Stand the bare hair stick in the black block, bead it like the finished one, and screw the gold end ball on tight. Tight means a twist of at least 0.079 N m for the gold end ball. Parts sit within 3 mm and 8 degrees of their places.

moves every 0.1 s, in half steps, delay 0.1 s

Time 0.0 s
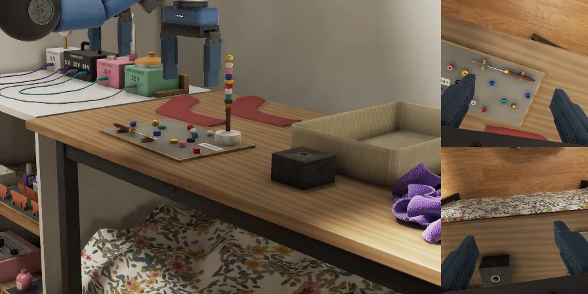C515 R487558575500600500427500568094e428523526 L437558668500600500427500568094e375512619

hold
B501500496
B504499487
R500500500 B508498475
B512497463
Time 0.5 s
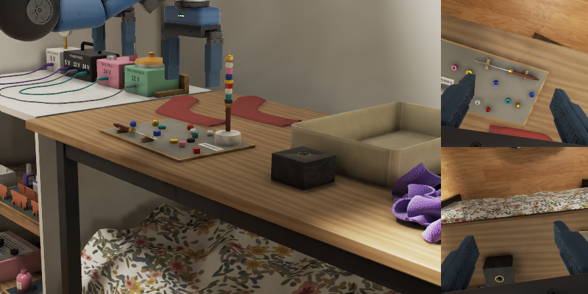C515 R488558573501600500428500570094e428523526 L441558667500600500429500570094e377512620

B516497452
B519496443
B521495436
B522494430
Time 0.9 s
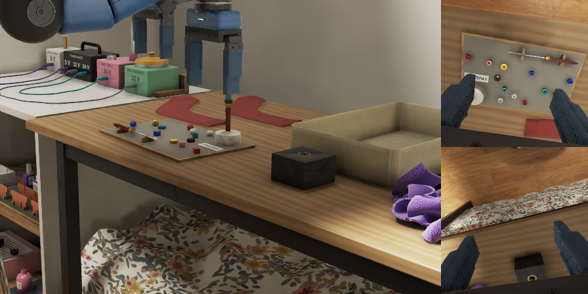C515 R499558557500600500440500580094e431523521 L467558658500600500440500580094e393512621

L499498497 B523494427
B524494426
B523495428
B522495431
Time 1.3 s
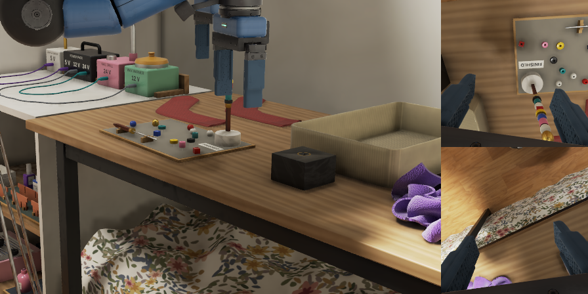C515 R508558532500600500460500592094e434523512 L500558637500600500460500592094e420512618

B520495436
B518496443
B515497452
B512497463
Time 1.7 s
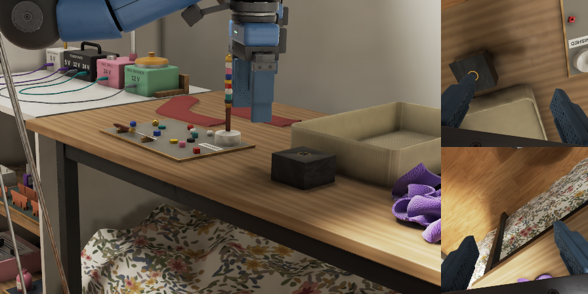C515 R512559510500600500478500598094e435523504 L523558615500600500478500598094e442512611

B508498476
B504499488
hold
hold
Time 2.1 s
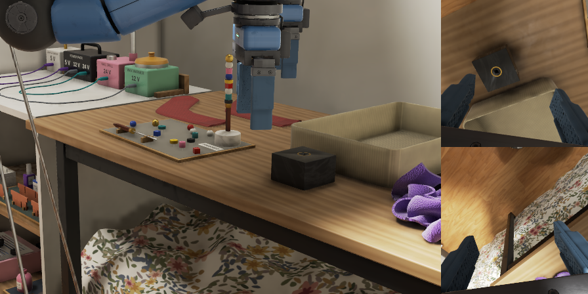C515 R512559502500600500484500599094e435523500 L531558606500600500485500599094e451512606

hold
hold
hold
L500502500500500500460
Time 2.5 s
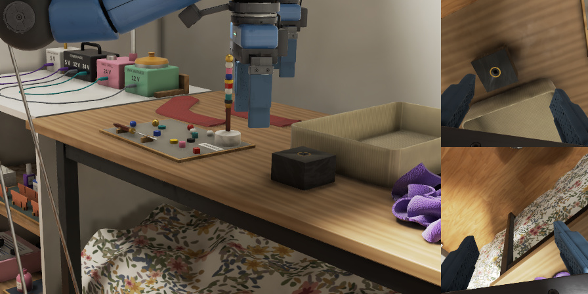C515 R512558503500600500484500599094e435523500 L530558606500600500484500599094e451512606

L484506511500502500460
L463512523499504502460
L440520541498510506500
L425526555499518510460
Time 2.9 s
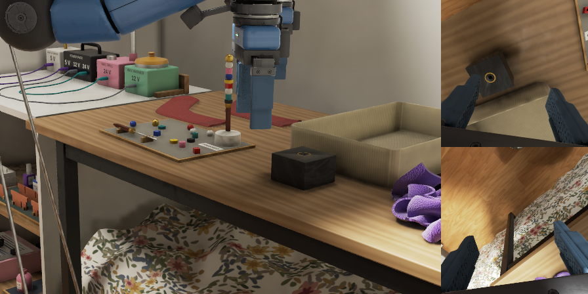C515 R512558502500600500484500599094e435523500 L525560610499600500487500599076e447514607

L419530559500526513462
L421530558501530515500
L421530558501532517500
L423528558503532516500
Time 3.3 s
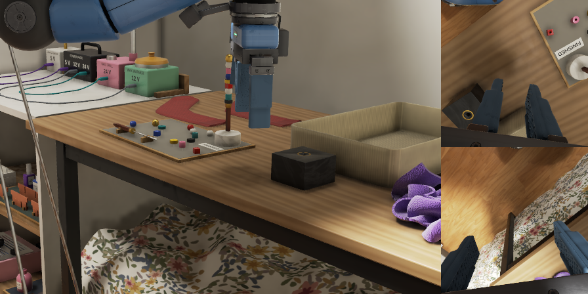C515 R512558503500600500484500599094e435523500 L507567623489599500507500600031e436518610

L423528560505532516500
L422528562505532516500
L424530563505532516500
L426530564506534515500
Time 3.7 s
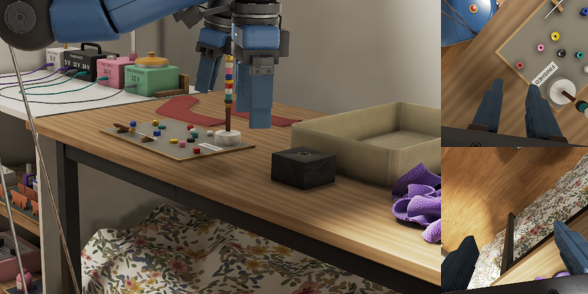C515 R512558502500600500484500599094e435523500 L490574637478597507532500595031e427521612

L428530564508534515500
L430530565508532513500
L431530567510532514500
L431530567510532514500
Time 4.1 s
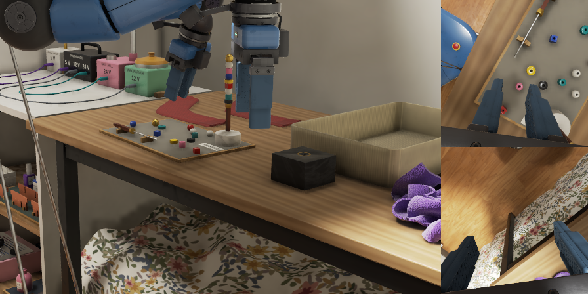C515 R512558502500600500484500599094e435523500 L473581651471594518554501584031e418523611

L433532568511532512500
L435536569513532511500
L435542567511528510500
L440546564510524508500
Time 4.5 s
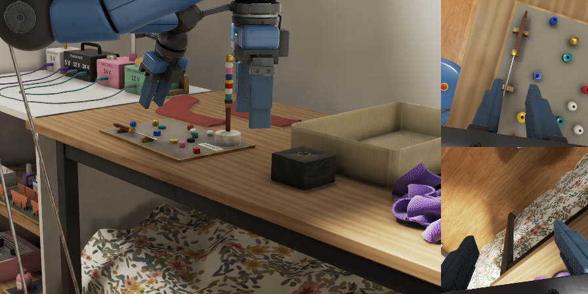C515 R512558502500600500484500599094e435523500 L458588667468589533573501568031e410523608

L457546547507516504500
L476540526
L492522512
hold
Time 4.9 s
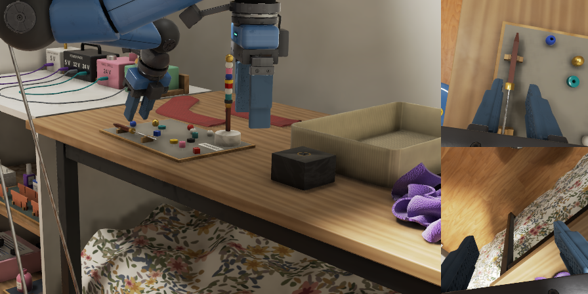C515 R512558502500600500484500599094e435523500 L450598675469587539579501561031e407524607

hold
hold
L491516501
L484534505501498498500
L485540506
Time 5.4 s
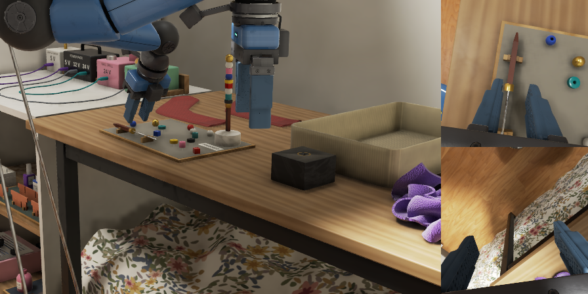C515 R512558502500600500484500599094e435523500 L449599676469587539579501561031e407523607

L494536504500498500500
L497522501
L500506500
hold
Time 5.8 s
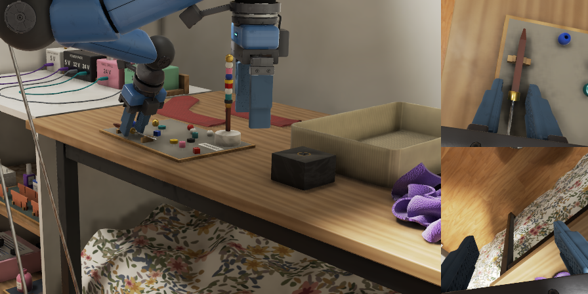C515 R512558502500600500484500599094e435523500 L447607677468587539578500563031e409523608

L500498500500500500470
hold
hold
L500500500
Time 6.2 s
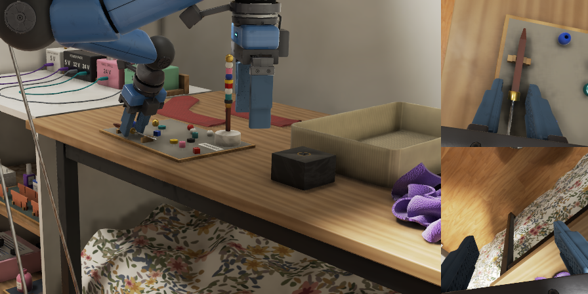C515 R512558502500600500484500599094e435523500 L447607676469587539578500563031e409523608

hold
hold
hold
hold
L503478497
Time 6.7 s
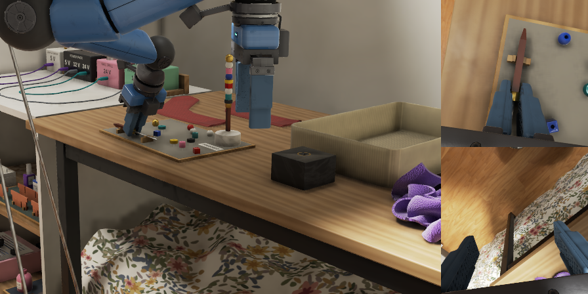C515 R512558502500600500484500599094e435523500 L447607677469587539578500563013e409523608

L511456491501498498500
L532446473496492494500
L553446455488484492500
L559460450484478486500
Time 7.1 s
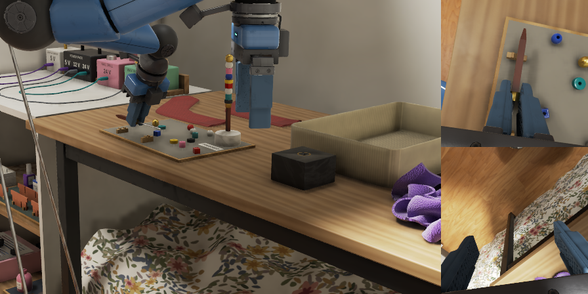C515 R512558502500600500484500599094e435523500 L451599674470588537576499565013e407524607

L556476453482476483500
L552484458481474481500
L548488459482472479500
L547488461484472478500
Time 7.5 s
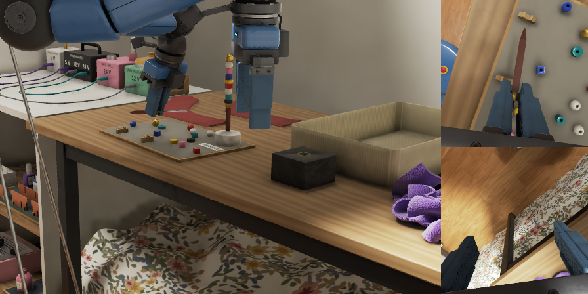C515 R512558502500600500484500599094e435523500 L463592663475595521564500577013e411523609

L547488461486474478500
L548488459487474477500
L548488459487472477500
L547488461489474475500
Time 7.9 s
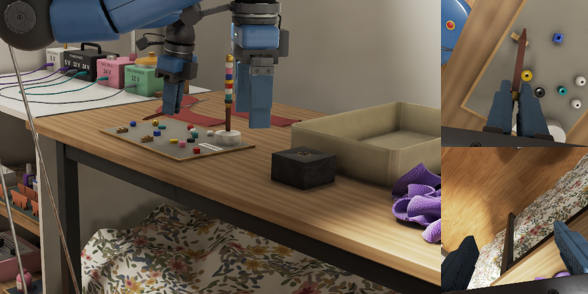C515 R512558502500600500484500599094e435523500 L474590654489599506546499589013e412523610

L546488463489474475500
L547486461492474474500
L547486461494474475500
L547486461494474475500
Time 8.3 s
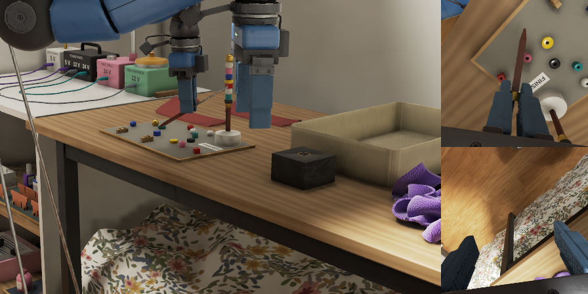C515 R512558502500600500484500599094e435523500 L484587645508600498527500596013e410523608

L549486462494474473500
L548486464496474473500
L546486463498474474500
L547486461501474473500
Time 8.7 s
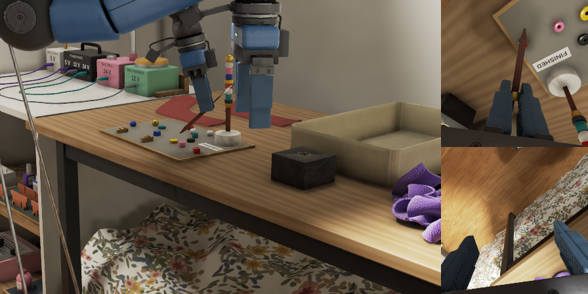C515 R512558502500600500484500599094e435523500 L495584637528596498506500600013e406524606

L547486461501474473500
L546484463503474473500
L546484465505474474500
L548486464505472474500
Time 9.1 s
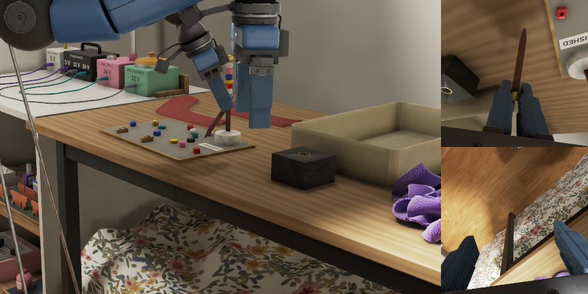C515 R512558502500600500484500599094e435523500 L506581628546589507486500599013e401523605

L548488464506472475500
L548486464508474475500
L546486463508474475500
L546486463510474476500
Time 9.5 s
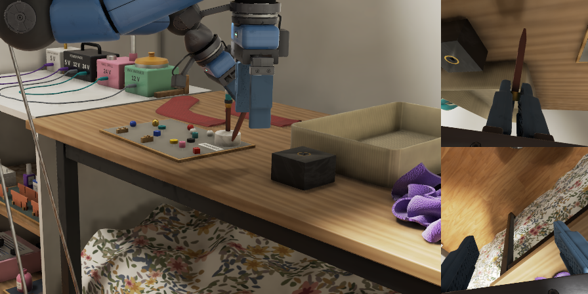C515 R512558502500600500484500599094e435523500 L516578620559578523465499594013e402523606

L546486463510474476500
L548486464512472477500
L551488462514474477500
L560486453513476479500
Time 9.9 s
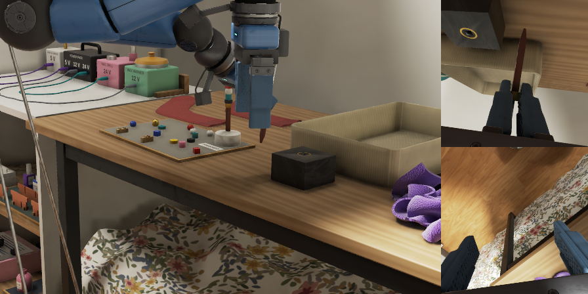C515 R512558502500600500484500599094e435523500 L527575612565563542447499585013e412523605

L567488447512478483500
L558496454508486490500
L541506467501494496500
L518508485
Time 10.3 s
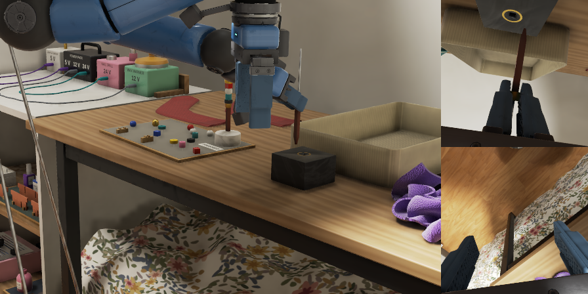C515 R512558502500600500484500599094e435523500 L540573601565550557434500575013e431519596

L503502497500500500500
hold
hold
hold
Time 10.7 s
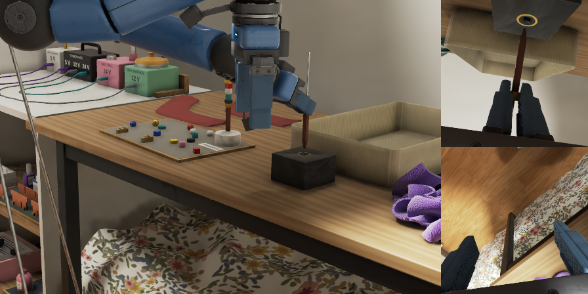C515 R512558502500600500484500599094e435523500 L543574599565550557434500575013e435518594

hold
L500514500
L500528500
L499534502
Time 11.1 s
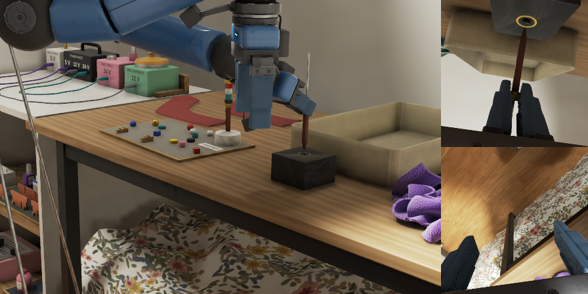C515 R512558502500600500484500599094e435523500 L543575599565550557434500575013e436518594

L499534502
L500534500
L498536499
L501532498
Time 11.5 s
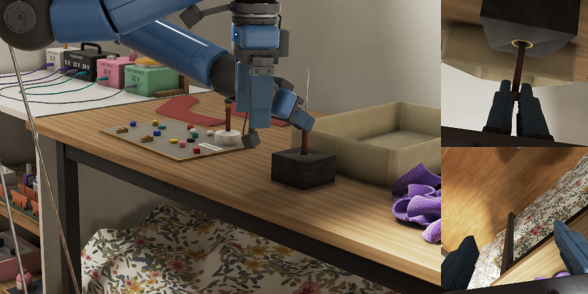C515 R512558502500600500484500599094e435523500 L543583599565550557434500575013e440516592

L500526500
L500514500
hold
hold
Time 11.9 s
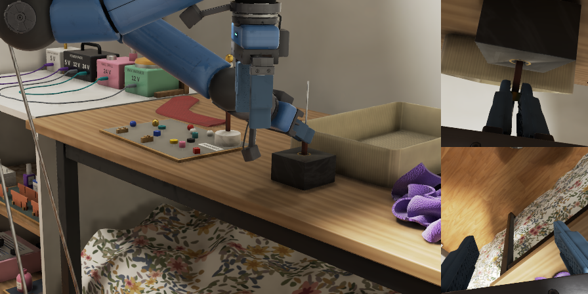C515 R512558502500600500484500599094e435523500 L543588599565549558434500575013e444514591

hold
L500508500497500501516
hold
L498508499499500502500
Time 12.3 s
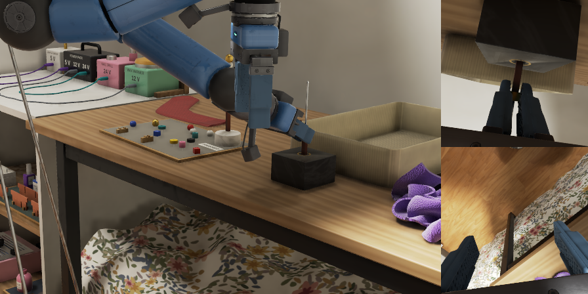C515 R512558502500600500484500599094e435523500 L543588599565549558434500575014e444514591

L502502501
hold
hold
hold
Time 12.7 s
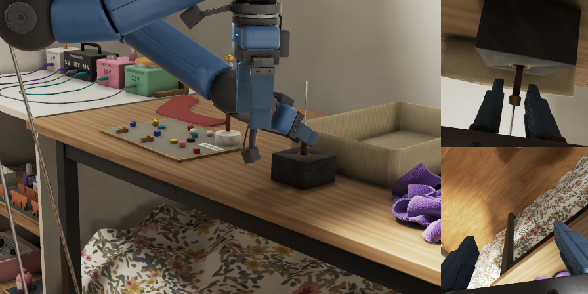C515 R512558502500600500484500599094e435523500 L543589599565550558434500575029e445513590

hold
hold
hold
hold
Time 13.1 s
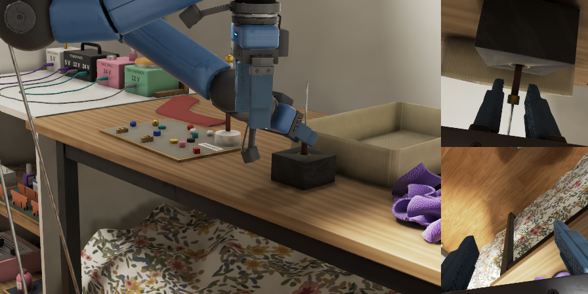C515 R512558502500600500484500599094e435523500 L543589599565550558434500575029e445513590

hold
L481494487500500500503
L462490476
L431490479497496503500
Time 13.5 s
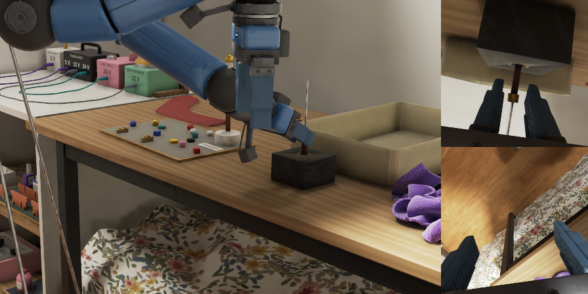C515 R512558502500600500484500599094e435523500 L540588597565550557434500575029e443514591

L410490486491490508500
L410494497485486514500
L425496504481480519500
L436498508478478520500
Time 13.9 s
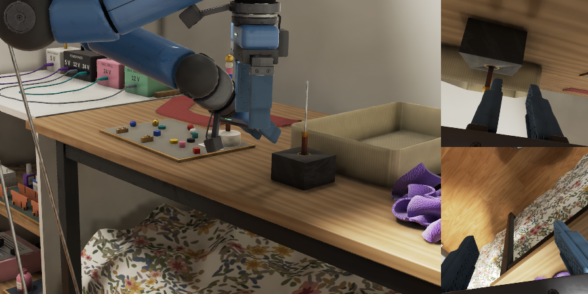C515 R512558502500600500484500599094e435523500 L522587595556560558428501569032e426521596

L444498509479478518500
L446498511477478518500
L447498514477478518500
L445500519476478515500
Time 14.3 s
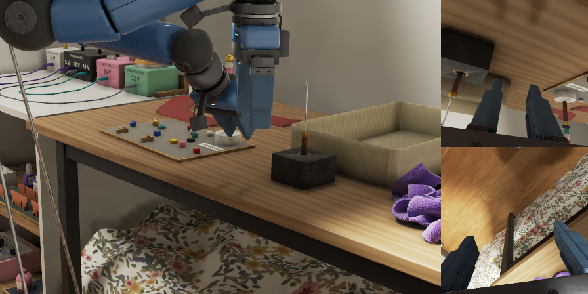C515 R512558502500600500484500599094e435523500 L509586597537576553417501556032e419522600

L449500521476478515500
L451500526474478514500
L454502529475478513500
L457504532475478511500
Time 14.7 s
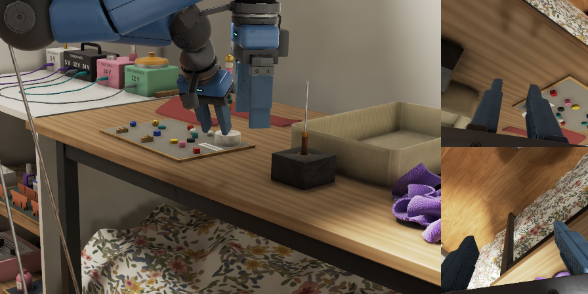C515 R512558502500600500484500599094e435523500 L498586602519589542409500541032e413523604

L460504537473478510500
L463504540471478509500
L468504544472478507500
L473506548474478508500
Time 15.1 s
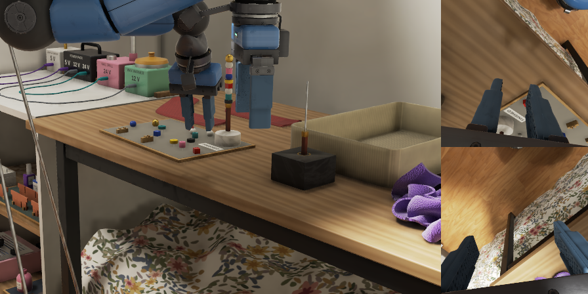C515 R512558502500600500484500599094e435523500 L490587610507597524403501525032e407524606

L481508551473478506500
L485508552473480504500
L486508554473480504500
L490508556472478501500
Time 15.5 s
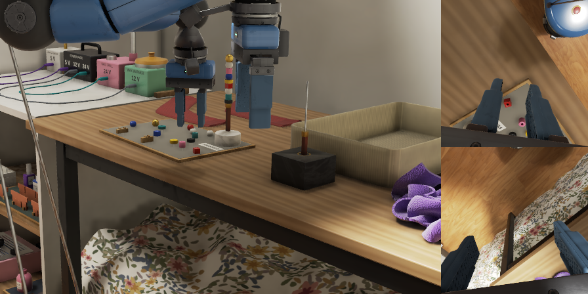C515 R512558502500600500484500599094e435523500 L485589622501600503400500509032e406524606

L494510555472478501500
L494510555473480499500
L496510556473480497500
L498512556472478497500
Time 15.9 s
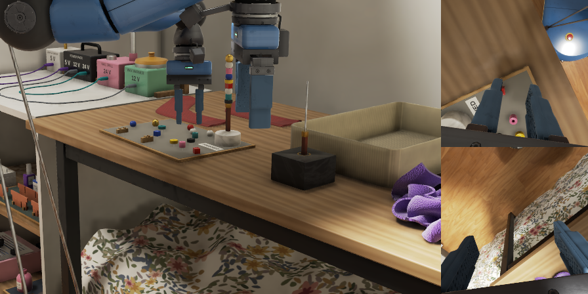C515 R512558502500600500484500599094e435523500 L484591634502598481400501492032e411523609

L500512557472478497500
L499514559474478495500
L501516559475480494500
L503522566475480494500
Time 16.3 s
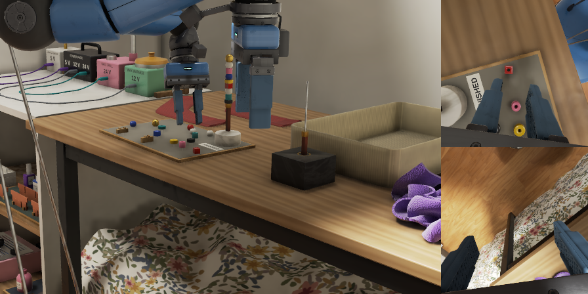C515 R512558502500600500484500599094e435523500 L484594647510591461403500475032e419522617

L505528571477482494500
L505532559485488495500
L502530537494494498500
L499518516498498499500
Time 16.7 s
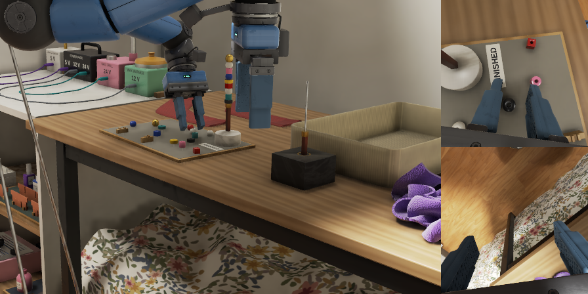C515 R512558503500600500484500599094e435523500 L485601661519584449406500465032e428517633

L499506504
hold
hold
hold
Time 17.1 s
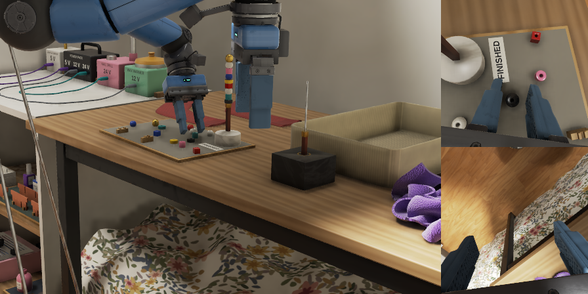C515 R512558502500600500484500599094e435523500 L485602662520584449407500464032e430515637

hold
L499508502
L498516499
L498520499
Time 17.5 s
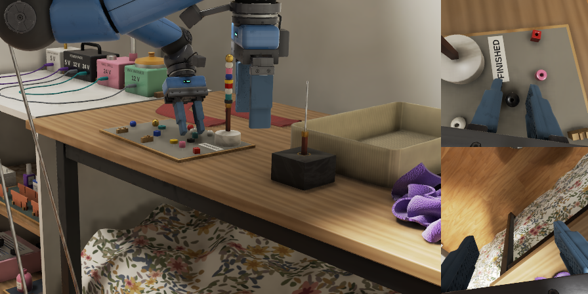C515 R512558503500600500484500599094e435523500 L485604662519584449407500464032e430515637

L498518499
L500510500
hold
hold
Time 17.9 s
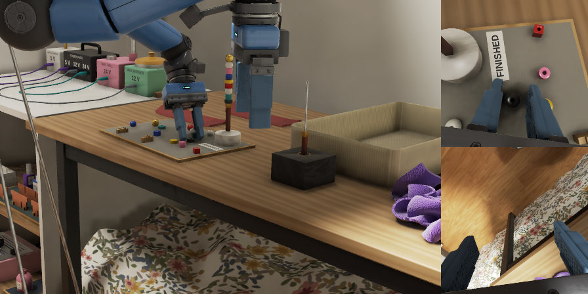C515 R512558502500600500484500599094e435523500 L485607662520584449407500464032e432513640

L500500500502500501469
hold
hold
hold
hold
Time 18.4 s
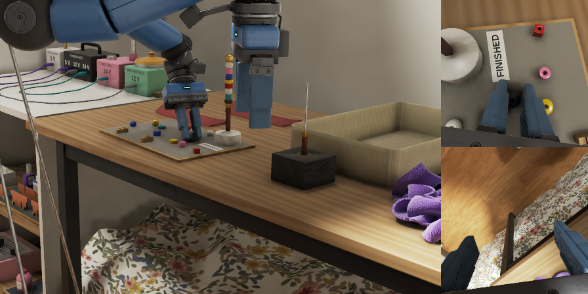C515 R512558502500600500484500599094e435523500 L485607662519584450407500464019e432513639

hold
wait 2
L499480497
L495458490
L488444466498500499500
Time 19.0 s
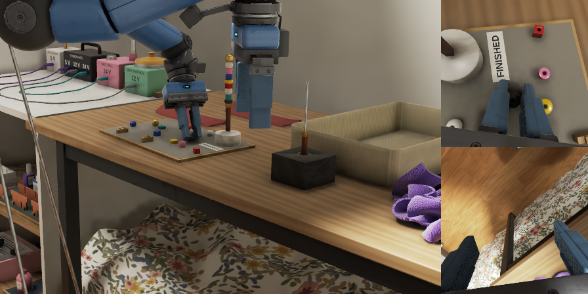C515 R512558503500600500484500599094e435523500 L485605662519584450407500464018e431514638

L483438446
L485442425498502499500
L490452410
L504458406498502499500
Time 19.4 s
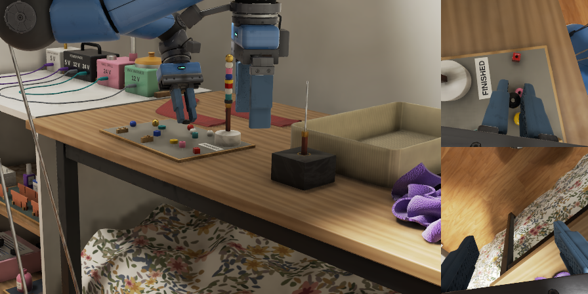C515 R512558502500600500484500599094e435523500 L482593651519584450406500465018e420521623

L519460407498504499500
L535460415
L551460424498502499500
L565458433498502499500
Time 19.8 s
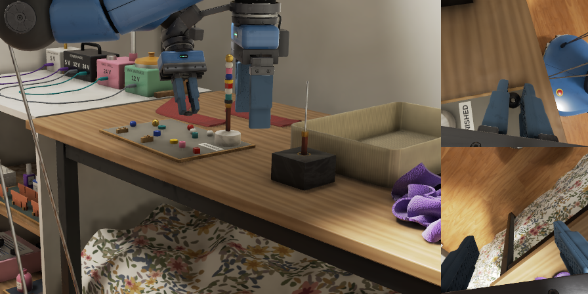C515 R512558502500600500484500599094e435523500 L485583631518584449406500467018e413523612

L574456443498504499500
L580456451
L582456456500502500500
L585458461500502500500
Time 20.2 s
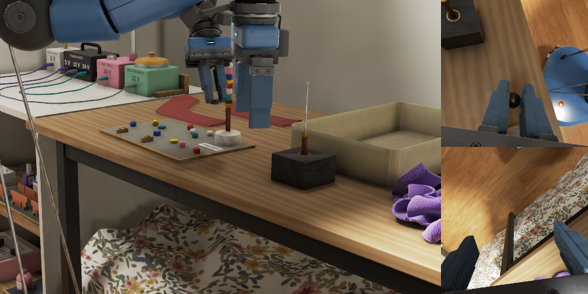C515 R512558502500600500484500599094e435523500 L501574618517584448405500469018e419522613

L586458464498502499500
L586458466498502499500
L587458468501504498500
L589462469
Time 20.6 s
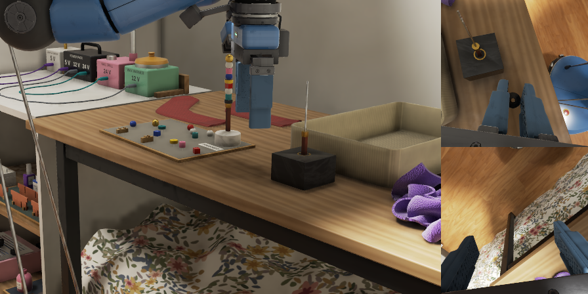C515 R512558502500600500484500599094e435523500 L520565610516584448404500470018e435519616

L587464468
L571474471500500500500
L549486479
L527494488
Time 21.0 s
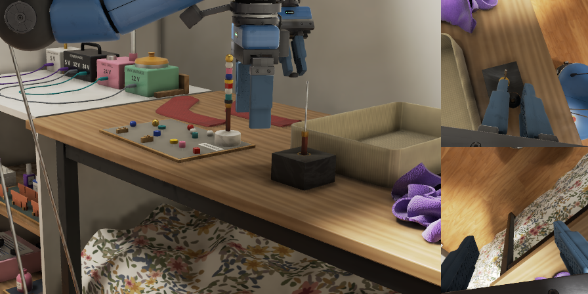C515 R512558502500600500484500599094e435523500 L538558603515584448404500472018e451511616

L508496496
hold
hold
hold
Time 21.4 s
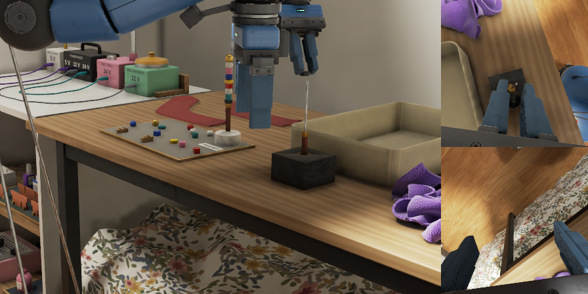C515 R512558502500600500484500599094e435523500 L542557601515584448404500472018e454509616

hold
L504500482
L506502468
L505502472
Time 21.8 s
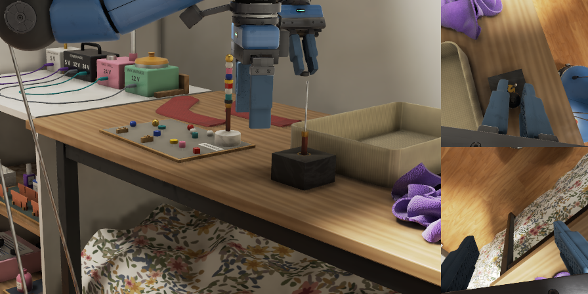C515 R512558502500600500484500599094e435523500 L542557600515584448404500472018e455509615

L503504486
L500508494
L501516498
L499534502
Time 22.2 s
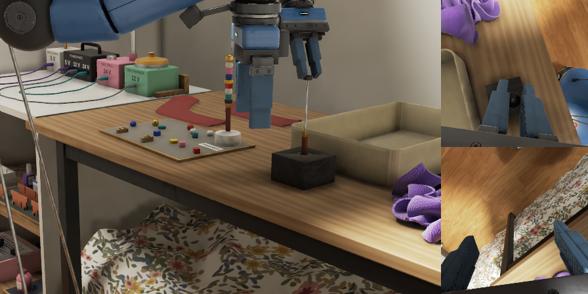C515 R512558502500600500484500599094e435523500 L543558596515584448404500472018e455509614

L499548502
L500556500
L500558500
L498560499
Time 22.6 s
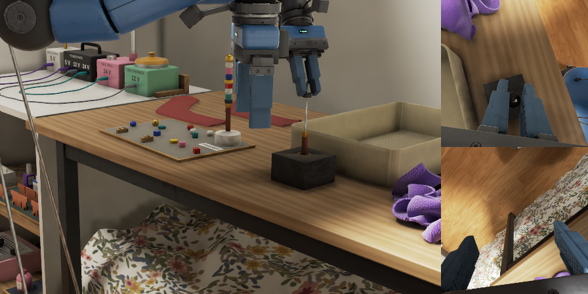C515 R512558502500600500484500599094e435523500 L543568596515584448404500472018e456509614

L497558501
L499548502
L499536502500500500512
L500518500
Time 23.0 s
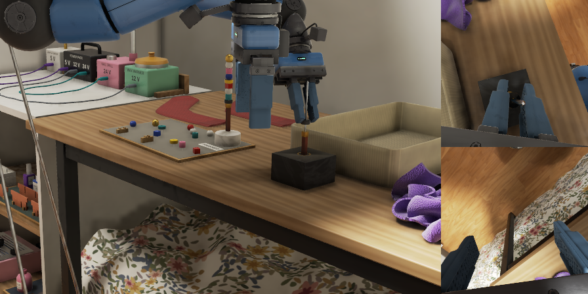C515 R512558502500600500484500599094e435523500 L543581596515584448404500472018e459507615

L500504500
hold
hold
hold
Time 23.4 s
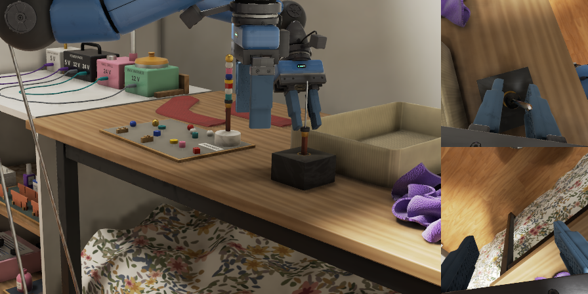C515 R512558502500600500484500599094e435523500 L543583596515584448404500472030e460506615

hold
L500500500
hold
hold
L494496519
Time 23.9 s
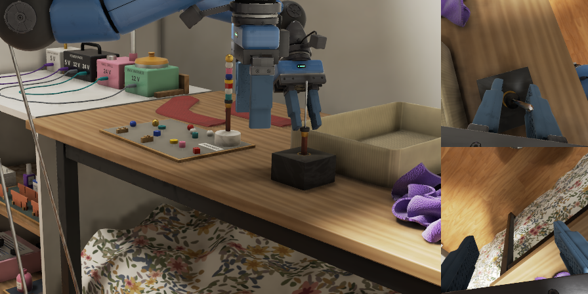C515 R512558502500600500484500599094e435523500 L543583596515584448404500472030e460506615

L485492539500500500496
L462492555
L440492564
L420500555500498500500
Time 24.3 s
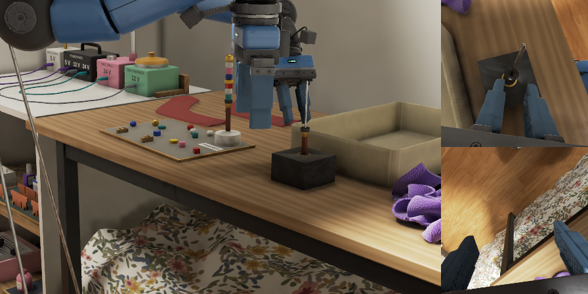C515 R512558502500600500484500599094e435523500 L537582605515584448404500472026e455508617

L409506539500492500500
L404508529500484500500
L406510529500480500500
L408512534500478500500
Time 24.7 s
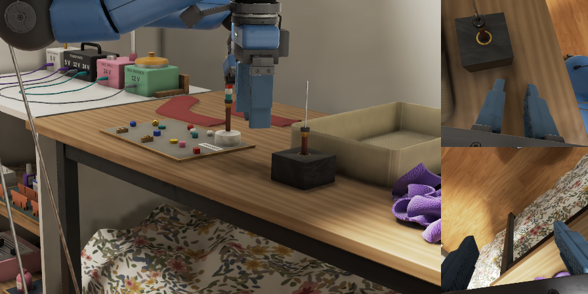C515 R512558503500600500484500599094e435523500 L517583614520584449407500464026e435518617

L411514539500476500500
L418516550500476500500
L426516564499476502500
L439516574499476502500
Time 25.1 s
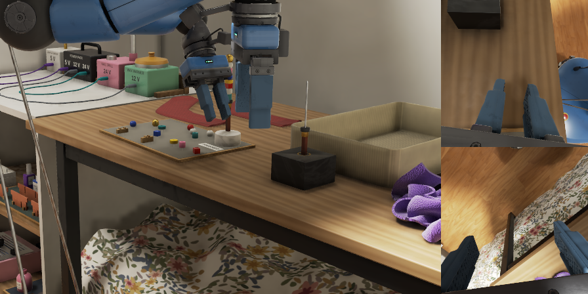C515 R512558502500600500484500599094e435523500 L498586625529584454415501447026e415523611

L450516585500478500500
L467518592502484501500
L482518597501490503500
L493522601
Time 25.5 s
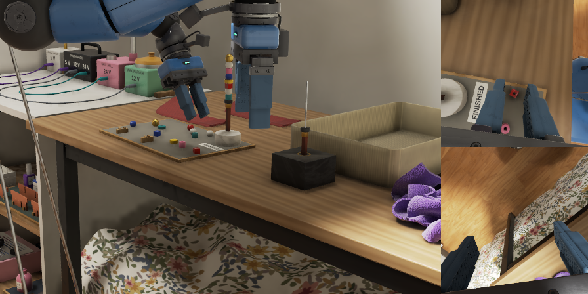C515 R512558502500600500484500599094e435523500 L488589644536584458424500436026e412523612

L500528599500498500500
L501536596
L498540588502500501500
L495538564
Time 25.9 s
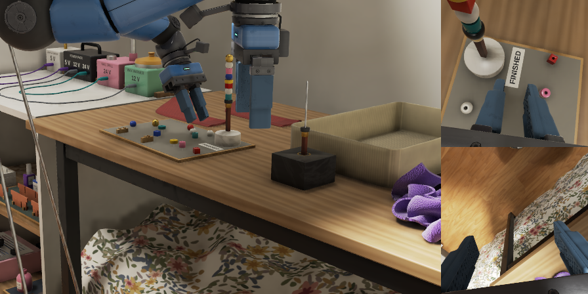C515 R512558502500600500484500599094e435523500 L488597665536583458425500434026e422520627

L496532537
L499518516
hold
hold
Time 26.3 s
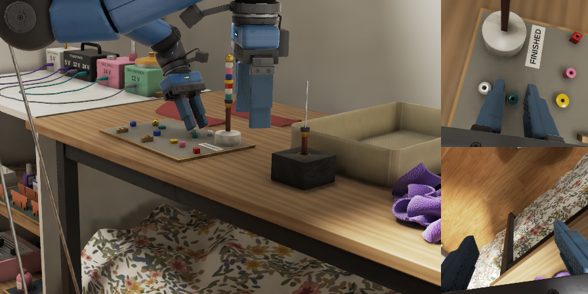C515 R512558503500600500484500599094e435523500 L487602673536584458424500434026e427515638

L501500498
hold
L500502500
L500508500
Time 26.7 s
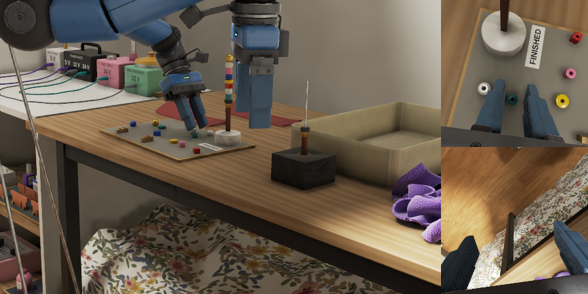C515 R512558502500600500484500599094e435523500 L488602673536584459425500434026e427515638

L501516498
L501518498
L498518499
hold
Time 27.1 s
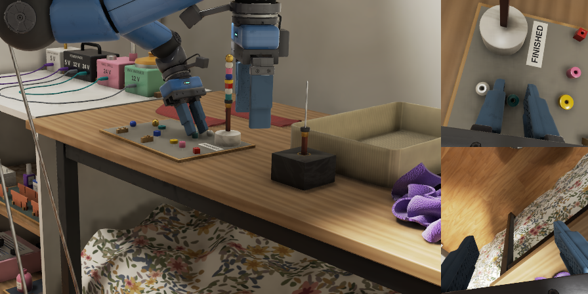C515 R512558502500600500484500599094e435523500 L488606672536584459425500434026e429514640

L500502500
hold
L500500500500500500474
hold
hold
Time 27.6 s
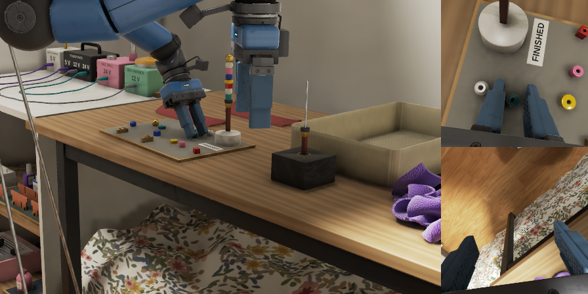C515 R512558502500600500484500599094e435523500 L487607672536584459424500434026e429513641

hold
hold
hold
hold
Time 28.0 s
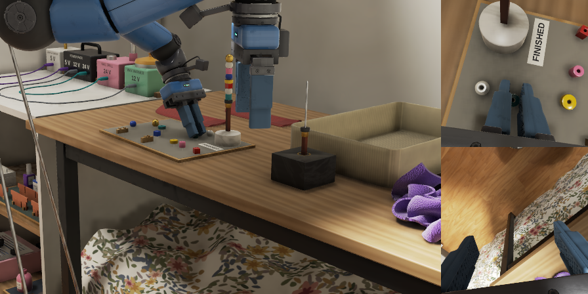C515 R512558502500600500484500599094e435523500 L488607672536584459425500434014e430513641

hold
L501476498
L500450494
L501426484500504500500
L504406470500506500500
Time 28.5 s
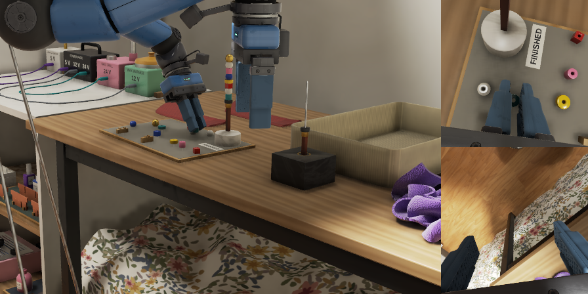C515 R512558503500600500484500599094e435523500 L488602672536584459425500434014e427516637

L510400459500510500500
L515404450498512499500
L522410442497514501500
L530418436497516501500
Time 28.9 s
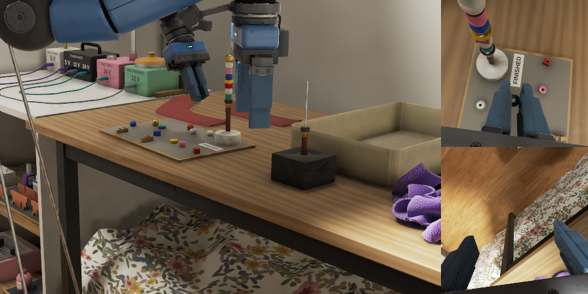C515 R512558502500600500484500599094e435523500 L490581664533584458421501439014e422520626

L538428431498514499500
L546436425498514499500
L554448421498514499500
L561458419498514499500
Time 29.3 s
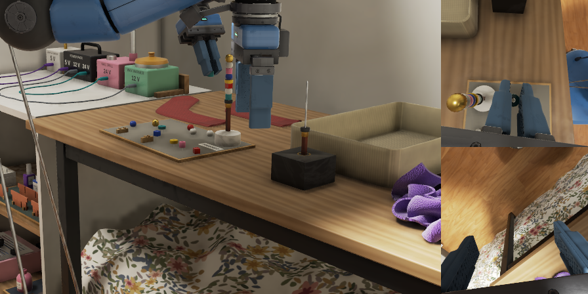C515 R512558503500600500484500599094e435523500 L498565649528584454414500448014e423521621

L565468421498514499500
L569476422498514499500
L572484423500514500500
L574490424501514498500
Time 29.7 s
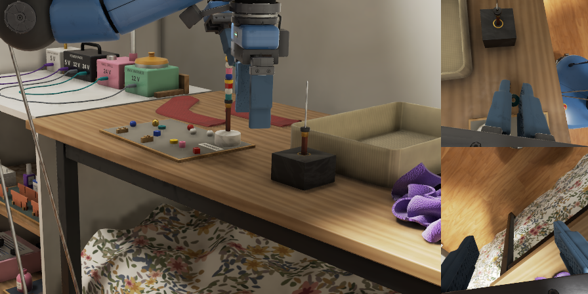C515 R512558502500600500484500599094e435523500 L512557631523584451409500458014e430519620

L574494424499512497500
L574496424498512499500
L576500424500512500500
L574504430501510498500
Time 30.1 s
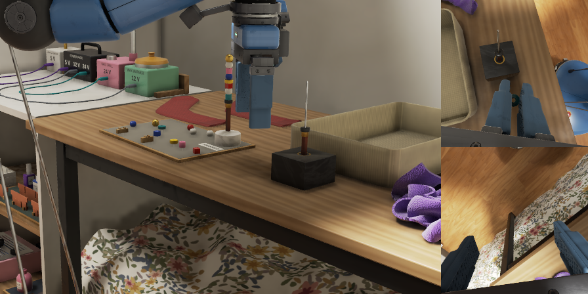C515 R512558502500600500484500599094e435523500 L528556613517584448405500468014e443515619

L559506444
L541506461
L520504479500500500500
hold
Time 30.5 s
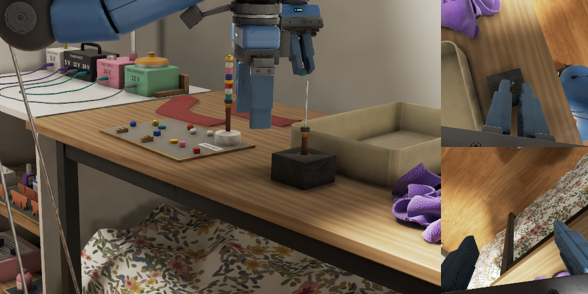C515 R512558502500600500484500599094e435523500 L542557600515584448404500472014e454510616

hold
hold
hold
hold
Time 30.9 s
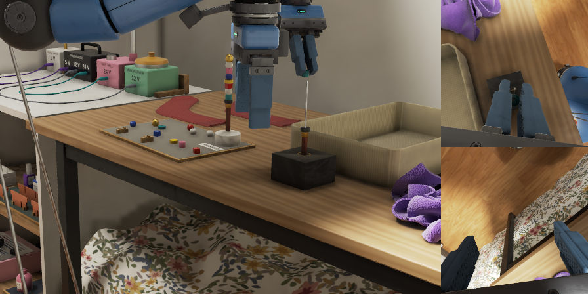C515 R512558502500600500484500599094e435523500 L542557600515584448404500472014e455509615

L502500488
L503500478
L504502482
L501504490
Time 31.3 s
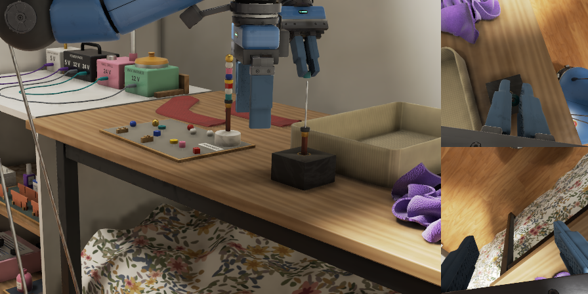C515 R512558502500600500484500599094e435523500 L543557597515584448404500472014e455509615

L499508496
L498518499
L500538500
L500558500
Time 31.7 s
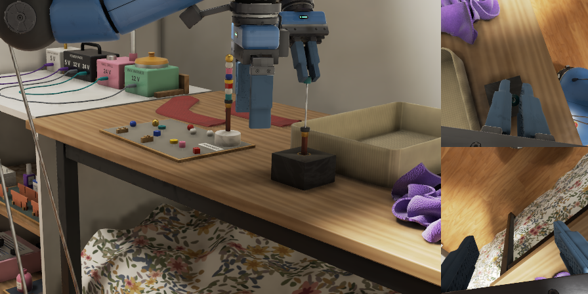C515 R512558502500600500484500599094e435523500 L543561596515584448404500472014e455509614

L500570500
L500574500
L500564500
L499548502501500498514
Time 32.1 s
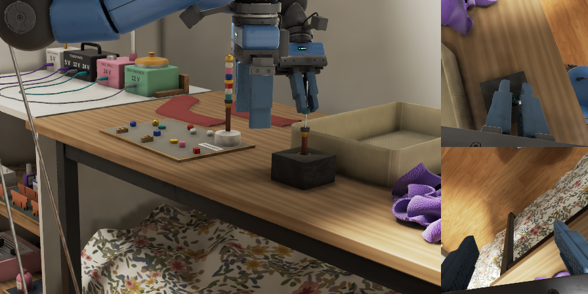C515 R512558502500600500484500599094e435523500 L543576596515584447404499472014e457508614

L499526502
hold
hold
hold
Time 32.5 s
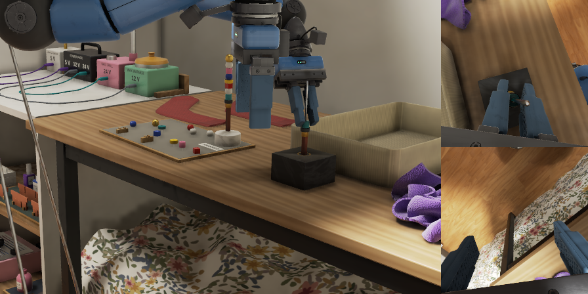C515 R512558502500600500484500599094e435523500 L543581596515584447404500472025e459506615

hold
hold
L500500500
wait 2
L493496521
L481492542
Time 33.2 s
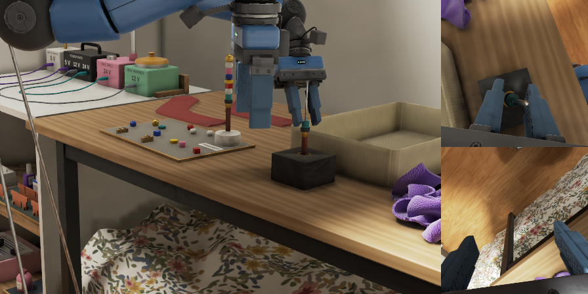C515 R512558502500600500484500599094e435523500 L543581596515584448404500472028e459506615

L457492557500498500500
L434494564500494500500
L417498558500486500500
L409502550499476502500
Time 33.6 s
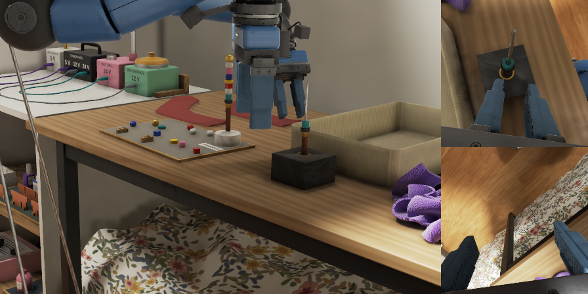C515 R512558502500600500484500599094e435523500 L534580608517584448404501470028e449512618

L405504544499468502500
L407506545500464500500
L410508548500464500500
L412510553500466500500
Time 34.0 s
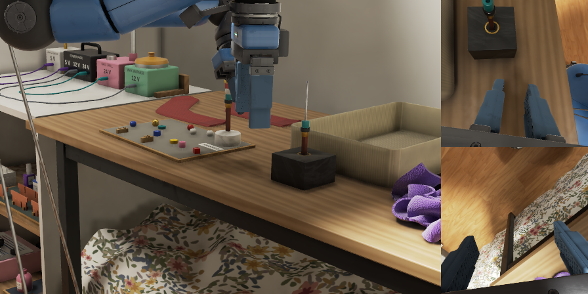C515 R512558502500600500484500599094e435523500 L514580619528584453414500450028e425521614

L419514564500466500500
L431516574500464500500
L446522585499464502500
L460528594499468502500
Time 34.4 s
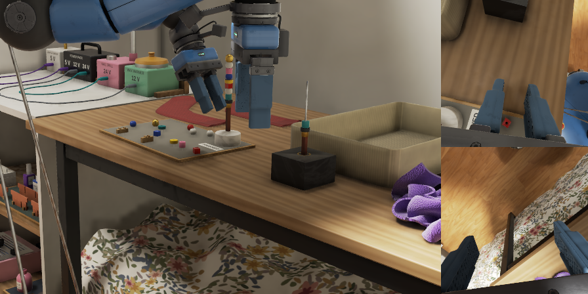C515 R512558502500600500484500599094e435523500 L496583633540584462430500428028e409523608

L469532599502478501500
L475536599502488501500
L479538599
L485538600
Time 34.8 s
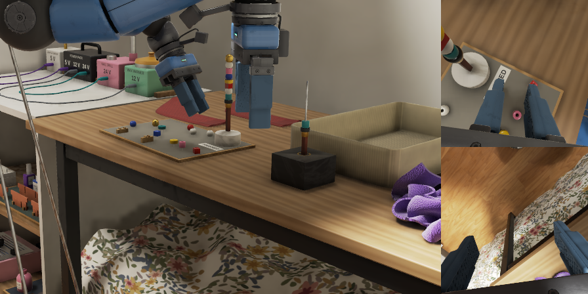C515 R512558502500600500484500599094e435523500 L488590654546584469444500417028e411523612

L491536601
L497536596
L498534573
L499528546
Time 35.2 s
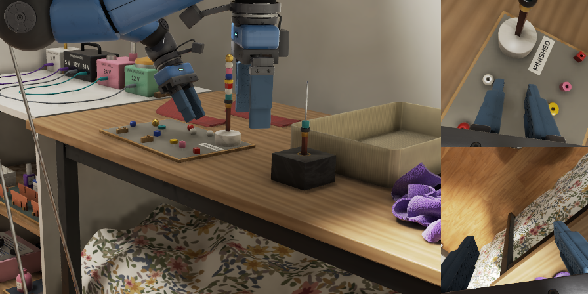C515 R512558502500600500484500599094e435523500 L486598676546583469444500417028e421519630

L500516519
L501504504
hold
hold
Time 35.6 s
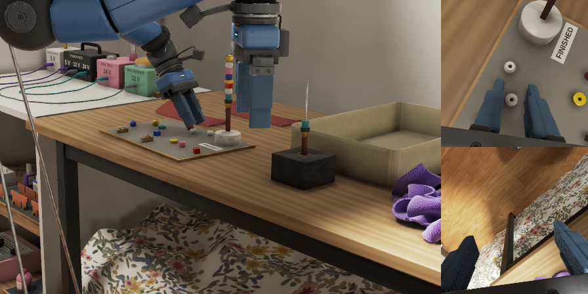C515 R512558503500600500484500599094e435523500 L486602682545584469444500417028e425516638

hold
hold
L500508500
L500518500
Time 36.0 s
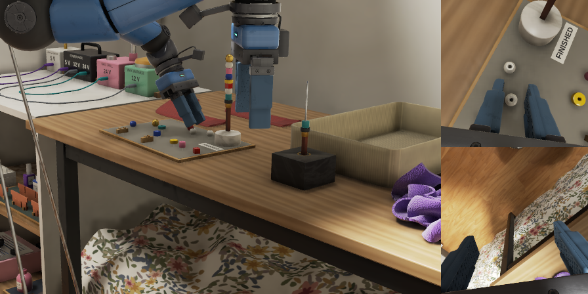C515 R512558502500600500484500599094e435523500 L486602682545584470444500417028e425516638

L500520500
L500516500
L499510502
hold
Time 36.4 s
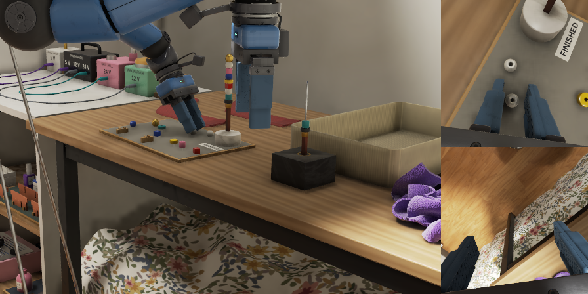C515 R512558502500600500484500599094e435523500 L486606682545584470444500417028e426514641

hold
L500498500500500500472
hold
hold
L500500500
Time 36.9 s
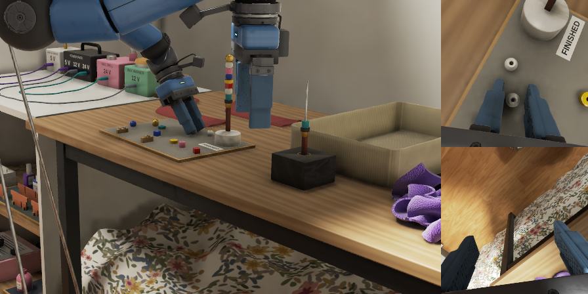C515 R512558502500600500484500599094e435523500 L486607682545584469444500417024e426514642

hold
hold
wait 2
L499480497
L500458494
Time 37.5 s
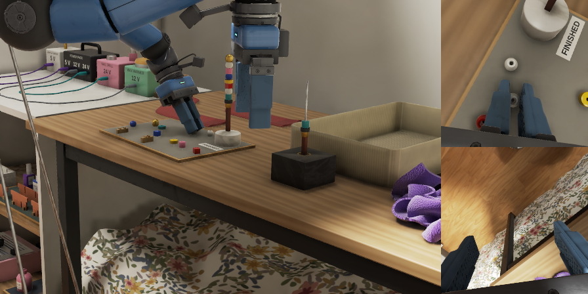C515 R512558502500600500484500599094e435523500 L486606682545584469444500417016e426514642

L498434480500504500500
L500414464500508500500
L502410450500512500500
L508414439498518499500
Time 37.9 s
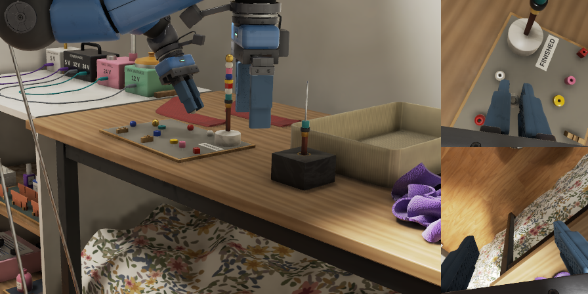C515 R512558503500600500484500599094e435523500 L486590677544584469441501419016e421519631

L515424429498520499500
L523432425498520499500
L531440422498522499500
L540446420498522499500
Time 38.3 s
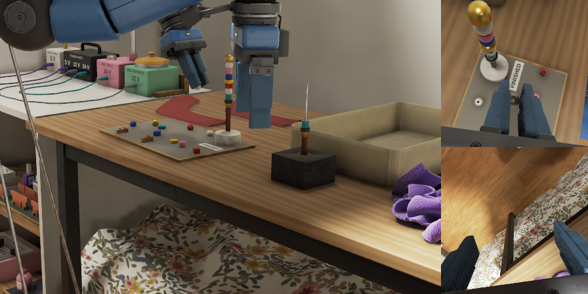C515 R512558502500600500484500599094e435523500 L490574661539584463430501429016e418522621

L547454419498520499500
L553460419498520499500
L559468421498520499500
L564472424498520499500
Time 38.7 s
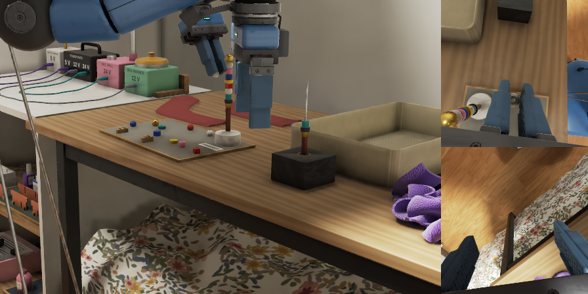C515 R512558502500600500484500599094e435523500 L501564643532584457420500441016e420522618

L567476426498520499500
L567480428500520500500
L569482428500520500500
L571484429498520499500
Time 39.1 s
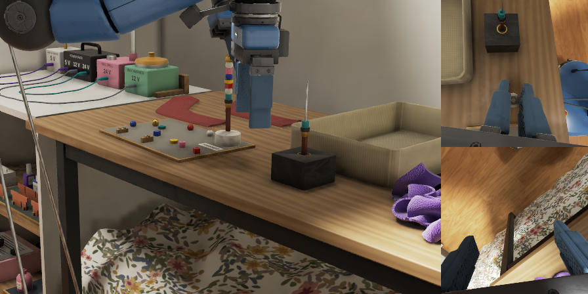C515 R512558503500600500484500599094e435523500 L515560626525584452411500454016e429520618

L572486431499520497500
L572488431501518498500
L572492431500516500500
L569496433500512500500
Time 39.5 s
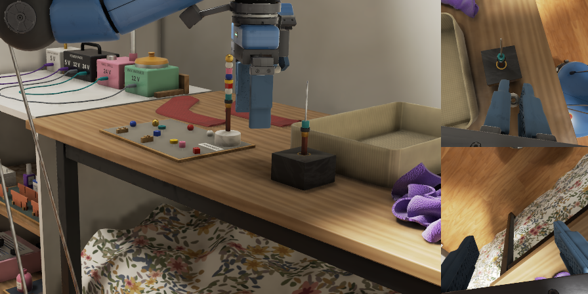C515 R512558502500600500484500599094e435523500 L531557611517584449405500468016e443515618

L556498447501506498500
L537500464501502498500
L517500482
hold
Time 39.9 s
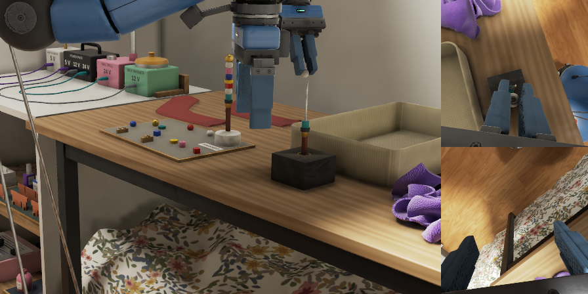C515 R512558502500600500484500599094e435523500 L542557600515584448404500472016e454509616

hold
hold
hold
hold
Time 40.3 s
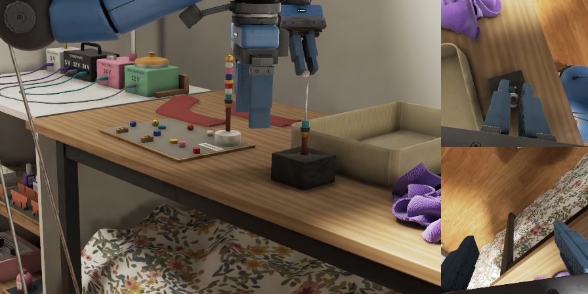C515 R512558503500600500484500599094e435523500 L542557600515584448404500472016e455509616

L503500486
L504500476
L503500480
L502502488
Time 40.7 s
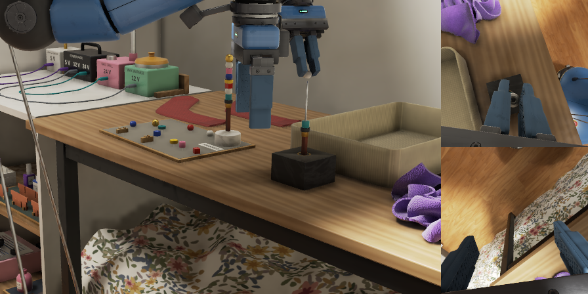C515 R512558502500600500484500599094e435523500 L543557597515584448404500472016e455509615

L499510496
L500518500
L500534500
L500550500
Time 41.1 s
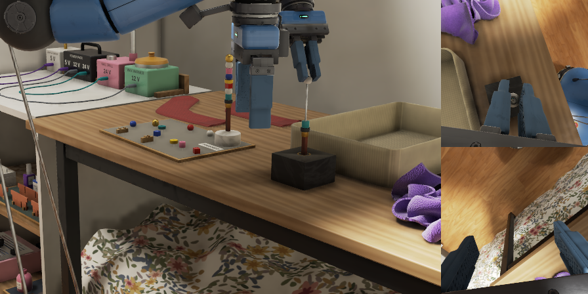C515 R512558502500600500484500599094e435523500 L543560596515584448404500472016e455509614

L500562500
L500562500500500500500
L499552502
L499540502500500500513
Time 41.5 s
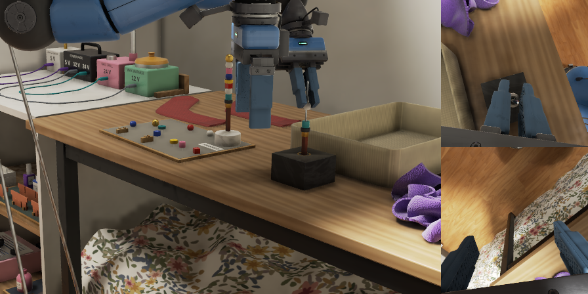C515 R512558502500600500484500599094e435523500 L543574596515584448404500472016e457508614

L499522502
L498506499
hold
hold
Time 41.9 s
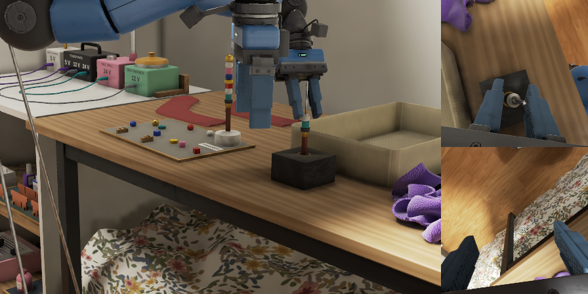C515 R512558502500600500484500599094e435523500 L543578596515584448404500472029e458507615

hold
hold
L493496521
L483494543500500500496
L458496555
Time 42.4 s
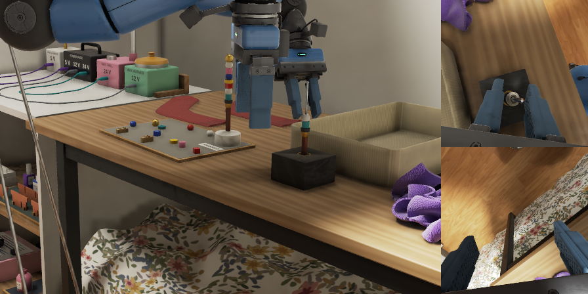C515 R512558502500600500484500599094e435523500 L542577597515584448404500472029e457507615

L433500560
L413510545
L401518524
L397526516500498500500
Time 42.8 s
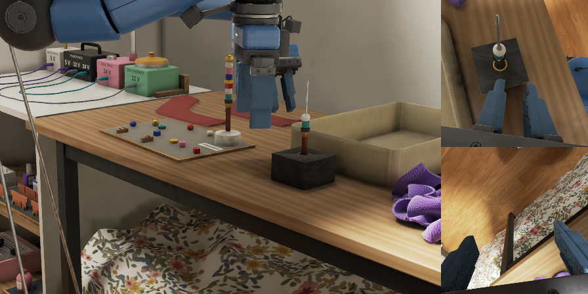C515 R512558503500600500484500599094e435523500 L529578609515584448404500472025e445514618

L403528520500496500500
L408534530
L414540541500498500500
L422544550500496500500
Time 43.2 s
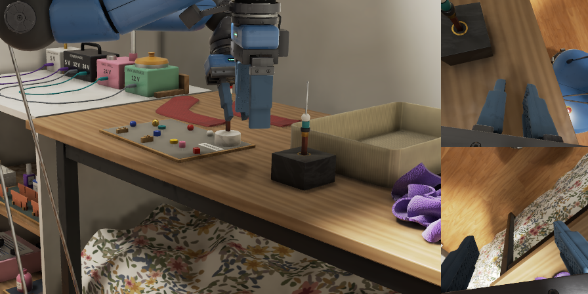C515 R512558502500600500484500599094e435523500 L507584614516584448405500470025e425521614

L431548559
L446550573499498502500
L463548578
L479544563502498501500
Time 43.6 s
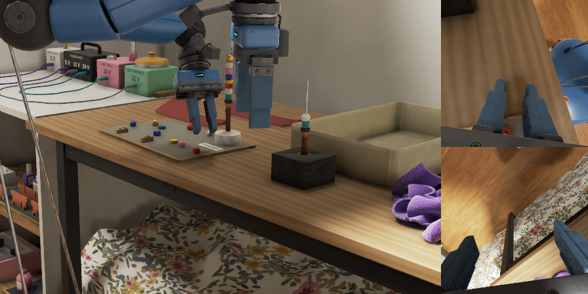C515 R512558502500600500484500599094e435523500 L492595628518583448405500468025e419522615

L491536539
L495520520
hold
hold
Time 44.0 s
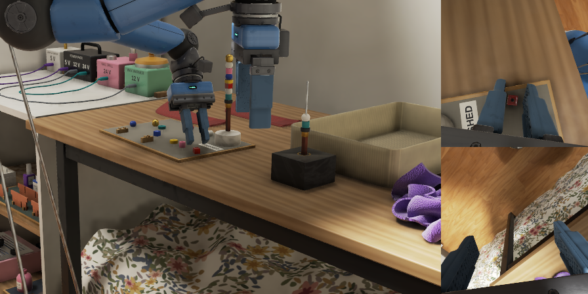C515 R512558503500600500484500599094e435523500 L489602638518584448406500467025e423521620

hold
L501508498
L501518498
L500520500
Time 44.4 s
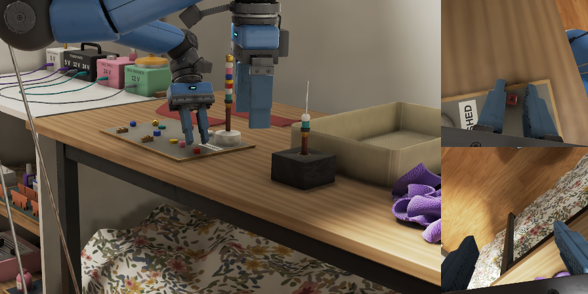C515 R512558502500600500484500599094e435523500 L489603637518584449406500467025e423521620

L500518500
hold
hold
hold
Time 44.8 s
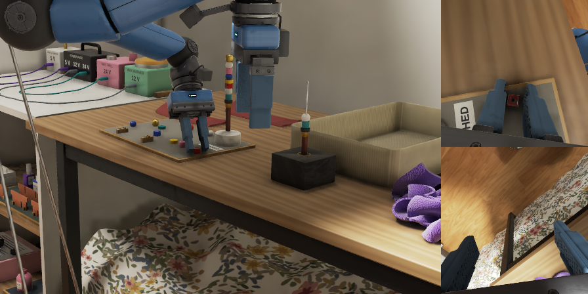C515 R512558503500600500484500599094e435523500 L489607637518584448406500467025e424520622

L500500500500500500476
hold
L500500500
hold
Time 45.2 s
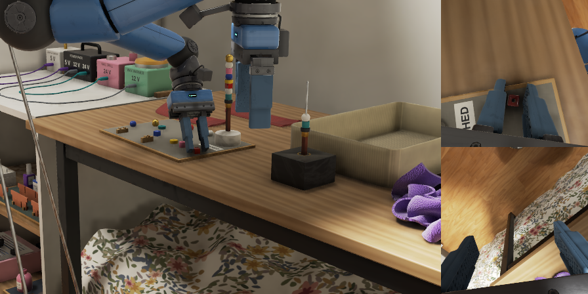C515 R512558502500600500484500599094e435523500 L489607637518584449406500467025e424520622

hold
hold
hold
hold
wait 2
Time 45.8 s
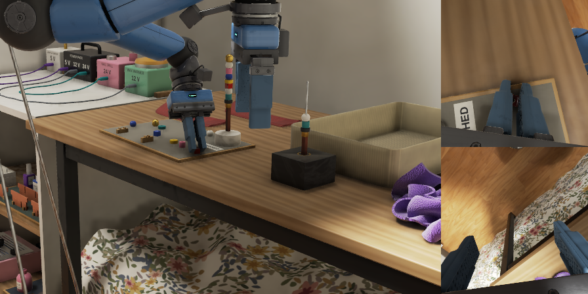C515 R512558502500600500484500599094e435523500 L489607637518584449406500467012e424520622

L501480498
L502458494
L506438481500496500500
L515424463500492500500
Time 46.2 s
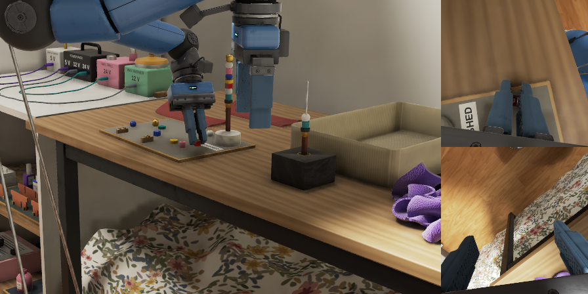C515 R512558503500600500484500599094e435523500 L489601636518584449406500467012e422521620

L531428447500488500500
L546438438498486499500
L558446440498484499500
L565450444498484499500
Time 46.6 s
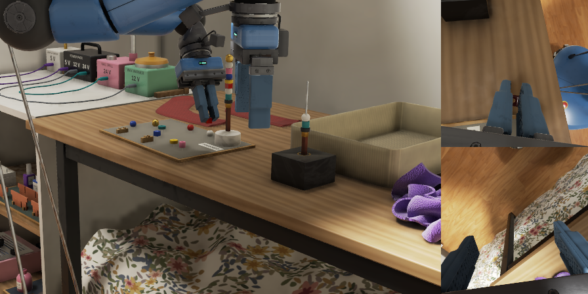C515 R512558502500600500484500599094e435523500 L497586625523584451409500458012e416523613

L569448452498484499500
L572446457498484499500
L573446459498484499500
L575446460501484498500
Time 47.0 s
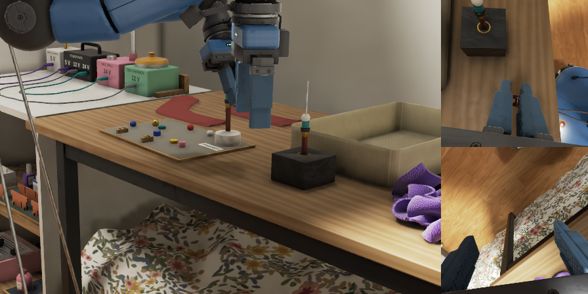C515 R512558502500600500484500599094e435523500 L513574614529584454415500447012e420522612

L576448462501484498500
L577450465500484500500
L577452465500484500500
L575456464500486500500
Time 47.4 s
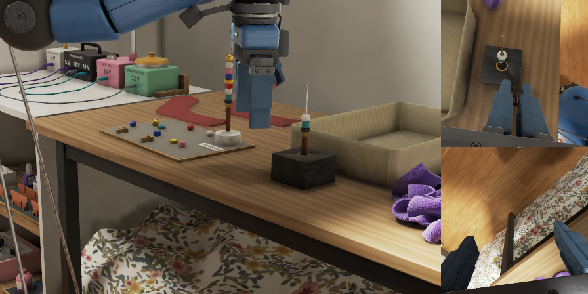C515 R512558502500600500484500599094e435523500 L530563605534584458423500437012e430520612

L561468470
L541482478
L521494488
L505498497
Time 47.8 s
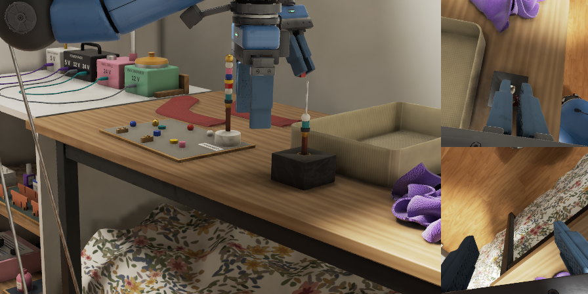C515 R512558502500600500484500599094e435523500 L542557599536584460426500433012e441516612

hold
hold
L499500502500498500500
L500500500
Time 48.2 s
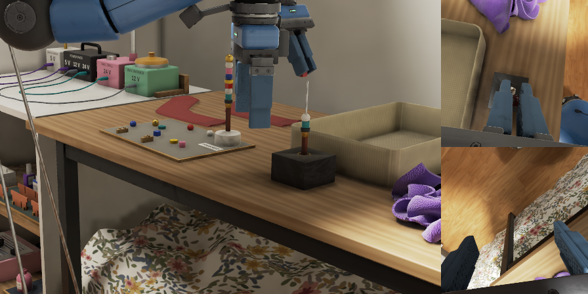C515 R512558502500600500484500599094e435523500 L542557599536584460426500433012e442516611

L504500495
L510500484
L512500483
L508502488
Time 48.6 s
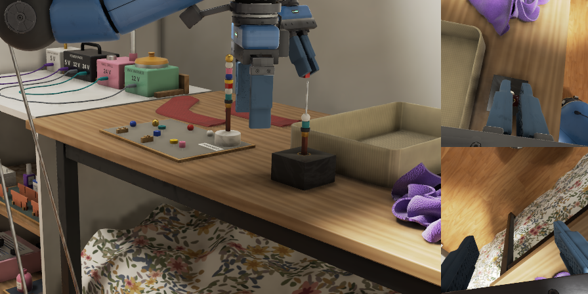C515 R512558502500600500484500599094e435523500 L543557597536584460426500433012e443516611

L504508495
L501512498
L498522499
L497538501
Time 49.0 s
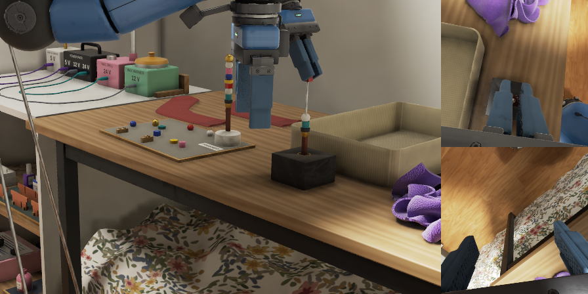C515 R512558502500600500484500599094e435523500 L544559596537584460426500433012e444515611

L499548502
L499552502
L500550500
L498538499
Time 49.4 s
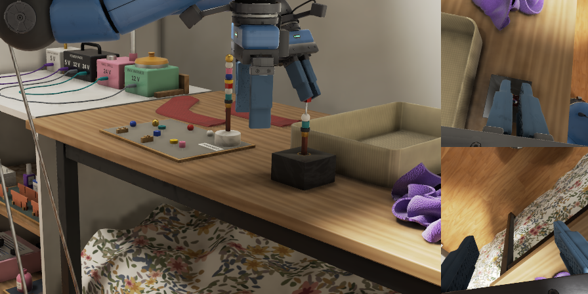C515 R512558502500600500484500599094e435523500 L544570596536584460426500433012e443516611

L498522499501500498519
hold
L500502500
L500500500
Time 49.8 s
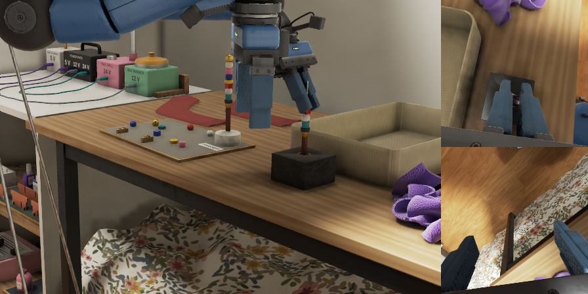C515 R512558502500600500484500599094e435523500 L544574596537584460426501433012e443516611

hold
hold
hold
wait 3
L485496514
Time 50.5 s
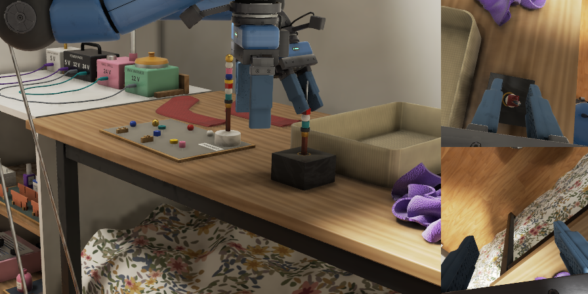C515 R512558502500600500484500599094e435523500 L544574596537584460426501433031e443516611

L468494531
L447498545497500501500
L426504551
L415514552500500500500
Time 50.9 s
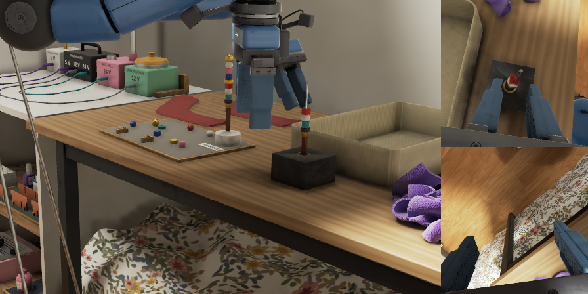C515 R512558502500600500484500599094e435523500 L537574602537584460426500433031e437518612

L414522547
L416524548500502500500
L418526550500504500500
L419528553500510500500
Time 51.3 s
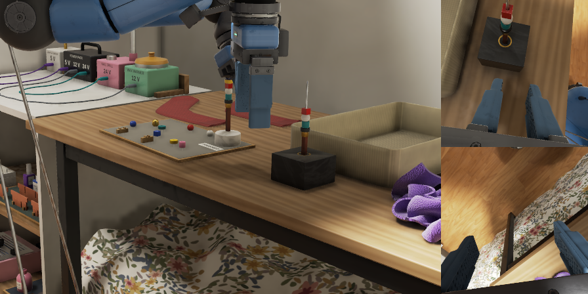C515 R512558502500600500484500599094e435523500 L518578614537584459426500433031e421522612

L420528555502518501500
L424528561502522501500
L429530567499524502500
L432530570499524502500
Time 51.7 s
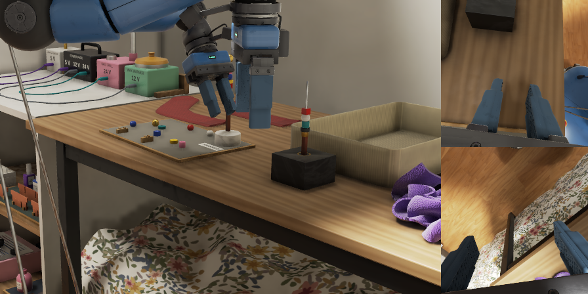C515 R512558502500600500484500599094e435523500 L501584626532584456419501442031e414523611

L435530573502524501500
L439530574502524501500
L443532576499524502500
L446538579501524503500
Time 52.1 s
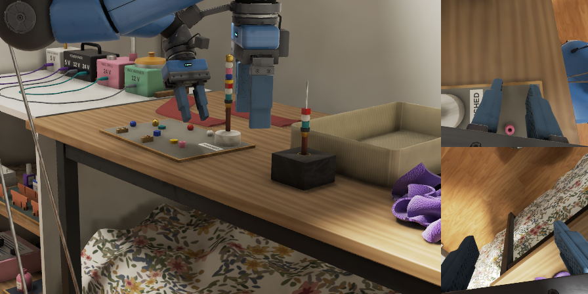C515 R512558502500600500484500599094e435523500 L486591642524583450409500458031e417522617

L450542574502522501500
L465540554502514501500
L481534532
L491520514
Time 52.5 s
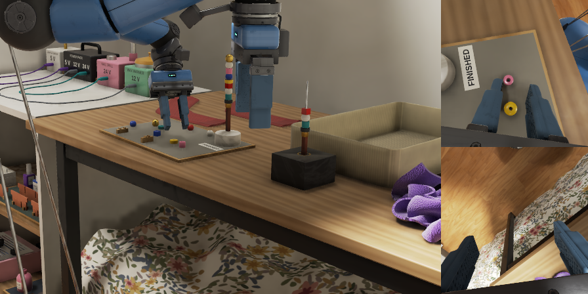C515 R512558503500600500484500599094e435523500 L475600657516583447404500472031e423519628

hold
hold
hold
L502508501
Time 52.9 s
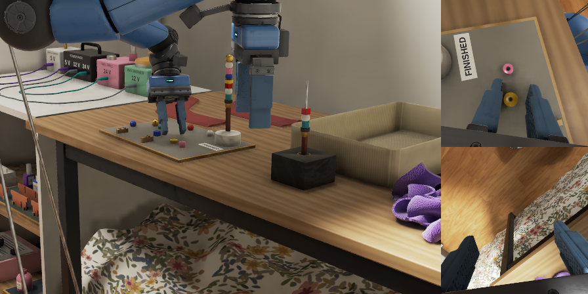C515 R512558502500600500484500599094e435523500 L474602659515584448404500472031e423519630

L502518501500502500500
L502520501
L502518501500500500500
hold
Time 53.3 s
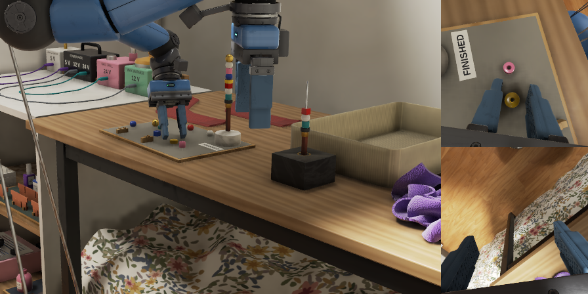C515 R512558502500600500484500599094e435523500 L475605659515584448404500473031e425518632

L500502500
hold
L500500500500500500469
hold
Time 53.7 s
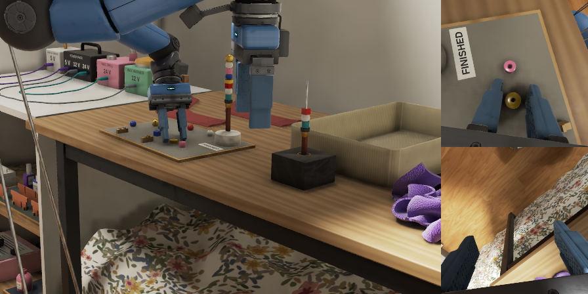C515 R512558502500600500484500599094e435523500 L475607659515584448404500472031e426517633

hold
hold
hold
hold
hold
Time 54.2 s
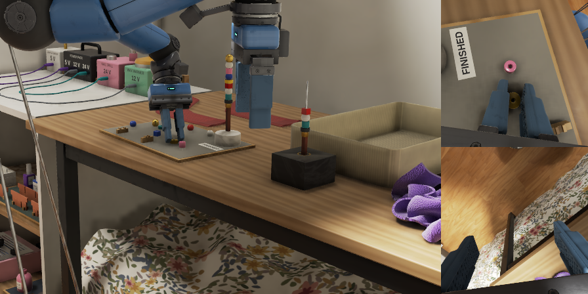C515 R512558502500600500484500599094e435523500 L475607659515584448404500472019e426517633

hold
L501480496
L502458488
L509442467
L516432446
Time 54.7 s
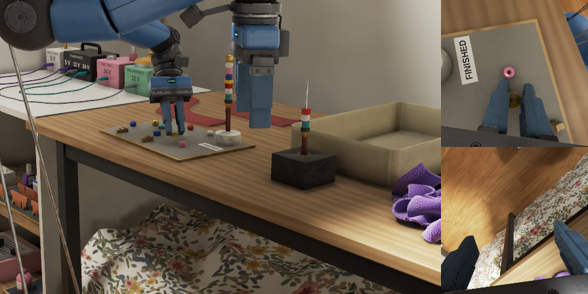C515 R512558503500600500484500599094e435523500 L475601657515584448404500472019e424519630

L524436430
L531444420
L538452418
L542458419
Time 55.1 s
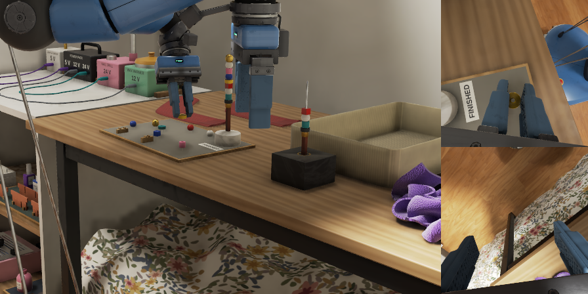C515 R512558502500600500484500599094e435523500 L481587641515584448404500473019e417522618

L550460422
L553462423
L560462429
L566460436
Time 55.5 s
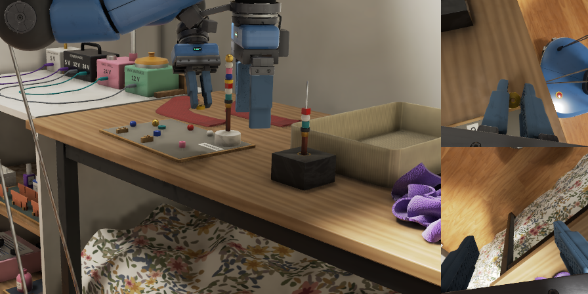C515 R512558502500600500484500599094e435523500 L492579624514584448404500473019e416523613

L574460443
L578460450
L582458458
L584458463
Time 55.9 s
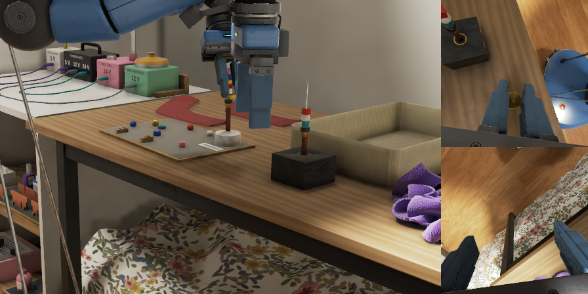C515 R512558502500600500484500599094e435523500 L509570612515584448404500473019e424522614

L587460468
L588460471
L589462473
L586468476
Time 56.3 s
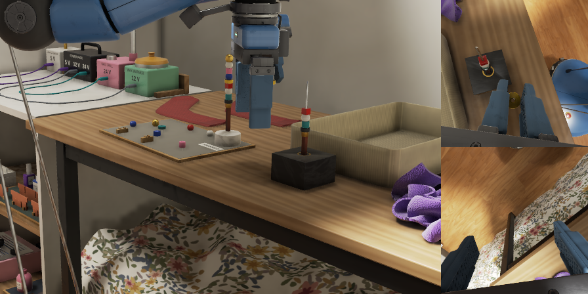C515 R512558502500600500484500599094e435523500 L528561605515584447404500473019e440517615

L568478481
L544488483
L522496491
L505498497
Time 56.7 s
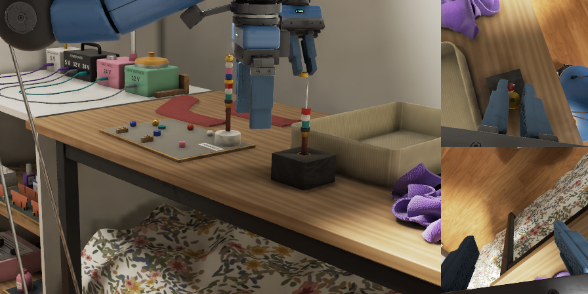C515 R512558502500600500484500599094e435523500 L542557600515584447404500473019e454510616

hold
hold
hold
hold
L503500486
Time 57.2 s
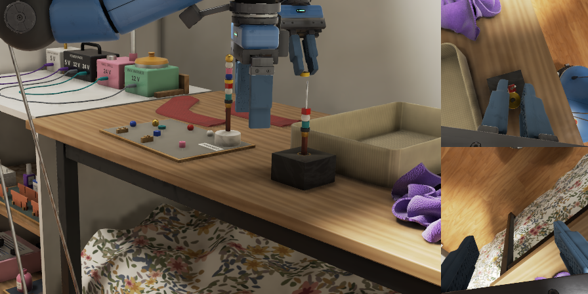C515 R512558502500600500484500599094e435523500 L542557600515584447404500472019e455509616

L505500472
L504502476
L502504488
L499510496
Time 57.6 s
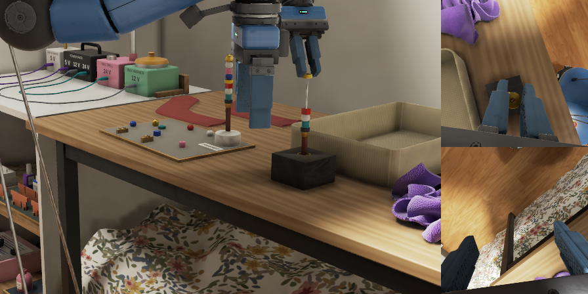C515 R512558502500600500484500599094e435523500 L543557596515584448404500472019e455509614

L500518500
L500536500
L500552500
L500554500
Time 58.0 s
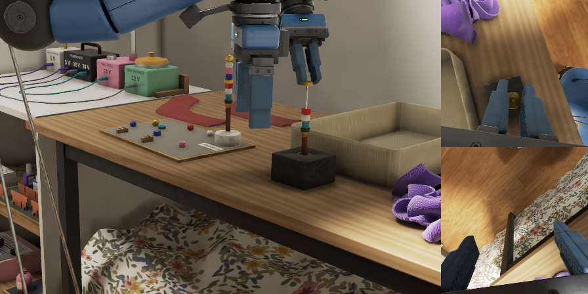C515 R512558502500600500484500599094e435523500 L543562596515584447404500473019e455509614

L500544500500500500512
L497524501
L499506502
hold
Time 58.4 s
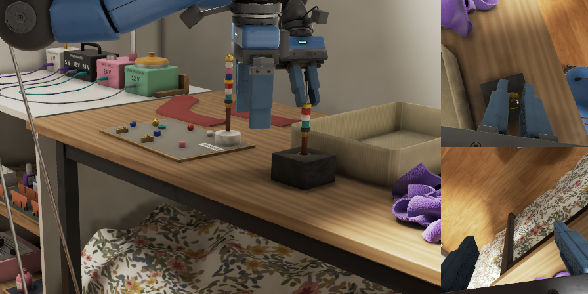C515 R512558502500600500484500599094e435523500 L543572595514584447404499473019e456508614

hold
hold
hold
hold
L491494520
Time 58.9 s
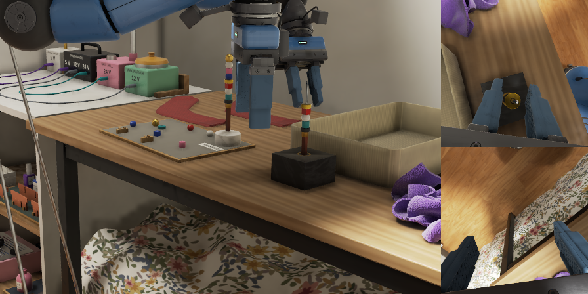C515 R512558502500600500484500599094e435523500 L543572596515584447404500473031e457508614

L481490544501498498500
L462482563
L442474573500496500500
L431468574500492500500
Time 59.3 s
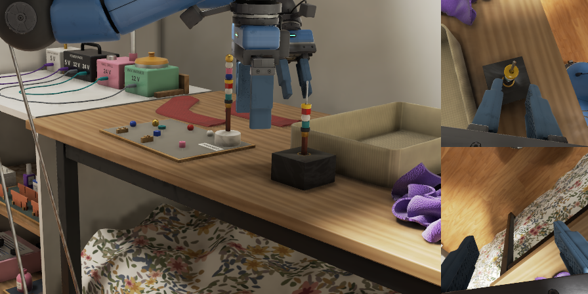C515 R512558502500600500484500599094e435523500 L537568606516584448404501471031e452511617

L426468570499486502500
L422472569499482502500
L422476569500480500500
L422482569500480500500
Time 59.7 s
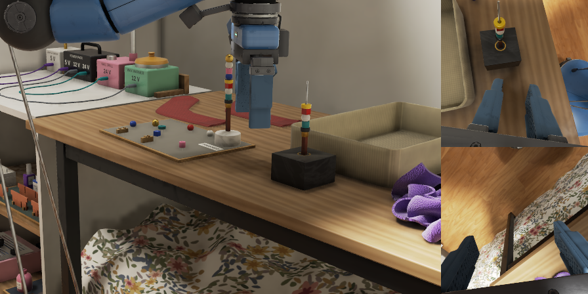C515 R512558502500600500484500599094e435523500 L520562622522584450408501460031e437517619

L421488571499480502500
L423496573499478502500
L422502575500478500500
L422510575500478500500
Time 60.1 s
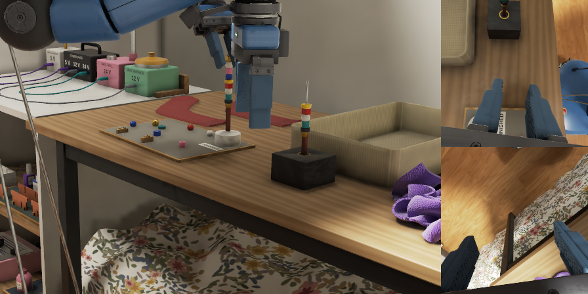C515 R512558502500600500484500599094e435523500 L503560639530584454416500446031e423521618

L424518574501478503500
L428526575501478503500
L430532576500480500500
L430538576500480500500
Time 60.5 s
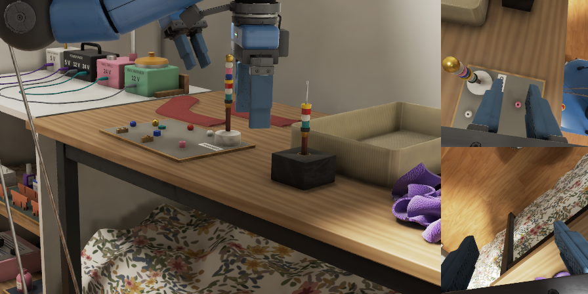C515 R512558502500600500484500599094e435523500 L486564655537584460426500433031e415522617

L433542574500478500500
L435548575501478503500
L435552573501478503500
L437554574502478501500
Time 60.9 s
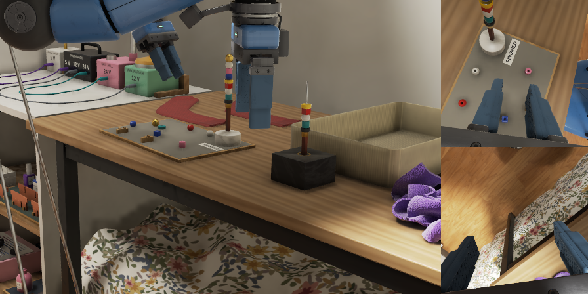C515 R512558502500600500484500599094e435523500 L472574672543584466438500422031e413522619

L440556572502478501500
L440560571500478500500
L443564569500480500500
L445568568501482503500
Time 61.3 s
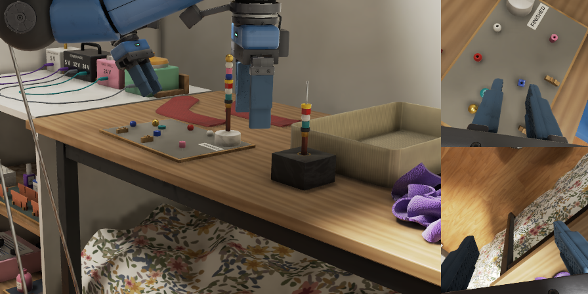C515 R512558502500600500484500599094e435523500 L458586687549583473452500412031e412521626

L449568563501486503500
L461560546502492501500
L476546528
L490524511
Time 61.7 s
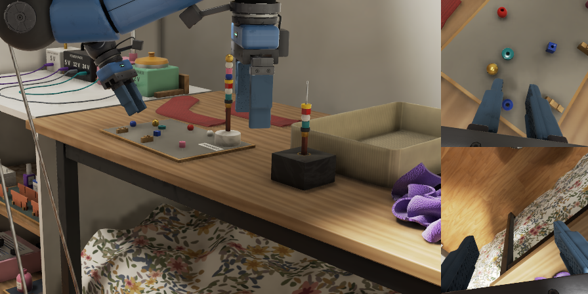C515 R512558503500600500484500599094e435523500 L449600699551583477459500409031e411517639

hold
hold
hold
L500500500
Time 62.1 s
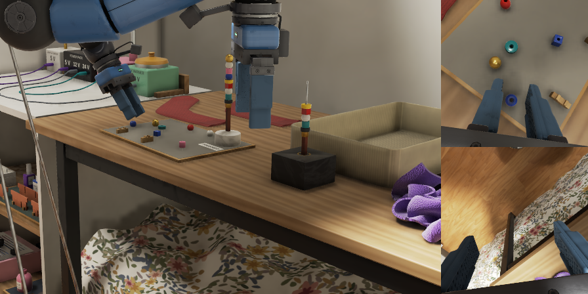C515 R512558502500600500484500599094e435523500 L448602700550584478459500409031e410516642

L499506502
L499514502
L499518502
L498518499
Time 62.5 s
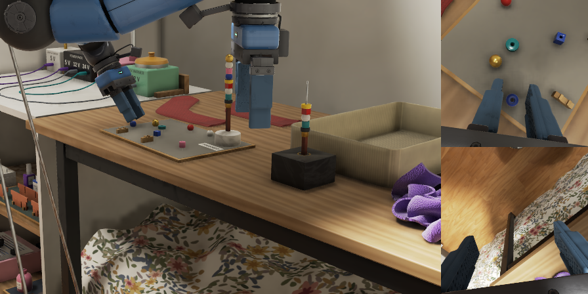C515 R512558502500600500484500599094e435523500 L448604700550584478459500409031e411515644

L500514500
hold
hold
hold
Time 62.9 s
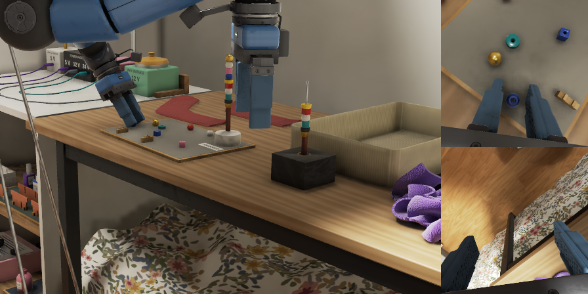C515 R512558502500600500484500599094e435523500 L448607700550584478459500409031e411514646

L498500499499500502470
hold
hold
hold
hold
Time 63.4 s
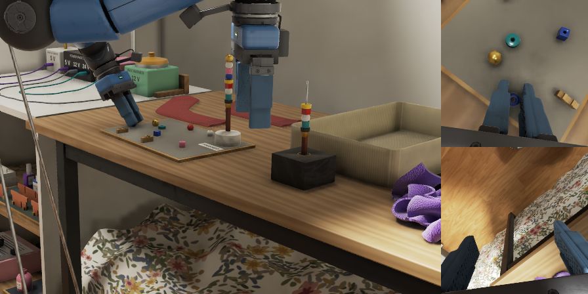C515 R512558502500600500484500599094e435523500 L448607700549584478459500409016e411514646

hold
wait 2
L506480496
L513458486501500498500
L527444463
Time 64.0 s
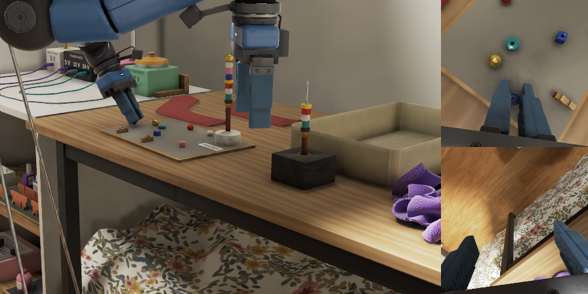C515 R512558503500600500484500599094e435523500 L449604699549584478459500409015e411515644

L542434445
L552436433
L556444428
L559450425
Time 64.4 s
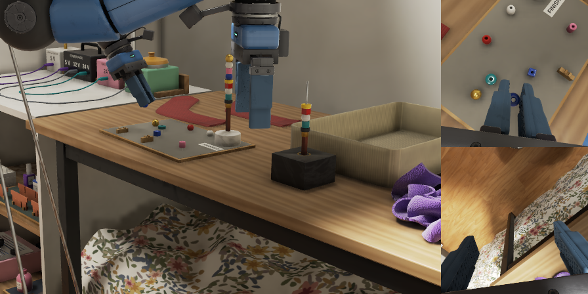C515 R512558502500600500484500599094e435523500 L458590687550584479459501409015e411521627

L562454424
L562458424498504499500
L562460424498508499500
L564460422499516497500
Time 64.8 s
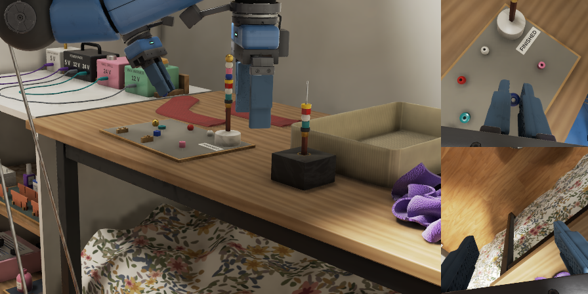C515 R512558502500600500484500599094e435523500 L471581670549584477458500409015e409523613

L565462421499524497500
L564466422498526499500
L564466422498528499500
L564466422498530499500
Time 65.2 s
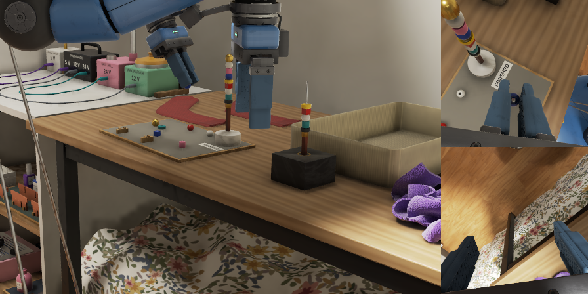C515 R512558502500600500484500599094e435523500 L486573653544584469443500418015e409523609

L566468423500530500500
L568468424500528500500
L570470424499528497500
L571472427499528497500
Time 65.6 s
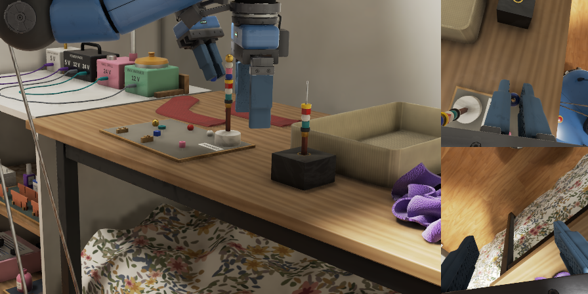C515 R512558502500600500484500599094e435523500 L500566636536584460426500433015e413523612

L571472429498528499500
L572474429498530499500
L576476431500530500500
L579480434500528500500
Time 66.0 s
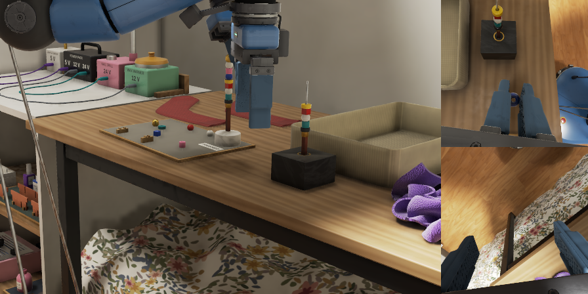C515 R512558502500600500484500599094e435523500 L516560620527584453413500451015e425521615

L581482436500526500500
L581486441498524499500
L580490445498520499500
L565496457500512500500
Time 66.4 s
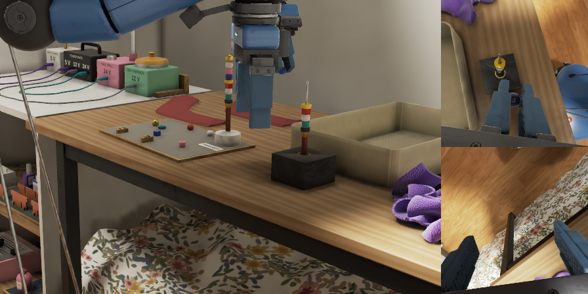C515 R512558502500600500484500599094e435523500 L534557606517584448405499469015e444515617

L544500470
L522502486501500498500
L506500496
hold
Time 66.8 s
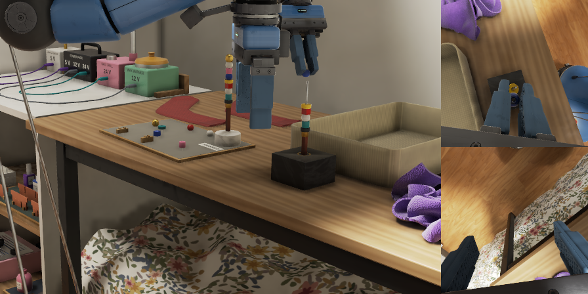C515 R512558502500600500484500599094e435523500 L542557600515584448404500472015e455509616

hold
hold
hold
L502500488
L503500478
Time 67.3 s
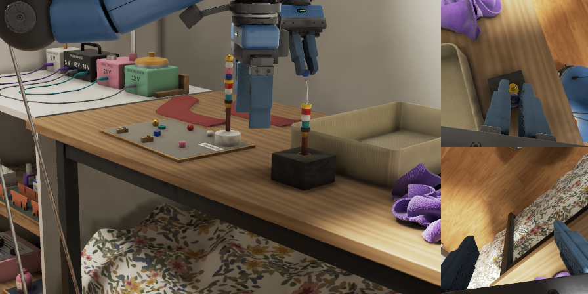C515 R512558502500600500484500599094e435523500 L542557600515584448404500472015e455509616

L502502482
L501504490
L499508496
L501516498
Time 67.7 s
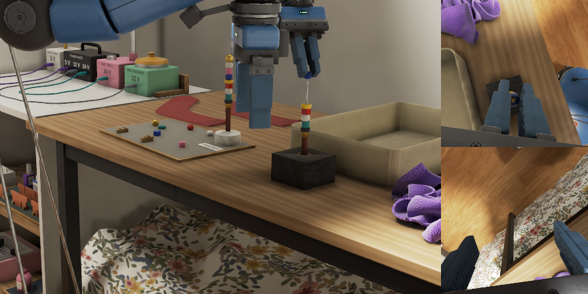C515 R512558502500600500484500599094e435523500 L543558596515584448404500472015e455509614

L500534500
L500546500
L498544499
L498534499500500500512
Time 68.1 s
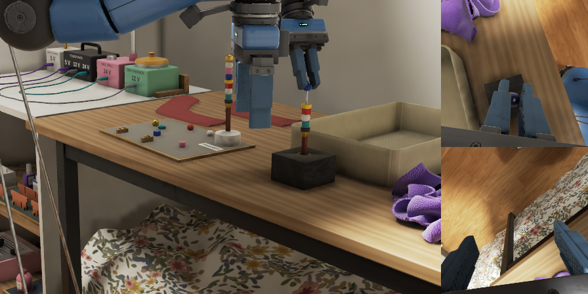C515 R512558502500600500484500599094e435523500 L543565596515584448404500472015e455509614

L500520500
hold
hold
hold
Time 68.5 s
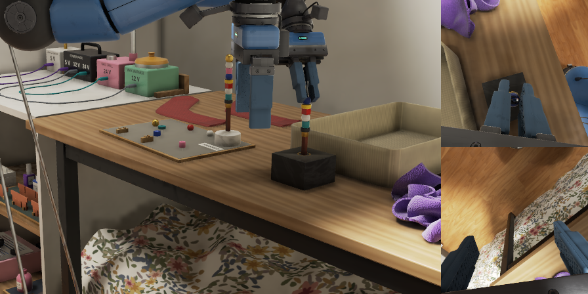C515 R512558502500600500484500599094e435523500 L543570596515584447404500472015e456508614

hold
hold
hold
hold
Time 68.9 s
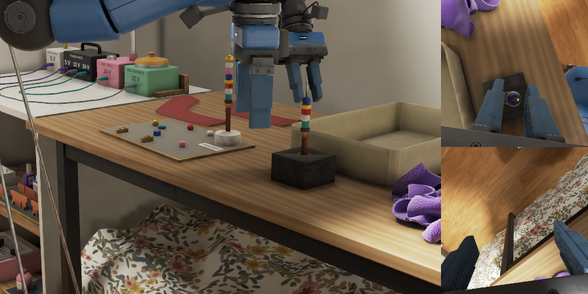C515 R512558502500600500484500599094e435523500 L543569596515584448404500472027e456508614

L490496522
L477494543
L451502557
L424512561
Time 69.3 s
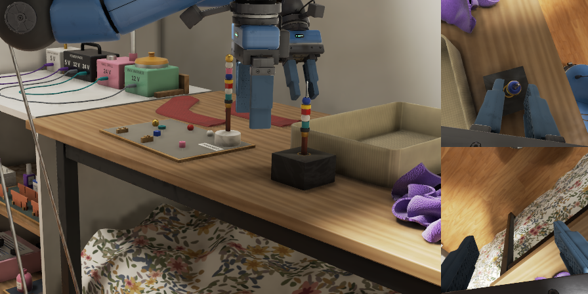C515 R512558502500600500484500599094e435523500 L541569601515584448404500472027e454510616

L408518553
L403522543
L401526536
L402530534
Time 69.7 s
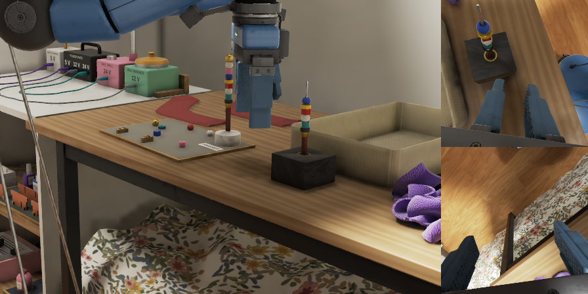C515 R512558503500600500484500599094e435523500 L522573613515584448404500472027e438517617

L401532530500500500500
L401534530
L409542537
L423552548
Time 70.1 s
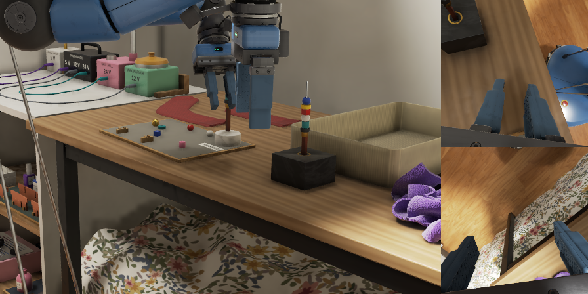C515 R512558502500600500484500599094e435523500 L500579620516584448404501472027e420522614

L440556564
L454556579
L464554589
L469552587
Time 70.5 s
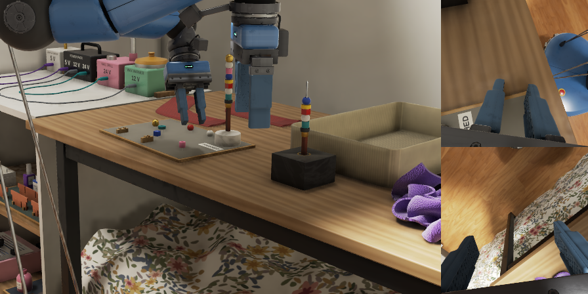C515 R512558502500600500484500599094e435523500 L485591634516583447404500472027e417522615

L477544568
L485536544
L493520521
hold
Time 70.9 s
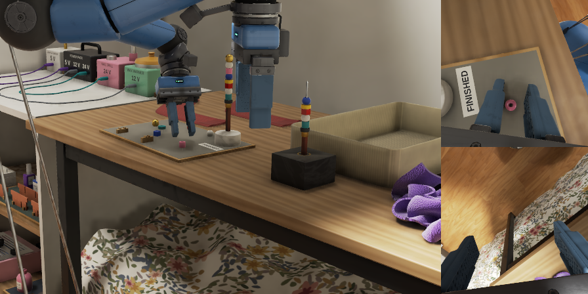C515 R512558503500600500484500599094e435523500 L480602649516583447404500472027e423520625

L502498501
hold
L502502501
L502510501
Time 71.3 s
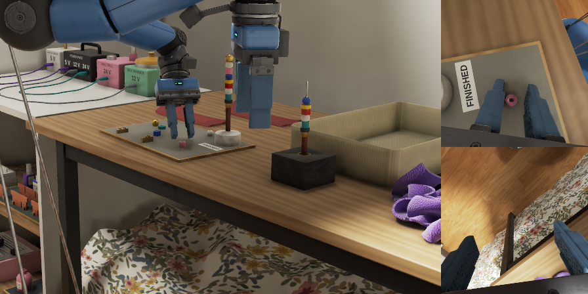C515 R512558502500600500484500599094e435523500 L480602650515584448404500472027e423520626

L500516500
L500518500
L500518500
L500510500
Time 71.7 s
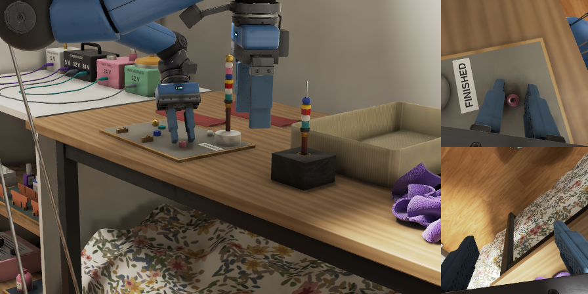C515 R512558502500600500484500599094e435523500 L480605650515584447404500472027e425519627

hold
hold
L500500500500500500473
hold
hold
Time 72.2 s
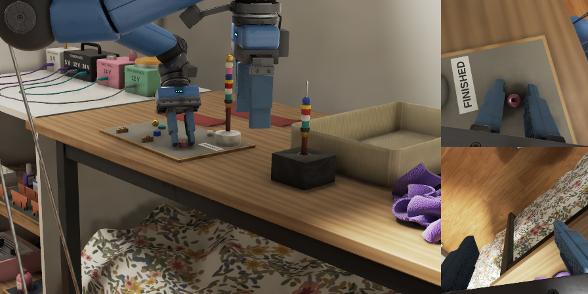C515 R512558502500600500484500599094e435523500 L480607650515584448404500472027e425519628

hold
hold
hold
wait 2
L499478496
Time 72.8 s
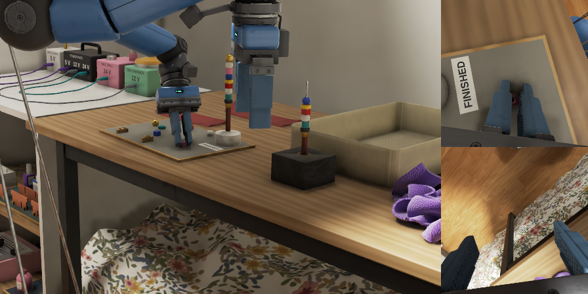C515 R512558502500600500484500599094e435523500 L480607650515584448404500472014e425519628

L502456488
L509440467
L517430444
L524432428
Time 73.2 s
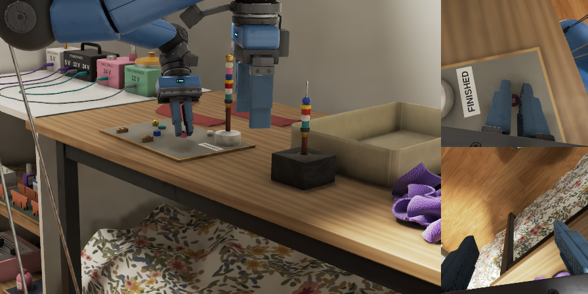C515 R512558503500600500484500599094e435523500 L481599647515584448404500472014e421521622

L533440420
L541448417
L547454419
L553456423
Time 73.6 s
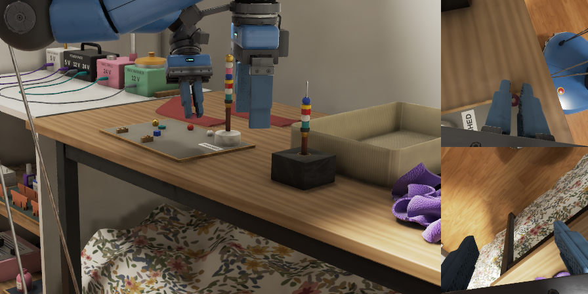C515 R512558502500600500484500599094e435523500 L488585630515584448404500472014e416523613

L562456430
L570454437
L577454446
L582454456
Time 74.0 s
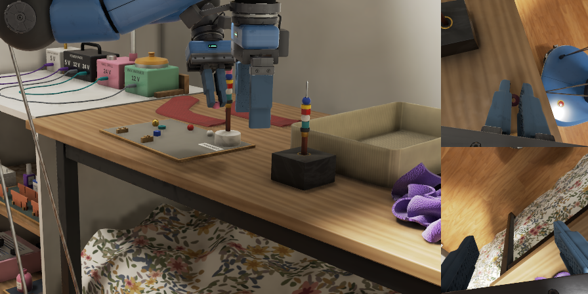C515 R512558502500600500484500599094e435523500 L501575614515584448404500472014e419522612

L586454464
L590454471500500500500
L591454476
L592456478
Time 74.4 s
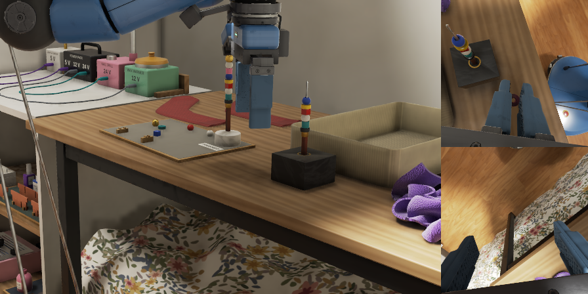C515 R512558502500600500484500599094e435523500 L520565605515584448404500472014e435519614

L589462481
L571476484
L549488485
L524494491
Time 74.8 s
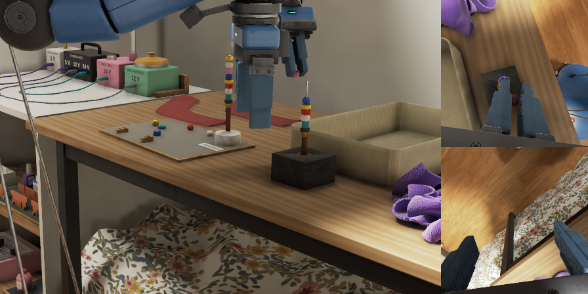C515 R512558502500600500484500599094e435523500 L539558601515584448404499472014e452511616

hold
hold
hold
hold
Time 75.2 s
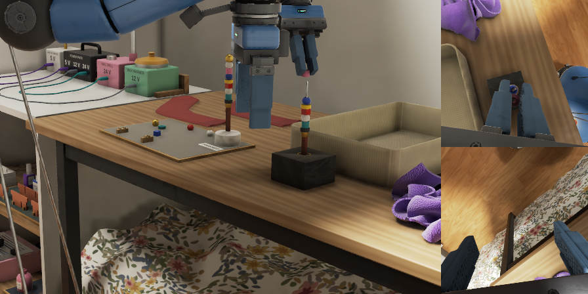C515 R512558502500600500484500599094e435523500 L542557599515584448404500472014e455509615

hold
L502500488
L504500476
L503502480
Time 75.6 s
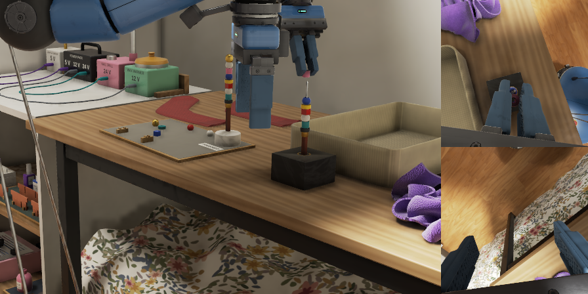C515 R512558502500600500484500599094e435523500 L542557598515584448404500472014e455509615

L502504488
L502510494
L500516500
L499526502
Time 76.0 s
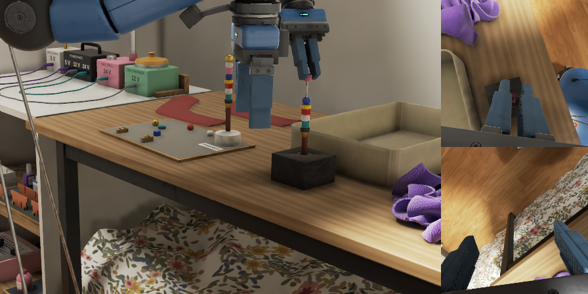C515 R512558502500600500484500599094e435523500 L543559595515584448404500472014e455509614

L500534500
L500530500
L500522500500500500514
hold
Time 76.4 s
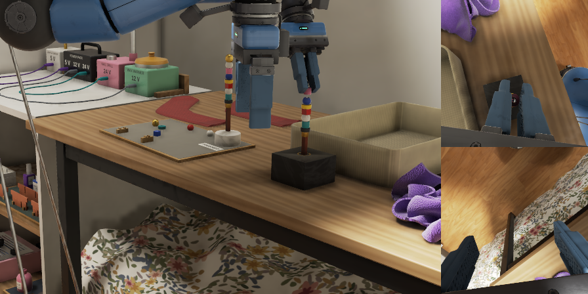C515 R512558502500600500484500599094e435523500 L543565595515584448404500472014e455509614

hold
hold
L498500499
hold
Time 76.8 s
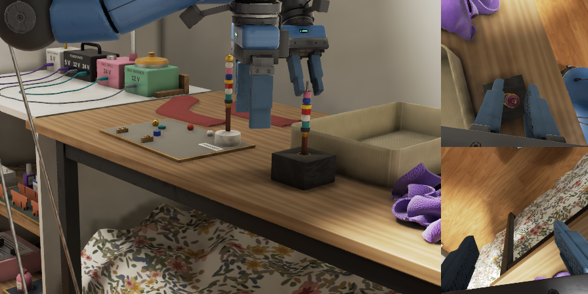C515 R512558502500600500484500599094e435523500 L543566595515584448404500472028e456509614

hold
hold
L493496521
L483492545
L461492565
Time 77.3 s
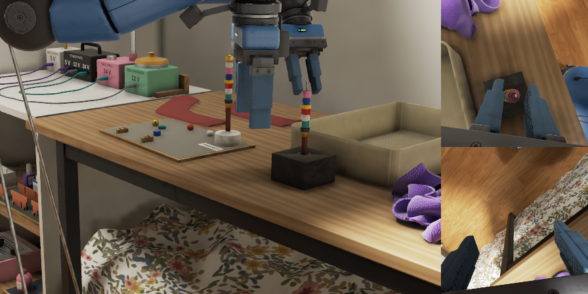C515 R512558502500600500484500599094e435523500 L542566599515584448404500472028e455509615

L442494573500496500500
L423498567500484500500
L411504557500474500500
L409508551500468500500
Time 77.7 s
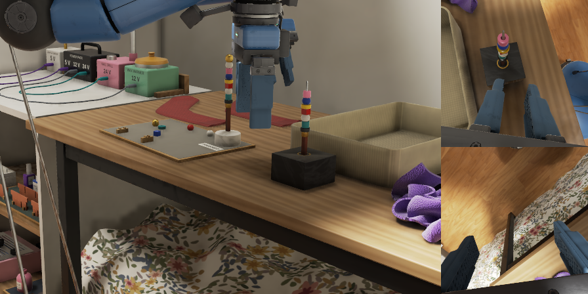C515 R512558503500600500484500599094e435523500 L528565614520584449407500464028e444515618

L410510548500466500500
L411516550500464500500
L414522553500464500500
L421530560500466500500
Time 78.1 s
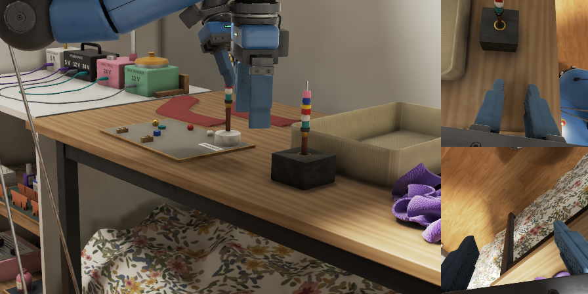C515 R512558502500600500484500599094e435523500 L508568625533584456420500441028e421522614

L429538567499466502500
L443546576501464503500
L455552582502464501500
L473558586500468500500
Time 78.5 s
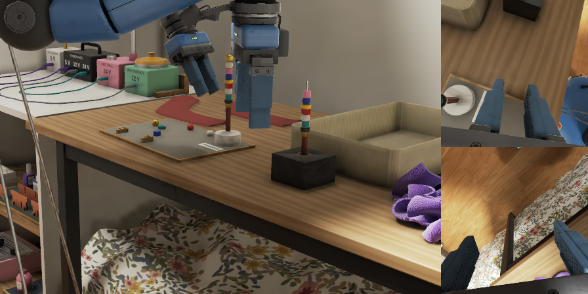C515 R512558502500600500484500599094e435523500 L493576641543584466438500421028e409523608

L488560591500474500500
L504558594502486501500
L517556592
L524556591
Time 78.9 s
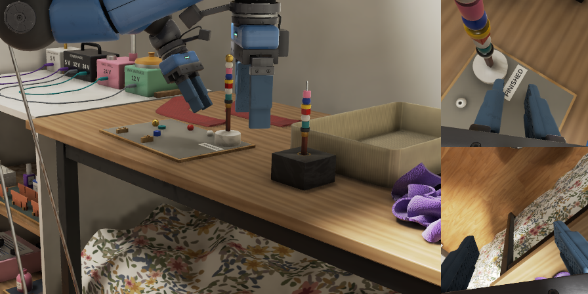C515 R512558502500600500484500599094e435523500 L492589661548583473451500413028e413523614

L526554587
L521544564
L512534538502498501500
L505520516
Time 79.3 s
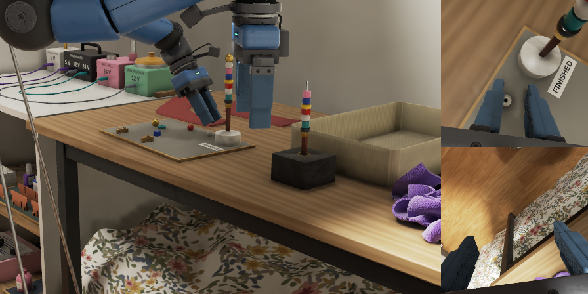C515 R512558503500600500484500599094e435523500 L497601677548583473451500413028e425518633

hold
hold
L499500497
hold
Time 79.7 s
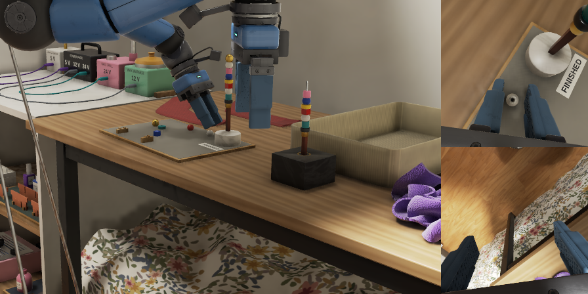C515 R512558502500600500484500599094e435523500 L497602678548584474452500412028e428516636

hold
L500508500
L500518500
L500520500
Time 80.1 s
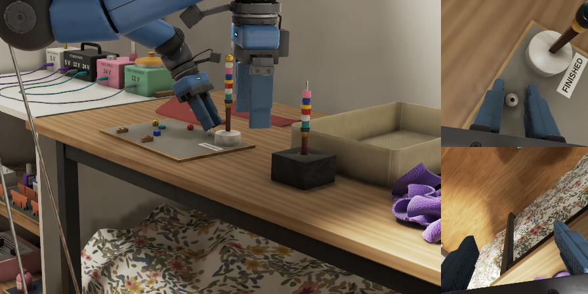C515 R512558502500600500484500599094e435523500 L497604678548584474452500412028e428516636

L500518500
hold
L500502500
hold
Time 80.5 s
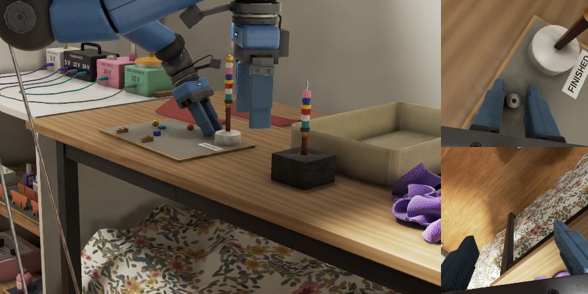C515 R512558502500600500484500599094e435523500 L497607678548584474452500412028e430514639

L498500499500500500472
hold
hold
hold
hold
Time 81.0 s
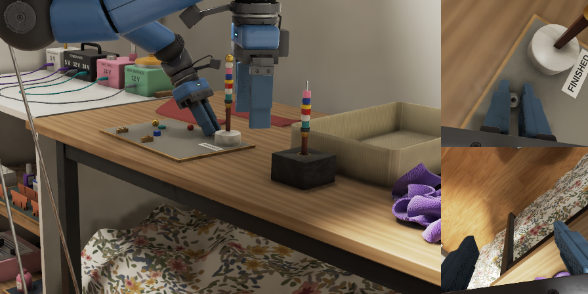C515 R512558502500600500484500599094e435523500 L497607678548584474452500412016e430514639

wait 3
L499478496
L495454490
L484438471
L476430454
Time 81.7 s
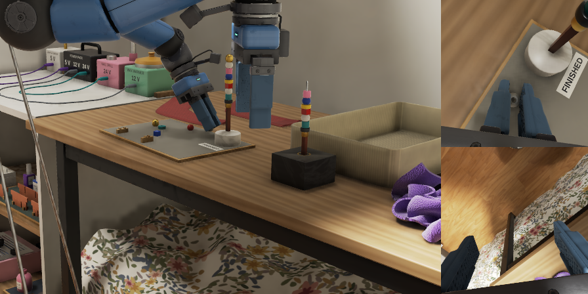C515 R512558503500600500484500599094e435523500 L496602677548584474452500412016e426517634

L474430434
L476436420
L486442411498504499500
L498448406498508499500
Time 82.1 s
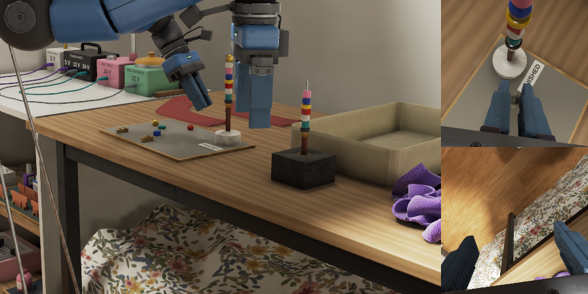C515 R512558502500600500484500599094e435523500 L491587664548584475452501412016e415523617

L514452403498516499500
L530454405498526499500
L545458410497532501500
L557460418497534501500
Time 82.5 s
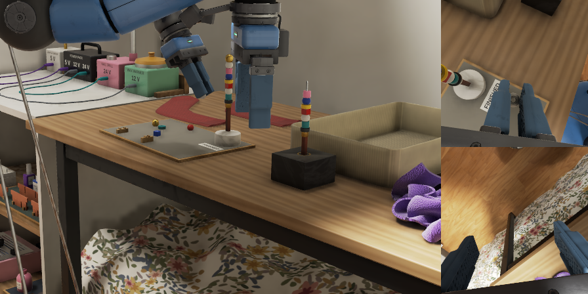C515 R512558502500600500484500599094e435523500 L494576643544584469442501419016e408523608

L568460424498534499500
L575462428498534499500
L578466431500534500500
L581468435500534500500
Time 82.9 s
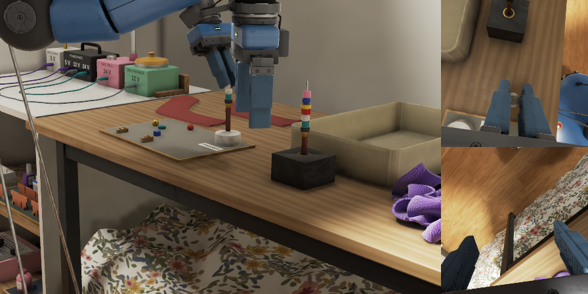C515 R512558502500600500484500599094e435523500 L508568626534584458423500436016e417523612

L582468439498534499500
L583468442499532497500
L583472442501530498500
L583474442500528500500
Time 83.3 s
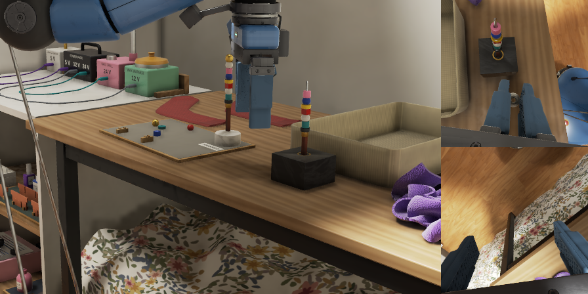C515 R512558502500600500484500599094e435523500 L526561612523584451409500458016e436518616

L570480450500520500500
L551490460500510500500
L527496477
L509496492
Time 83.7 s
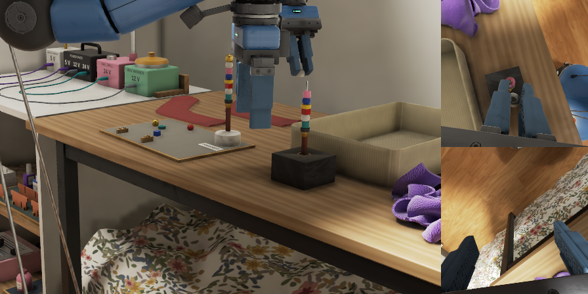C515 R512558502500600500484500599094e435523500 L541557601514584448404499472016e454510616

L500498500499500497500
hold
hold
L501500492
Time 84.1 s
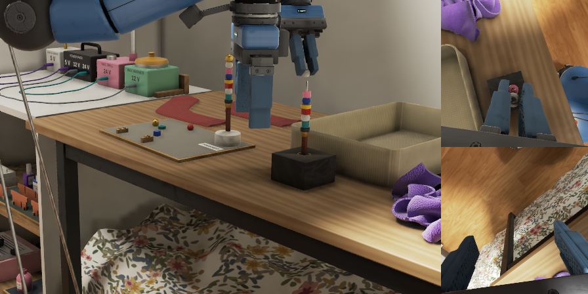C515 R512558502500600500484500599094e435523500 L542557600515584447404500473016e455509615

L502502482
L502502482
L502502488
L500506494
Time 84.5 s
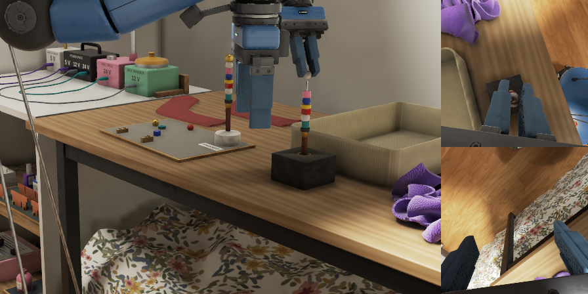C515 R512558502500600500484500599094e435523500 L543557597515584448404500473016e455509614

L500512500
L500522500
L501528498500500500513
L499520497
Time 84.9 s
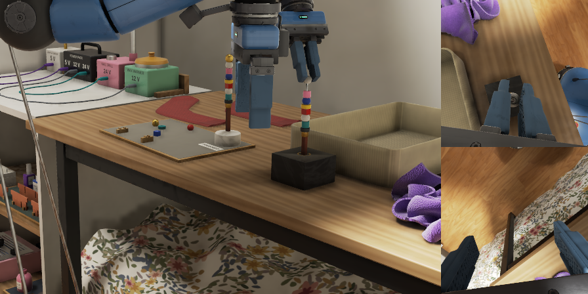C515 R512558502500600500484500599094e435523500 L543560596515584447404500473016e455509614

hold
hold
L500500500
hold
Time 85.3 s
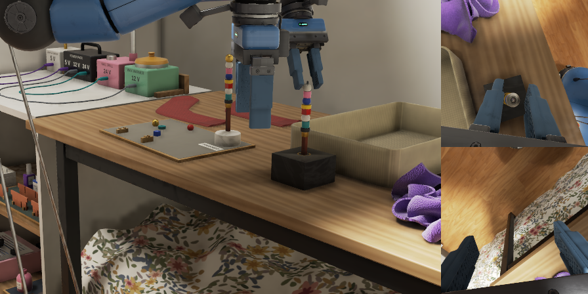C515 R512558502500600500484500599094e435523500 L543563596515584448404500473029e455509614

hold
L493494521
L481492544
L456492561502500501500
L433494572506502502500
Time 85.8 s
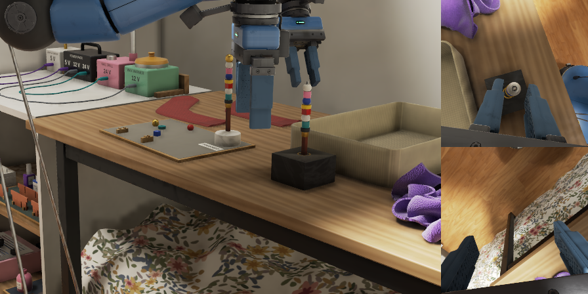C515 R512558502500600500484500599094e435523500 L541562600515584448404500473029e454510616

L418500574511506504500
L411504569517508506500
L408506566520508505500
L410510567521510505500
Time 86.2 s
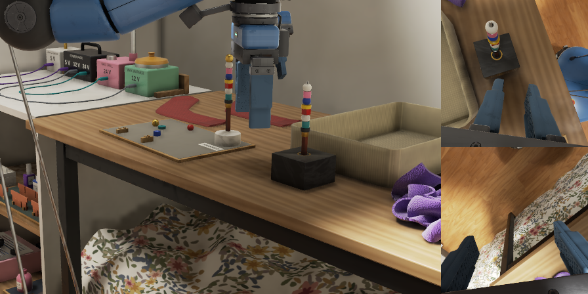C515 R512558503500600500484500599094e435523500 L524562616512588454403500476029e442516618

L413514570521510505500
L416518575521510505500
L417522577521510505500
L421524579521510505500
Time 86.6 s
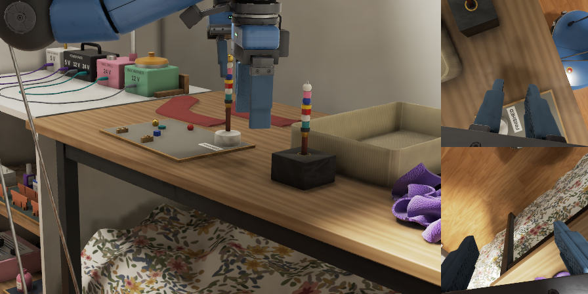C515 R512558502500600500484500599094e435523500 L505565632506595468401501483029e429520617

L426528583523510506500
L431532584524510504500
L436536588522510503500
L440538590522510503500
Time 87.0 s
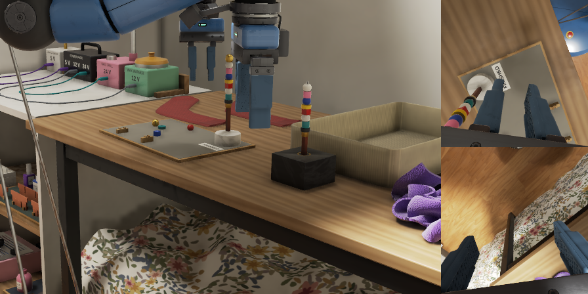C515 R512558502500600500484500599094e435523500 L488571650502599484400500490029e421522616

L444540591521510501500
L446544590516508501500
L449546588512504502500
L453546590
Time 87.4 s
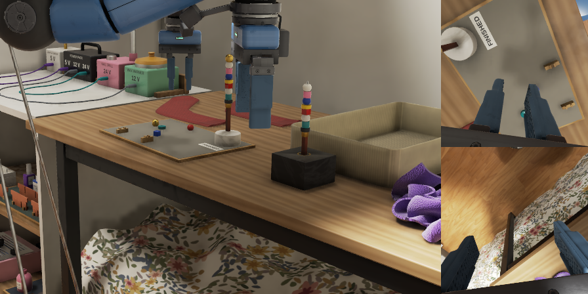C515 R512558502500600500484500599094e435523500 L476580670500600497400500497029e417522617

L455548590
L459550590
L462554586
L464556581
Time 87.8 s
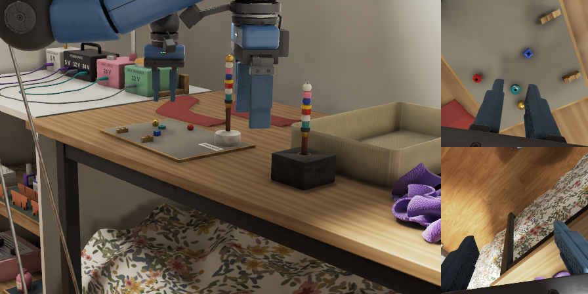C515 R512558502500600500484500599094e435523500 L466591689500600499400500497029e420521625

L473550561
L485540537
L494524517
hold
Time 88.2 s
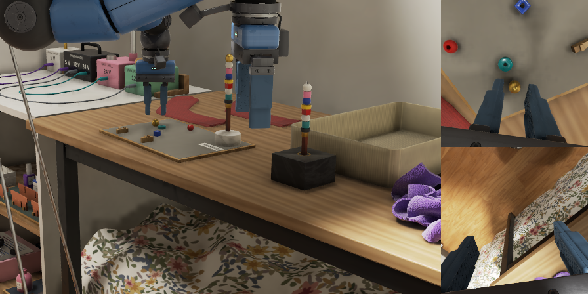C515 R512558503500600500484500599094e435523500 L460602702500600499400500497029e423517637

hold
hold
L500510500
L499522502500502500500
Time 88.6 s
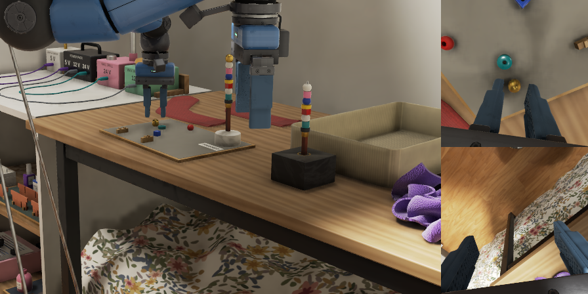C515 R512558502500600500484500599094e435523500 L460603703500600500400500497029e423516637

L501524503
L500522500
hold
L500502500
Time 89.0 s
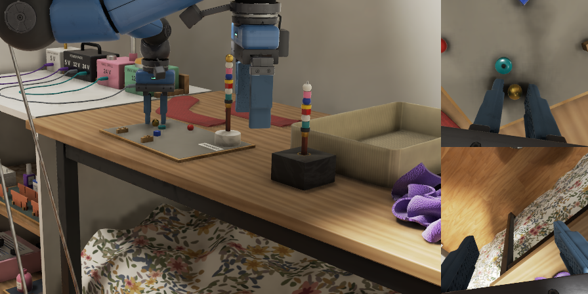C515 R512558503500600500484500599094e435523500 L460608703500600500400500498029e425515640

hold
L500500500500500500472
hold
hold
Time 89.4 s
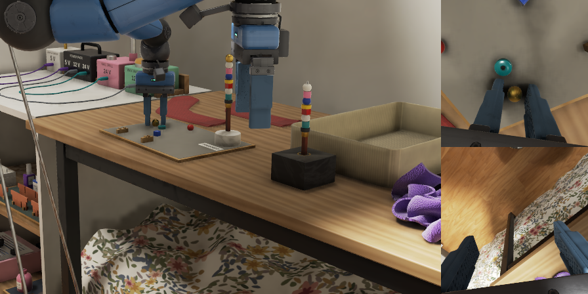C515 R512558502500600500484500599094e435523500 L460608703500600500400500498029e425515640

hold
hold
hold
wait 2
R504508518500500500460 L501478496
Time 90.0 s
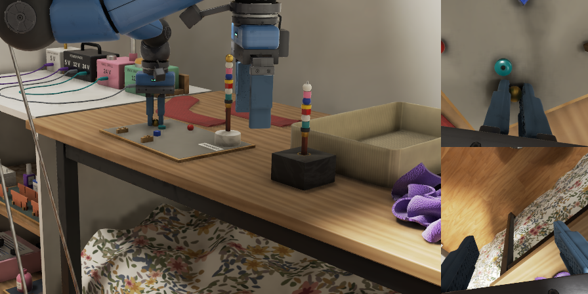C515 R512558502500600500484500599094e435523500 L460608703500600500400500498016e425515640

R510518539501500498460 L506456487
R515528562503496492460 L517438470
R521536583503494484500 L527426450
R523536594505492479462 L534426436500500500500
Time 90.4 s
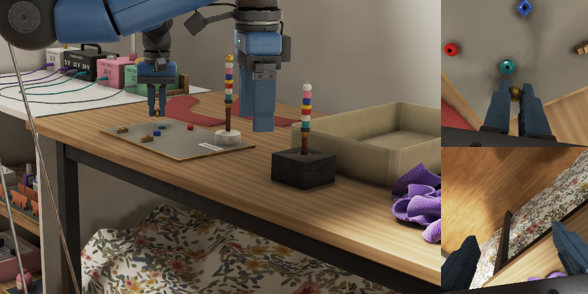C515 R514562511503600500483500599083e436523501 L461600700500600500400500498016e423518634

R522532596506492477500 L539434429
R522530596506492475500 L545440424
R524530599508490475500 L548446421
R526530599508490475500 L550450422
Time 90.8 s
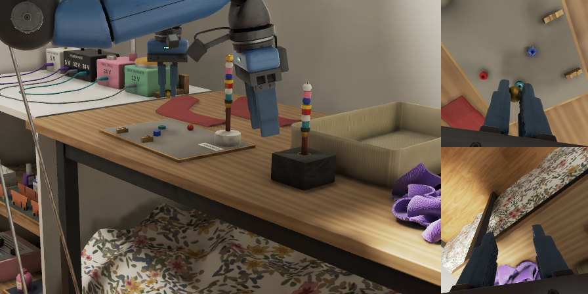C515 R519570532519598504477501597045e433523503 L470584685500600501400500498016e420521623

R526528599508490475500 L552452421
R526526599508490475500 L553456419
R526526599508490475500 L555458417
R526526599508492475500 L557462420
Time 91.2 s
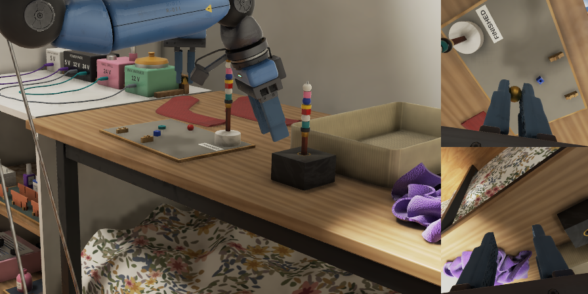C515 R525576554536593511470500595045e435523507 L481574667500600501400500498016e419522617

R526526599510492476500 L559464421
R528526598510490476500 L563466420
R529530596510490478500 L563468420
R531532595508492482500 L565470421
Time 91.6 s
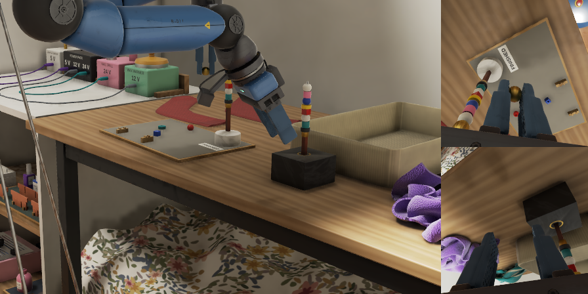C515 R531583576551584520464500593045e440521514 L494566649500600501400500498016e423522615

R533532589507494485500 L569472422
R531528565505496491500 L568474424
R524524540 L570476424
R513512519 L570480424
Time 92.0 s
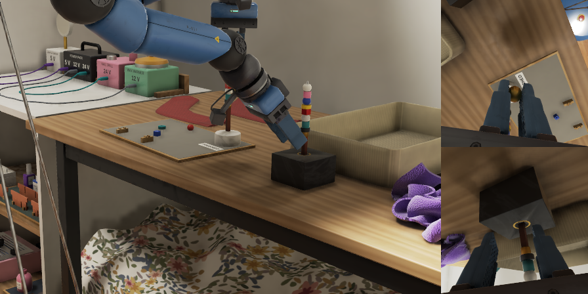C515 R537590594559577526460500592045e450515527 L509559632500600501400500498016e433519613

L572482425
L572482425
R501500498 L574484426
L575492428
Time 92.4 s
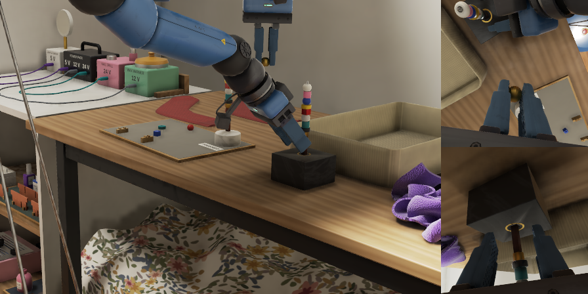C515 R539592597559577526459500591045e453513530 L525555615499600500400499498016e447514609

L572498431
L557504445
L538508462
L518506483
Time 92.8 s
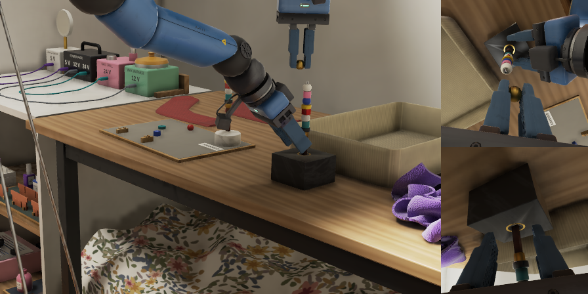C515 R539592597559577526459500591045e453513530 L540555600499600500400499498016e461506604

L504500495
hold
hold
hold
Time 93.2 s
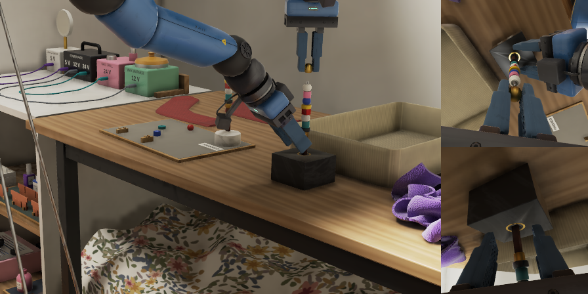C515 R539592597559577526459500591045e454513530 L542556598500600500400500498016e463504603

hold
L500510500
L500520500
L500522500
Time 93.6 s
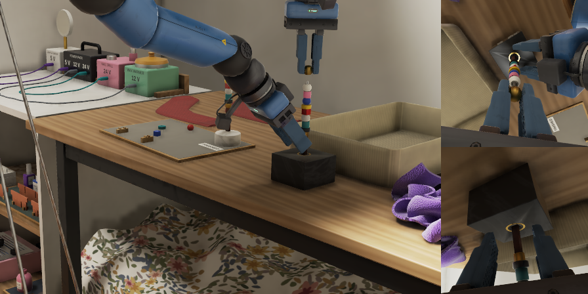C515 R539592597559577526459500591045e454513530 L542557598500600500400500498016e463504603

L499518502
L500512500
L500508500
hold
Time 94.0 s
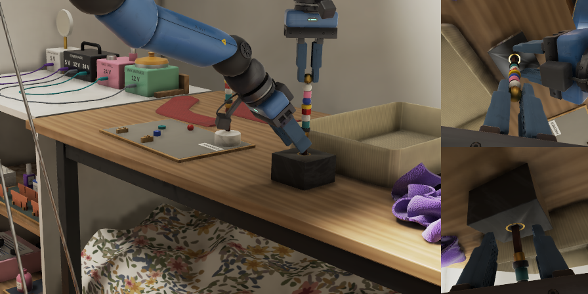C515 R539592597559577526459500591045e453513530 L542561598500600500400500498016e463504603

hold
hold
R500506500 L500504500500546500500
R500512500 L500504500500592500500
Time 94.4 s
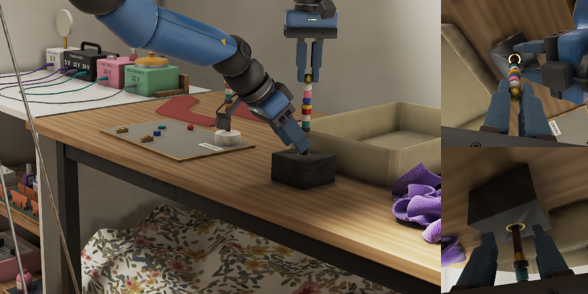C515 R539592597559577526459500591045e454513530 L542561598500600500400500503016e463504603

R500514500 L500504500500606500500
R500512500 L498504499500608500500
R500510500 L498504499500608500500
R500508500 L500504500500608500500
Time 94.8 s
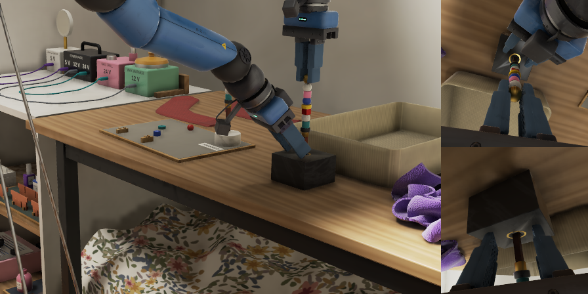C515 R539595597559577526459500591045e455512531 L542561598500600500433500574016e463504603

L500504500500608500500
R500508500 L500504500500610500500
L502504501499610502500
L502504501499610502500
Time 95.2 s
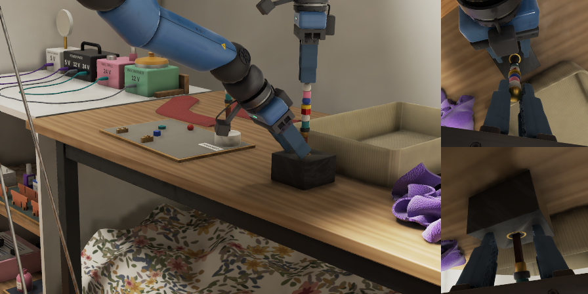C515 R539595597559576526459500591045e455512532 L542561598501600500509500600016e462504603

L502504501500608500500
L500504500500608500500
L499504502500608500500
L501504503500610500500
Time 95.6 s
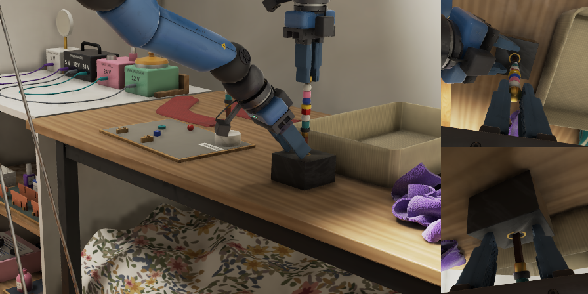C515 R539595597559576526459500591045e455512532 L542561598501600500579499561016e462504603

L502504501499610502500
L502504501502608501500
L500504500500608500500
L500504500500608500500
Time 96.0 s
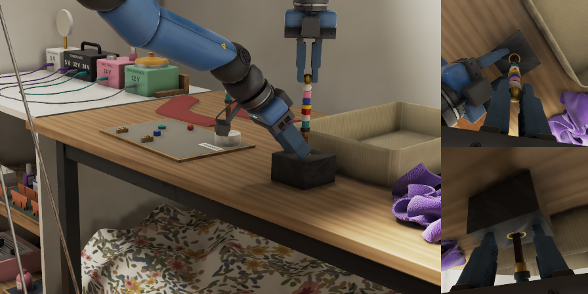C515 R539595597559576526459500591045e455512532 L542561598500600500599500483016e463504603

L502504501500610500500
L502504501500610500500
L502504501500608500500
L502504501500600500500
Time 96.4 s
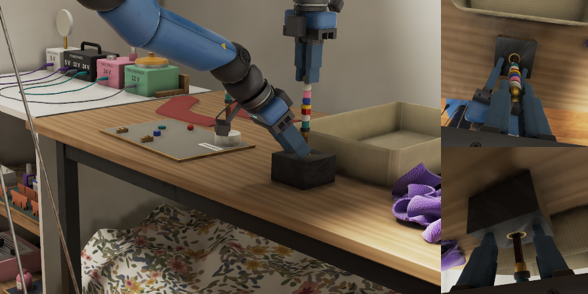C515 R539595597559576526459500591045e455512532 L542561598500600500554500416016e462504603

L502504501500564500500
hold
hold
hold
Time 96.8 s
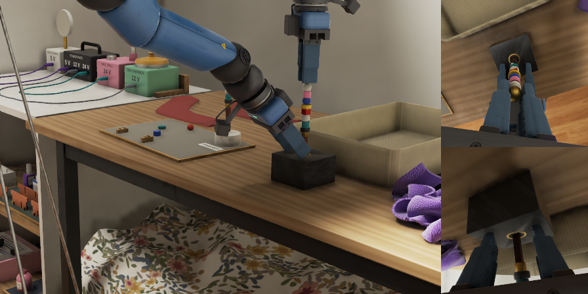C515 R539595597559576526459500591045e455512532 L542561598500600501519500402016e462504603

L502504501499502502510
hold
L499504502500500500500
L499502502
L502500501500474500500
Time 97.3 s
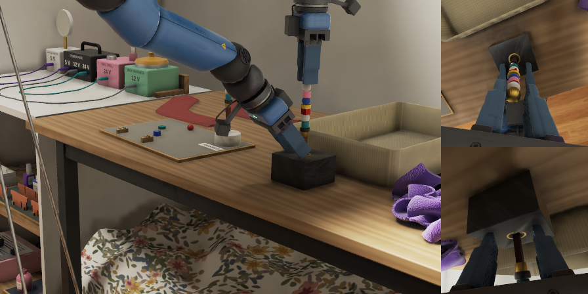C515 R539595597559576526460500591045e455512532 L542561598500600501518501402026e463504603

L502500501498432499500
L502500501498402499500
L502500501500394500500
L502500501500394500500
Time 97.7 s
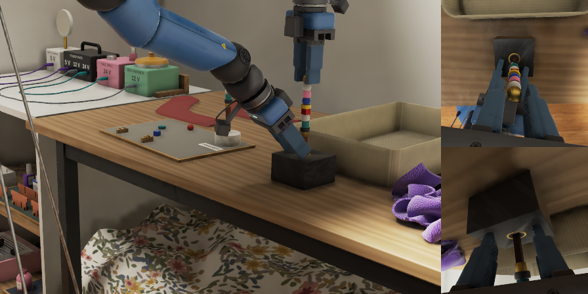C515 R539595597559576526460500591045e455512532 L542561598500600500559500420026e462504603

L502502501500392500500
L502502501500392500500
L502500501500392500500
L502500501500392500500
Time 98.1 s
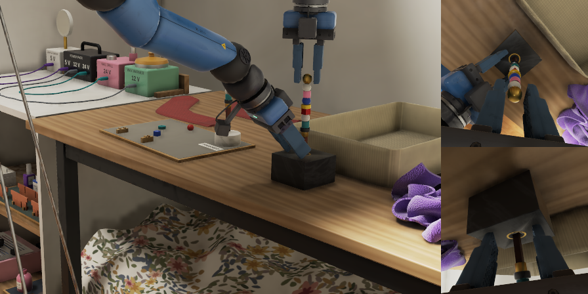C515 R539595597559576526460500591045e455512532 L542561598500600500599500489026e462504603

L501502503500392500500
L501502503500392500500
L502500501500392500500
L502500501500392500500
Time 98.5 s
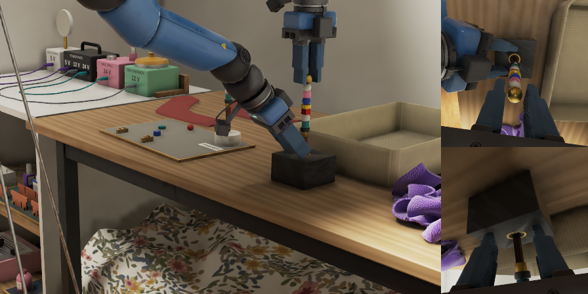C515 R539595597559576526460500591045e455512532 L542561598500600501575499566026e462504603

L502500501498394499500
L502502501498394499500
L501502503500392500500
L502500501500392500500
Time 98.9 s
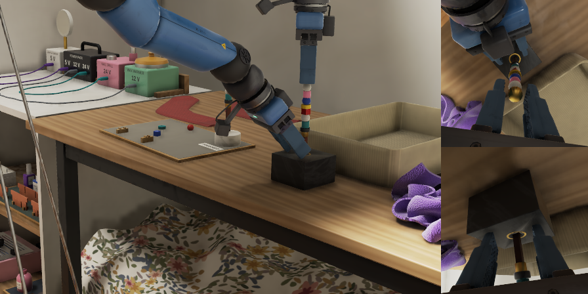C515 R539595597559576526460500591045e455512532 L542561598500600500503500600026e462504603

L500500500500392500500
L500500500500392500500
L502502501498392499500
L502502501498394499500
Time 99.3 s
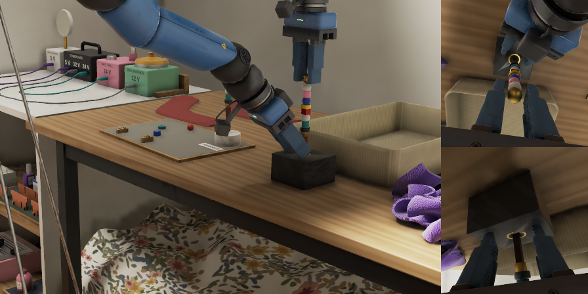C515 R539595597559576526460500591045e455512532 L542561598500600501428500569026e462504603

L501502503500392500500
L502500501500392500500
L502500501500392500500
L502500501500392500500
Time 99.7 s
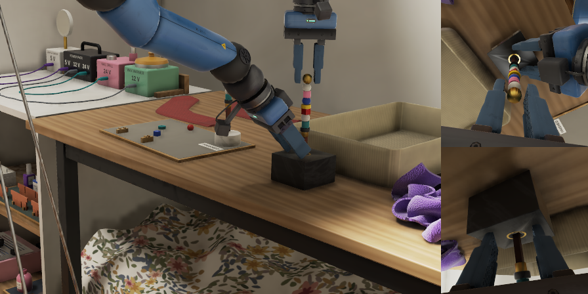C515 R539595597559576526460500591045e455512532 L542561598500600500400500494026e462504603

L502502501500392500500
L502502501500394500500
L501500503500394500500
L501500503500416500500
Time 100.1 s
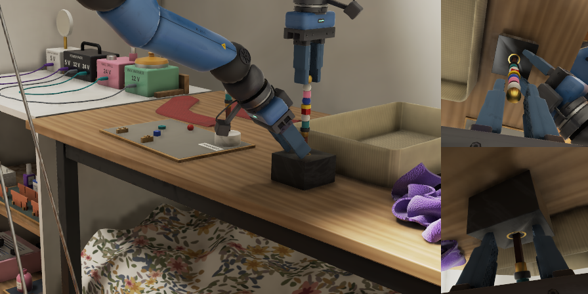C515 R539595597559576526460500591045e455512532 L542561598500600500437500422026e463504603

L500502500500460500500
hold
L502500501
L502500501500500500474
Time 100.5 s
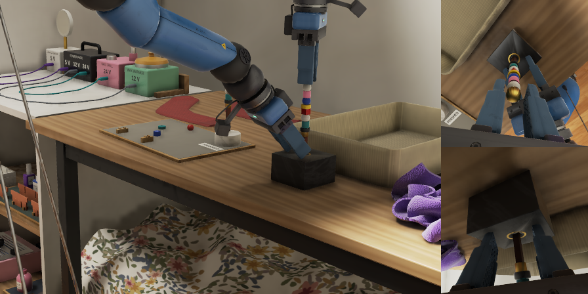C515 R539595597559576526460500591045e455512532 L542561598500600500470500404026e462504603

hold
hold
hold
hold
hold
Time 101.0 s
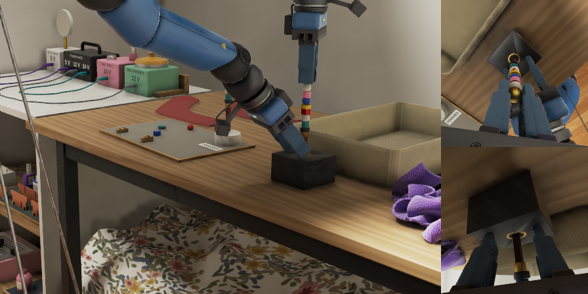C515 R539595597559576526460500591045e455512532 L542561598500600500471500404016e462504603

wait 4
L503502503
hold
hold
L501502503
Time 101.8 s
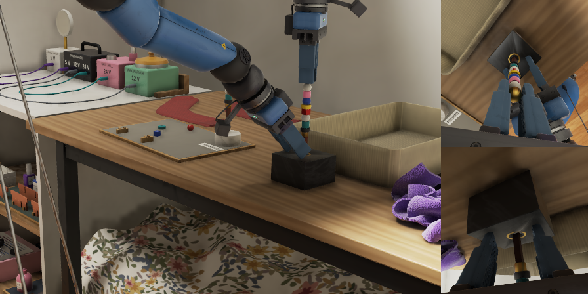C515 R539595597559576526460500591045e455512532 L542561598500600500471500404016e463504603

hold
L501502503500508500500
L502502501500546500500
L502502501500586500500
L502502501500604500500
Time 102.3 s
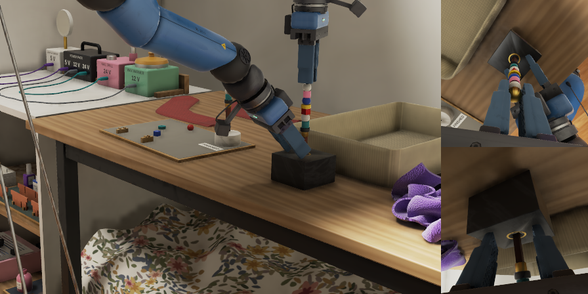C515 R539595597559576526460500591045e455512532 L542561598500600500456500410016e463504603

L502502501500608500500
L502502501500608500500
L502502501500608500500
L502502501500608500500
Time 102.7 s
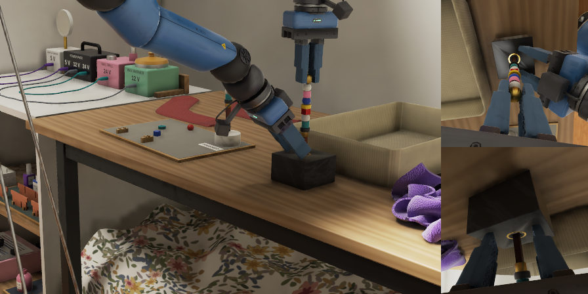C515 R539595597559576526460500591045e455512532 L542561598500600500405500470016e463504603

L502502501500608500500
L502502501498608499500
L502502501498606499500
L502502501500606500500
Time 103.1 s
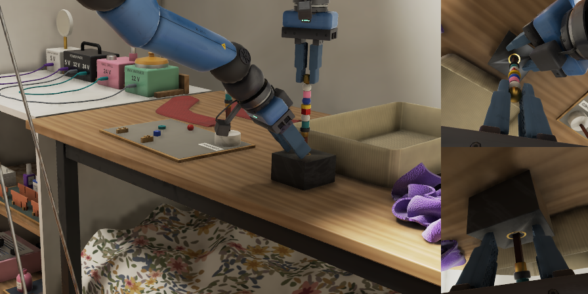C515 R539595597559576526460500591045e455512532 L542561598500600500414500550016e462504603

L502502501500608500500
L502502501500608500500
L502502501500608500500
L502502501500608500500
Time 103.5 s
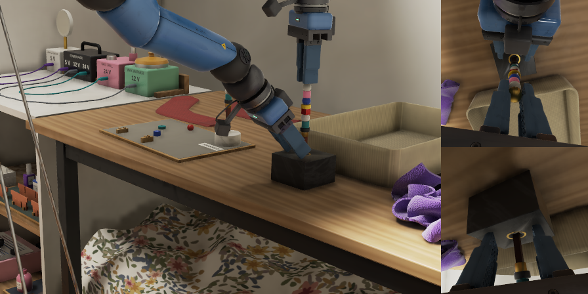C515 R539595597559576526460500591045e455512532 L542561598500600500478500598016e462504603

L502502501499608502500
L502502501499608502500
L502502501500606500500
L501502503500608500500
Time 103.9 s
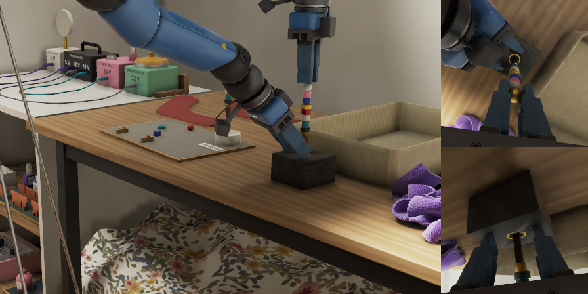C515 R539595597559576526460500591045e455512532 L542561598500600500557500582016e463504603

L502502501500608500500
L502502501500608500500
L502500501500608500500
L502500501500608500500
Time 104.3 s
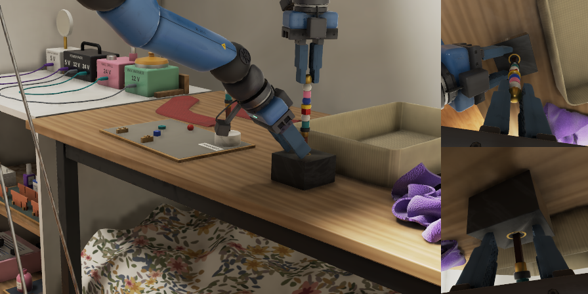C515 R539595597559576526460500591045e455512532 L542561598500600500599500513016e462504603

L502500501500608500500
L502500501500606500500
L502500501500608500500
L502500501500608500500
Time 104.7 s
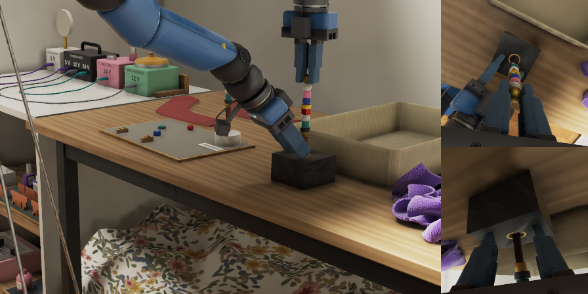C515 R539595597559576526460500591045e455512532 L542561598500600500577500436016e462504603

L502500501500600500500
L502500501500562500500
L501500503500522500500
hold
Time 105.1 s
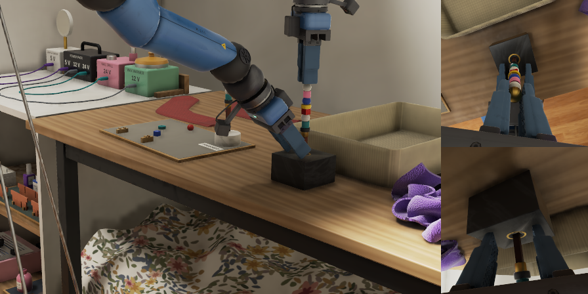C515 R539595597559576526460500591045e455512532 L542561598500600500520500402016e462504603

hold
L502500501500498500510
hold
hold
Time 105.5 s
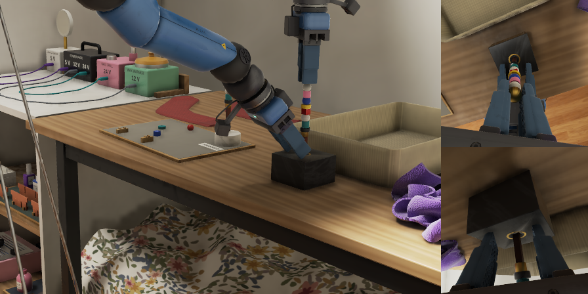C515 R539595597559576526460500591045e455512532 L542561598500600500519500402016e462504603

hold
hold
hold
L500502500500492500500
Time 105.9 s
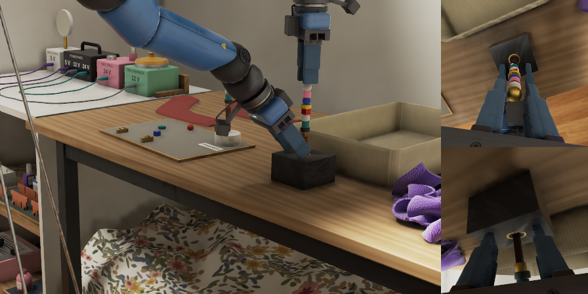C515 R539595597559576526460500591045e455512532 L542561598500600500519500402026e462504603

L500502500500454500500
L502502501500414500500
L501500503500398500500
L501500503500394500500
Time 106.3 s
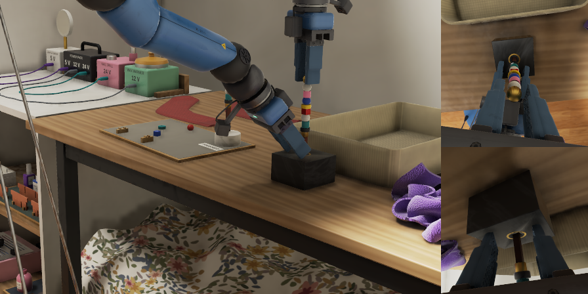C515 R539595597559576526460500591045e455512532 L542561598500600500551500414026e462504603

L502502501499392502500
L502502501499392502500
L502500501500392500500
L502500501500392500500
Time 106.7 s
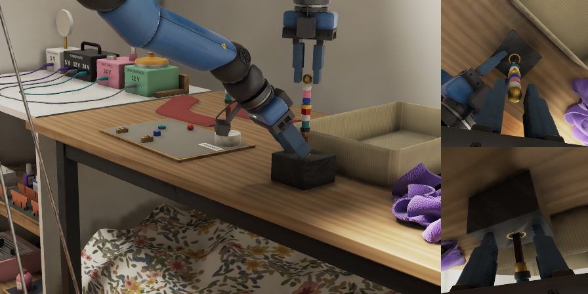C515 R539595597559576526460500591045e455512532 L542561598500600500598500479026e463504603

L502502501500392500500
L501502503500392500500
L499502502500392500500
L502500501500392500500
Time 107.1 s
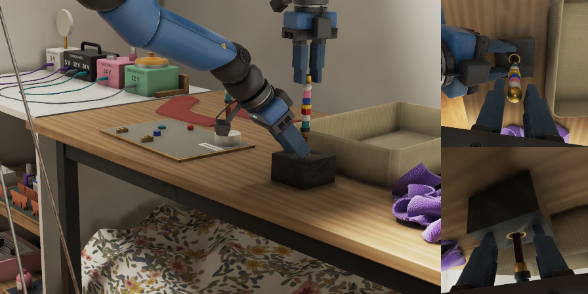C515 R539595597559576526460500591045e455512532 L542561598500600500581500558026e462504603

L502500501500394500500
L502500501500394500500
L502502501500392500500
L502500501500392500500
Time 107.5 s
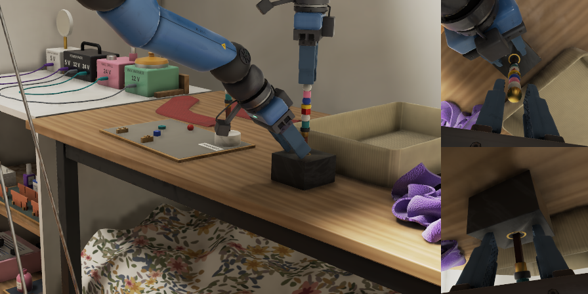C515 R539595597559576526460500591045e455512532 L542561598500600500513500599026e462504603

L502500501500392500500
L502502501500392500500
L502502501500392500500
L501500503498392499500
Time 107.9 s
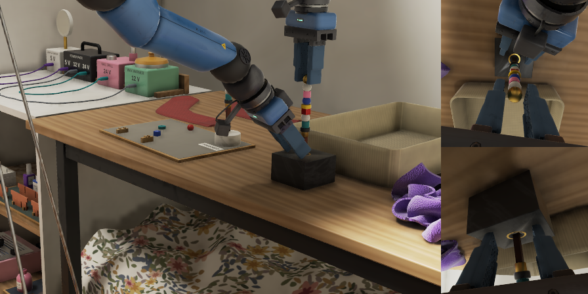C515 R539595597559576526460500591045e455512532 L542561598500600501435499576026e463504603

L499500502498394499500
L500502500500392500500
L502502501500392500500
L502500501500394500500
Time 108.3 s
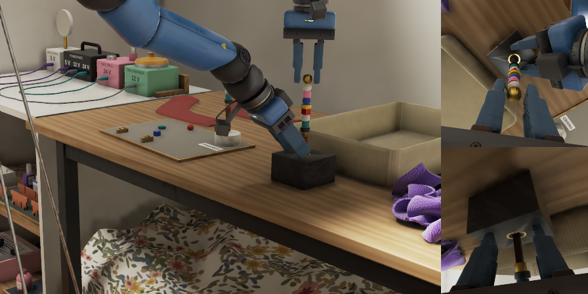C515 R539595597559576526460500591045e455512532 L542561598500600500400500504026e462504603

L502500501500392500500
L502500501500392500500
L502502501500392500500
L502502501500400500500
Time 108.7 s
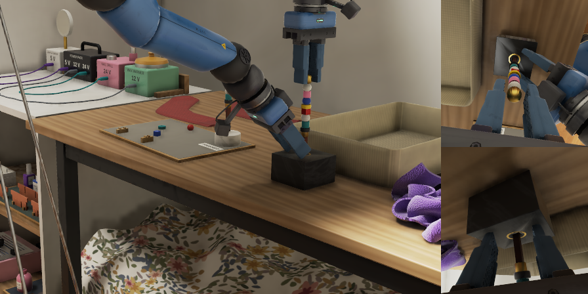C515 R539595597559576526460500591045e455512532 L542561598500600500429500429026e462504603

L502500501500438500500
hold
hold
L501502503500500500474
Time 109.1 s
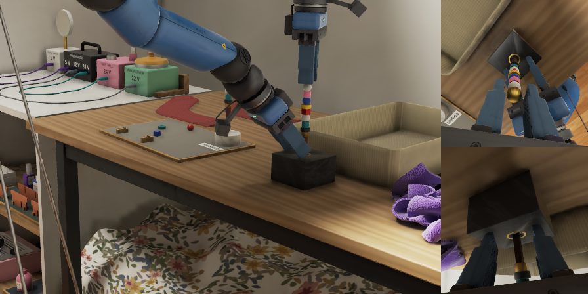C515 R539595597559576526460500591045e455512532 L542561598500600500471500404026e463504603

hold
hold
hold
hold
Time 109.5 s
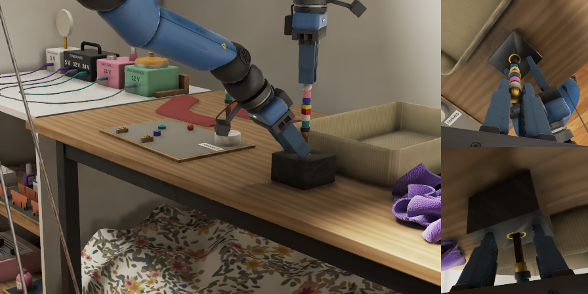C515 R539595597559576526460500591045e455512532 L542561598500600500471500404016e462504603

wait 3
L500500500500546500500
L500500500500592500500
L502500501499606502500
L502500501499608502500
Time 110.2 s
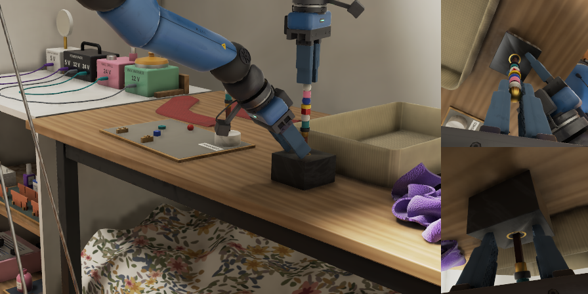C515 R539595597559576526460500591045e455512532 L542561598501600500440501420016e462504603

L502500501500608500500
L500500500500608500500
L502500501499608502500
L502500501499608502500
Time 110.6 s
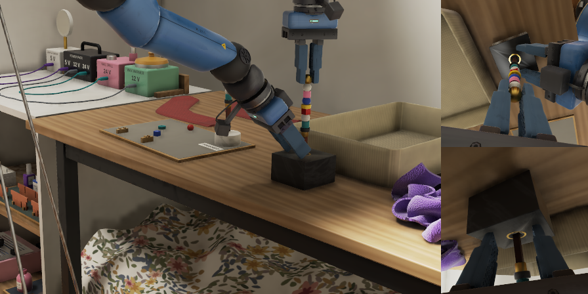C515 R539595597559576526460500591045e455512532 L542561598501600500400501490016e462504603

L502500501500608500500
L500500500500606500500
L502500501500606500500
L502500501500608500500
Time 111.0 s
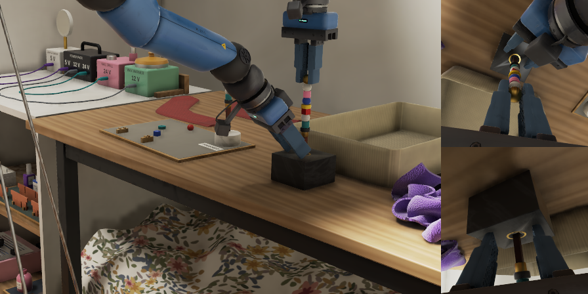C515 R539595597559576526460500591045e455512532 L542561598500600500425500567016e462504603

L501500503500608500500
L501500503502608501500
L502500501502608501500
L502500501500608500500
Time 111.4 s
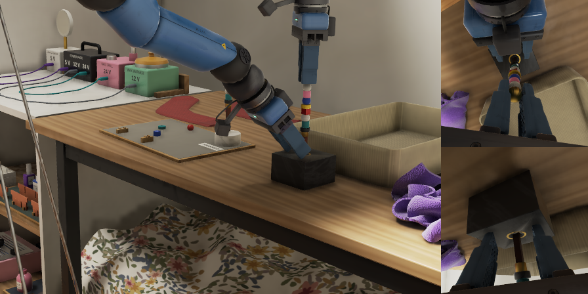C515 R539595597559576526460500591045e455512532 L542561598500600500499500600016e462504603

L502500501500606500500
L502500501500608500500
L502500501500608500500
L502500501500608500500
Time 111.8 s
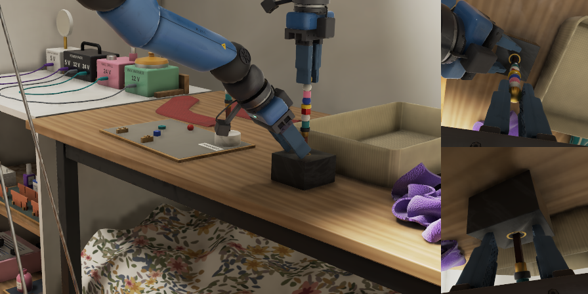C515 R539595597559576526460500591045e455512532 L542561598500600500573500568016e463504603

L502500501500608500500
L500500500500606500500
L500500500500608500500
L501500503500608500500
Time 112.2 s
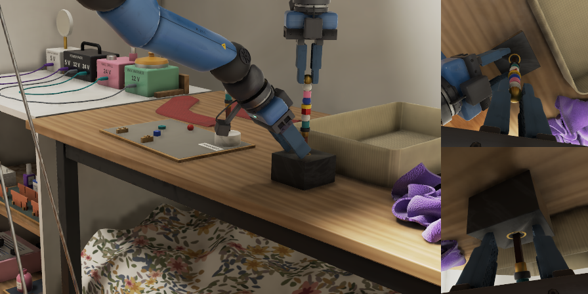C515 R539595597559576526460500591045e455512532 L542561598500600500600500493016e463504603

L501500503500608500500
L502500501500606500500
L502500501500606500500
L502500501500600500500
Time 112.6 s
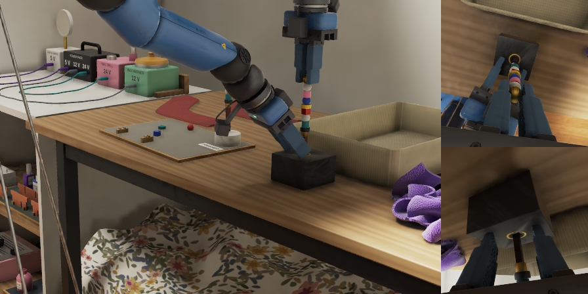C515 R539595597559576526460500591045e455512532 L542561598500600500562500422016e463504603

L502500501500562500500
L502500501500522500500
hold
hold
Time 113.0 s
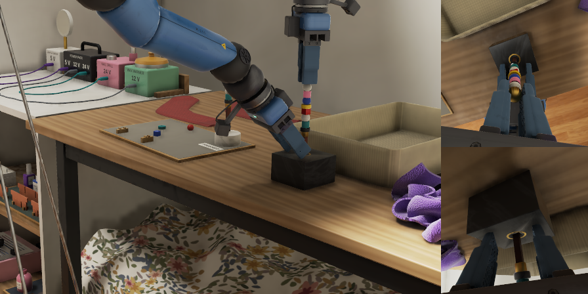C515 R539595597559576526460500591045e455512532 L542561598500600500518500402016e463504603

L502500501500498500510
hold
hold
hold
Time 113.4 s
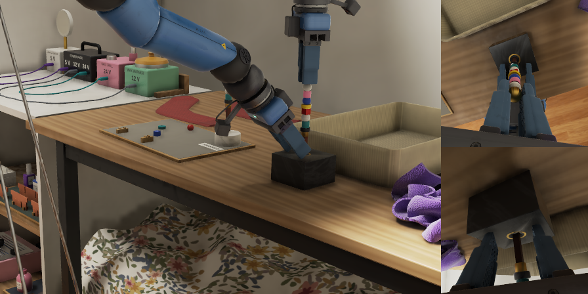C515 R539595597559576526460500591045e455512532 L542561598500600500519500402016e463504603

L499500502
hold
L502502501500494500500
L502502501500456500500
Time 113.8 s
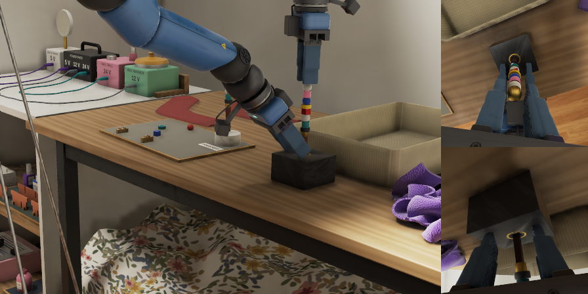C515 R539595597559576526460500591045e455512532 L542561598500600500519500402026e462504603

L502500501500416500500
L502500501500398500500
L502500501500396500500
L501502503500396500500
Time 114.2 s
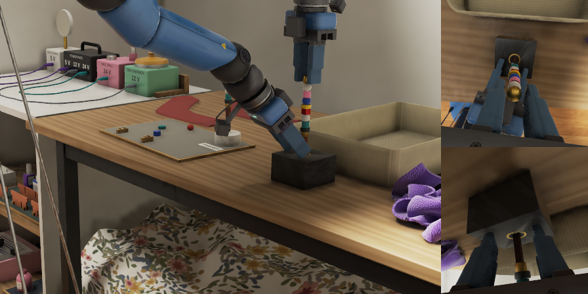C515 R539595597559576526460500591045e455512532 L542561598500600500566500425026e463504603

L501502503500394500500
L500502500500394500500
L500500500500396500500
L502500501500396500500
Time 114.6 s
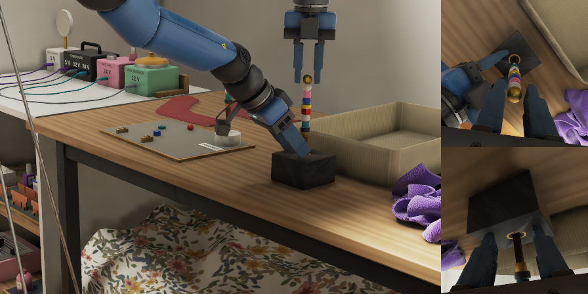C515 R539595597559576526460500591045e455512532 L542561598500600500600500496026e462504603

L502500501500396500500
L502502501500396500500
L502502501500394500500
L502500501500394500500
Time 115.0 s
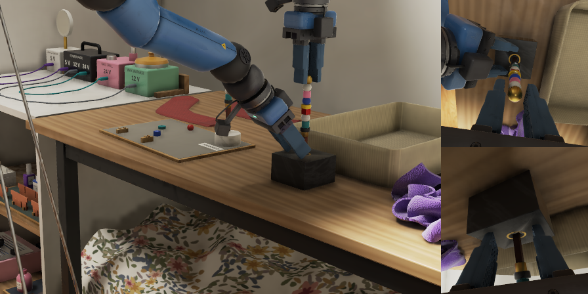C515 R539595597559576526460500591045e455512532 L542561598500600500572500569026e463504603

L502500501500396500500
L501500503500396500500
L501502503500396500500
L502502501500396500500
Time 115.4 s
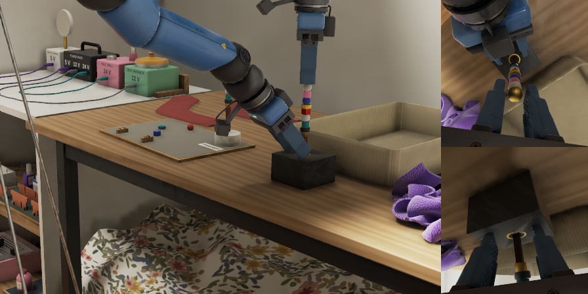C515 R539595597559576526460500591045e455512532 L542561598500600501500499600026e463504603

L502500501500396500500
L502500501500394500500
L502502501501394498500
L500502500501396498500
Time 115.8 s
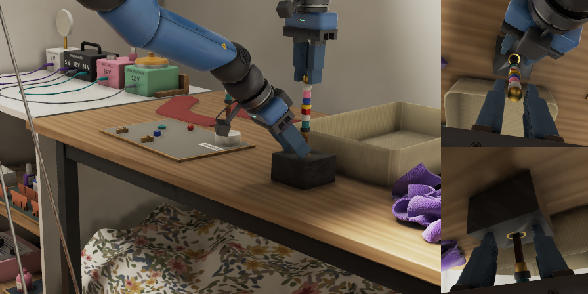C515 R539595597559576526460500591045e455512532 L542561598500600500428499569026e463504603

L500500500498396499500
L501500503498394499500
L501502503500394500500
L502502501500396500500
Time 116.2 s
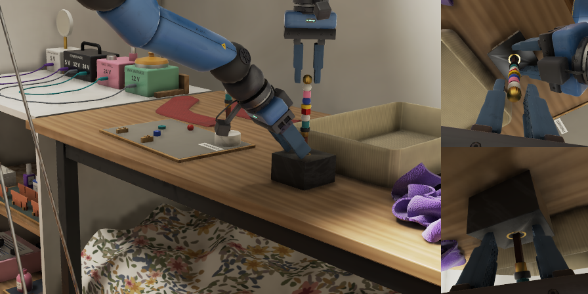C515 R539595597559576526460500591045e455512532 L542561598500600500400500495026e462504603

L503500499500396500500
L502500501500396500500
L502500501500402500500
L501500503500440500500
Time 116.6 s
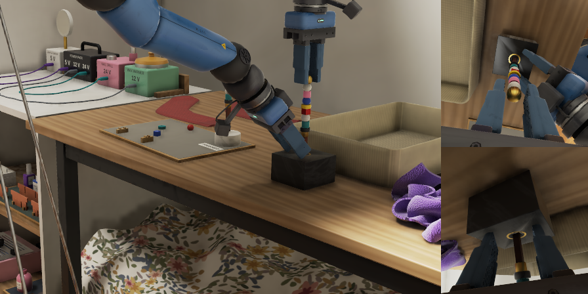C515 R539595597559576526460500591045e455512532 L542561598500600500434500425026e462504603

L502502501500480500500
hold
L502500501500500500474
hold
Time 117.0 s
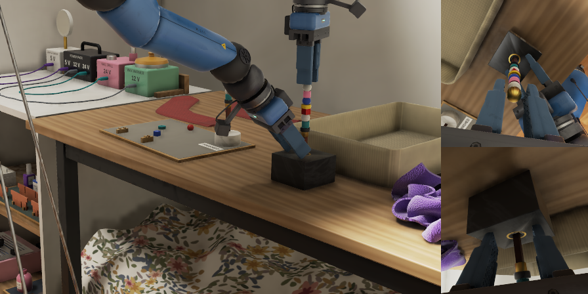C515 R539595597559576526460500591045e455512532 L542561598500600500457500410026e463504603

hold
hold
hold
hold
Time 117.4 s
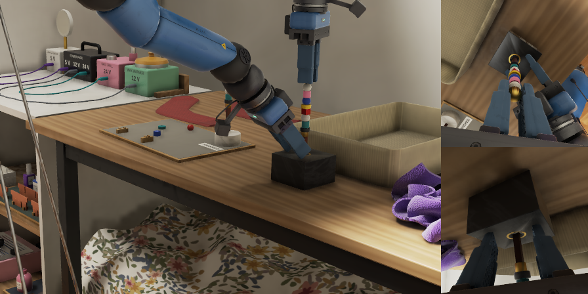C515 R539595597559576526460500591045e455512532 L542561598500600500457500410016e463504603

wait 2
L500502500500544500500
L500502500500590500500
L502502501499604502500
L501502503499604502500
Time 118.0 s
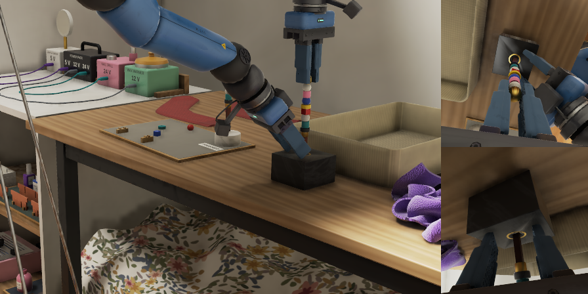C515 R539595597559576526460500591045e455512532 L542561598500600500422501437016e462504603

L501502503500604500500
L502502501500604500500
L502502501500604500500
L502502501500604500500
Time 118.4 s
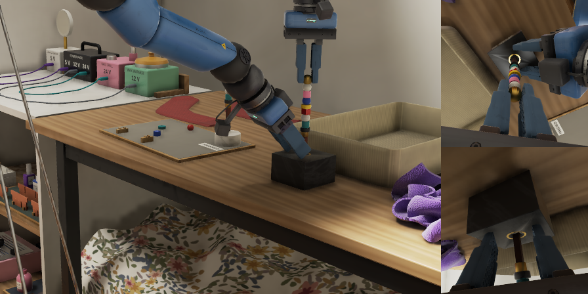C515 R539595597559576526460500591045e455512532 L542561598500600500401500512016e462504603

L502502501500604500500
L502502501500604500500
L502502501500604500500
L502502501500604500500
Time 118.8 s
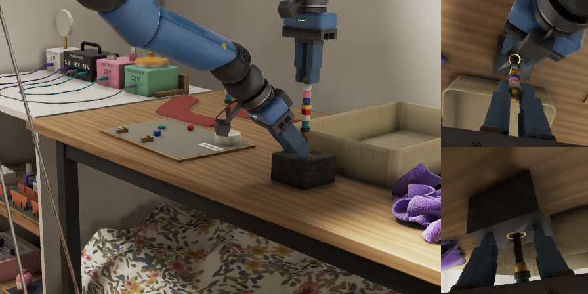C515 R539595597559576526460500591045e455512532 L542561598500600500439500579016e462504603

L502502501500604500500
L502500501500604500500
L502500501500604500500
L502500501500604500500
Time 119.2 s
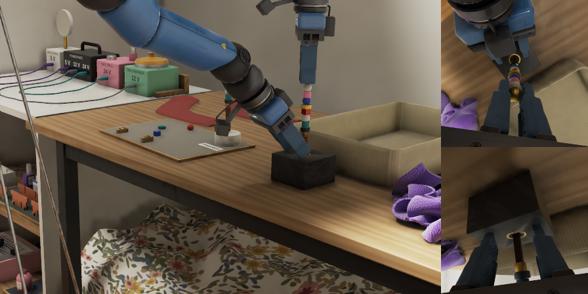C515 R539595597559576526460500591045e455512532 L542561598500600500514500599016e462504603

L502500501500604500500
L502500501500604500500
L502500501500604500500
L502500501500598500500
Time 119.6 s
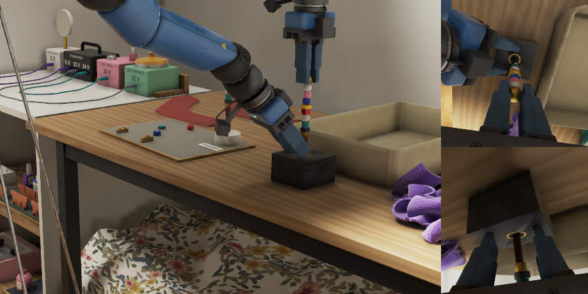C515 R539595597559576526460500591045e455512532 L542561598500600500581500559016e462504603

L502500501500562500500
hold
L502500501500504500500
hold
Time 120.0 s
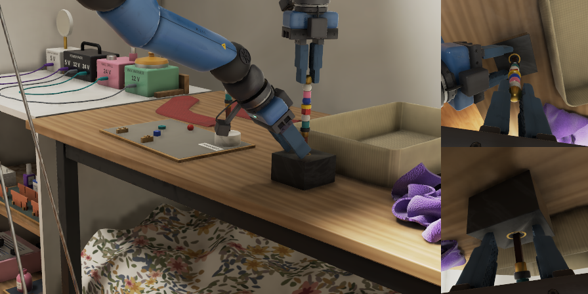C515 R539595597559576526460500591045e455512532 L542561598500600500597500526016e463504603

L501500503500508500500
L499500502500546500500
L500500500500578500500
L502502501500556500500
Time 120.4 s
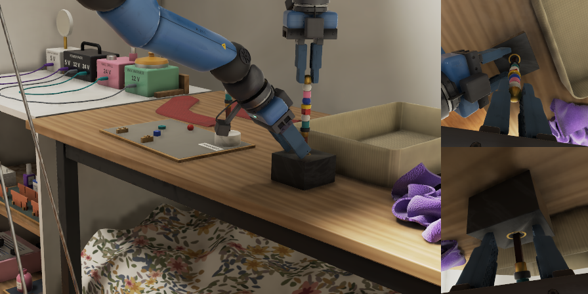C515 R539595597559576526460500591045e455512532 L542561598500600500600500503016e462504603

L502502501500520500500
hold
hold
L502502501500546500500
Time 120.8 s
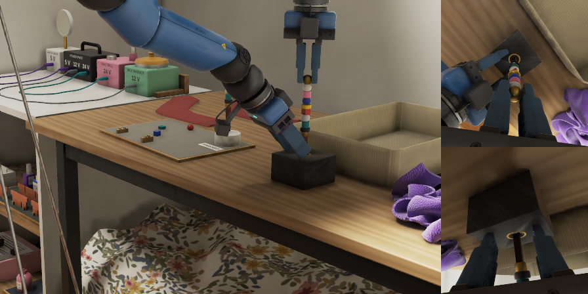C515 R539595597559576526460500591045e455512532 L542561598500600500599500486016e462504603

L502502501500584500500
L502502501500560500500
L502500501500520500500
hold
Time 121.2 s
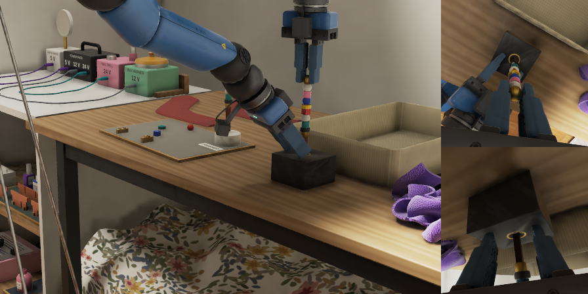C515 R539595597559576526460500591045e455512532 L542561598500600500586500449016e462504603

hold
L500500500500486500500
L501500498500472500516
L501500498500480500500
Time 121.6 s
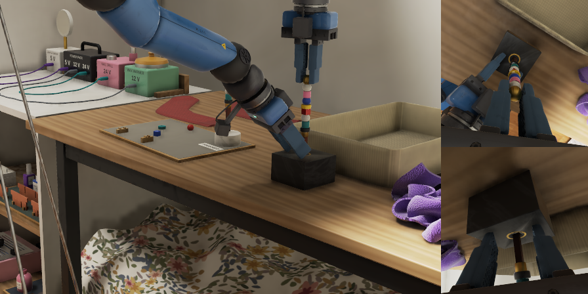C515 R539595597559576526460500591045e455512532 L542561598500600500589500455016e462504603

hold
hold
hold
hold
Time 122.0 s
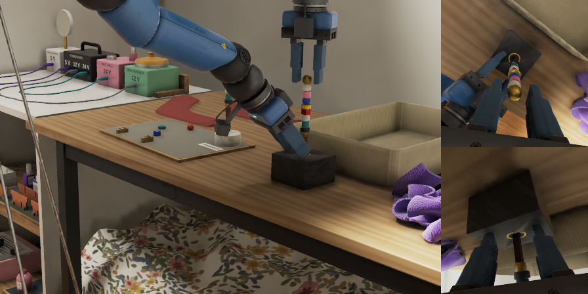C515 R539595597559576526460500591045e455512532 L542561598501600500592500460032e462504603

R498504499 L501498503
R487490494 L501484503
R470474488 L500464500
R441464474 L499434497
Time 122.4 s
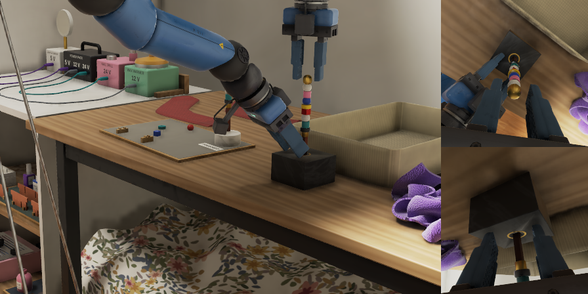C515 R537593596559577526459500591045e453513530 L542559598500600500592500460032e462504603

R418466462 L497416497
R422478463 L496426499
R443488474 L498450499
R472496488 L502478501
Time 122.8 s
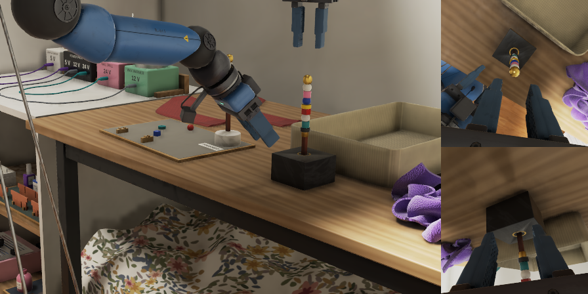C515 R522587589559577526459500591045e438521516 L542543598501600500592499460032e464503603

hold
L503502503
hold
hold
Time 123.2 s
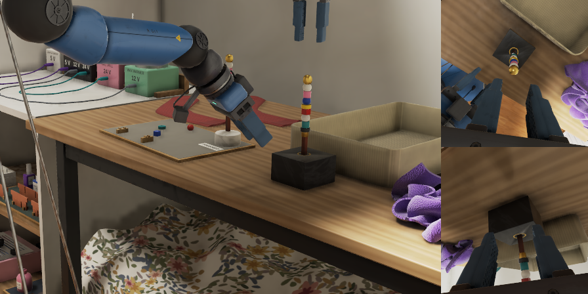C515 R520587588559577526459500591045e435522514 L543542598500600500592500460032e465502603

hold
L497498497
R496500499 L495498496
hold
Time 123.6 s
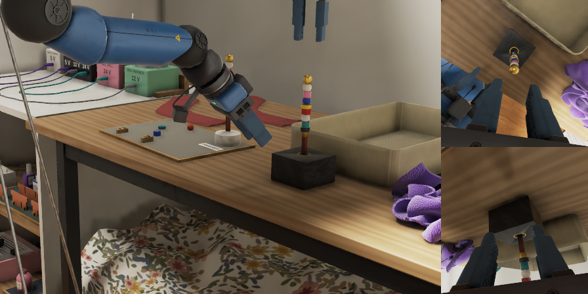C515 R520587588559577526459500591045e435522514 L542541598500600500592500460032e465502603

hold
hold
hold
hold
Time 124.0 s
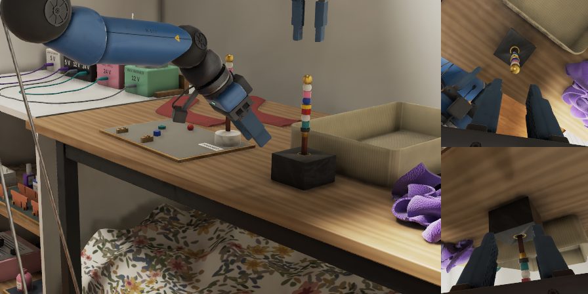C515 R519587588559577526459500591045e435522513 L542541598500600500592500460032e464503603

hold
hold
hold
hold
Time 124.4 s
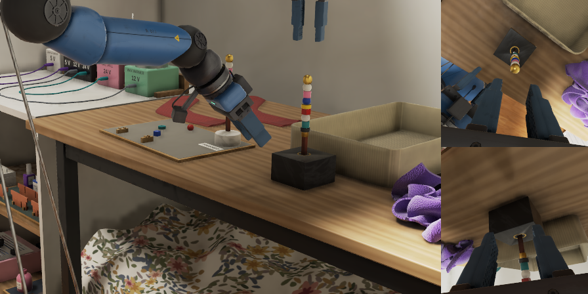C515 R519587588559577526459500591045e435522513 L542541598500600500592500460032e464503603

hold
hold
hold
hold
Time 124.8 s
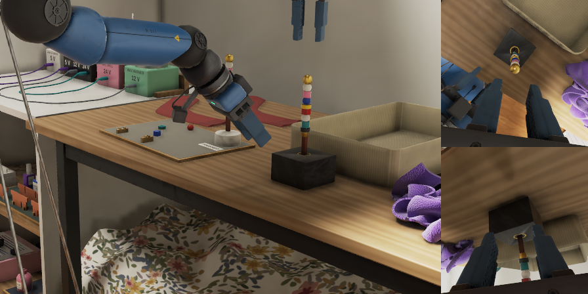C515 R519587588559577526459500591045e435522513 L542541598500600500592500460032e464503603

done
